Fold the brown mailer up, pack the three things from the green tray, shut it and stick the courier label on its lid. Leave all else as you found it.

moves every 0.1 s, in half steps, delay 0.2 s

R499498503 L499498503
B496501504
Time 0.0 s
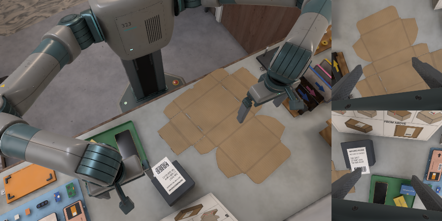C564 R458684278500600500408500461128e381629312 L563686335500600500408500461128e605630409

B484503514
B469505528
B455506540
B446507549
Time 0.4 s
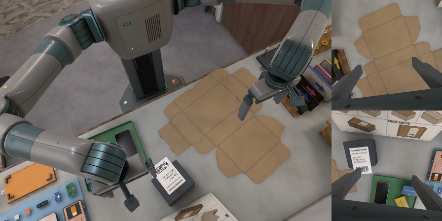C564 R464685283500600501409500458128e385629316 L566687344500600501409501458128e605630421

B441508553
B443507552
B449506547
B459505538
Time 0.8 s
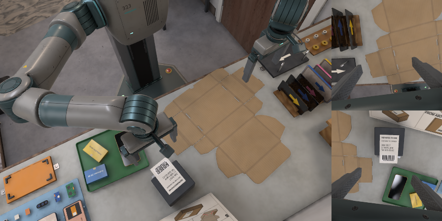C564 R481684311500600500417500445128e399629330 L574685387500600500417500445128e601630466

B472504526
hold
hold
hold
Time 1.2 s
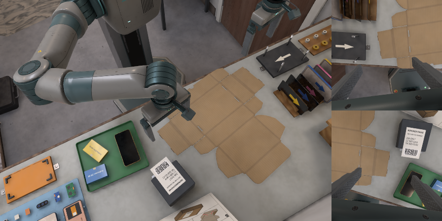C564 R489684326500600500421500438128e406630338 L575685409500600499421500438128e596630490

hold
hold
hold
hold
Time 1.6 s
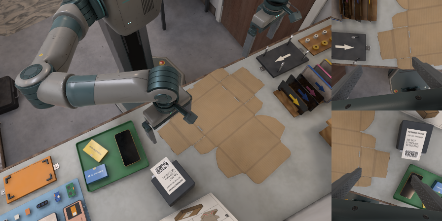C564 R489684325500600500421500438128e406629337 L575686407500600500421500438128e597630489

hold
hold
hold
hold
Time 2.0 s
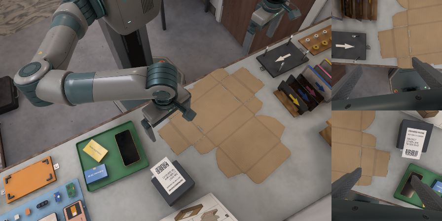C564 R489684324500600500421500438128e406629337 L576686407500600500421500438128e596630489

hold
hold
hold
R499504503 L498504501
R499516503e506520500 L499516503e501520496
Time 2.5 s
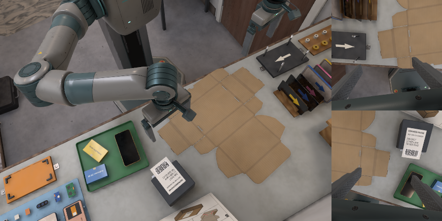C564 R489684325500600500421500438128e406629337 L575686407500600500421500438128e596630489

R499534503e506538500 L499534503e501538496
R498552501e506556498 L499552503e501554496
R498562501e506560498 L498562501e501560496
R498560501e504560499 L498560501e501560496
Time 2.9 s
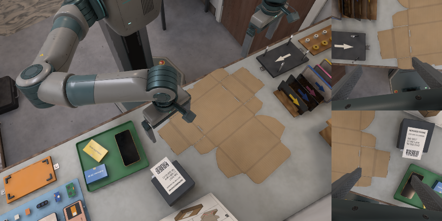C564 R489689325500600500421500438128e406634337 L575690407500600500421500438128e597634489

R499556503e504558499 L499556503e501560496
R499546503e506552500 L499546503e499554496
R499530503e507542502 L499530503e496540495
hold
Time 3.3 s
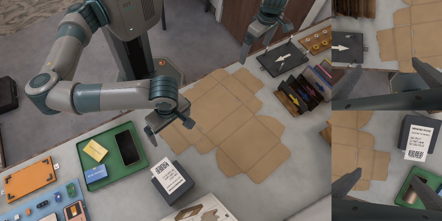C564 R489699325500600500421500438128e405643337 L575700407500600500421500438128e597643489

hold
hold
hold
hold
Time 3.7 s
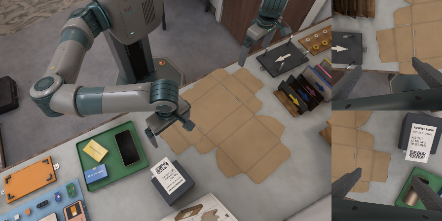C564 R489700325500600500421500438128e406646338 L575702407500600500421500438128e596646489

R526522490500500500460 L466514465500500500460
R552544479501500497460 L431528427500500500460
R574566468503500497460 L400542395500500500460
R579576465503500497460 L390548386500500500470e451510366
R576578468501500496460 L388550384
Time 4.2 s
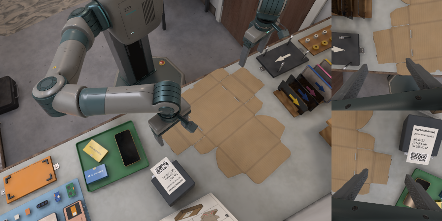C564 R495706322500600501421501439070e412649337 L567705399500600500421500438073e593647479

R567578474499500496460 L392552390
R553578483499500496470 L405566406
R539580490 L424582425498502501500
R524580497 L452598454
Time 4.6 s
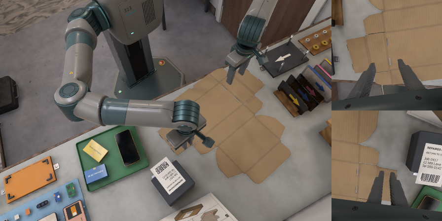C564 R506717317502600502421503439000e423656337 L552713383500600501421501438058e584649458

R515576501 L476604476
R508554504 L492578494
R504530505
hold
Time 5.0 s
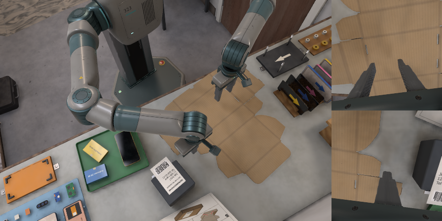C564 R510731316502600502421503439000e426663337 L544730375500600501421500439058e581658451

L499502503
hold
hold
hold
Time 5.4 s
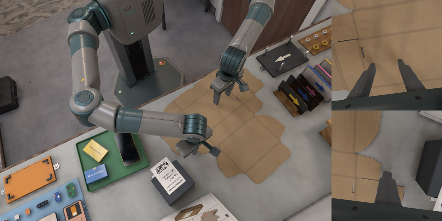C564 R510733316503600502421503439000e426664337 L544732375500600500421500439058e582659451

hold
R499496504 L499496504
hold
L499496504
R499496503
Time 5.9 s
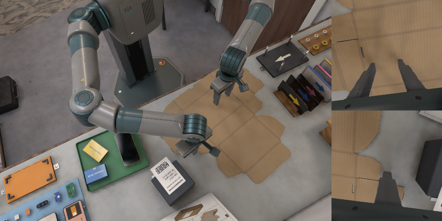C564 R510733316503600502421503439000e426664337 L544732375500600500421500439058e582659451

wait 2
L499516503e499508496
L499534503e498516492
L499548503
R499502503 L498550501
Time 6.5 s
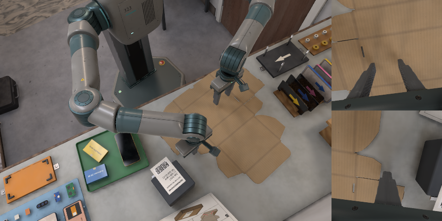C564 R510732316503600502421503439000e426663337 L544733375500600500421500439058e582660451

R501516504 L498536501
R501532504
R505538503
R507530502
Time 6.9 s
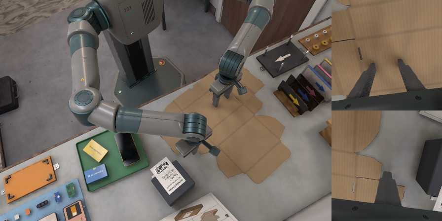C564 R510733317503600502421503438000e426665336 L544737375500600500421500439058e582662451

R511514507
R512504511e514496504
R509494510
R506486506
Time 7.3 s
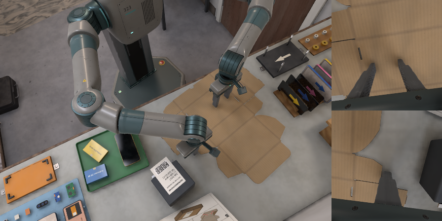C564 R511738318503600502421503439000e427666337 L544737375500600500421500439058e582662451

R506476505501500497500
R506468506503500497500
R511460507505500494500
R514454512506500492500
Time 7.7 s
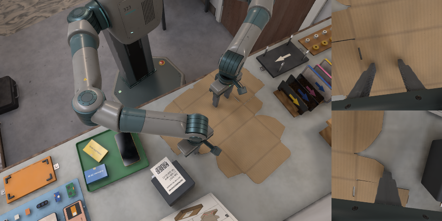C564 R512735318503600502421503439000e427664337 L544737375500600500421500439058e582662451

R522450516508500491500
R528448523508500491500
R537452530508500491500
R545456536507500489500
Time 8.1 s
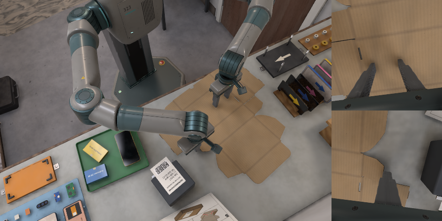C564 R514729320506600505421508439000e427662337 L544737375500600500421500439058e582662451

R553466542
R561476548
R567494554
R570512555
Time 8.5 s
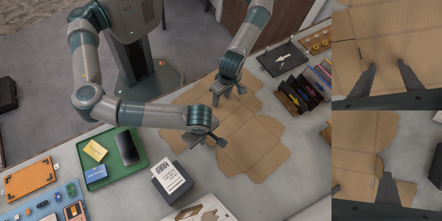C564 R520722325511599508422513439000e432660339 L544737375500600500421500439058e582662451

R569534554
R564554549
R550578539
R534592527
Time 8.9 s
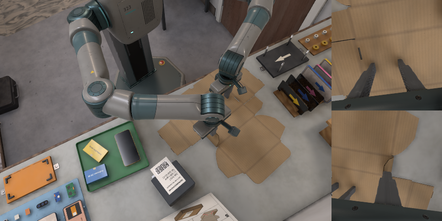C564 R532723334511599509422514439000e442661342 L544737375500600500421500439058e581662450

R520574517
R509532508
R498472501498500501500e508480504
R490422495497500503500e500452506
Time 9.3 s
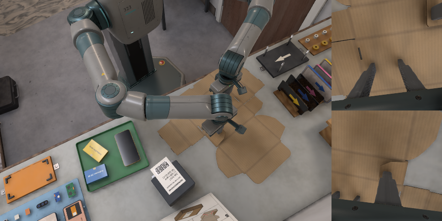C564 R537736338511599508422514439000e446667343 L544737375500600500421500439058e582662451

R477390493497500505500e494432506
R458386494497500505500
R419420503495500506500
R382460512495500506500
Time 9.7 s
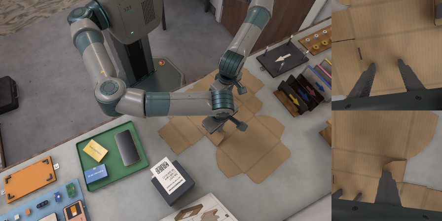C564 R535724337509599507421512439000e444658343 L544737375500600500421500439058e582662450

R353494519496500508500
R342508523496500508500
R340518530498500507500
R341526536498500507500e363504478
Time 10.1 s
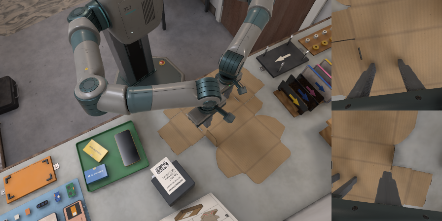C564 R517717339507600504421508439000e425654338 L544737375500600500421500439058e582662451

R356540548e376512485
R371552558e390516491
R390568570501500504500e414528494
R408572575
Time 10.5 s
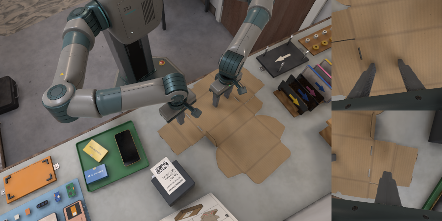C564 R491722347504600501421504439000e404655335 L544737375500600500421500439058e582662451

R437558558
R467532534
hold
hold
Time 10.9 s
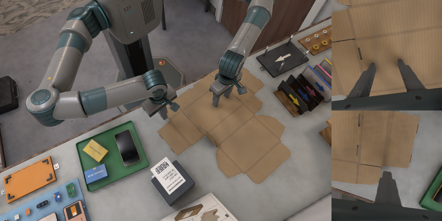C564 R479732356504600502421504439000e395659335 L544737375500600500421500439058e582662451

hold
hold
hold
hold
R502502499
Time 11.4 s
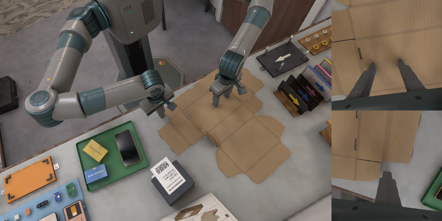C564 R478732357503600502421504439000e394660335 L544737375500600500421500439058e582662451

hold
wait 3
R504520501
R506536500499500503500
R507540502
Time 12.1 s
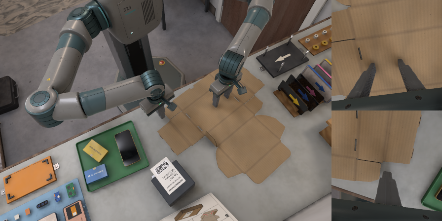C564 R479732357503600502421504439000e395660335 L544737375500600500421500439058e582662451

R508530504
R511514507
R514504510
R511496509
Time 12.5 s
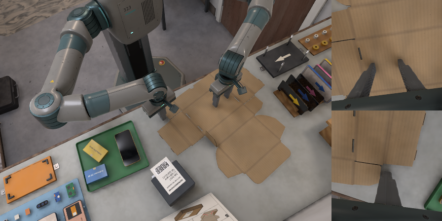C564 R480738357502600502421503439000e397663334 L544737375500600500421500439058e582662451

R508488506501500497500
R505478503
R506470505505498494500
R511462507505498494500
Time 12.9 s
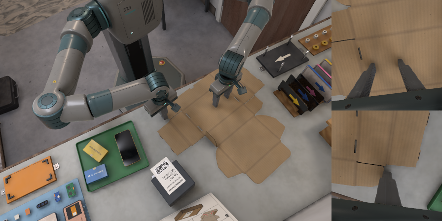C564 R481737358502600502421503439000e398662334 L544737375500600500421500439058e582662451

R514454512506500492500
R522450518506500492500
R528450523507500489500e503478503
R537452530507500489500
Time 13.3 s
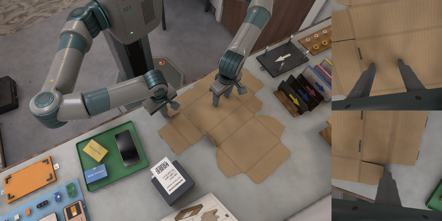C564 R482731359505600504421506439000e397660334 L544737375500600500421500439058e582662451

R545458536507500489500
R556466543
R561478548
R567496554
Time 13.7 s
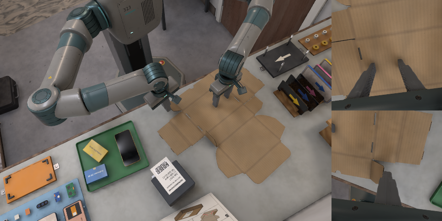C564 R487723363510599507421512439000e400656335 L544737375500600500421500439058e582662451

R570514555
R567536554e584510507
R564554551e582520508
R551570541e567528506
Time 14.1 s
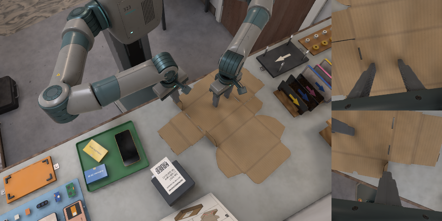C564 R498722371511599508422513439000e413656336 L544737375500600500421500439058e582662450

R537582530
R522566518
R509532508
R499468498500500500500
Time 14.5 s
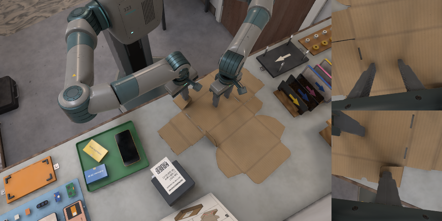C564 R506733377510599508422513439000e423661336 L544737375500600500421500439058e582662450

R491418490499500503500
R478386471497500505500
R465386448495500506500
R446424410496500508500e434460498
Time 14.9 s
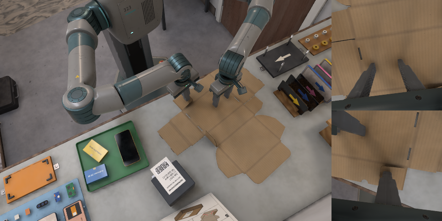C564 R506729377510599508422513439000e422656337 L544737375500600500421500439058e582662450

R432464377494500508500
R420496353494500508500
R416512346494500506500
R419530349495500506500e413528492
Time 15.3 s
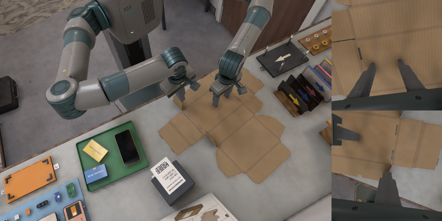C564 R497717363506600505421508439000e409652336 L544737375500600500421500439058e582662450

R424550358495500506500
R432576371
R442590388
R461572424
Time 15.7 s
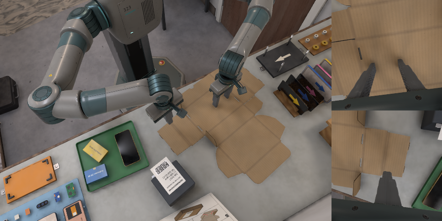C564 R483723337503600503421505439000e396657335 L544737375500600500421500439058e582662451

R479542460
hold
hold
hold
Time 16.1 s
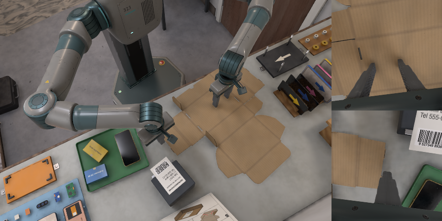C564 R478732327503600503421504439000e392663334 L544737375500600500421500439058e582662451

R503518501
R503534503498500501500
R504538505
R506530506
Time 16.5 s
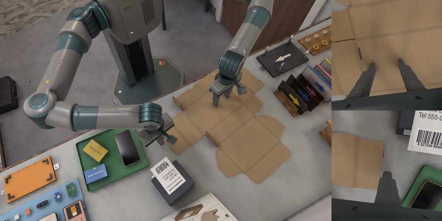C564 R478734327503600502421504439000e392664334 L544737375500600500421500439058e582662451

R511516507
R514506510
R511496509
R509490508502500499500
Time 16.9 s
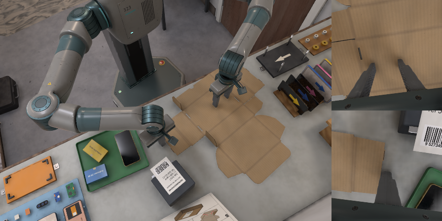C564 R478738328502600501421503439000e393665334 L544737375500600500421500439058e582662451

R506478505505500496500
R506468506508500491500
R511460509512500486500
R517456514515500481500e470496503
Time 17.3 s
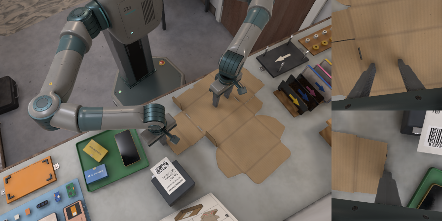C564 R479736329504600503421505439000e393665334 L544737375500600500421500439058e582662451

R525458519521500472500e463504503
R531462526527500466500e461512504
R537480530532500461500
R542500533532500461500
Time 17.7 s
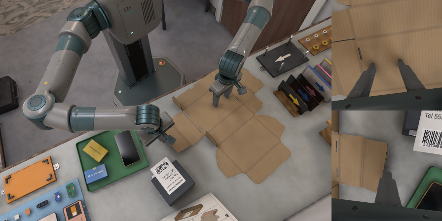C564 R481730330514599510422517440000e387665335 L544737375500600500421500439058e582662451

R542518533528500464500
R538524528524500469500
R531498524513500481500
R531470524505500494500
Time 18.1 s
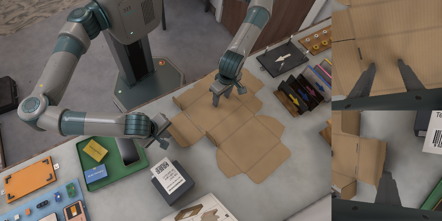C564 R488730335535590527429544445000e382672335 L544737375500600500421500439058e582662451

R539444532497500503500
R548436537494500508500
R559438546492500509500
R567446552493500511500e585448496
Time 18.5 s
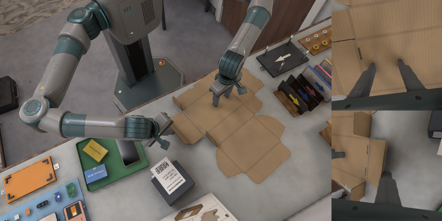C564 R492725338537589528430546446000e385669335 L544737375500600500421500439058e582662451

R574460561493500511500
R578474561493500511500
R576492562490500509500
R573506557492500509500
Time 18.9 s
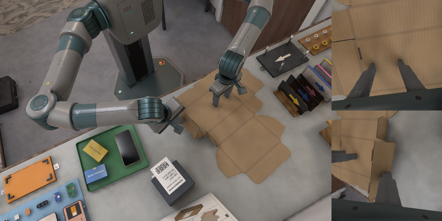C564 R502716346532591525428540444000e399662334 L544737375500600500421500439058e582662451

R561516548494500506500
R548520539
R529518524
R514504510499500503500
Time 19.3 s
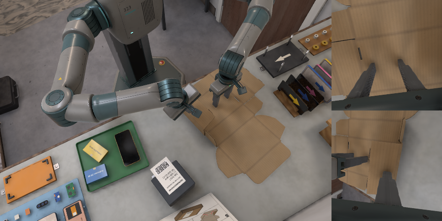C564 R514716355528594521426535443000e411660335 L544737375500600500421500439058e582662450

R497462499497500505500
R489412491496500508500e510442512 L498524501
R486372488492500509500e510418518 L499512503
R489364491492500509500e522414522 L501498502
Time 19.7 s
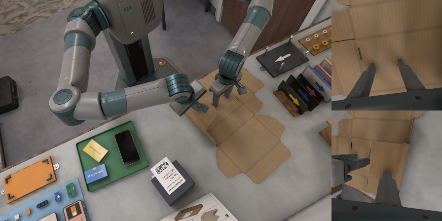C564 R516715357526594520425533442000e414657336 L544737375500600500421500439058e582662451

R509410503 L506476505
R531470518495500506500 L523454507500500500460
R543542522494500508500 L571444513498500501460
R543594522488500514500 L624450520496500501460
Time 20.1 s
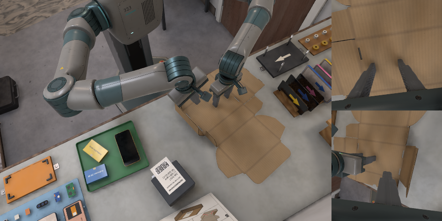C564 R516696356522596517424528442000e417646339 L545735375500600501421500439040e582661451

R536630516482500522500e588534512 L663466524497500503500
R531644513477500528540e598534519 L681478522497500505500
R523646512477500528540e597538522 L679502515
R511634509479500526540e586540521 L666526506
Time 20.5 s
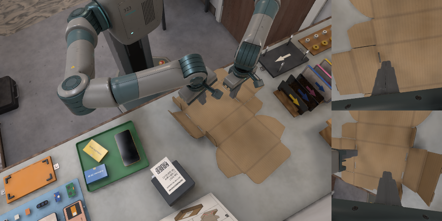C564 R523714358512599510422515440000e430650340 L567728378498600499421498439000e588659461

R504594507485498517527 L616532503497500499500
R501550502 L563522501
hold
hold
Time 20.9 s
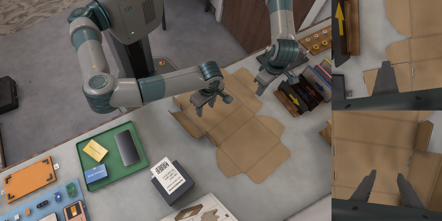C564 R525731360500600501421501439058e441655343 L588732378496600498421496439000e591663465

R496500501
hold
hold
hold
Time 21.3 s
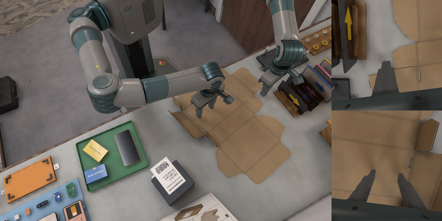C564 R525732360500600500421500438058e442655343 L589732378497600498421496439000e591663465

L498498501
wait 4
R496498501 L496498499
hold
hold
L498498501
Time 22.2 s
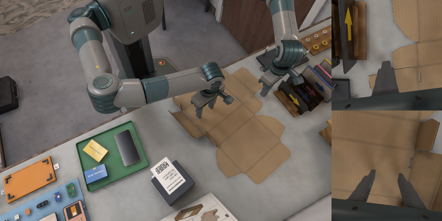C564 R524732360500600500421500438058e441655343 L589732378497600498421496439000e591663465

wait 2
R499516503
R499532503
R499548503
R499550503 L498502501
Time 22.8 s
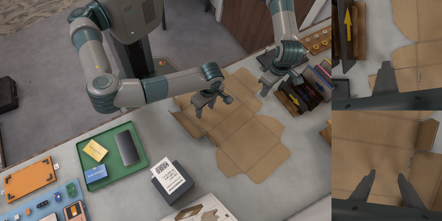C564 R524733360500600500421500438058e442656343 L589732378497600498421496439000e591663465

R499538503 L498516501
L497532499502500499500
L499538496
L496530495
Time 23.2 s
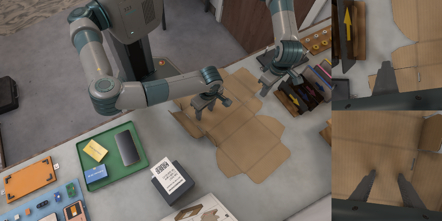C564 R524737360500600499421500438057e442658342 L589733378497600497421496439000e591664465

L491516492
L489506491
L489494491
L492488494498500501500
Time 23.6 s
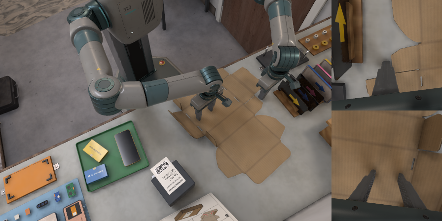C564 R524737360500600500421500438057e442658342 L588738377498600499421497439000e590666463

L494476495497500503500
L492468494
L489460491495500506500
L484454488494500508500
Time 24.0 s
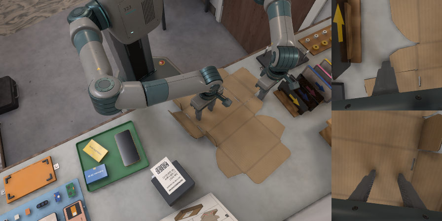C564 R524737360500600500421500438057e442658342 L588736377497600498421497439000e590665463

L478450482492500509500
L469448476493500511500
L461452468492500509500
L452456463492500509500
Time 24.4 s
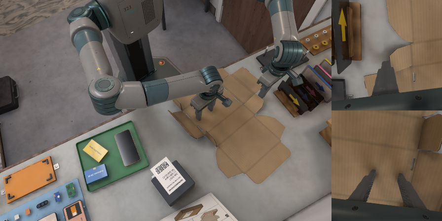C564 R524737360500600500421500438057e442658342 L586729375494600495421492439000e590663463

L444466457
L438478450e472488457
L433496448499502503500e467494448
L430512445e464504444
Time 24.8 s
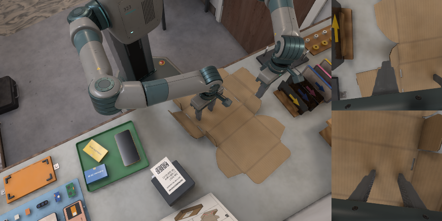C564 R524737360500600500421500438057e442659342 L579722370490599492422487439000e587660459

L433536446e464516444
L438554450
L450578461
L466592473
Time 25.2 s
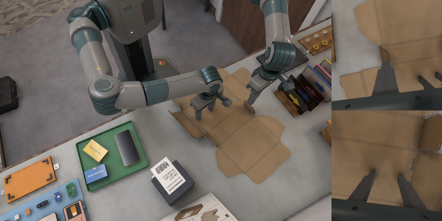C564 R524737360500600500421500438057e442659343 L567723361489599491421486440000e581661450

L481574485
L489532491
L500472500499500498500
L507424508501500497500
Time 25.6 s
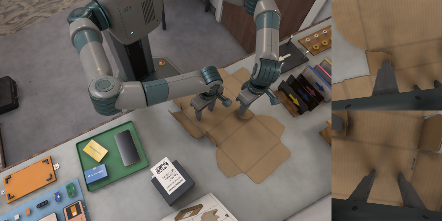C564 R524737360500600500421500438057e442659342 L562735357489599492421486440000e579667447

L513390521503500495500
L515386541505500494500
L515418579505500494500
L514460617505500496500
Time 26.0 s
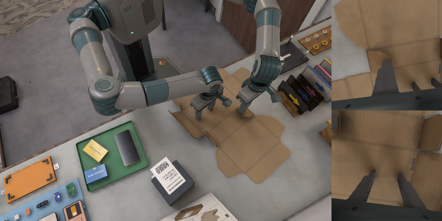C564 R524737360500600500421500438057e442659343 L563722359491599493421489440000e579659449

L515494646507500496500e569482619
L513510660507500496500
L508518663507500496500
L501526661505500496500
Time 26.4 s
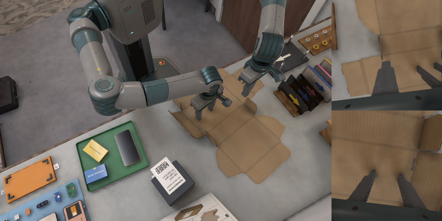C564 R524737360500600500421500438057e442658342 L566717376494600495421492439000e589654465

L488540653506500498500
L473552641e535520602
L458568625504500499500
L448574607
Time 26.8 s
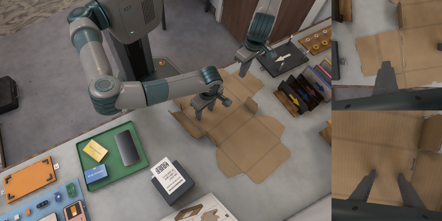C564 R524737360500600500421500438057e442659342 L566721401497600496421495439000e598656485

L458556572503500501500
L473532540
hold
hold
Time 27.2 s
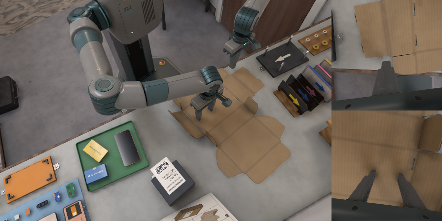C564 R524737360500600500421500438057e442659342 L559732418498600497421496439000e601660494

L498502501
hold
hold
hold
L501502497
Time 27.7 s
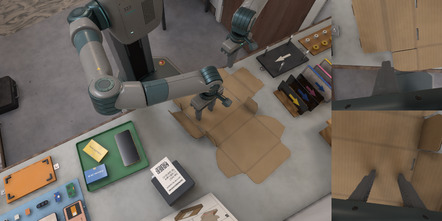C564 R524737360500600500421500438057e442659342 L558732419497600498421496439000e601660494

hold
hold
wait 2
L497518497
L494534495501500497500
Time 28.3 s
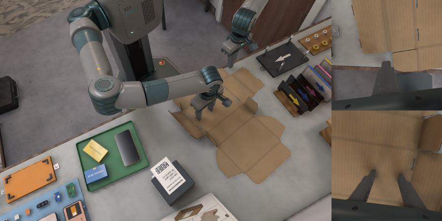C564 R524737360500600500421500438057e442659342 L559733418497600498421496439000e601661494

L494538495
L494528494
L491514492
L489506491
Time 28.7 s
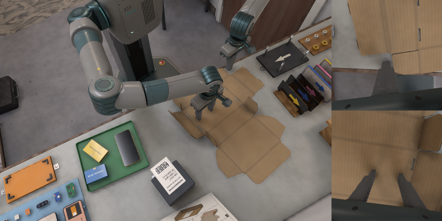C564 R524737360500600500421500438057e442659342 L558737418498600498421497439000e601663492

L489496491
L492488494499500503500
L494478495
L492468494495500506500
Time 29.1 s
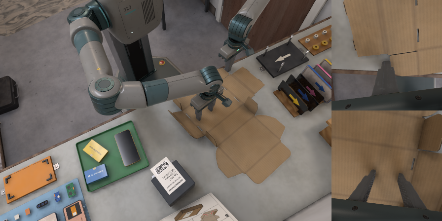C564 R524737360500600500421500438057e442659342 L557738417498600499421498439000e600663491

L489462491495500506500
L484456488494500508500e497478505
L478450482492500509500
L469448476493500511500
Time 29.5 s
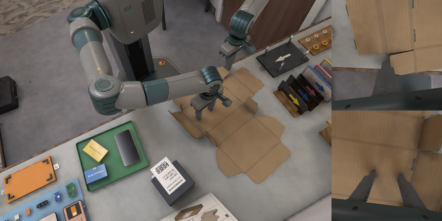C564 R524737360500600500421500438057e442659342 L556732416496600497421495439000e600661492

L461452468493500511500
L452458463492502509500
L444468457494500506500
L438480450
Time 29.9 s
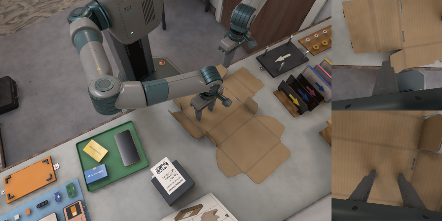C564 R524737360500600500421500438057e442659342 L551724413491599494422489439000e599657490

L433496446
L430514445e475498422
L433538446e475510420
L438556450e476522426
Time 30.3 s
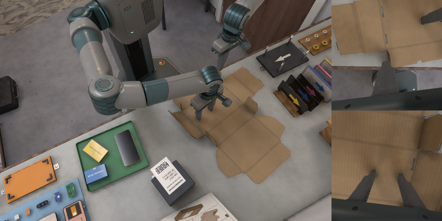C564 R524737360500600500421500438057e442659343 L541721405489599492422487439000e596655480

L449570459e480532437
L461580470
L478566482
L489532493
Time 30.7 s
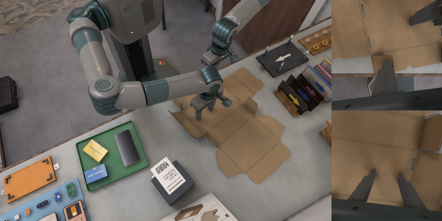C564 R524737360500600500421500438057e442659343 L532732398490599492422487439000e592659469

L501468502500502500500
L511418507501502497500
L534386514503500495500
L560388523505500494500
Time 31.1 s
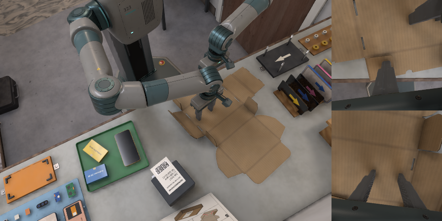C564 R524737360500600500421500438057e442659342 L531731397490599492421487440000e592659468

L600424531506500494500e518460564
L636464539506500494500e527486579
L661494544506500494500e532506588
L670512547506500494500e532522588
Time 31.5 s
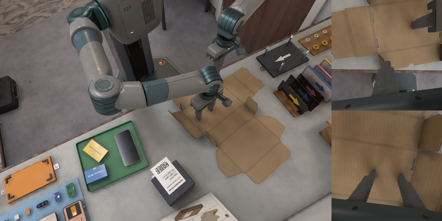C564 R524737360500600500421500438058e442659343 L545717401493600494421491439000e594651477

L665530544505500494500e527530579
L656550541505500494500
L640576538
L621588531
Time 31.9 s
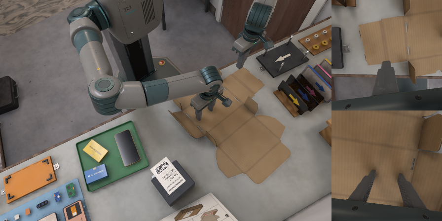C564 R524737360500600500421500438058e442659342 L571720408495600497421495439000e599656491

L582572520
hold
hold
hold
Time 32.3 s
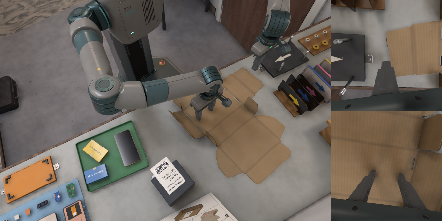C564 R524737360500600500421500438058e442659342 L587732412496600498421496439000e602663497

L500500500
hold
L497510499
L495528497501500497500
L494538495
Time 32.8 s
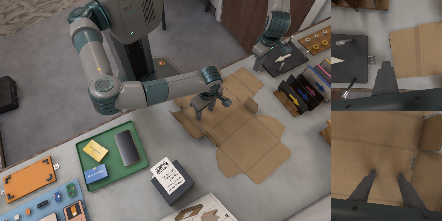C564 R524737360500600500421500438058e442659342 L587733412497600498421496439000e602663498

L492534496
L492520494
L489508491
L489500491
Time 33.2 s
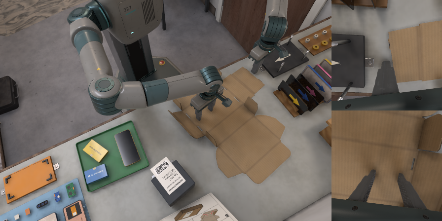C564 R524737360500600500421500438058e442659342 L586738412498600499421497439000e602666496

L491492492
L494484494497500503500
L494474494494500506500
L491464492491500511500e502488518
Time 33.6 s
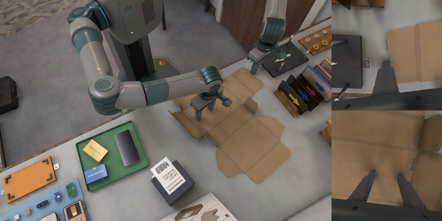C564 R524737360500600500421500438058e442659342 L586737411498600499421498439000e601665495

L486458488486500517500
L478456484481500525500
L469458476474500531500
L464472472470500537500
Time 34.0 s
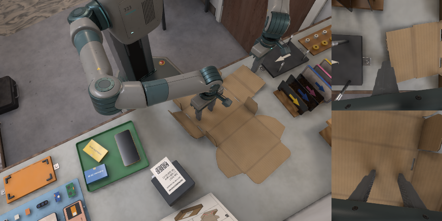C564 R524737360500600500421500438058e442659342 L584731410490599493421488439000e602664499

L458490467468500539500
L458510467470500539500
L463524470473500534500
L471510474481500525500
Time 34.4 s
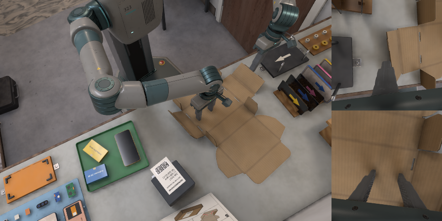C564 R524737360500600500421500438058e442659342 L578729405469592476427461444000e603669505

L471484476491500511500
L466454471500500500500
L456438466506500492500e494456447
L445436459508500491500e491448438
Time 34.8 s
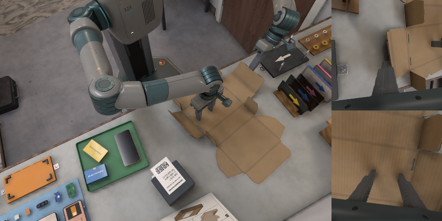C564 R524737360500600500421500438058e442659342 L574726402463588471430453446000e603673506

L436442451508500491500
L428454445508500491500
L422468441507500489500
L422484439507500489500
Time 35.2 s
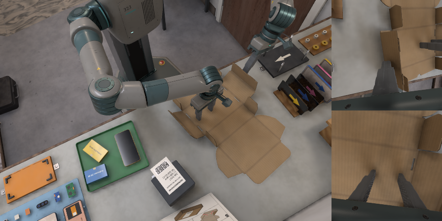C564 R524737360500600500421500438058e442659342 L566718395467591474428458444000e601664496

L425500442509500489500
L433512448
L444520457e476490432
L461520470e484496455
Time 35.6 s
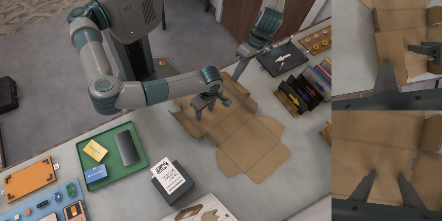C564 R524737360500600500421500438058e442659342 L554716386472593478426464443000e597660482

L478514484502500499500e490496474
L494484495505500496500e490482482
L506438505509500489500
L511394513514500483500
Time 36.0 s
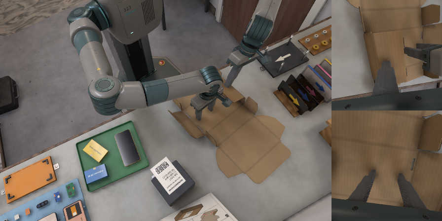C564 R524737360500600500421500438058e442659343 L549717382473594479426466442000e595659476

L507368521515500481500
L490396541515500481500
L459458570515500481500
L433518595514500483500e497470518
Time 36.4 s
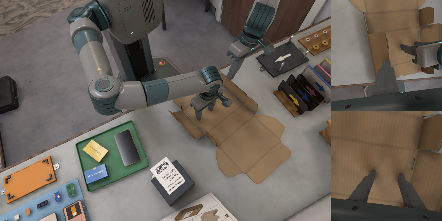C564 R524737360500600500421500438058e442659342 L549700385482597486423477440000e591646474

L419554609514500485500e502482518
L421570609512500486500
L430584602512500486500
L442596590513500488500
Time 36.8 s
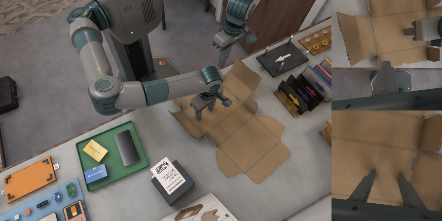C564 R524737360500600500421500438058e442659342 L538705401491599492422489439000e591642476

L457606577513500488500
L474610558510502491500e504540480
L496612539e509550489
L510592524
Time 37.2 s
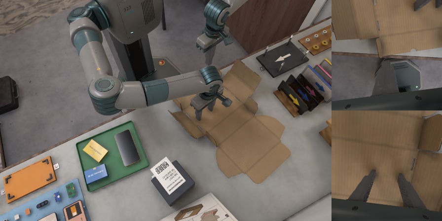C564 R524737360500600500421500438058e442659342 L531721414499600498421498439000e591646474

L510558512503500501500
L506526505
hold
hold
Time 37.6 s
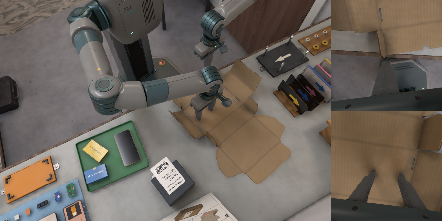C564 R524737360500600500421500438058e442659342 L532732417500600500421500439000e593652474

hold
L508494487
L517486476
L524472469
L522462470
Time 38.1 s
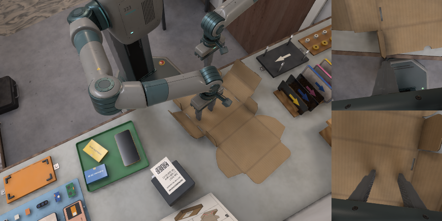C564 R524737360500600500421500438058e442659343 L532732416500600500421500439000e593652474

L524456469
L528456464
L533464458
L536470453
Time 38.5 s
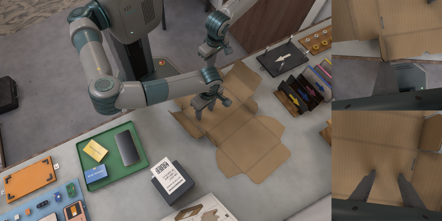C564 R525737360500600500421500439058e442659343 L536726412499600501421500439000e592649474

L537480451e491490486
L538488448
L540498447
L540508447
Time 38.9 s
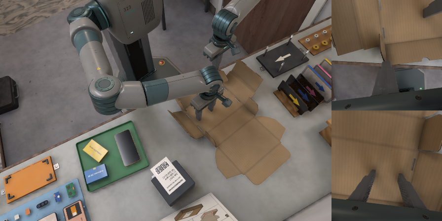C564 R525737360500600499421500439058e442659343 L540721406499600501421500439000e591647472

L538518448
L534526454
L523526467
L514518483
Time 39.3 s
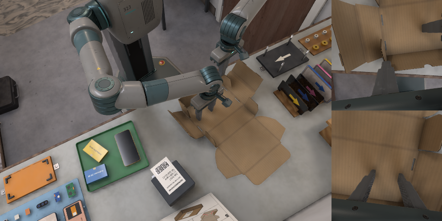C564 R525737360500600499421500439058e442659343 L546720397499600500421500439000e590649469

L508484493
L513452489
L532436463e483468485
L549440428
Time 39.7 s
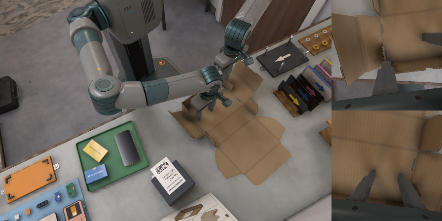C564 R525737360500600500421500439058e442659343 L549720394499600500421500439000e590649468

L564464396
L575484378
L581502372499500498500
L585512370
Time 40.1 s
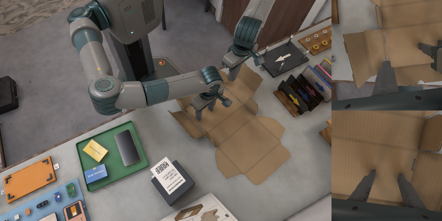C564 R525737360500600499421500439058e442659343 L557712383499600500421500439000e584646460

L584522381
L579528391
L572540410
L564560431
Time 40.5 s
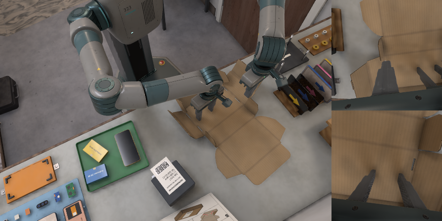C564 R525737360500600500421500439058e442658343 L570713362499600501421500439000e574652444

L554582460
L540598487
L527590504
L514562510
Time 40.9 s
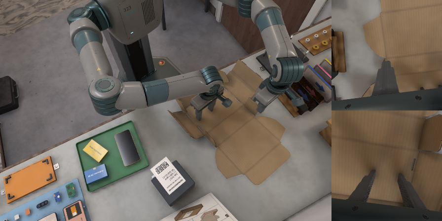C564 R525737360500600500421500439058e442658343 L579723352499600501421500439000e567660435

hold
L501510502
hold
hold
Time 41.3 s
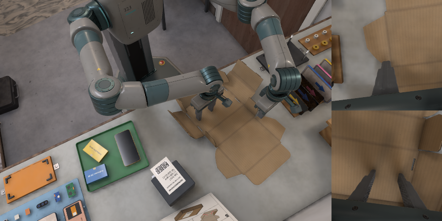C564 R525737360500600500421500439058e442658343 L582732353500600500421500439000e570664437

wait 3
L501500502
hold
hold
L490488509497502499500
L483474518494506495500e527472533
L477460526489506493500
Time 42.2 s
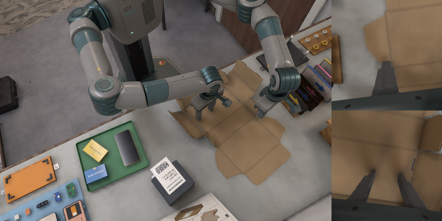C564 R525737360500600500421500439058e442658343 L582732353500600500421500439000e570664437

L476454531489504491500
L473456534487502492500
R497526503500500500500 L470462539489500491500
L466468544489500493500
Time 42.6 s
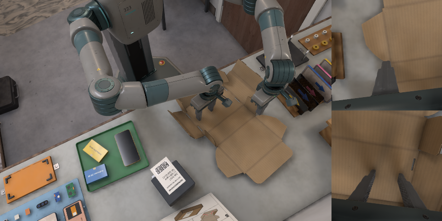C564 R525737360500600500421500438058e442658342 L579726356505600494419500441000e577657446

L461476548489500493500
L457486551490500495500
L456496552492500496500
L456508554
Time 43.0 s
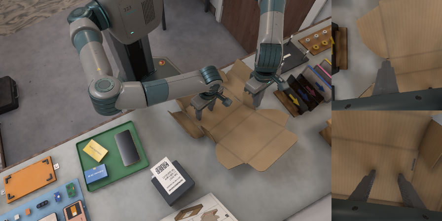C564 R525737360500600500422500438058e442658342 L574720363512598485419500441000e583651456

L457518551
L459530551
R498524501 L462538546
R498512501 L472538532
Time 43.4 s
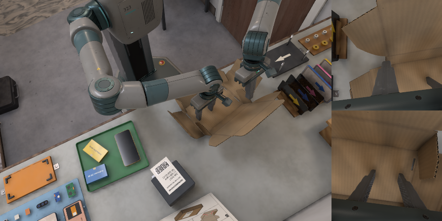C564 R525737360501600499422500438058e442659342 L568719370513598482419500441000e587649463

R497496499
R492470496501506502500 L495524506
R483440493500508500460
R469406487500508500460
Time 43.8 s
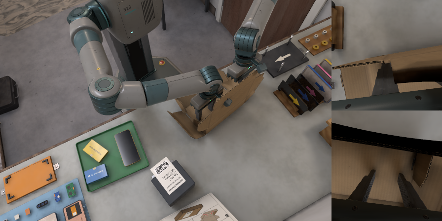C564 R524737360500600500422500438058e442658343 L564721375512598483419500441000e588650465

R453388483500504500460e446438494
R434386490500502500481e433432494
R418396505
R403428531
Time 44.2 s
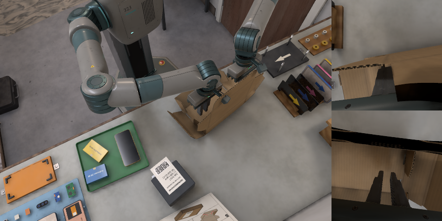C564 R519723358500600499419500441003e434649342 L564721375512598483419500441000e588650465

R398462549
R424504545
R458530526
R494536500
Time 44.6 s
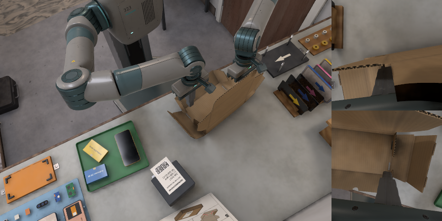C564 R504712362501600499419500441000e421643340 L564721375512598483419500441000e588650465

R515528481
R526518469
R528516464
R530520463e523514501
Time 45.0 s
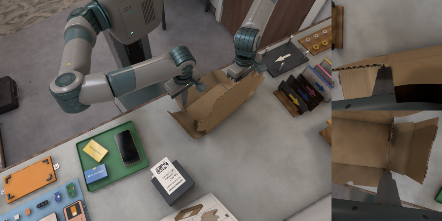C564 R503716362500600499419500441000e421646339 L564721375512598483419500441000e588650465

R531524465
R530528468
R528530470
R524532471
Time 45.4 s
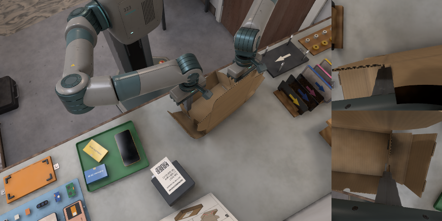C564 R507719356500600500419500441000e425648339 L564721375512598483419500441000e588650465

R521534474
R517538482
R513538489
R508530498
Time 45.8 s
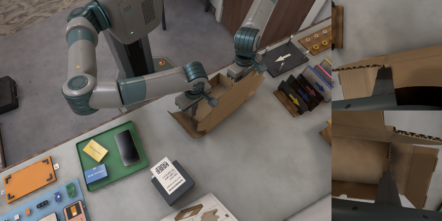C564 R511723352500600500419500441000e428651339 L564721375512598483419500441000e588650465

hold
hold
hold
hold
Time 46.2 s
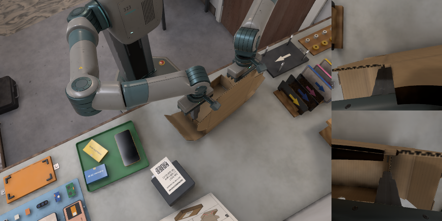C564 R513725351500600499419500441000e429652339 L564721375512598482419500441000e588650465

L488476514e495476506
L477432533503496501500e495454518
L466404559499496503500e504442547
L468402584494494506500e520452577
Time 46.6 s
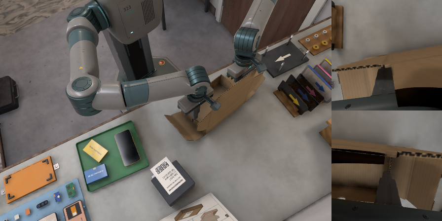C564 R513725351500600500419500441000e429652339 L563721376512598483419500441000e588647466

L497444604485496513500e545490622
L534482613479498519521e562526663
L571506612474498523500
L596512606469498522500
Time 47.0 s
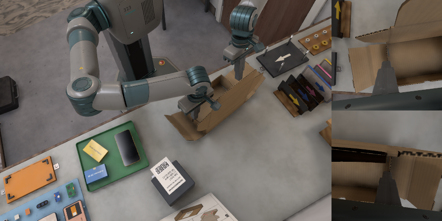C564 R513725351500600500419500441000e429652339 L560707389509597479421494439000e594643483

L609510598469498522500
L609514591468496518500
L585542570470494512500
L554576546471492503500e499570618
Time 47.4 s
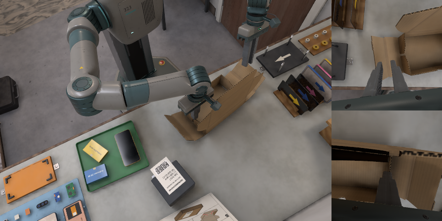C564 R513725351500600499419500441000e429652339 L575708406497593463424474441021e602655515

L512586511479494498500e500550565
L481576485483494499500e502538518
L459556469485496500500e504526492
L450538461484494501500
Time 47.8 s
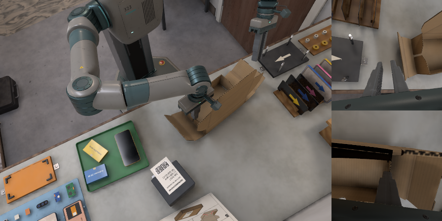C564 R513725351500600499419500441000e429652339 L584719413496586449427463443021e602665530

L442510457476492503500
L437484453470490505522
L431470448468492510500
L428472445473494513521
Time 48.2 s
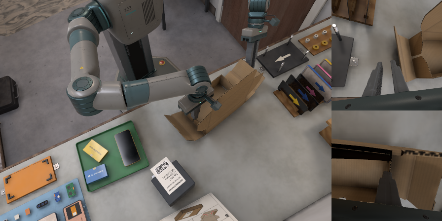C564 R513725351500600499419500441000e429652339 L576725407498580440429456444021e602668528

L422484441480498515500
L425490442487498511508
R496520499 L428500445494500506500
L431506448500500500500e504502413
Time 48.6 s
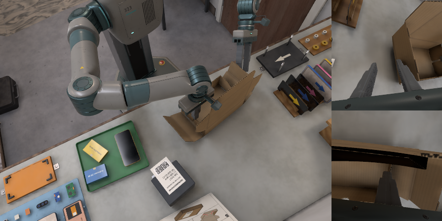C564 R513725351500600499419500441000e429652339 L565721398495570429435444449058e603671522

L436508451508500491500e502488399
L444510457514500483496e493474385
L456514466523502472500
L470522478530502463500
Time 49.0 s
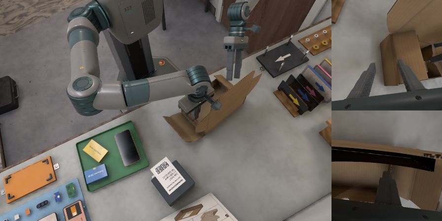C564 R513725351500600499419500441000e429652339 L555721391496570429435444449057e603670507

R497516499502500499500 L481530487537502457500
L492534494540500454500
R500516500 L496546501544500453500
L499560503544500453484
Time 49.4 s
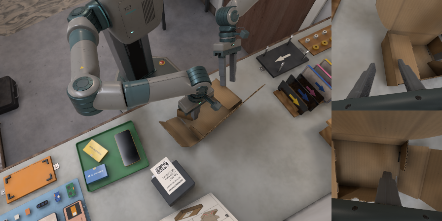C564 R513725351500600500419500441000e429653339 L550720387512579439425467442054e600661489

L501564502537500465500
L509570510531500478500
R503504497 L503504497499500503500
hold
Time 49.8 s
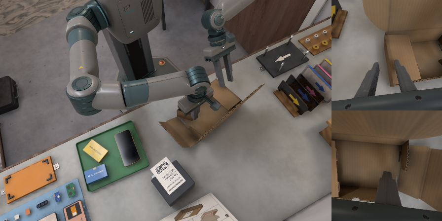C564 R513725351501600500419501441000e429653339 L549719386527581448421488440039e594654475

hold
hold
R498504501499500498500
hold
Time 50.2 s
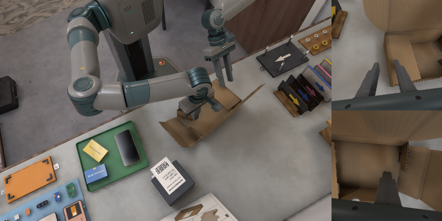C564 R513725350500600500419500441000e429653339 L549719386524580445421483441038e595655478

L502506499504498501514
L496506495505496509500
L488506489503494516500
R499504503 L481506485501494516500
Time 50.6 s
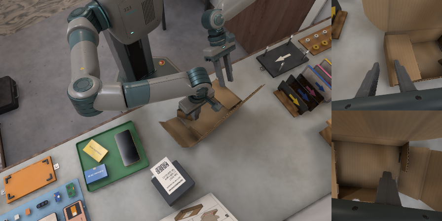C564 R513725350500600500419500441000e429652339 L549719385524581447422484440052e595655478

L476508483498496513500
L473508481497498509500
L476508483
L484508488
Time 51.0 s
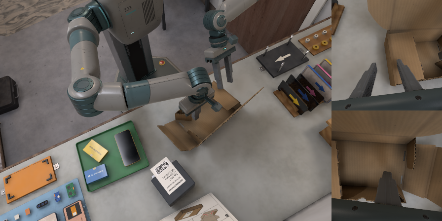C564 R513726351500600500419500441000e429653339 L546719383519583447425477438052e595656476

L490506495501502502500
hold
hold
hold
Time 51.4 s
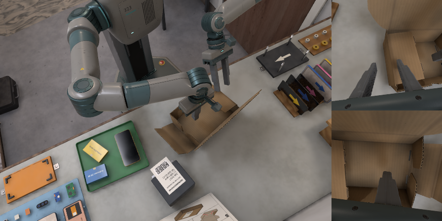C564 R513726351500600500419500441000e429653339 L544719381517582446426474438052e595657475

hold
R497514499500494500540
R496528495500488500540
R496542495500484500540
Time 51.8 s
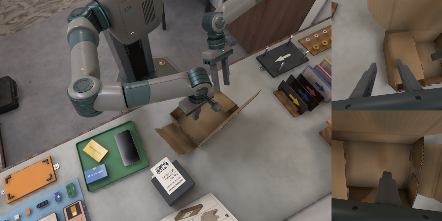C564 R514726351500600500420500441003e429653339 L544719381516582445426474438052e595657475

R496546495500486500524
R497548499
R497546499
R498546501
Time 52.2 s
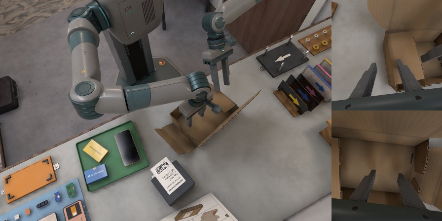C564 R513732350500600500424500435058e429657338 L544719381516582445426474438052e595657475

R498544501
R498532501
L498506501
L493510492502498499500
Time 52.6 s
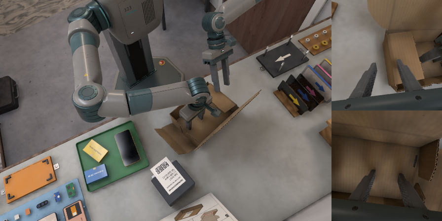C564 R513737350500600500425500434058e429660338 L544719381517582445426474438052e595657475

L486514483
L480520477502496499500
L474526472
L472534471504498501500
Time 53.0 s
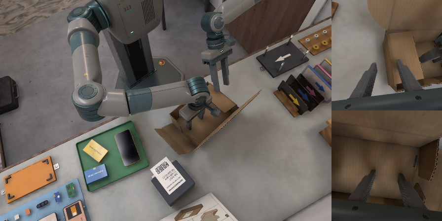C564 R513737350500600499425500434058e429660338 L543719381518582445426474437051e594657473

L474542472506498498500e480514452
L481546479512500492500e471504442
L488548487521500481500e461492429
L496544493529500472500e452480421
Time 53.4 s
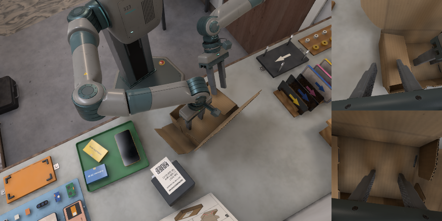C564 R513737350500600500425500434058e430660338 L539722377519582446427475436052e591659466

L506538505531500467485e446474421
L509536508528500474500
L509536508
hold
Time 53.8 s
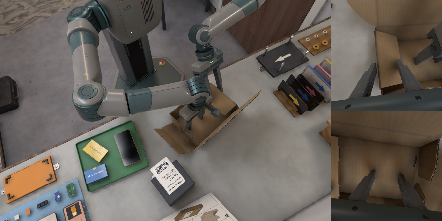C564 R513737350501600500425500434058e430660338 L537724375529584454425490435048e584654456

hold
hold
hold
hold
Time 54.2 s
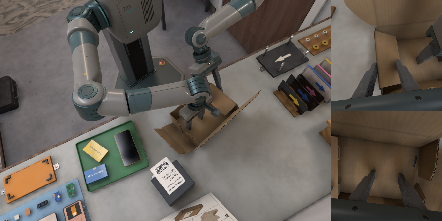C564 R513737350501600500425500434058e430660338 L537725375531584455425493434046e583654455

hold
hold
hold
hold
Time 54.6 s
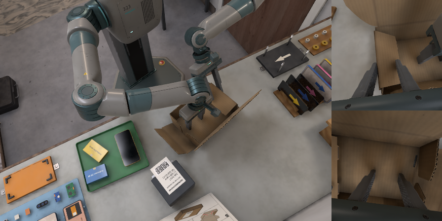C564 R513737350500600500425500434058e430660338 L538725375532584456425495434045e583653454

hold
hold
hold
hold
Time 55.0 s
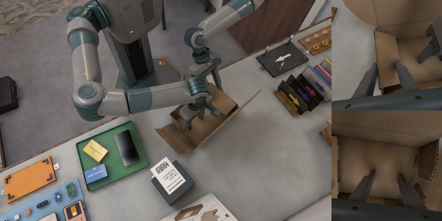C564 R513737350500600500425500434058e430660338 L538725375533584457425496434045e582653454

L503522503508500499510
R498526501 L501512502506500500503
R498514501 L502502499505500503500
R496496501500502500503 L505488503501498504500
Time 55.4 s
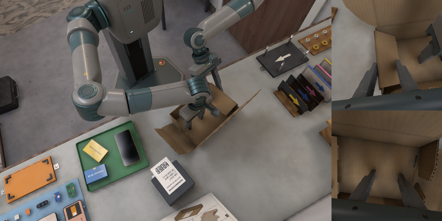C564 R513737350500600500425500434058e430660338 L537726375533584458425497434056e581653453

R494466500500518500500
R492434501500538500500e491456505
R487402498499566498500 L499494504
R480392498500588500500
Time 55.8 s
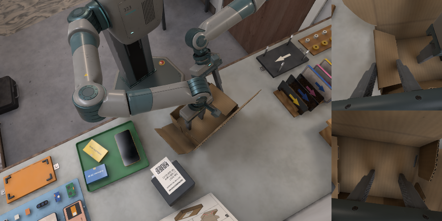C564 R513736349500600500422500438061e429658338 L538725375531585458425495434048e582653454

R474402491500606500500
R470420484500616500500
R466444473500620500500e468456506
R462464466500620500500
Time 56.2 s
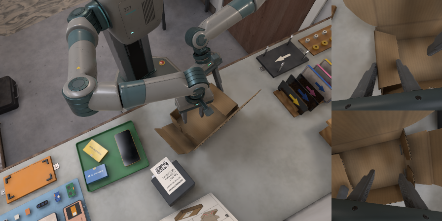C564 R510720348500600500402500481061e425647339 L538724375532585459425496434048e582652454

R459482456500620500500
R460494452500616500500
R466514460500592500500
R478530471500564500500
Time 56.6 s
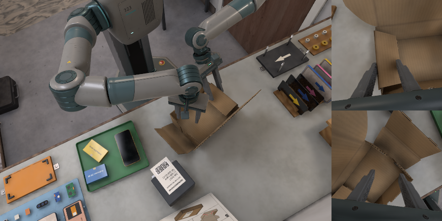C564 R503714342500600500416500553061e418642340 L538724375532585459425496434048e582652454

R489538487500534500500
R496534495
R500528500e508510498
R499526503
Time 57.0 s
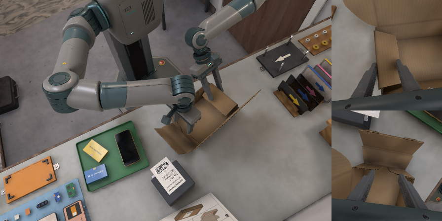C564 R501718338500600500433500575061e416644339 L538724375532585459425496434048e582652454

R501526504
R501532502
R501532502
hold
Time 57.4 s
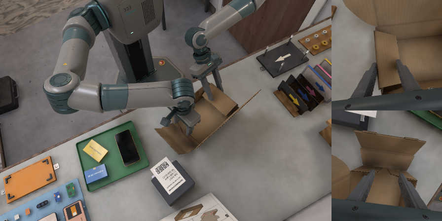C564 R501720337500600500434500575060e416645339 L538724375532585459425496434048e582652454

R497530505
hold
hold
R497530505500500500476
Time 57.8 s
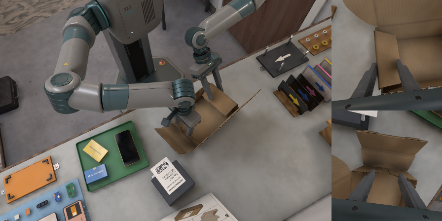C564 R501720337500600500434500575059e416645339 L538724375532585458425496434048e582652454

hold
hold
L498498501
hold
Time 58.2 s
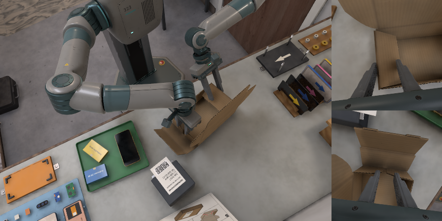C564 R501722338500600500434500575035e417645338 L538724375532585459425496434048e582652454

hold
L501504502
L503510501500500500496
L503516503
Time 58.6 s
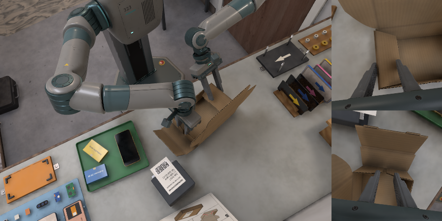C564 R501722338500600500434500575035e416645338 L538724375532585459425496434048e582652454

L505520503502502499490
L506522505503500497492
L503524501503502497500
L503516501503500497500
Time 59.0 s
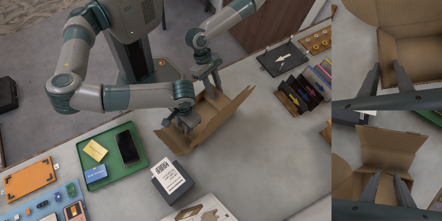C564 R501722338500600500434500575034e416645338 L539727376533585459425497434034e582654454

L503508501
L501502502
hold
hold
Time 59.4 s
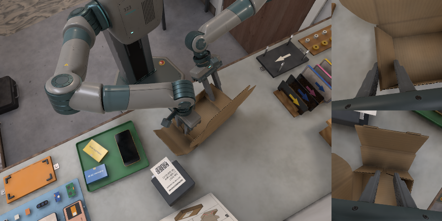C564 R501722338500600500434501576034e416645338 L539729376534585460425499434036e582655453

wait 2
L502504506507502489500
L505506509513502481500
L506506511514502479500
L508504512512500484487
L510502512
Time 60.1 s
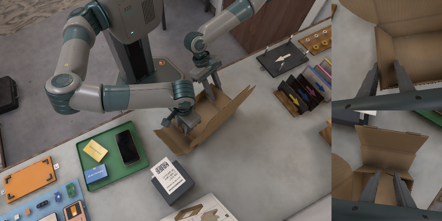C564 R501722338500600500435501576034e416645338 L539729376539584464424508435036e579653450

L510500512
hold
L504498505502500499477
hold
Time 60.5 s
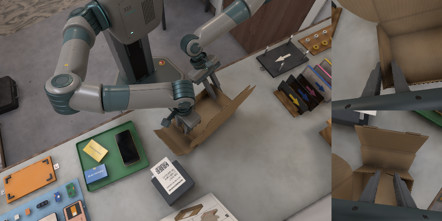C564 R501722338500600500435501576034e416645338 L541730378543584466425512435023e578652449

hold
L503506503
R499514504 L503506503505500496500
R499508503 L503504501497498503500
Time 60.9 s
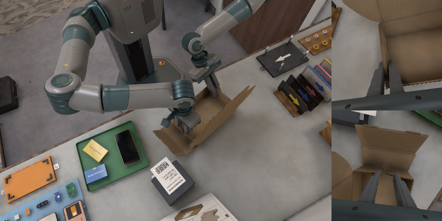C564 R501722337500600499435501576034e416645338 L540729378540584464424509435010e580653451

R499496503 L501504502491498511500
R497470509500496500500 L501504502492498509500
R493444517500490500500 L501502502495500506500
R496430527500464500500
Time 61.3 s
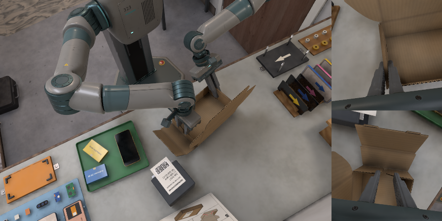C564 R501722337500600500435500576035e416645339 L540730378536585461424502435008e583655454

R501436531500436500500
R511454534500406500500e516490505
R520468536499388498500e520496504
R529476539498376494500
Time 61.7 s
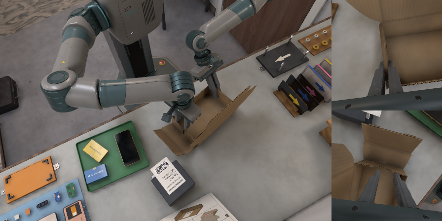C564 R501712341500600500420500560035e416642340 L540730378535585460424501435008e583655455

R538480540496372489465
R551486543495372483500
R564490543495376478500
R576494547499392477500
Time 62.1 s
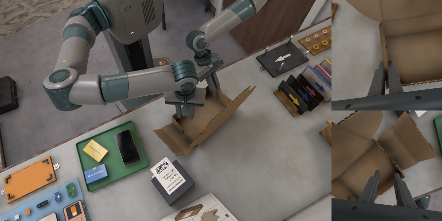C564 R505709347504600500400504496008e418643339 L541730378535585460424501435008e583655455

R586500554505414475500e546534500
R605506567512444477500
R623512578520470477500
R637516589525486480500
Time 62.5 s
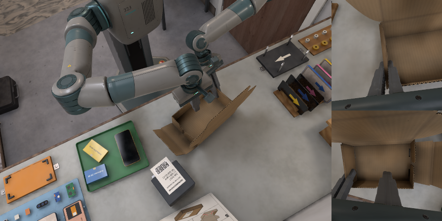C564 R520708355517598507422517440000e425648339 L541730378535585460424501435008e583655455

R638520586527494481500
R610538570522498485500
R571554547515500489500e552550511
R535560525e524542503
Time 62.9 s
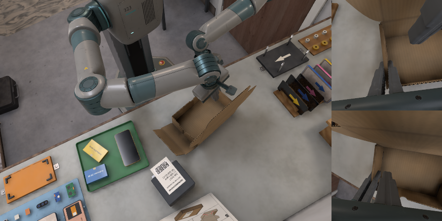C564 R542712368525594522429533438000e440656342 L541730378535585460424501435008e583655455

R514554510 L498496501500500500506
R502548506
R499542503 L498496501498500501510
R498544501
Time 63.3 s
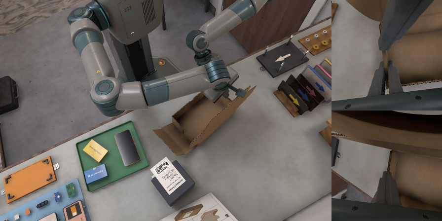C564 R546719371528593525430538439000e443661342 L541730378535585460424501435008e583655455

hold
hold
hold
L504502501502500499491
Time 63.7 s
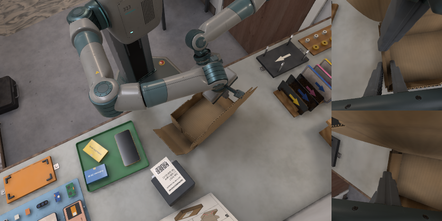C564 R546719371530592526431540440000e442662342 L540729378535584459424500435018e583655455

hold
L501500497500500500500
L499500498500500500497
hold
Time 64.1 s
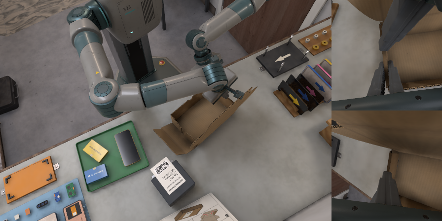C564 R546719371530592526431540440000e442662342 L540729378535585460424500435009e583655455

L499500498500500500504
hold
hold
L502500499
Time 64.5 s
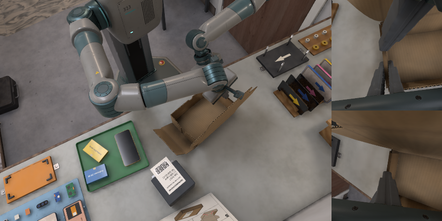C564 R546720371530592526431540440000e442662342 L540729378535585460424500435013e583655455

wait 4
L502500499
hold
hold
L502502499500500500487
hold
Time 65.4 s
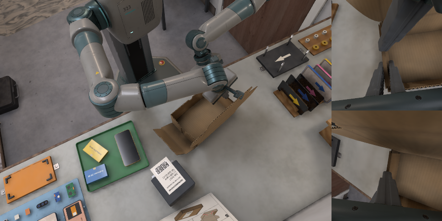C564 R546720371530592526431540440000e442662342 L540729378535585460424500435013e583655455

L501502497
hold
R499530503
R498510501
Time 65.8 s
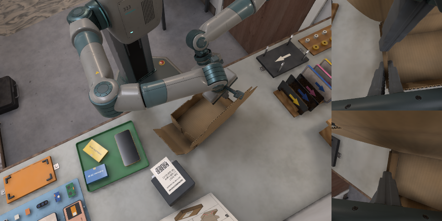C564 R546720371530592526431540440000e442662342 L541729378535585460424500435008e583655455

R499492503
R499476503
R483458493495500504500
R452442475489502506500
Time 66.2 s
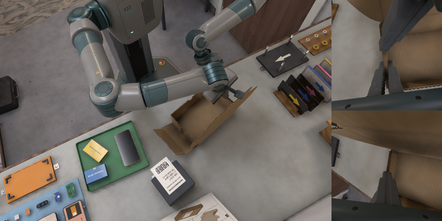C564 R546719371529592525430538439000e443661342 L541729378535585460424500435008e583655455

R416442453482502510500
R387456433477502514500e426446484
R368470420476508518500
R357480413476520522500
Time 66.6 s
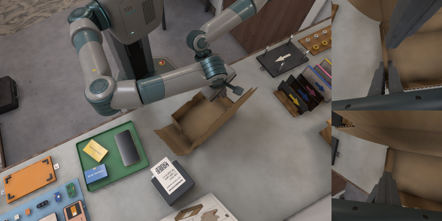C564 R539711367526595519428532438000e436654341 L541729377535585460424500435008e583655455

R363486419481544527540
R380494431489576531540e441458498
R405500444497602530540e466460505
R424508453502618527518
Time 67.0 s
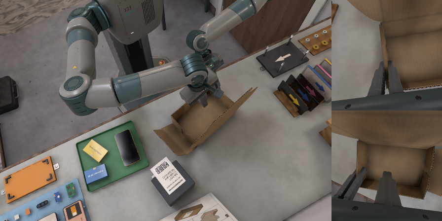C564 R515708352514599503414514451034e421646339 L541729377535585460424500435008e583655455

R442514457504624520500
R455518458502626514500
R469524455503628510500
R477528455502628506500e496498499
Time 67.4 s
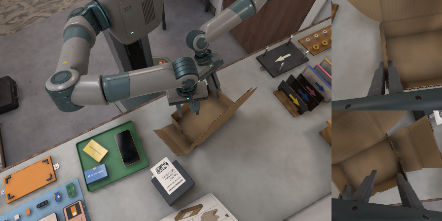C564 R505710346503600500400503507052e417642339 L541729377535585460424500435008e583655455

R487536460501610502500
R495542470498576501500
R499542484498542501500
R500536494
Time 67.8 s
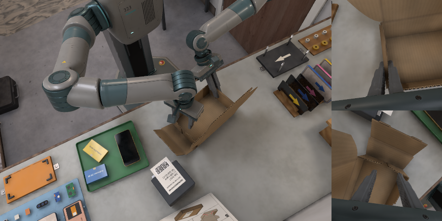C564 R501714339500600500426500567052e416642339 L541729377535585460424500435008e583655455

R499528498
R501524502
R501522502
R501522504
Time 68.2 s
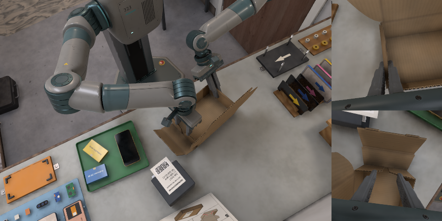C564 R501721337500600500435500576052e417645339 L541729377535585460424500435008e583655455

R501526504 L499502503500500500510
L501502502500500500504
hold
hold
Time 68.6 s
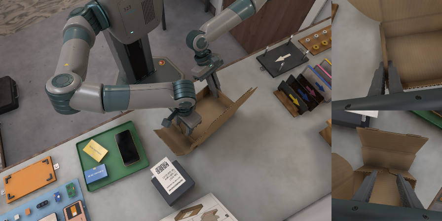C564 R501721337500600499435500576051e417645338 L540730377535585460424500435018e583655455

R499524504502500499482
hold
hold
hold
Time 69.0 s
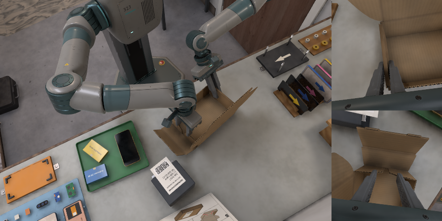C564 R501722337499600500435500576035e417646338 L541730378535585460424500435012e583655455

hold
hold
L501498502500500500488
hold
hold
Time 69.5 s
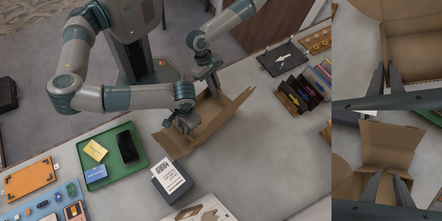C564 R501722337499600500435499576033e417646338 L541730378535585460424500435009e583655455

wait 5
R502518499
R501522497497500499494
R503524497
R504526492
R507528489
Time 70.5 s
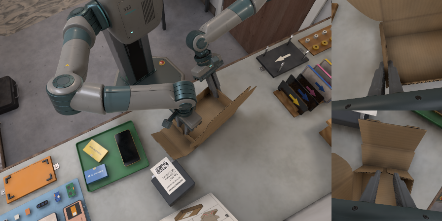C564 R501722338499600501435499576028e417646338 L541730378535585460424500435008e583655454

R507530489497500497492
hold
R508530487494500495489
hold
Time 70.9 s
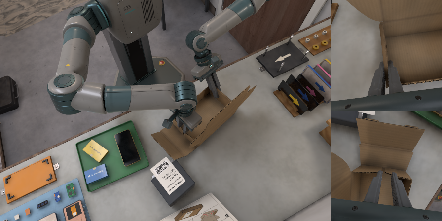C564 R501722338498600502435497576023e418647338 L541730378535585460424501435008e583655454

L498500501
hold
hold
R503514491
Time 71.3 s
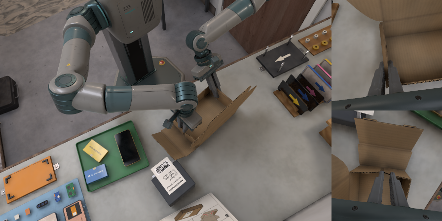C564 R501723338497600503435496576015e419647338 L541730378535585460425501434008e583655454

R499500496
R501482496
R503470491
R511468482
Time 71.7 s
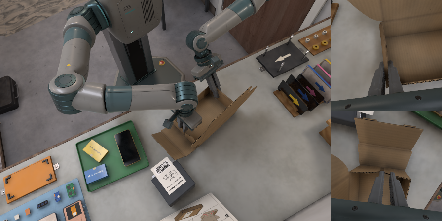C564 R501722338498600502435497576013e418646338 L541730378535585460424500434008e583655455

R519472473e519490507
R521494472e525500505
R518510478
R512520490
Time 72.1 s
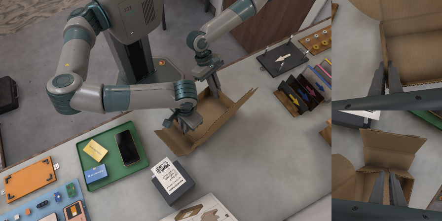C564 R503718334500600500435500576012e419644339 L541730378535585460424500435008e583655455

R504522501
R497518509
R492514515
R491516518
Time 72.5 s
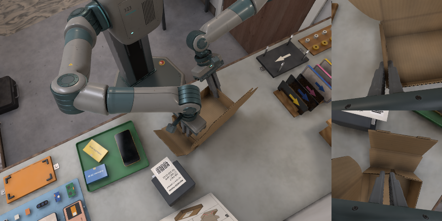C564 R505721332500600500435500576012e420646339 L541730377535585460424500435008e583655455

R491516518
R492512513
hold
hold
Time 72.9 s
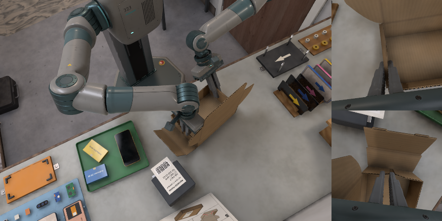C564 R504722335501600499435501576012e418646339 L541730378535585460424500435008e583655455

hold
hold
R491478511
R485450519503496501500
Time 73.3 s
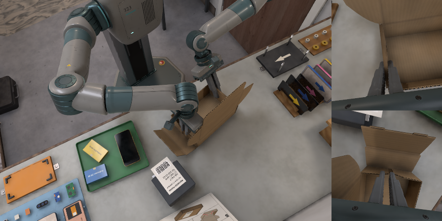C564 R503723335501600499435501576012e418646339 L541730378535585460424500435008e583655455

R486432528503478501500
R488430535500454500488
R498446540500420500500e504484505
R509460541500394500500e512492505
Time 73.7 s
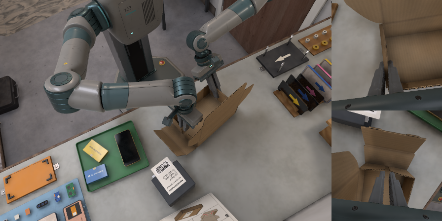C564 R501715338500600500428500569000e416642339 L541730378535585460424500435008e583655455

R522472543499376496500e521504502
R534478542498370492500e523514499
R549484543496368487500e522522497
R560490544496370480500e523530495
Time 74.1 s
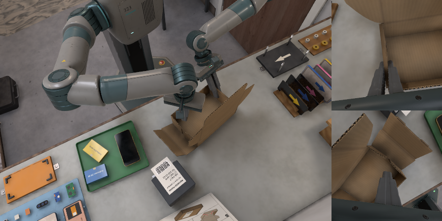C564 R504709345502600500401502513000e418642340 L541730377535585460424500435008e583655455

R574494548498382475500e530536495
R586498553502402474500e541538497
R607504565511434476500e564538505
R626510580517462476500
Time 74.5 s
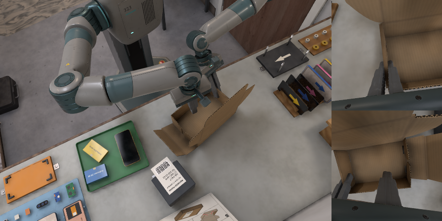C564 R517708353515599505418515444000e422646339 L541730377535585460424500435008e583655455

R642514589524482478500
R644520589527492479500
R615538573522498485500
R577556551515500489500
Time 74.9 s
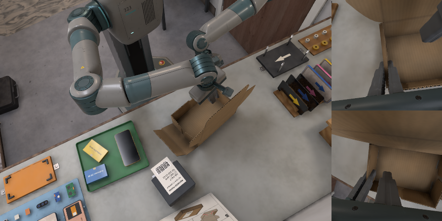C564 R536710364524596518428529437000e436653341 L541730378535585460424500435008e583655455

R540562527
R516556512505502494500
R503548503
R498544501
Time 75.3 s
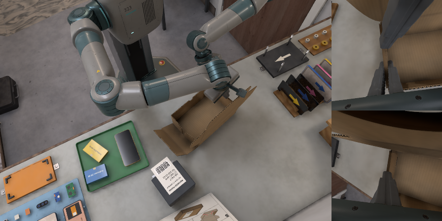C564 R547719370528593524429537439000e444661343 L541730378535585460424500435008e583655455

R498544501
L496498501500500500510
hold
L498498501
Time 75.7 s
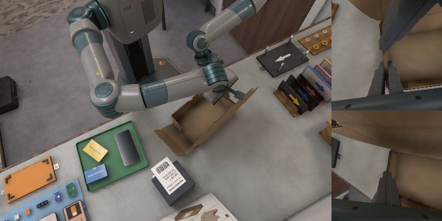C564 R547719370531592526430540440000e442663342 L541730378535585460424500435013e583655455

hold
R498542501495500506500
L504500499500500500491
hold
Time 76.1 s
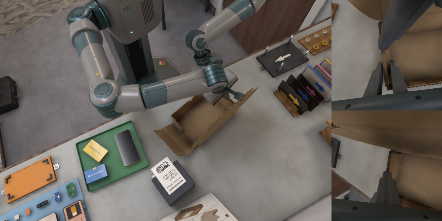C564 R547720370531592526430540441000e442664342 L540730378535584460424500435018e583655455

hold
hold
hold
hold
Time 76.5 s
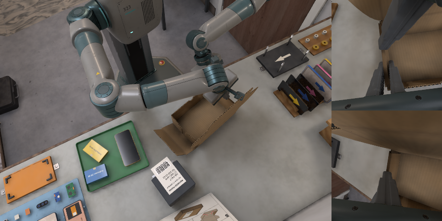C564 R547720370530592526430540440000e443663342 L540730378534585459424500435012e584656455

R499522503
R499504503e506488505
R499496503
R499492504
R499492504 L500500500502500499497
hold
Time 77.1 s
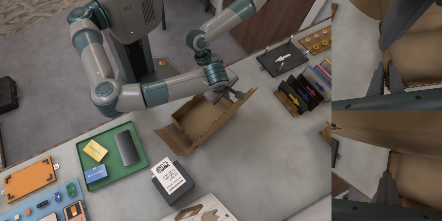C564 R547719370529592525430538440000e443661343 L541730378535585459424500435009e584655455

hold
hold
hold
R498500501
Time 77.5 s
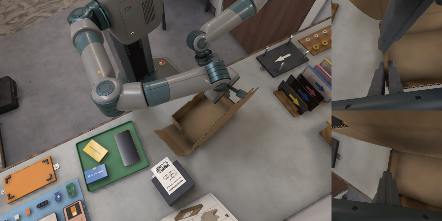C564 R547719371529593524430537440000e444661343 L541730377535585460424500435008e583655455

R498510501
R498524501
R498534501
R498542501
R498544501
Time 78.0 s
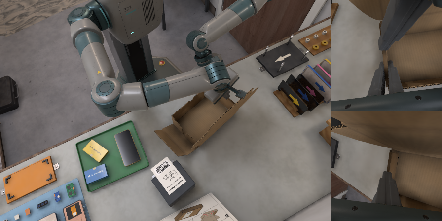C564 R547719371529593524430538440000e443661342 L541730377535585460424500435008e583655455

hold
hold
L498498501500500500500
hold
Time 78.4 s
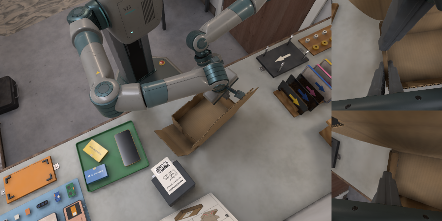C564 R547719371531592525430539440000e443662342 L541730377535585460424500435008e583655455

hold
R498524501
R497502497497498505500
R487470492495498506500
R469440481492500507500
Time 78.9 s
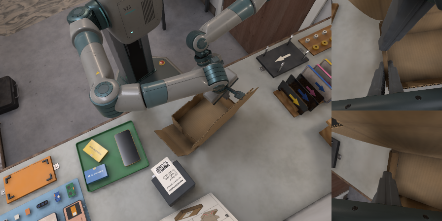C564 R547719371529592525430539440000e443662342 L541730377535585460424500435008e583655455

R430430457484500509500e460438494
R392440438477502514500e431434486
R363462419473504519500e408444481
R353476412474514523500e404452482
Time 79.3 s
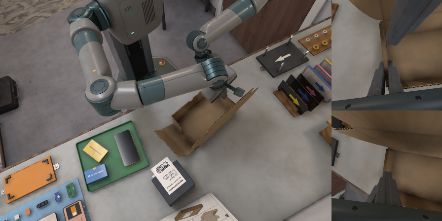C564 R539711365526595519429531438000e437654341 L541730377535585460424500435008e583655455

R358486417481544527500e417456489
R371494425489578531540e434458496
R395500439495608531540e461464502 L499500503
R419506448500624527540e478472505
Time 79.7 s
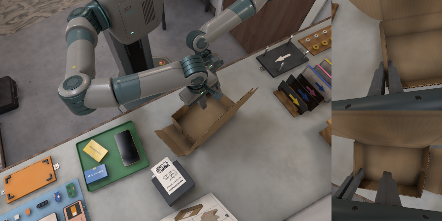C564 R516708352514599504415514450000e422646339 L541730377535585460424500435008e583655455

R439512454503630522540e489480504
R454518456505632515540e492488502
R467522454503632510540e492494501
R477528453501628504532e493502498
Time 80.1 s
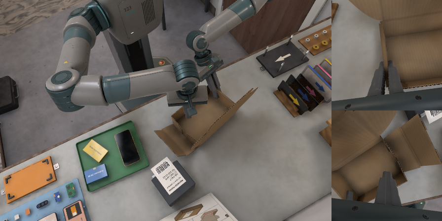C564 R504710342501600500404501526040e418642340 L541730377535585460424500435008e583655455

R487536460501602502500e499510496
R497542470500570500500
R499534484498538501500
hold
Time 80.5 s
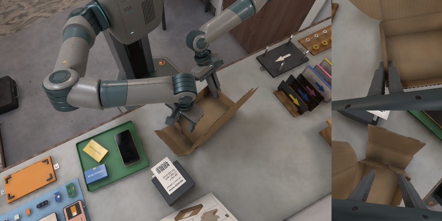C564 R502715336500600501429499571060e417643339 L541730377535585460424500435008e583655455

hold
hold
R501498502
hold
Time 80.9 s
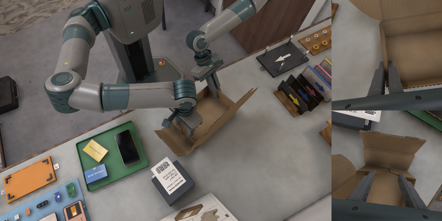C564 R502718335500600500435500576060e417643339 L541730377535585460424500435008e583655455

hold
hold
R501498504
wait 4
R499510503
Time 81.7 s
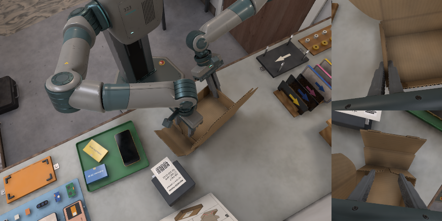C564 R502718335500600500435500576060e417643339 L541730377535585460424500435008e583655455

R499522503
R499532503
R501534502
R501526502
hold
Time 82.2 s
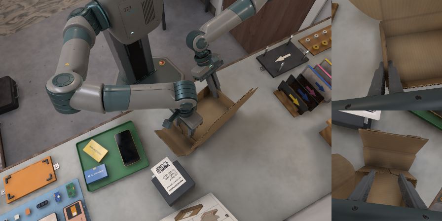C564 R502721335500600499435500576059e417645339 L541730377535585460424500435008e583655455

hold
R499524503502500499495
hold
R499520503502500499495
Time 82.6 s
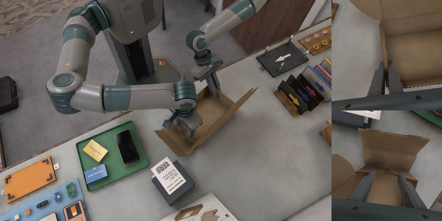C564 R502721335500600499434501576052e418646339 L541730378535585460425500434008e583655454

hold
R499516503501500502497
hold
hold
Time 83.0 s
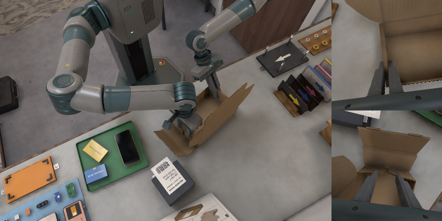C564 R502722336500600500434501576044e417646338 L541730378535585460425500434008e583655454

L501506502
L501512502
L501520502
L501528502
L501534502
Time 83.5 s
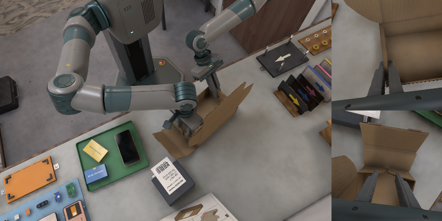C564 R502722336500600499434500576044e418646338 L541730378535585460425500434008e583655454

L501540502
L501542502
hold
L501540502
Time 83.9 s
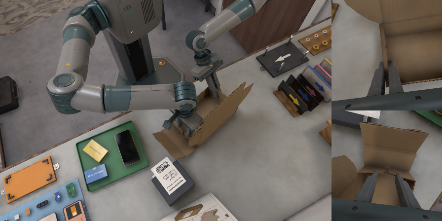C564 R502722336500600499434501576044e418646338 L541730378536584459425500434009e583656454

L501538502503502501505
hold
hold
hold
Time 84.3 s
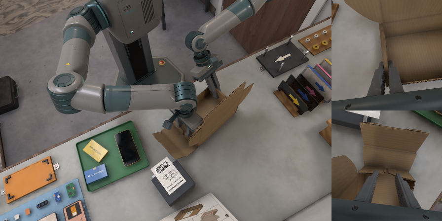C564 R502722336500600499434501576044e418646338 L541731378536584459425500434009e583657454

hold
hold
R498516501
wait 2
R499508503
R499496504500498500500
R495470510500490500500
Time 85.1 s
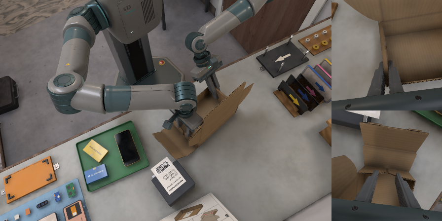C564 R502722336500600499434500576044e418646338 L541732378536584459424500435009e583657454

R490444516500476500500
R487428519497444499500
R486434521493414498479e477474505
R487448519488388495500e471486501
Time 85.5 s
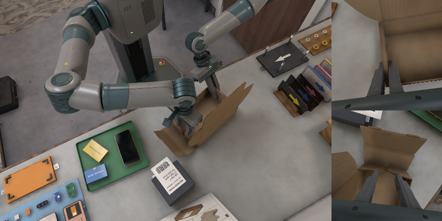C564 R501714338501600499422501563042e416643339 L541732378536584459424501435009e583657454

R486458515486374496500e466492498
R485466505482368495500e456502495
R486472494479366494500e448508494
R483476485478366490500e436518491
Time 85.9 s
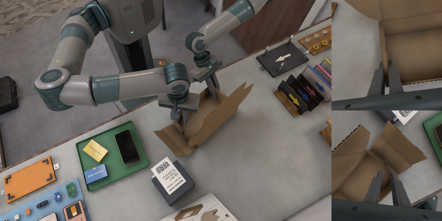C564 R499708340505600493400506508022e410641339 L541732378536584459424501435009e583657454

R483480480478372490500e432524490
R487486485482408491500
R493492492490448495500
R499498498496480499500
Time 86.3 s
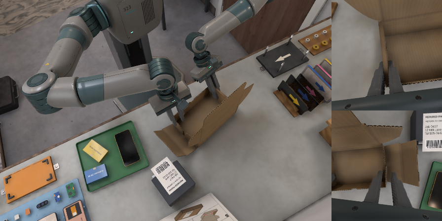C564 R496704337518598489419508441022e400644338 L541732378536584459424501435009e583657454

hold
hold
hold
hold
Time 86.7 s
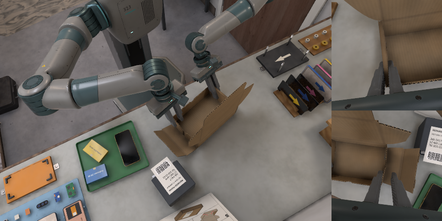C564 R496704337519598489425507434022e399645338 L541732378536584459424501435009e583657454

R469504474503502491500
R439506446506502479500
R412510421507504470500
R404508415508504464510
R404510415509504463500e340566525
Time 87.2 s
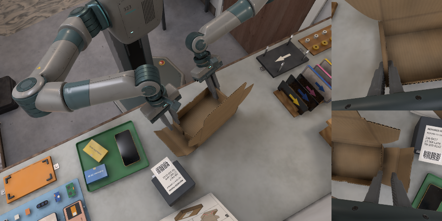C564 R488705331527596491425515435022e386650337 L541732378536584459424500435009e583657454

R408514420509504462500e348564536
R427544435503506463500
R451576459497508465500
R489592491497508470500
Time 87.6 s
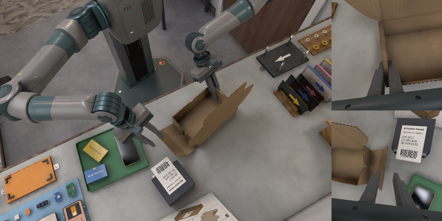C564 R473707318546588494429533438032e361660342 L541732378536584459424501435009e583657454

R518586517498506475500
R541562535500506481500
R550538545501506483500
R556508551502506480500
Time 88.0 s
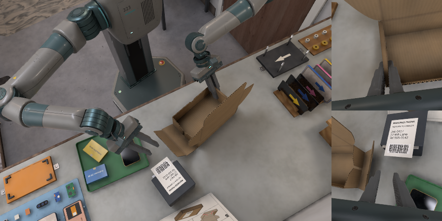C564 R473721318559580491432543440032e352669346 L541732378536584459424501435009e583657454

R557486555503506478513e505504496
R562478558507506477500e515498493
R569486564510502480506e527500487
R567492560510502484500
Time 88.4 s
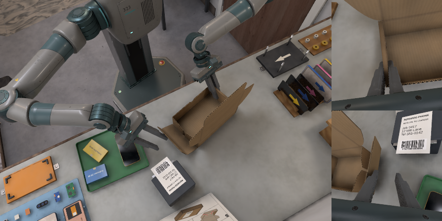C564 R482721326567573489435551444045e353671345 L541732378536584459424501435009e583657454

R565498559507500489508
R562504556503500497500
R559506553499498503500
R553508548491498511500
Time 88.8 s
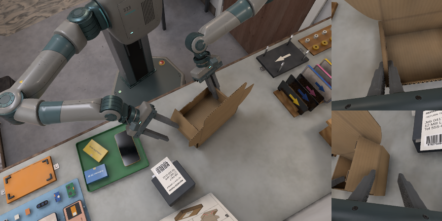C564 R493720335572569492439558447058e360671342 L541732378536584459424501435009e583657454

R551510549483498520497
R539518536476498529500
R523522520469500535500
R508524506465500541500
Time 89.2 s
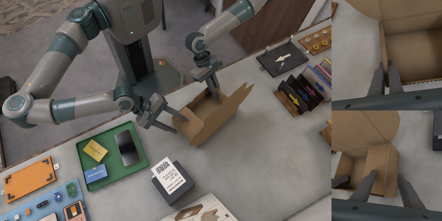C564 R501722342564575486433546441054e372669338 L541732378536584459424501434009e583657454

R502524499461500542492e606454485
R499524498461500544500
R499524498463500541492
R499518498474500531500
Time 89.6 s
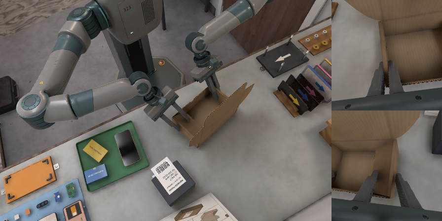C564 R501726343549583472427521435046e389663335 L541732378536584459424501434009e583657454

R499510498485500517500
hold
hold
hold
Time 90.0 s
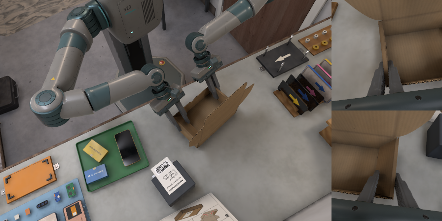C564 R501728342538585462425504434038e399659334 L541732378536584459424501435009e583657454

R497506497491500511500 L500524500501500504504
R492510494483500520500
R489512491481500521500
R488512489485500517493
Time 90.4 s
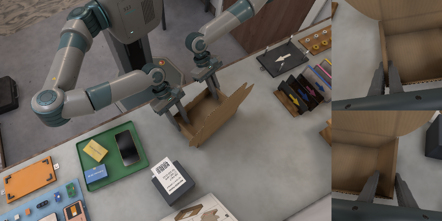C564 R501728342534585459425498434038e402658335 L541732378536584459425501434009e583657454

R488508489 L500514500
R488504489495502506493 L502504499
L500500500
R492502494499502503493
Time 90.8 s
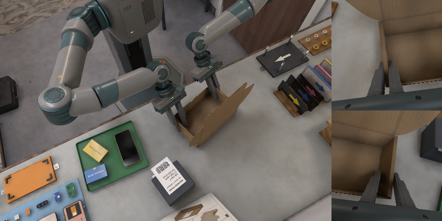C564 R499729341529584454426489434028e406657335 L541732377535584459425500434009e583657454

hold
R492502496499500503493 L502500506503500501540
R495502497506500494500 L502500506503500501540
R498502501513500488500 L498494507503500501520
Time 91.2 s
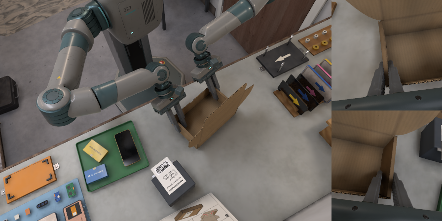C564 R499729340530584455425491434022e404657335 L541732377535584459424500434030e583657454

R499502503513502488493 L494470514500500500500
L491442526500500500500
R499502504502500499494 L489418533503500503500
L488406529509500508500e500436527
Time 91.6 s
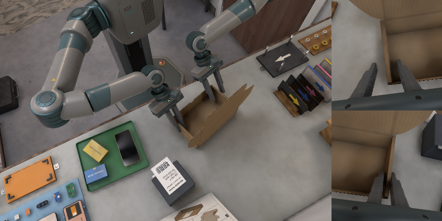C564 R499729340535585460425500434015e398659334 L540729379535585460424500434050e584654455

L483406507514500519500e496444520
L476412476518502530500e492458509
R501500502498500501495 L461432430518504545500
R501500502498500501504 L447456391516506556500
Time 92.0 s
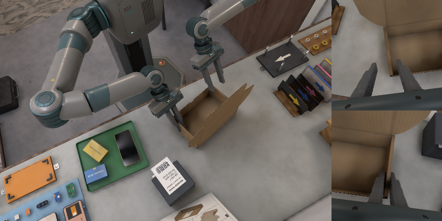C564 R499729340535585460425501434013e398660334 L538714381528589465424498435050e583645459

R501500502498500501504 L432478366512506559500
L420492360507506555493
R501500502498500501504 L408502363504506545500
L400510368499506538493
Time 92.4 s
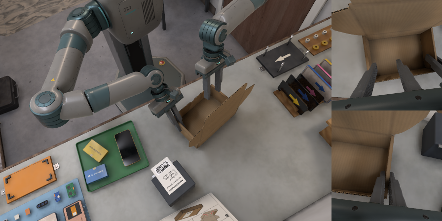C564 R499729340535585460424500434009e398659334 L528708362499596474425481436044e578650449

L394516372500506532500
L396522378499506530493
L418538406498504521500
L445556440498502513493
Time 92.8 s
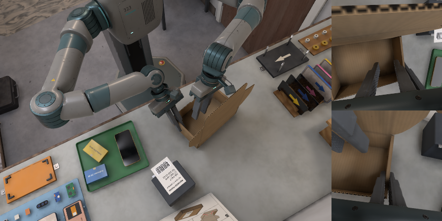C564 R499729340535585460424500435009e398659334 L512710341478595476428468438030e564658433

L474562471
L490558488497500503493
L497550499
L499544503498500501494
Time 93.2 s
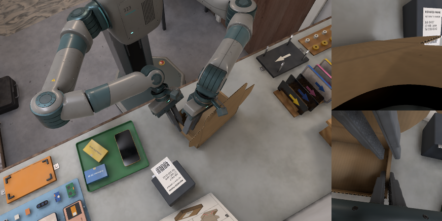C564 R499729340535585460424500434009e398659334 L505720333472593476430463439016e558665427

L501530504
L499526503500500500496
hold
hold
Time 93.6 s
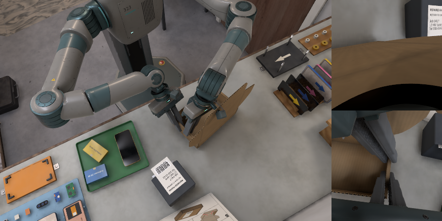C564 R499729340535585460424500434009e398659334 L505722333471592474430462440011e559668427

L501512502501500497519
L501504502
L498492501
R501502502 L499480504
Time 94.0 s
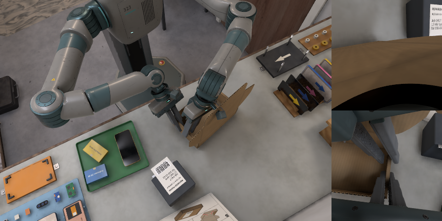C564 R499729340535585460424500434009e398659334 L505725333472593475430462439030e559669427

R501508502 L501476504500500500500
R501516502 L503468501
R501522502 L503460501
R501530502 L503456501
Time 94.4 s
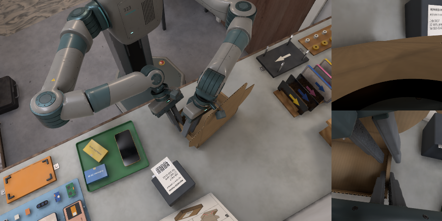C564 R499729340535585460424500434009e398659334 L505721333472593475430462439030e558667427

R501538502 L503456501
R501542502 L504456499
R499542503503500501505 L503468497
hold
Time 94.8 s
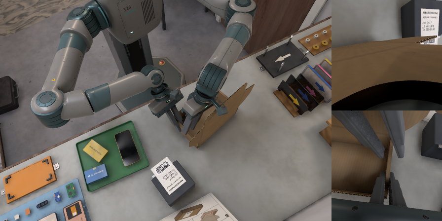C564 R499730340535584458424500435009e399660334 L505714333472593475430463439030e557663427

hold
hold
hold
hold
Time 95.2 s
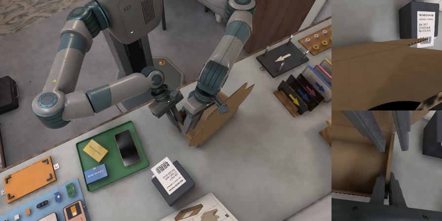C564 R499731340535584459424500435009e399661334 L505712333472593475430463439030e557662427

hold
R500526500
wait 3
R500514500503498501490e500500500 L534494540504494501500e536488528
R501502504 L567488579508486499500
R512500517503500501500 L596482612512478498500
R523500533501502504500 L603480627513476500500
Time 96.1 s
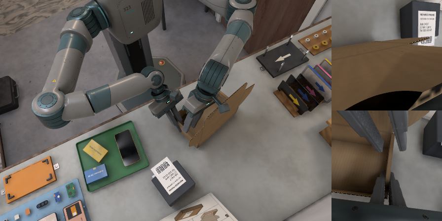C564 R499731340536584459424501434009e398661334 L509711337473593476432464437030e561661430

R532500549503504501500 L604480631515476500500
R535500556503504501500 L605480633515476500500
R535500558503504501500 L605480633515474500500
R532500555503504501500 L604482631516472499500
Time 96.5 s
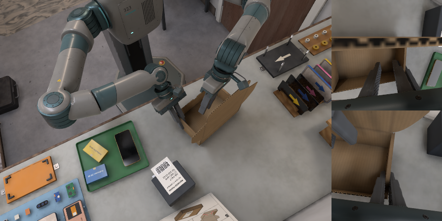C564 R504731347535584458423500436009e406660334 L528708359477595479442469425030e578657447

R523500541 L606484628518464503500e564484610
L606484624519454507510
L600486611520438510500
R499500504501500502540 L592488597521426514500
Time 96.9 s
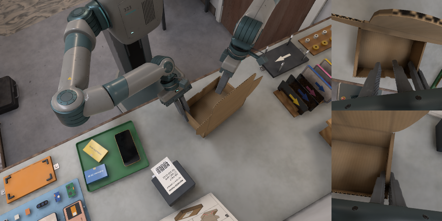C564 R507731352534584458422500438009e415660335 L543706376479596482456475414040e590655465

R499500503501500502540 L581492577521418519500
R499496504501500502527 L570494562519414521500
R495472516 L564496549518412524500e521500567
R491442530 L563494539517414526500
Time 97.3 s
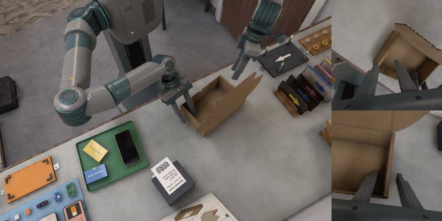C564 R507732353533585458422500438050e415660335 L557704390478596483499483402040e596655481

R487416538505502503500 L567486525510418532500
R484404535508502506540e496430514 L575476512504426541500
R471406513516504512500 L582462489491442551500
R452414486524506517500 L587450468477460560500
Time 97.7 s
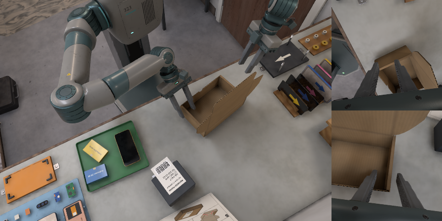C564 R506721358532586460421500438080e416652337 L568703394470593478546494411040e599656492

R423438449529510518500 L589440449463478562500
R397466419533514519500 L582436442458490559500
R376492405531516518500 L559450454465496542500
R360510404530518516500e363534499 L531470473
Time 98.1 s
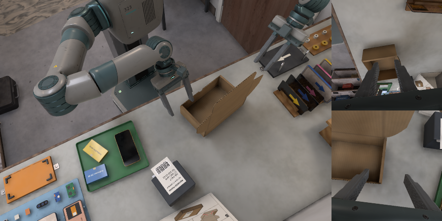C564 R494709350521594473418502443090e403646337 L584693387444571457562501421040e602664496

R350524411526518515500e368538506
R345532421524518516500e371540511
R343540428522518516500e381542517
R344544430522518516500
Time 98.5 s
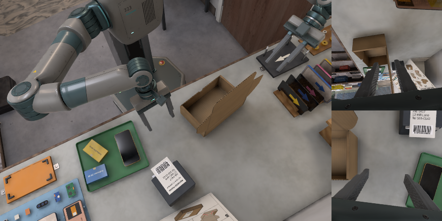C564 R473712337512598485413503450090e381652338 L587691384440564453562500421040e602668495

R342546432521518514500
R350546438519516515500
R390532457514512510500
R438518478
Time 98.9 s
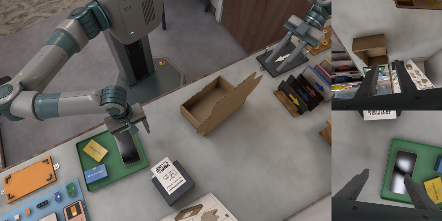C564 R448720326503600497409502459090e362659342 L587691384440564452562500421040e602668495

hold
hold
hold
hold
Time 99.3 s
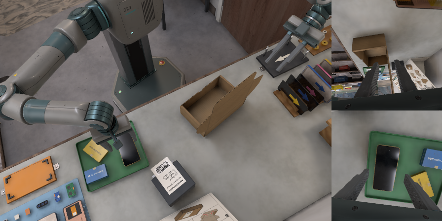C564 R440722324501600500408501462090e357662344 L587691384440564452562500421040e602668495

hold
hold
L497496503
L495496504
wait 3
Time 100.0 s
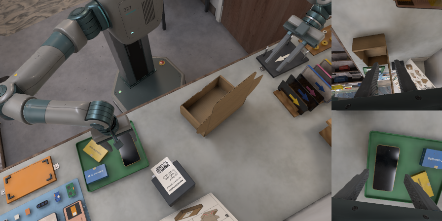C564 R440722324500600500408500462090e357662344 L586690384440564452562500421040e602668495

R501524504500500500492
R504550505500498500500
R502568506e509516495
R501568504e507516496
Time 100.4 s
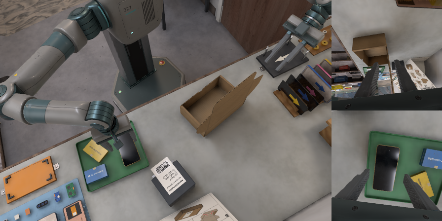C564 R441724324500600500408500462082e358663344 L586690384440564452562500421040e602668496

R499554504e503516497
R499538503500500500500e505514496
R499520503
R499508503500500500460
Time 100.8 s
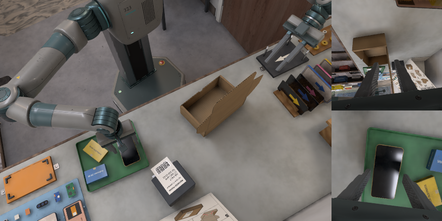C564 R441735324500600500408500461082e358665343 L586690384440564452562500421040e602668496

R501502502500500500460
R501500502500500500460
R501500502500500500490
R501492502500500500490
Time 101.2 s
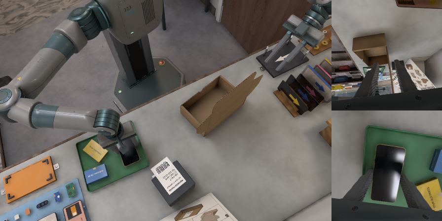C564 R441736324500600500408500461069e358666343 L586690384440564452562500421040e602668496

R501462502500500500490
R501426502
R505394503500504500500
R513384507500512500500
R535394510500532500500e545450490
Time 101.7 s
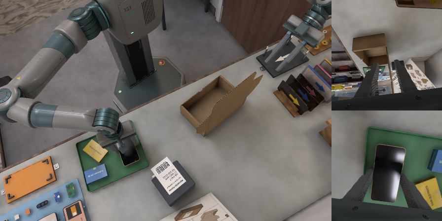C564 R441730324500600500408500461069e358663343 L586690384440564453562500421040e602668495

R559414515498552501500
R582440520498572501500
R598460524500584500500
R605478526500592500500
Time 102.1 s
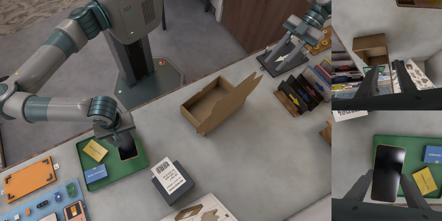C564 R447714325500600500402500479069e366655341 L586690384440564452562500421040e602668495

R612486530499594498500e605468481
R621492537499594498500e617464486
R630494545499592498500
R638496557500582500500
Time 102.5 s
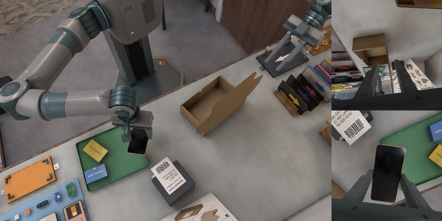C564 R464711329499600500404499529069e382650338 L586690384440564452562500421040e602668496

R640498565500570500500
R637500574499554498500
R633502582499540498500e639480515
R628504587499526498500e637482522
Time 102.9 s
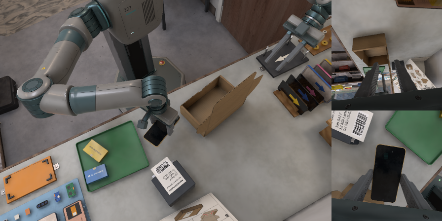C564 R486711337499600500427499568069e405645337 L586690384440564452562500421040e602668496

R625506590499514498500e637486528
R623508591e634494533
R622508594499502498500e634500539
R620508594e634502546
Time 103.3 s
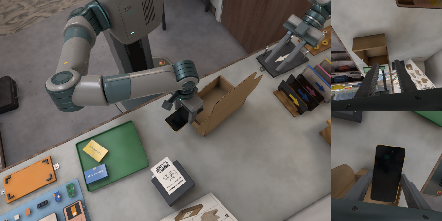C564 R510712353499600500438500578069e426642341 L586690385440564452562500421040e602668496

R614508590e627504550
R582504566
R546500538
hold
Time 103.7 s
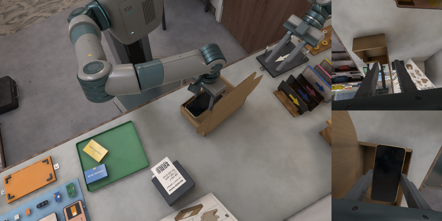C564 R527714365499600500438499578069e446642349 L586690385440564452562500421040e602668496

hold
hold
hold
hold
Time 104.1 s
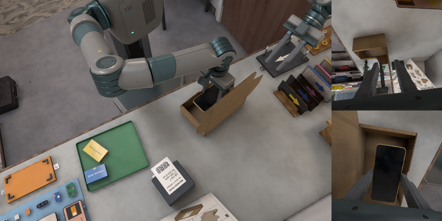C564 R531714368500600500438500578069e448642349 L586690384440564452562500421040e602668496

hold
R493498498
hold
hold
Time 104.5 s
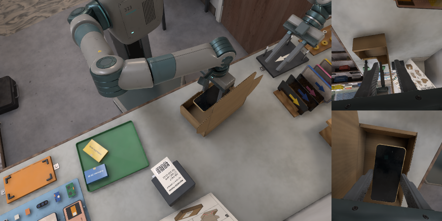C564 R531714368500600500438500578069e448642349 L586690385440564452562500421040e602668496

hold
hold
R498532501
R499566503
R499598503
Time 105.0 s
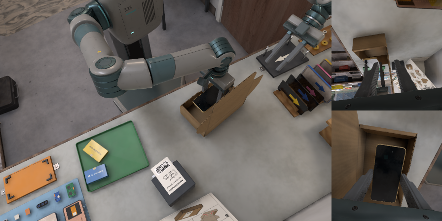C564 R531714368500600500438500578069e448643349 L586690385440564452562500421040e602668496

R499602503
R497588503
R497564503
R496542501
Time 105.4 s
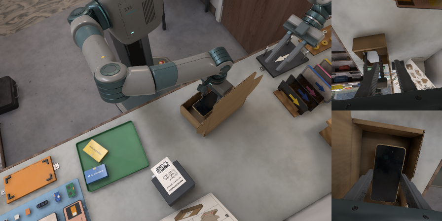C564 R531729368499600500438500578069e449651347 L586691384440564452562500421040e602668496

R496526501
hold
R498506501500502500511
R498500501
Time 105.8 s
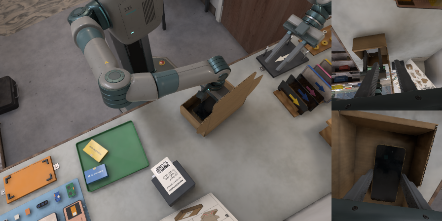C564 R531736368500600500438500578069e450655347 L586690385440564452562500421040e602668496

hold
R498498501500500500500
R498490501
R498454501
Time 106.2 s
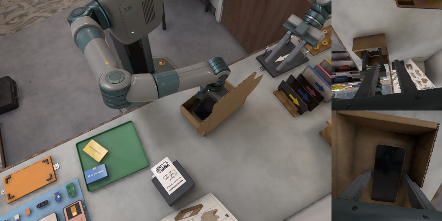C564 R531737368499600500438500579080e450655347 L586690385440564452562500421040e602668496

R497412499
R495378497e489434512
R485370492e480430510
R449394466e447444492
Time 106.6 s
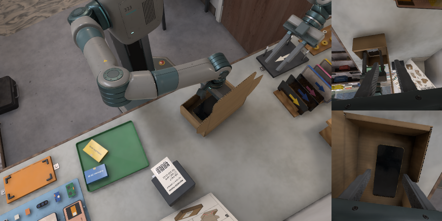C564 R531726368500600500438500579080e449650347 L586690385440564452562500421040e602668496

R407430433e406470469
R374464406e372494453
R355484395500500500497e355504452
R347494395500504500500
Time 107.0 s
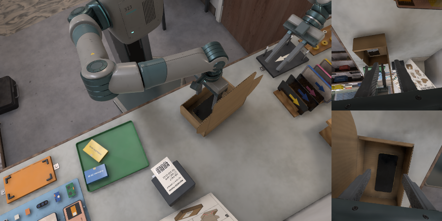C564 R520713360500600500438500579080e436642344 L586691385440564452562500421040e602668496

R344498398501510502500
R338502406501520502500
R334506414501530502500e340520486
R329510424501542502500e337522495
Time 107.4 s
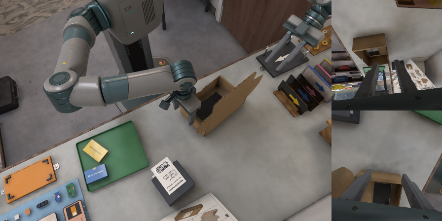C564 R492712342500600500443500582077e410644338 L586690385440564452562500421040e602668496

R326512433501552502500e336524506
R323516445501562502500e337528516
R319520452499572503500
R318520461499580503500
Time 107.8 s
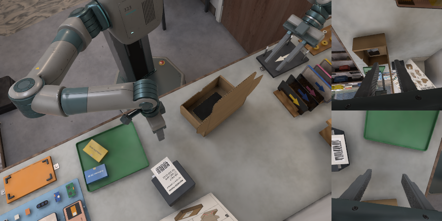C564 R468714332500600500465500594077e382648339 L586690384440564452562500421040e602668496

R317522466501584502500
R318522469500588500500
R316524470501588502500
R317526472501590502500
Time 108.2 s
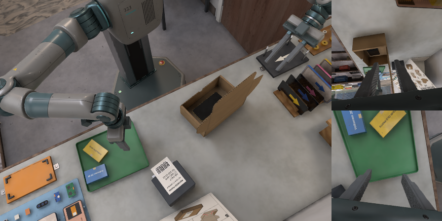C564 R438718326500600500510500600077e355655346 L586690384440564452562500421040e602668496

R326524473501584502500
R374516481501562502500
hold
R476500497
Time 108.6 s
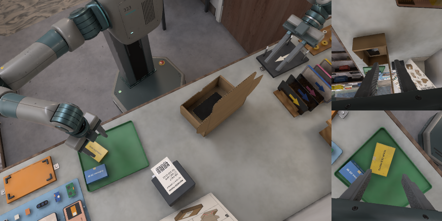C564 R411722322501600501554499584077e334666358 L586690384440564452562500421040e602668495

hold
hold
hold
hold
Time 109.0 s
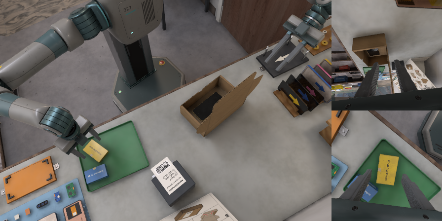C564 R408722321500600501558500581077e333667359 L586691384440564452562500421040e602668495

hold
R501496504
hold
hold
R501498502
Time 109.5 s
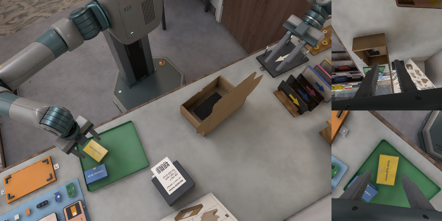C564 R408722321500600501558500581077e333667359 L586690384440564452562500421040e602668495

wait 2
R501524502498500501495
R501550504e500504500
R499568504
R499568504
R499552504
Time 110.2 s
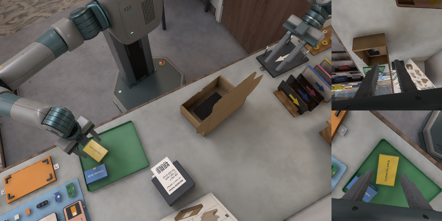C564 R408727321499600500558500581072e333667359 L586690384440564452562500421040e602668495

R499536503
R499518503
R499508503499500498460
R501502502499500498460
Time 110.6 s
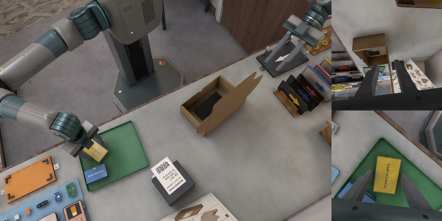C564 R408735321499600500558500581072e332669359 L586690384440564452562500421040e602668495

R501500502500500500460
R501498502500500500490
R501492502500500500490
R501460502500500500490
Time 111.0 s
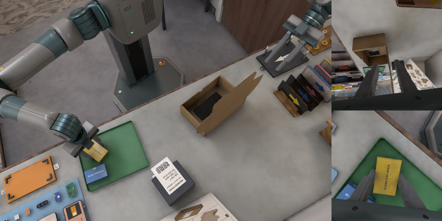C564 R408736321499600500558500581057e332669359 L586690384440564452562500421040e602668495

R501422502
R508392504500496500500
R521382506500490500500
R556396512500472500500e552446467
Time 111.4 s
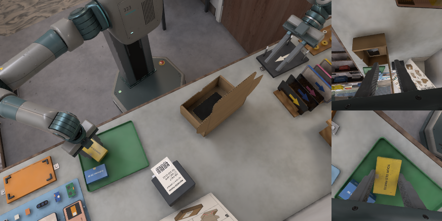C564 R408730321500600500558500581057e332667359 L586690384440564453562500421040e602668495

R596414518500454500500
R631444523501436502500
R654468529500424500500
R665484532500418500500e638444438
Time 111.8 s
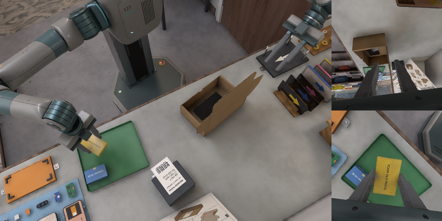C564 R418714323500600500544500590057e342659353 L586690384440564452562500421040e602668495

R670492534499416498500e646450443
R670492534499418498500e652458450
R669494537501420497500e657464459
R668496541501426497500e659472466
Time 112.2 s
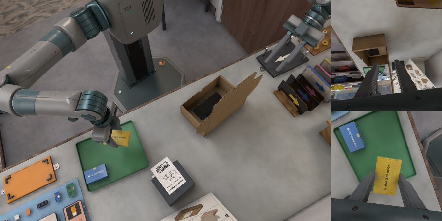C564 R444711327499600500501500600057e365650343 L586690384440564453562500421040e602668495

R666498548499432498500e662474476
R662498556499442498500
R658500563499450498500
R650502570499462498500
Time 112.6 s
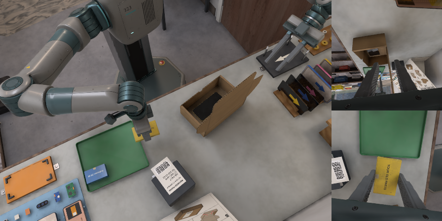C564 R471710333499600500460500592057e390645338 L586690384440564452562500421040e602668496

R644504576499470498500
R637506582499480498500e644492517
R633508588499488498500e643492526
R630508593e641494533
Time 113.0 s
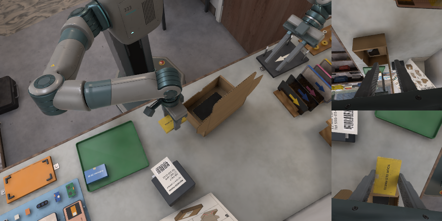C564 R496711344499600500441500581057e414644339 L586690384440564452562500421040e602668496

R629508596e639500540
R627508596501498497500e637502547
R619508592
R584506568
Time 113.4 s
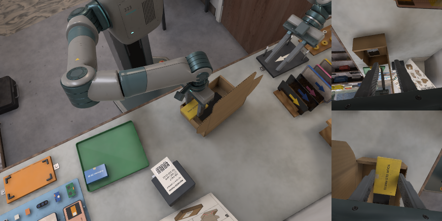C564 R518713358499600500438500579057e437642345 L586690385440564452562500421040e602668496

R546502540
hold
hold
hold
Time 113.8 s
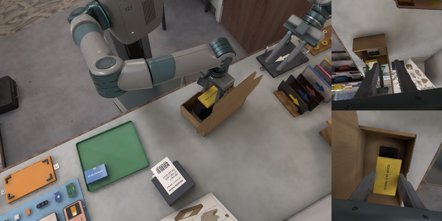C564 R531714368499600500438500578057e448643349 L586691385440564452562500421040e602668496

hold
hold
hold
R495498497
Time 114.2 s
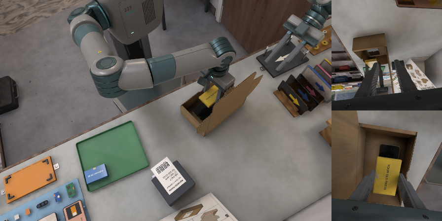C564 R531714368500600500438500578057e448643349 L586690385440564452562500421040e602668496

hold
hold
hold
hold
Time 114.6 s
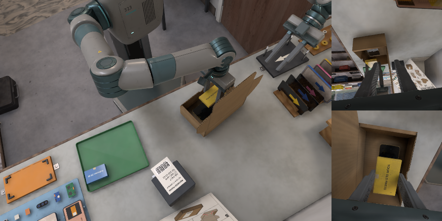C564 R531714368500600500438500578057e448643349 L586690385440564452562500421040e602668496

R496532501
R496562501
R494588502
R496590499
R496576501
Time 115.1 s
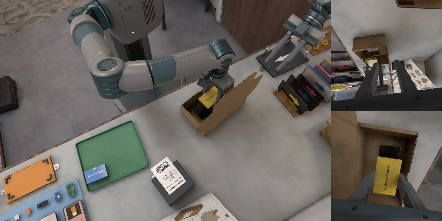C564 R531720368500600500438500578057e449647348 L586690385440564452562500421040e602668496

R496558501
R496538501
R498522501
hold
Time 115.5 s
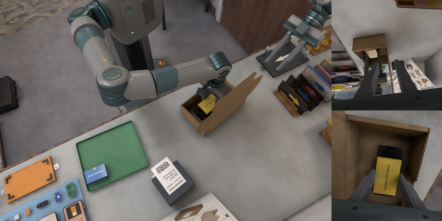C564 R531732368500600500438500578057e449653347 L586690385440564452562500421040e602668496

R498504501500500500511
hold
hold
hold
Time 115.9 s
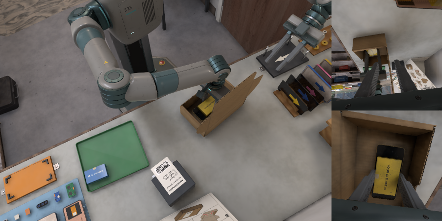C564 R531734368500600500438500578068e449654347 L586690385440564452562500421040e602668496

R496492501
R496458501
R496418499
R492388496e491440511
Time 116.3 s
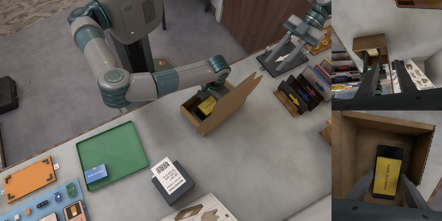C564 R531733368500600500438500578068e449653347 L586690385440564452562500421040e602668496

R482382489e480436509
R449408464
R411440436500500500504
R380470412
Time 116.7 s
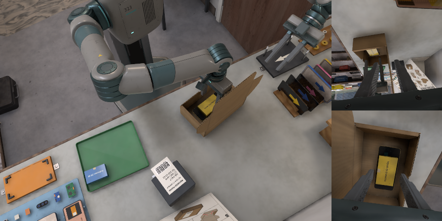C564 R528716367500600500438500578068e445644348 L586690385440564452562500421040e602668496

R364486401
R361494399e361510460
R359498400500502500500e362512468
R359502404501504502500
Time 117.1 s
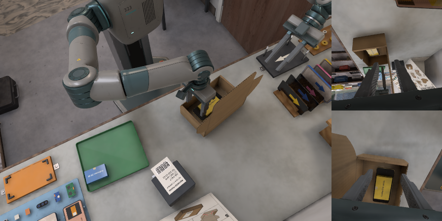C564 R509712352501600500438500578072e424643340 L586690384440564452562500421040e602668496

R355504405501506502500
R353508408501508502500
R352510410499510503500e365526497
R353512412498512501500e367528504
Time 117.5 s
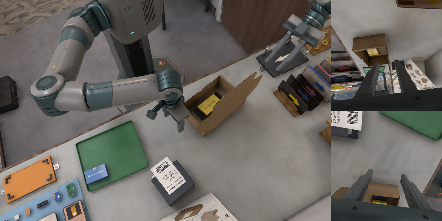C564 R486713336500600500440500580072e400647337 L586690385440564452562500421040e602668496

R351514415498514501500e371528511
R350516417500514500500e375532516
R349518420501516502500e383536520
R349520422501518502500e390536524
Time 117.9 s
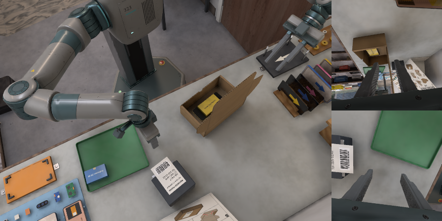C564 R462715322501600500446501584072e378651339 L586690384440564452562500421040e602668496

R347520422501518502500e398536528
R349520422499518503500e401532533
R348520424498518501500
R348520424498518501500
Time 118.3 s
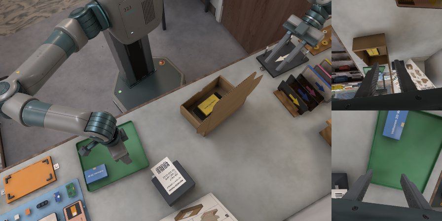C564 R438719310500600500454500589072e359657344 L586690384440564452562500421040e602668496

R356520428498518501500
R396514449
R443506472
R481500491499502503500
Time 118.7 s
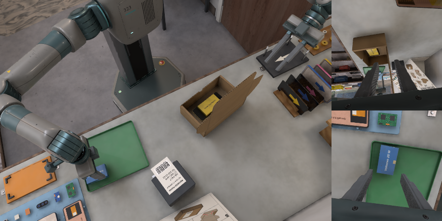C564 R415722298501600500463500593072e346662349 L586690384440564452562500421040e602668496

hold
hold
hold
hold
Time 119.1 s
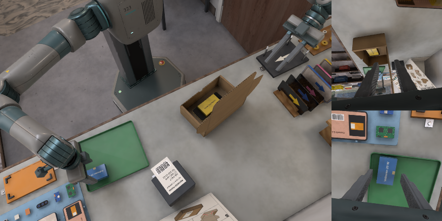C564 R412723297500600500464500593072e346663350 L586690384440564452562500421040e602668495

hold
R501496504
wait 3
R503522501500500500494
R503548501
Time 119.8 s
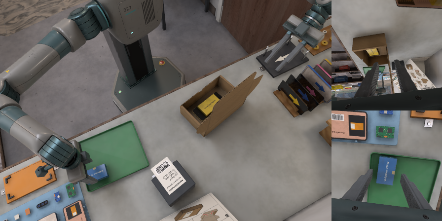C564 R412722297500600500464500593072e346663350 L586690384440564452562500421040e602668495

R503566501
R501564502
R501548502e505506496
R499532503
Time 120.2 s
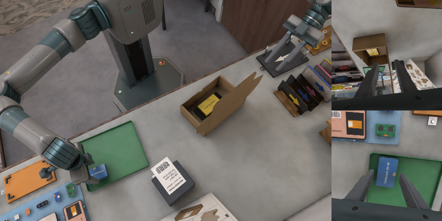C564 R413730297499600500464500593066e346665350 L586690384440564452562500421040e602668495

R501516502
R501506502500498500460
R501500502500498500460
R501498502500500500460
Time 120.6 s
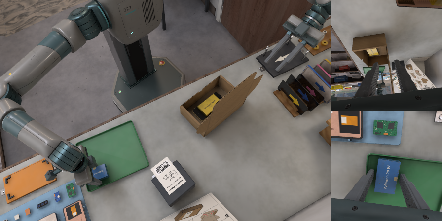C564 R413736297499600500464500593054e346665350 L586690384440564452562500421040e602668495

R499498503500500500490
R499492503500500500490
R499462503500500500490
R501426504
R508396506
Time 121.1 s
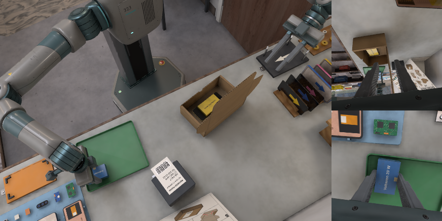C564 R413735297499600500463500593051e346665350 L586690384440564452562500421040e602668495

R516388512500498500500
R546398525500494500500
R577416543500490500500
R609442560500486500500e565458473
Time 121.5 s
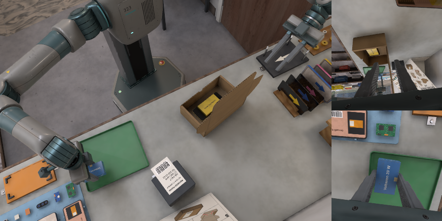C564 R415718298500600500462500593051e347661349 L586690384440564452562500421040e602668495

R627466571500484500500e578460469
R639482575500484500500e588460468
R642490579500484500500
R643494581502484499500
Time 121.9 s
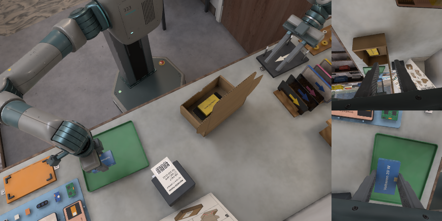C564 R431711306499600500456500590051e358655345 L586690384440564452562500421040e602668495

R643494581501484497500
R643494581501484497500
R641496581499484498500e624472480
R642498583500486500500e629472484
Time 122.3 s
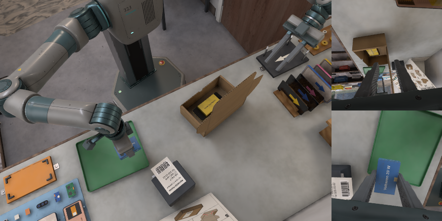C564 R454711318499600500448500586051e375650340 L586690384440564453562500421040e602668495

R640498584500488500500e631476490
R636498585501490497500e633480496
R630500585501490497500e631484503
R626502586
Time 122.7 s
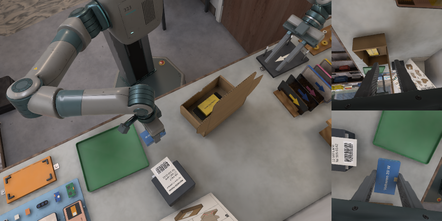C564 R478710331499600500442500581051e396646337 L586690384440564452562500421040e602668496

R625504589499494498500
R623506589
R621506590
R619508592e632496532
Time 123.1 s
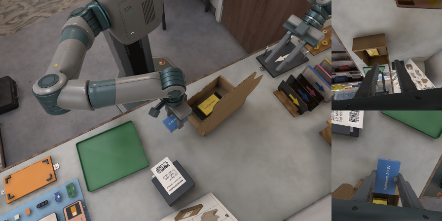C564 R498711344499600500439500579051e416643339 L586690384440564452562500421040e602668496

R619508592e632496540
R618508593e630498547
R611508586e623504549
R581504564e590506539
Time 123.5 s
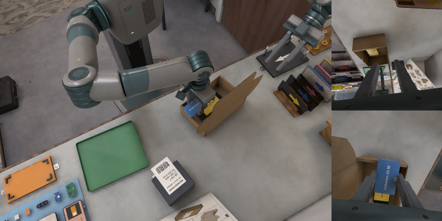C564 R518713359499600500438500579051e438642345 L586690385440564452562500421040e602668496

Re549506522
hold
hold
hold
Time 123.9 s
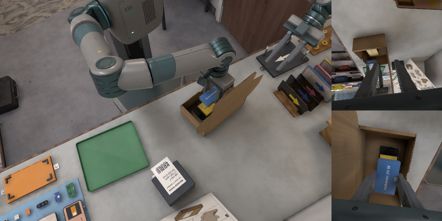C564 R531714368500600499438500579051e448643349 L586691385440564452562500421040e602668496

hold
hold
hold
R496500499
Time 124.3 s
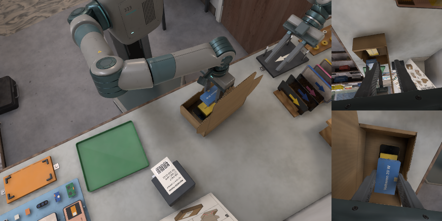C564 R531714368500600500438500579051e448643349 L586690385440564452562500421040e602668496

hold
hold
hold
hold
R496536499
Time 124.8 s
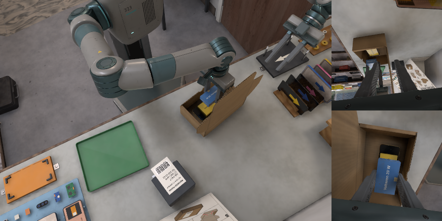C564 R531714368500600500438500579051e448643349 L586690385440564452562500421040e602668496

R494570500
R494588500
R496576499
R497552499
R496532501
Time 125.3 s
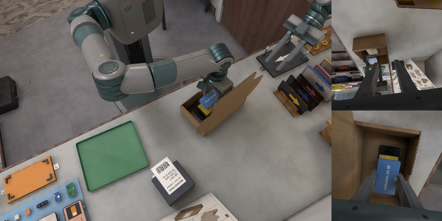C564 R531724368500600500438500579051e449649348 L586690384440564452562500421040e602668496

R496516501
R498506501500500500511
hold
R498500501
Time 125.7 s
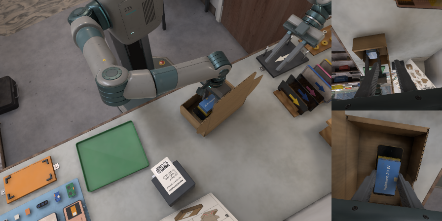C564 R531730368500600500438500579051e449652347 L586690385440564452562500421040e602668496

hold
R496492501
R498456501
R495418497501500497500e492456507
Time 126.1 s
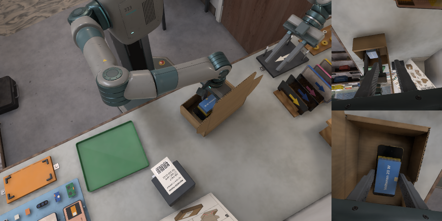C564 R531730368500600500438500579062e449652347 L586690385440564452562500421040e602668496

R481394485505500494500
R461396468511500488500
R434422443518500478500
R410448421524500471460
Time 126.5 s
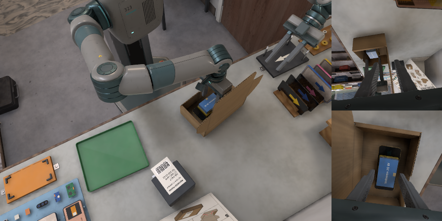C564 R529716366502600502438500579062e444645347 L586690385440564452562500421040e602668496

R395468407529500466460
R390474403530500463460
R390474403530500461487e313566465
R393474402532500461500e324568480
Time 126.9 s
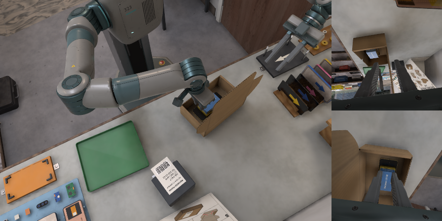C564 R514709353520597516438500579013e416650337 L586690384440564452562500421040e602668496

R412470396536500453500
R442466390541498445500
R494464389547498437500
R544460394551498429500
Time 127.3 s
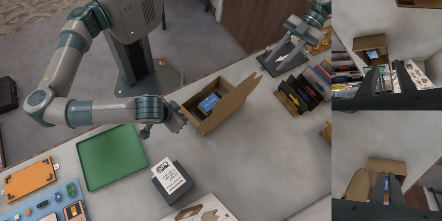C564 R499705337543584533438501578010e389662335 L586690385440564452562500421040e602668496

R586458401552498425500
R606460410548500426500
R584470435535500445500
hold
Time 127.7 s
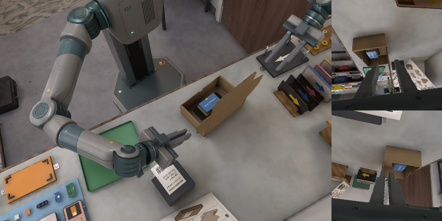C564 R510698318571545555437504578010e394678334 L586690384440564452562500421040e602668496

R520490491508502487500
R507494502503502495500
hold
hold
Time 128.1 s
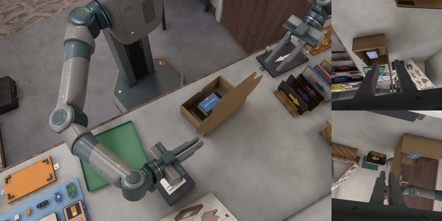C564 R514696315575535556438506579010e401683334 L586690384440564452562500421040e602668496

R508500512503500501500 L466512471
R514500523503500503500 L432524444501500502500
R518500530506500505500 L406532421e487508433
R518502530506500505500e512494498 L400532416
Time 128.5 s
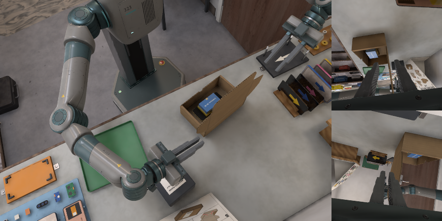C564 R516696316575534557438505579010e401684334 L582692381440564453562500421040e601669493

R518500532506500505500e514494498 L404526423500500500500
R518498530506500505500 L414522433
R514500523 L437514455
R507500515
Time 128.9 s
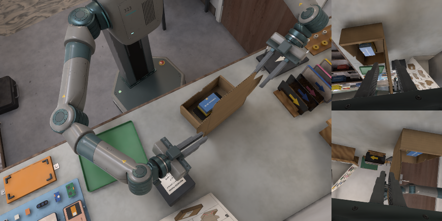C564 R519697321574534558438500579010e402683334 L567697368439564453562501421040e599669484

hold
hold
hold
L499498503500500500460
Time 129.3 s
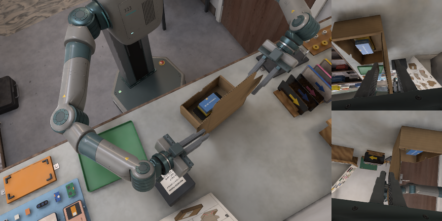C564 R520697322574534558438499579010e402683334 L563698365439564453562501421040e598669481

hold
hold
hold
R497498505
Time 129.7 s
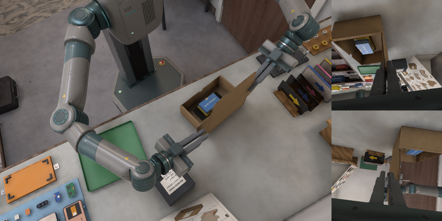C564 R520697322574534558438499579010e402683334 L563698365439564453562501421002e598669481

R490498522
R484498541500500500514
R489496558
R503496564500498500540
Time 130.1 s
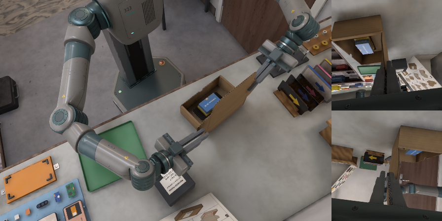C564 R519697325574534558438499579010e399683334 L563698365439564453562501421002e598669481

R521496565500498500540
R536498562
R549498556
R557498549500500500487
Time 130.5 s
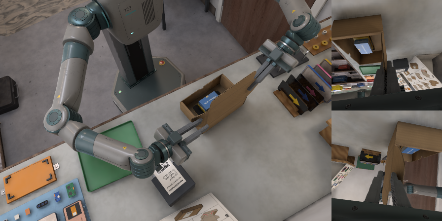C564 R520697333574535558438499579049e396684334 L563698366438564455559501419002e598670480

R556498539
R550498532
R534496521
hold
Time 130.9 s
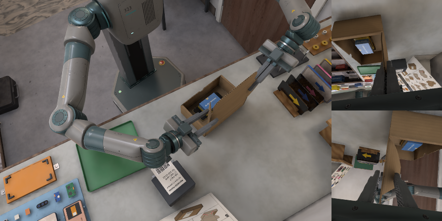C564 R530697340573535559438499578036e402684334 L563698365439564453562501422002e598669481

hold
R501498502499500498482
hold
hold
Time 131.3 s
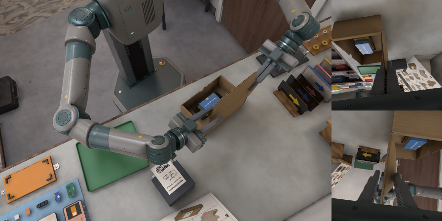C564 R531697341573535558438499578025e403684334 L563698365439564453562501422002e598669481

hold
hold
R498498501500500500481
hold
hold
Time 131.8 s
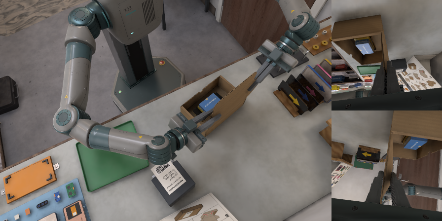C564 R531697341573534559438499578008e403685334 L563698365439564453562501421002e598669481

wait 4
R501498502
hold
hold
L499498503500500500528
hold
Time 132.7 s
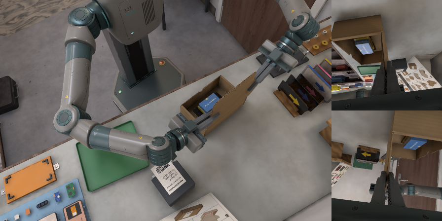C564 R531697341573534559437499578007e404685334 L563698365439564453562501421002e598669481

hold
R501498502500502500500
L515494514505500496500
L543490537511500488500
L562488562516500478500
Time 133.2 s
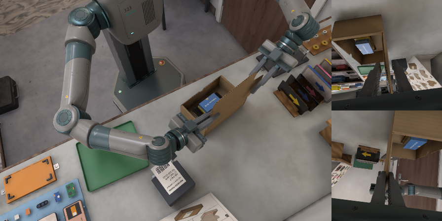C564 R531697341573534559437499578007e404685334 L563698365439564453562501421030e598669481

L564492583520500471500
L537496583523500467500
L495498571526500464500
R497498505497502499500 L459496549524500469500
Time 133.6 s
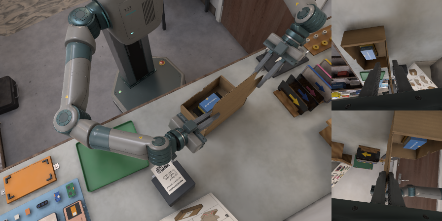C564 R531697341573534559438499578007e404685334 L572697376449576460562500421030e599663486

R495498504494502495500 L433498534
R492498509486504490500 L424502524510502491500
R488500516480504483500 L426510519
R484502522472504479500e453508502 L432514517e499498498
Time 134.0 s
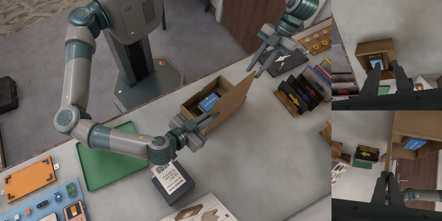C564 R531697342573534559437501577007e403685334 L566697382460586468562499422030e598656488

R481504525471504476500e446510502 L436518518e502498506
R479506528466504473500e443516505 L444520522e502502508
R476510531463502468500e444526507 L456526527
R475514533458500465500 L467532527
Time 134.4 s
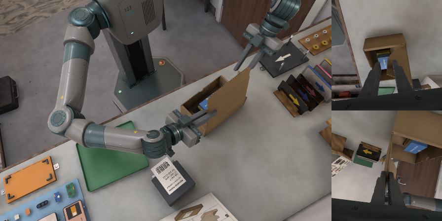C564 R528697345577534553439519577007e394686334 L556699385461587469562500421030e599655489

R474518536457500463500 L473536527
R474522536457498463500 L476540529
R473526534457498463500 L479542526
R476528531458498465500 L482546522
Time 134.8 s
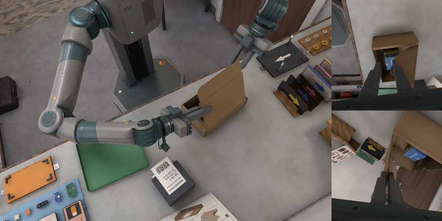C564 R525700350584531545446548569007e384691336 L550705389460587469562500421030e600657492

R478532530458498465500 L485548519
R483528524466498471500 L499520523503500495500
R488518516477498480500 L521468533507500489500
L529410537511498482470
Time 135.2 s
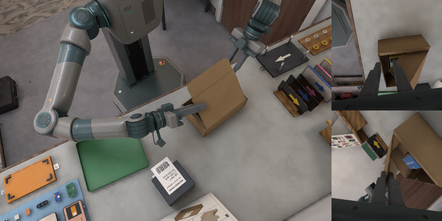C564 R521704354589524538458573554007e376699339 L548712393460587469562500421030e601661494

L515370535511498476500e479406494
R497500503 L480360515510498472500e466388467
L439372488506500471500e452384433
L408406454502504474500e441400401
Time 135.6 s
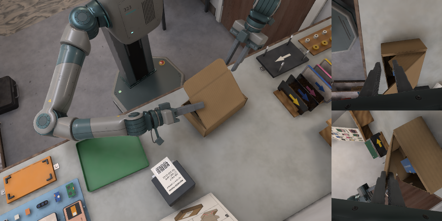C564 R520706356590522537461579548007e375701340 L550696398471592473562497422030e598648495

L386448425500508479500e434424376
R498500501502500499500 L374484408497512484500e430450365
L369502399496514487500e424466360
L366510395494514487500e416474361
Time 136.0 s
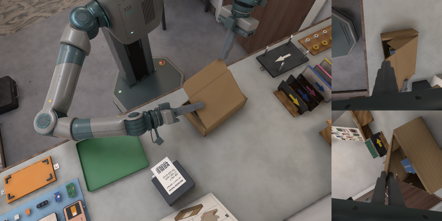C564 R520706356590522537462579548007e375701340 L534685388483595475559490420000e588634478

L368512393494514487500e406478362
L384522417494512489500
L415536462
L447550504
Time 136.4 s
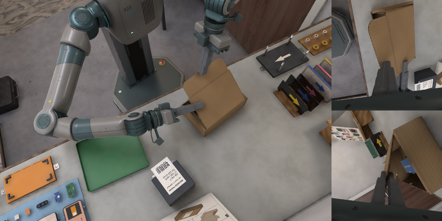C564 R520706356590522537462579548007e375701340 L516687374487596475552485416000e574629456

L468560525
L483570524
L491574511
R502496499502504499500 L500574500
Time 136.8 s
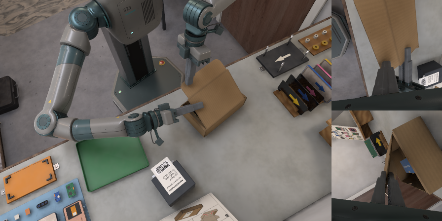C564 R519707356590522538461580546007e375702340 L506696372489596473550482415000e572631452

R503498501499504498500 L509570489
R501500502496504495500 L517564482
R499502504493504492500 L523558474
R496508508488502487500 L522552476
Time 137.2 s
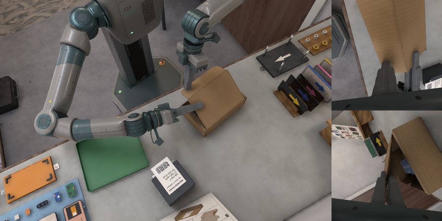C564 R519707356590521537462581545007e374702341 L507705371489596473550482415000e574637450

R493516513479502479500 L515544487e506528492
R490524516473500475500 L504538501
R490528516470500472500 L497530509
R490526516473498475500e488566527 L495520512
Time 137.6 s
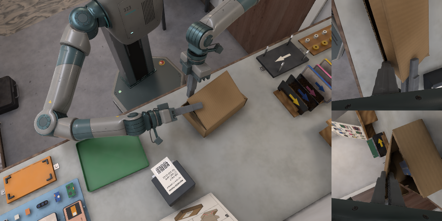C564 R519710356592518534469587538007e372706342 L509713368488596474550483415000e574642448

R493520513482498483500e496548520
L502500506
hold
hold
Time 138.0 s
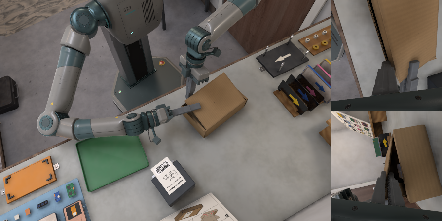C564 R518713357594512532480595525007e370713345 L508717370488596474550483415000e575643448

hold
hold
L518464517499506498500
L532436534503510495500
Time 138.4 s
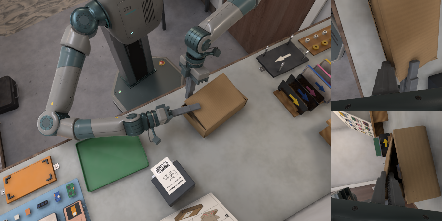C564 R518713358594511531480595524007e370713346 L508717370488596474550483415000e575643448

L548422537512516490500
L553432529520518485500
L555460514527518485500
L555488501531514484500
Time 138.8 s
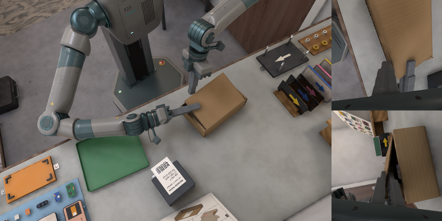C564 R518714358594512532480595524007e370713346 L513708374489597478544484412000e576638452

L556512497529510487500
L551524494527508487500
L536520495
R501500504501500497519
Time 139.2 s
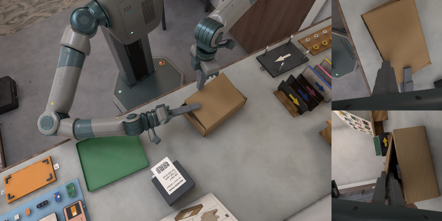C564 R517714358594512532480595524007e370714346 L522707374497600496536497407000e572638447

hold
R501498504
hold
R497500503
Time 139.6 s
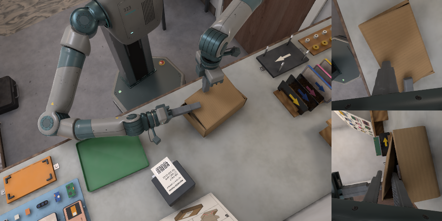C564 R517714358594511532481595524025e370714346 L525709373499600500535500406000e570639446

R473496494
R445494484
R421492475
R418486472503500501500 L499502504
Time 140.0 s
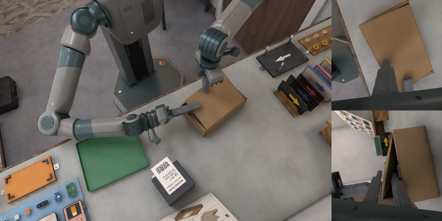C564 R514714357594511532481595524026e367714347 L525709373499600500535500406000e570639446

R435482472512502513500 L498514507
R458478473525506526500 L497528509
R476474476534508535500 L495538510
R483474478538510540500 L497540509
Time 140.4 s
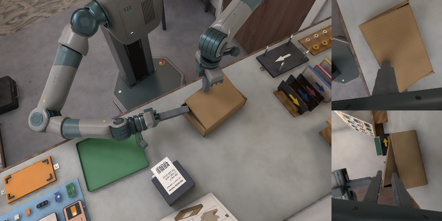C564 R503712353594513532478594528026e357710349 L525710373499600500535500406000e571639446

R483474478539510542500e501418477 L498538507e499516492
R482472476539510542500e508426479 L498536507
R482472476539510542500e510432480 L499534504
R481474479537512543503 L499532504
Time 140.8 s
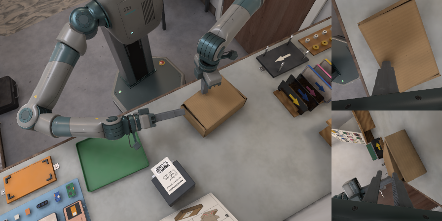C564 R500708349591526531461579548026e356697346 L524716374499600500535500406000e572642445

R474480489520522548500 L499522504
R461486498499534555500
R449490504481542560500 L501476504
R440492504474548563500 L504442505
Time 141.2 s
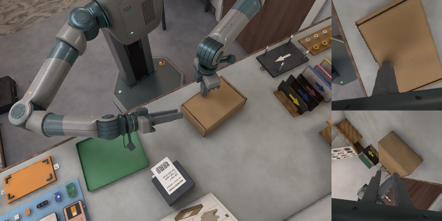C564 R496704346584546528448556565029e356685344 L524721375499600500535500406000e572644445

R435494493467552561500 L529424512498500501500
R431498482462556558500 L562428522495500506500
R431508453449558545500 L601448535492500509500
R430520426437554533500 L627468544490500514500
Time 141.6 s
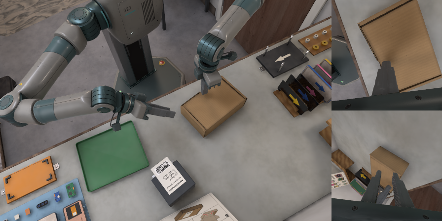C564 R487704346570572502448549570029e358671343 L525713375499600499535500406000e574640449

R439532400430544512500 L635484548490500514500e577524606
R449538386429532493500 L630492547489500512500
R460542387434520483500 L621494544491500511500
R467540401441512481500 L604494538492500509500
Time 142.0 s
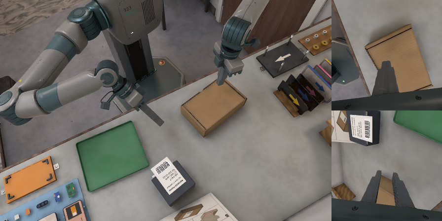C564 R477707334552575459458564564029e359670342 L545708381492599494535497406000e586643465

R473536416448506481500 L592494534494500508500
R479532427454504481500 L586496532494500506500
R482526445464504486500 L597494536492500509500
R490516468479502492500 L616494541491500511500
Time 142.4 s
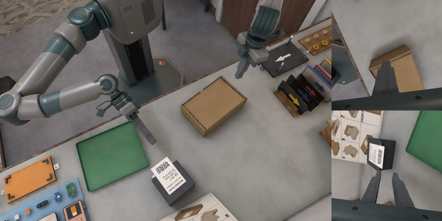C564 R471713317555552434471585543029e350680347 L562707387486599490535495406000e593647477

L604494538492500509500e523522558
R500500500 L569496526
hold
hold
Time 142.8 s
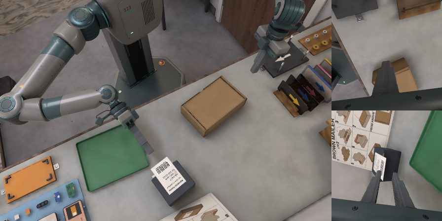C564 R470716312556541428475591532029e348683348 L579707393481597486535493407000e597651487

L499498503500500500500
hold
hold
hold
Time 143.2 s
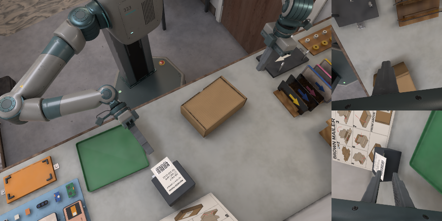C564 R469716312556541428475591532029e348683348 L581706393481597485535493407000e597651488

L501500502
R501498504
hold
hold
R499498503
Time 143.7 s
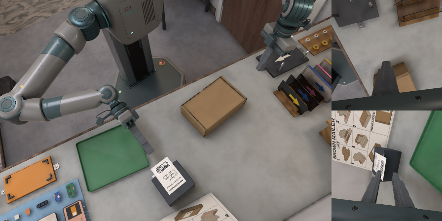C564 R470716312556541428475591532029e348683348 L581706393481597485535493407000e598651488

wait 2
R514504483500502500500e518520492
R527510466e534530487
R537514452500504500500
R537512452
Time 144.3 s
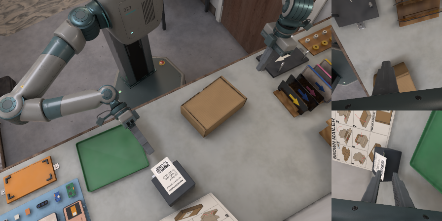C564 R471717310556541428475591532029e350685347 L581706393481597485535493407000e598651488

R535506458
R530502461
R523500472
R515500481
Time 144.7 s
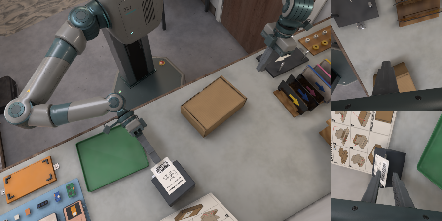C564 R477719302555541427476591533029e356688345 L581707393481597485535493407000e598651488

R508498491
R503498497500500500471
hold
hold
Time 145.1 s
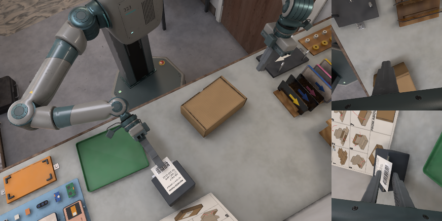C564 R479719299555541427476591533020e357688344 L581706393481597485535493407000e598651488

hold
R499510503
R499500503
R499486503
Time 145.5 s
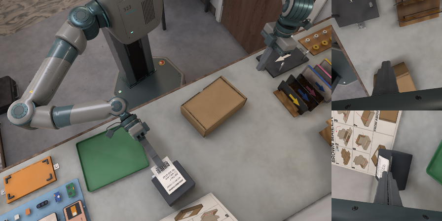C564 R479717299555539426477592531000e357688344 L581706393481597485535493407000e598651488

R497468505
R495446506
R496430508
R497422516
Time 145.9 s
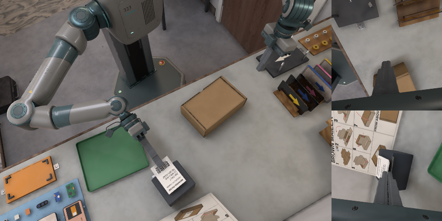C564 R479714299555541427476591533000e357686344 L581707393481597485535493407000e598651488

R514424531501500502500
R536430554503500501500e557470476
R566450584503500503500e593476462
R586468607506500505500e631482456
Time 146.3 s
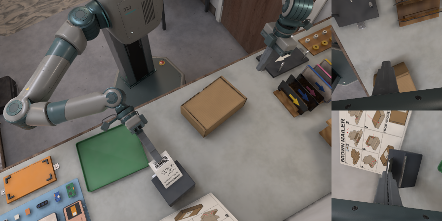C564 R481702303555541427475591533000e360682342 L581706393481597485535493407000e598651488

R600482624506500506500e660490456
R606488630506500506500e679488462
R609488631506500506500
R607488632506500506500
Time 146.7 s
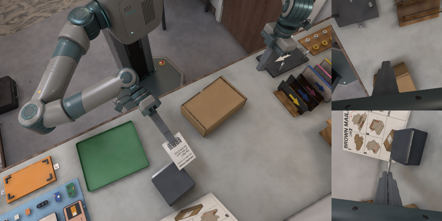C564 R496698321554545429473589536000e383679335 L581707393481597485535493407000e598651488

R607490634506498506500e698472502
R603492633508498506500e686432519
R593496628e664400528
R580502619506500505500e647380541
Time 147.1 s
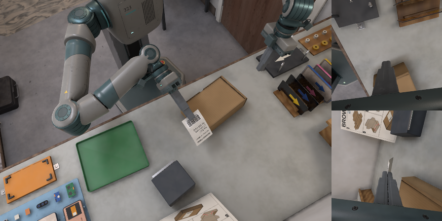C564 R514697342553550431470587539000e414674334 L581707393481597485535493407000e598651488

R563512614506500505500e629382549
R548520604506500506500e612390555
R530518574506500505500e577426543
Re539458525
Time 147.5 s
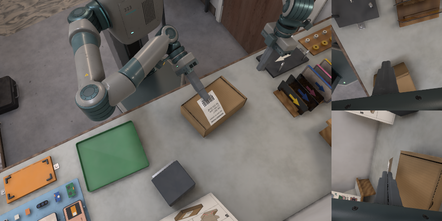C564 R526698360551553432468585542000e437655341 L581706393481597485535493407000e598651488

hold
hold
hold
hold
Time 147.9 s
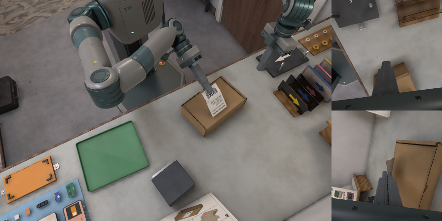C564 R528700365551554433467584543000e442650344 L581707393481597485535493407000e598651488

hold
R496498501
R496498499
hold
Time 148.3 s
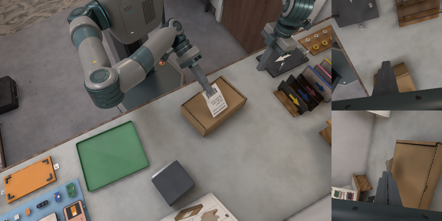C564 R528700365551554433467584543000e442650344 L581707393481597485535493407000e598651488

R496498499
hold
hold
R497510503e503500501 L467498475501500497500
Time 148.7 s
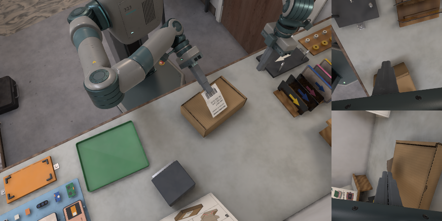C564 R528700365551555433467584543000e442650344 L581707393481597485535493407000e598651488

R495520506499500498500e505498503 L438498448
R494530506e511498507 L409498426503502495500
R491532505e511500507 L400498416503502495500
R492532507497500499500e511506503 L400498416505502494500
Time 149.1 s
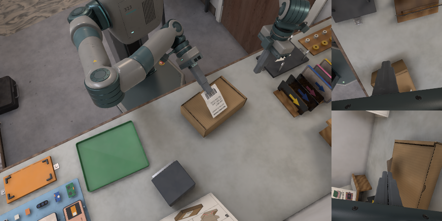C564 R527703365551554433467584543000e443649345 L574707387482597486535493407000e595650481

R490530509e511512501 L400498416
R491530511e513512502 L400498416503500495500
R490532514e514506504 L401502418503500495500
R488532514e515498508 L401512420506500492500
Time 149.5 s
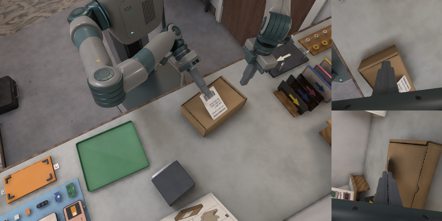C564 R526708366551553433468585542000e445650345 L558707374484598488534495406000e587647465

R488530514e515496508 L404524423509500489500
R488530514e516494510 L406538427512502484500
R488528514e516494510 L414548435511500482500
R491520511e510496505 L437550455508500487500
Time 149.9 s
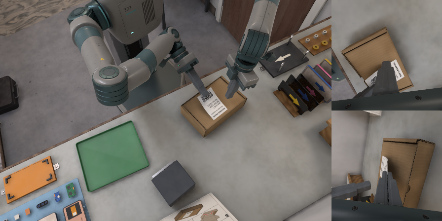C564 R525713369551553432468585542000e448649347 L543710361489599493534497406000e575645447

Re505498503 L465546475504500492500
L489542493
L498538501
L499528503
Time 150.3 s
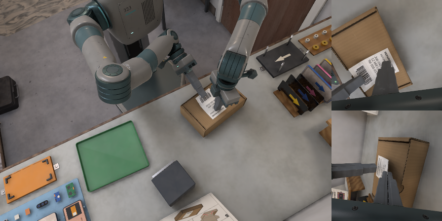C564 R524716370551553432468585542000e449649348 L535719355495600497533499406000e566648437

R499498503500500500514
L499512503
hold
hold
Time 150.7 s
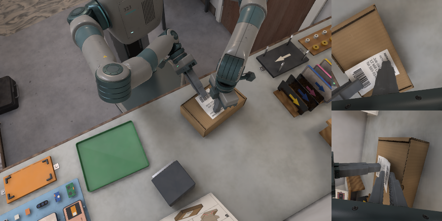C564 R524716370551553432468585542014e449649348 L535720355496600497533498406000e567649437

R497498503
R488496516e507482508
R476494529e515462520
R463490535503500503500e508456518
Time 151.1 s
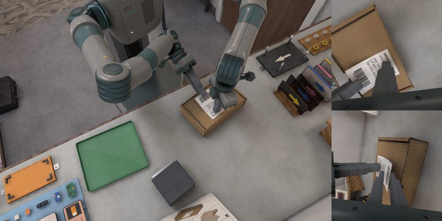C564 R523716370551553432468585542014e450648348 L535720355496600497533498406000e567649437

R453486530509500508500e485460505
R443478505519500515500e433460481
R435470481528500521500
R427466456533500525500
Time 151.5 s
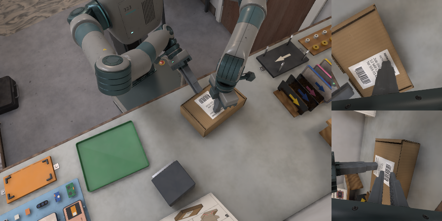C564 R517714375550557435465582545014e448641350 L535720355496600497533498406000e566649437

R421462443536500528500e322482449
R417464430538500528500
R415464422538500528500
R413466416536500528500
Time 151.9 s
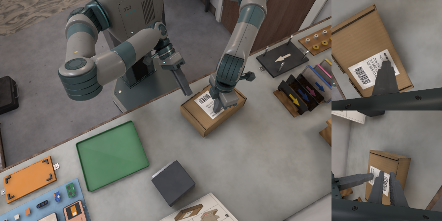C564 R504709367540575447454566559014e422637342 L535720355496600497533498406000e567649437

R418466419534500527500
R440474443525500519500
hold
R489494491
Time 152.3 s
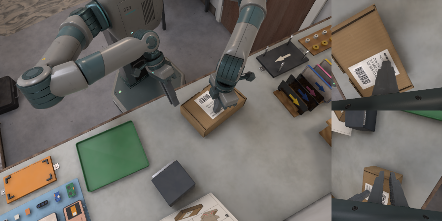C564 R491703354528589463446546570014e397638340 L535720355496600497533498406000e567649437

hold
hold
hold
hold
hold
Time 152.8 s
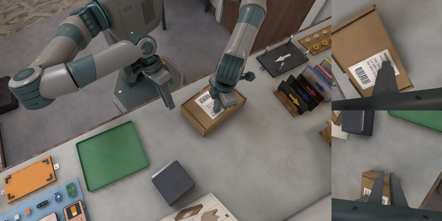C564 R489703353527590465445544571014e395638340 L535720355496600497533498406000e566649437

R503500503
hold
hold
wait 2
R489486472512500511540e488496502 L497494503
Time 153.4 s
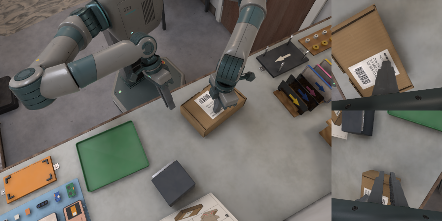C564 R490703353526590465445544571014e396638340 L535720355496600497533498406000e566649437

R478474444526500521540e482498502 L494480508
R468462420536500528540e482500502 L478476530
R463458415541500531526e500500500 L462478552
R463454415542500533500e518502498 L462496552
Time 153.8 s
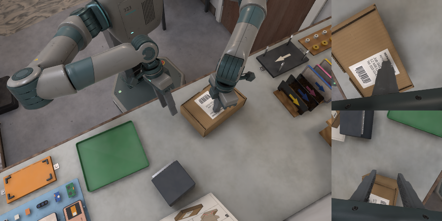C564 R486700344516596478441527576079e393638340 L533718357496600497533499406000e567648438

R465456421539500532500e537500497 L475512535
R476468443530500522500 L491526518
L496528508
L497520505
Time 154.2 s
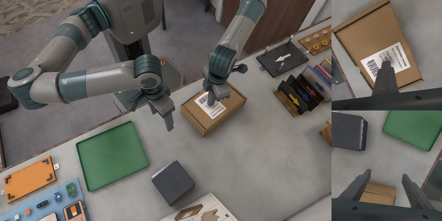C564 R482694332502600498439503579080e396638340 L530719362496600497533498406000e570647441

R498496501499500503500 L497508505
L497494505
L495478510
L476474531
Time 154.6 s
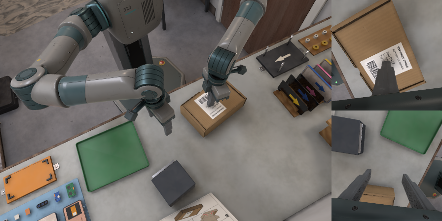C564 R481693331500600500439500579080e397638340 L529720362496600497533498406000e570647441

R499496504 L461476550
L462496552
L475514535
L490526516
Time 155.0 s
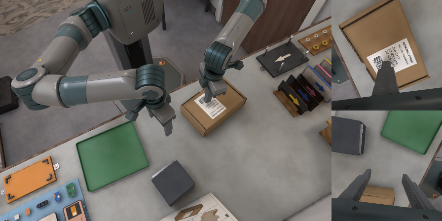C564 R481693331500600500439500579080e397638340 L524718369496600497533498406000e571644444

L497530505
L499522504
L501506504
L505468509
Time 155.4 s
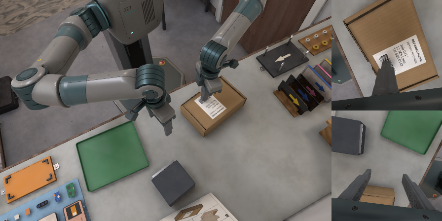C564 R481693331500600500439500579080e397638340 L524721370496600496533498406000e572646444

L517430515
L551408536500500500500e521452548
L587412563501500497500
L614432583
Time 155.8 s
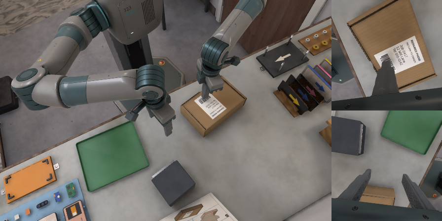C564 R481693331500600500439500579080e397638340 L528711372496600497533499406000e573642447

L630446591503500497540
L635454594503500497540
L635456596503500497540e556492610
L633456596503500497540
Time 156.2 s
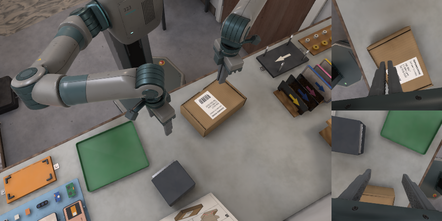C564 R481693331500600500439500579080e397638340 L546703384497600498533499406037e583638463

L635456596503500497534
L635456596503500497500
L629458589503500497500
L592468565
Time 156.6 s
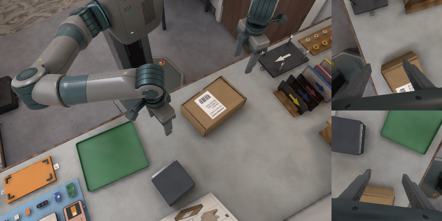C564 R481693331500600500439500579080e397638340 L570696401498600499533499406080e591637482

L550482539e506494532
Le500494506
hold
hold
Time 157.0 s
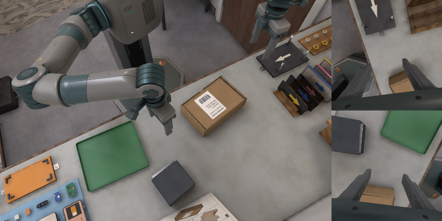C564 R481693331500600500439500579080e397638340 L580693407499600500533500406080e594637491

hold
hold
L498498501
R497498503
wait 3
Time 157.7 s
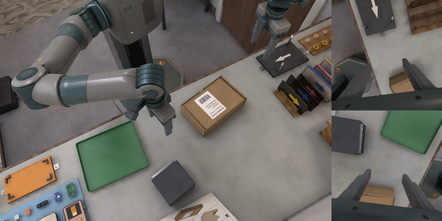C564 R481693331500600500439500579080e397638340 L580693407499600500533500406080e594637491

hold
hold
hold
hold
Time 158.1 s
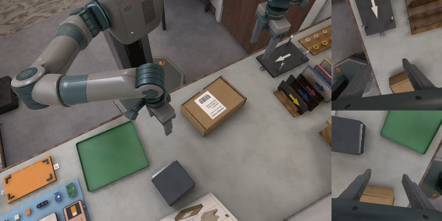C564 R481693331500600500439500579080e397638340 L580693407499600500533500406080e594637491

hold
hold
hold
hold
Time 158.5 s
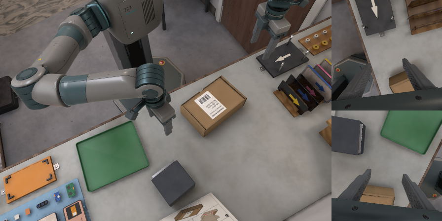C564 R481693331500600500439500579080e397638340 L580693407499600500533500406080e594637490

done
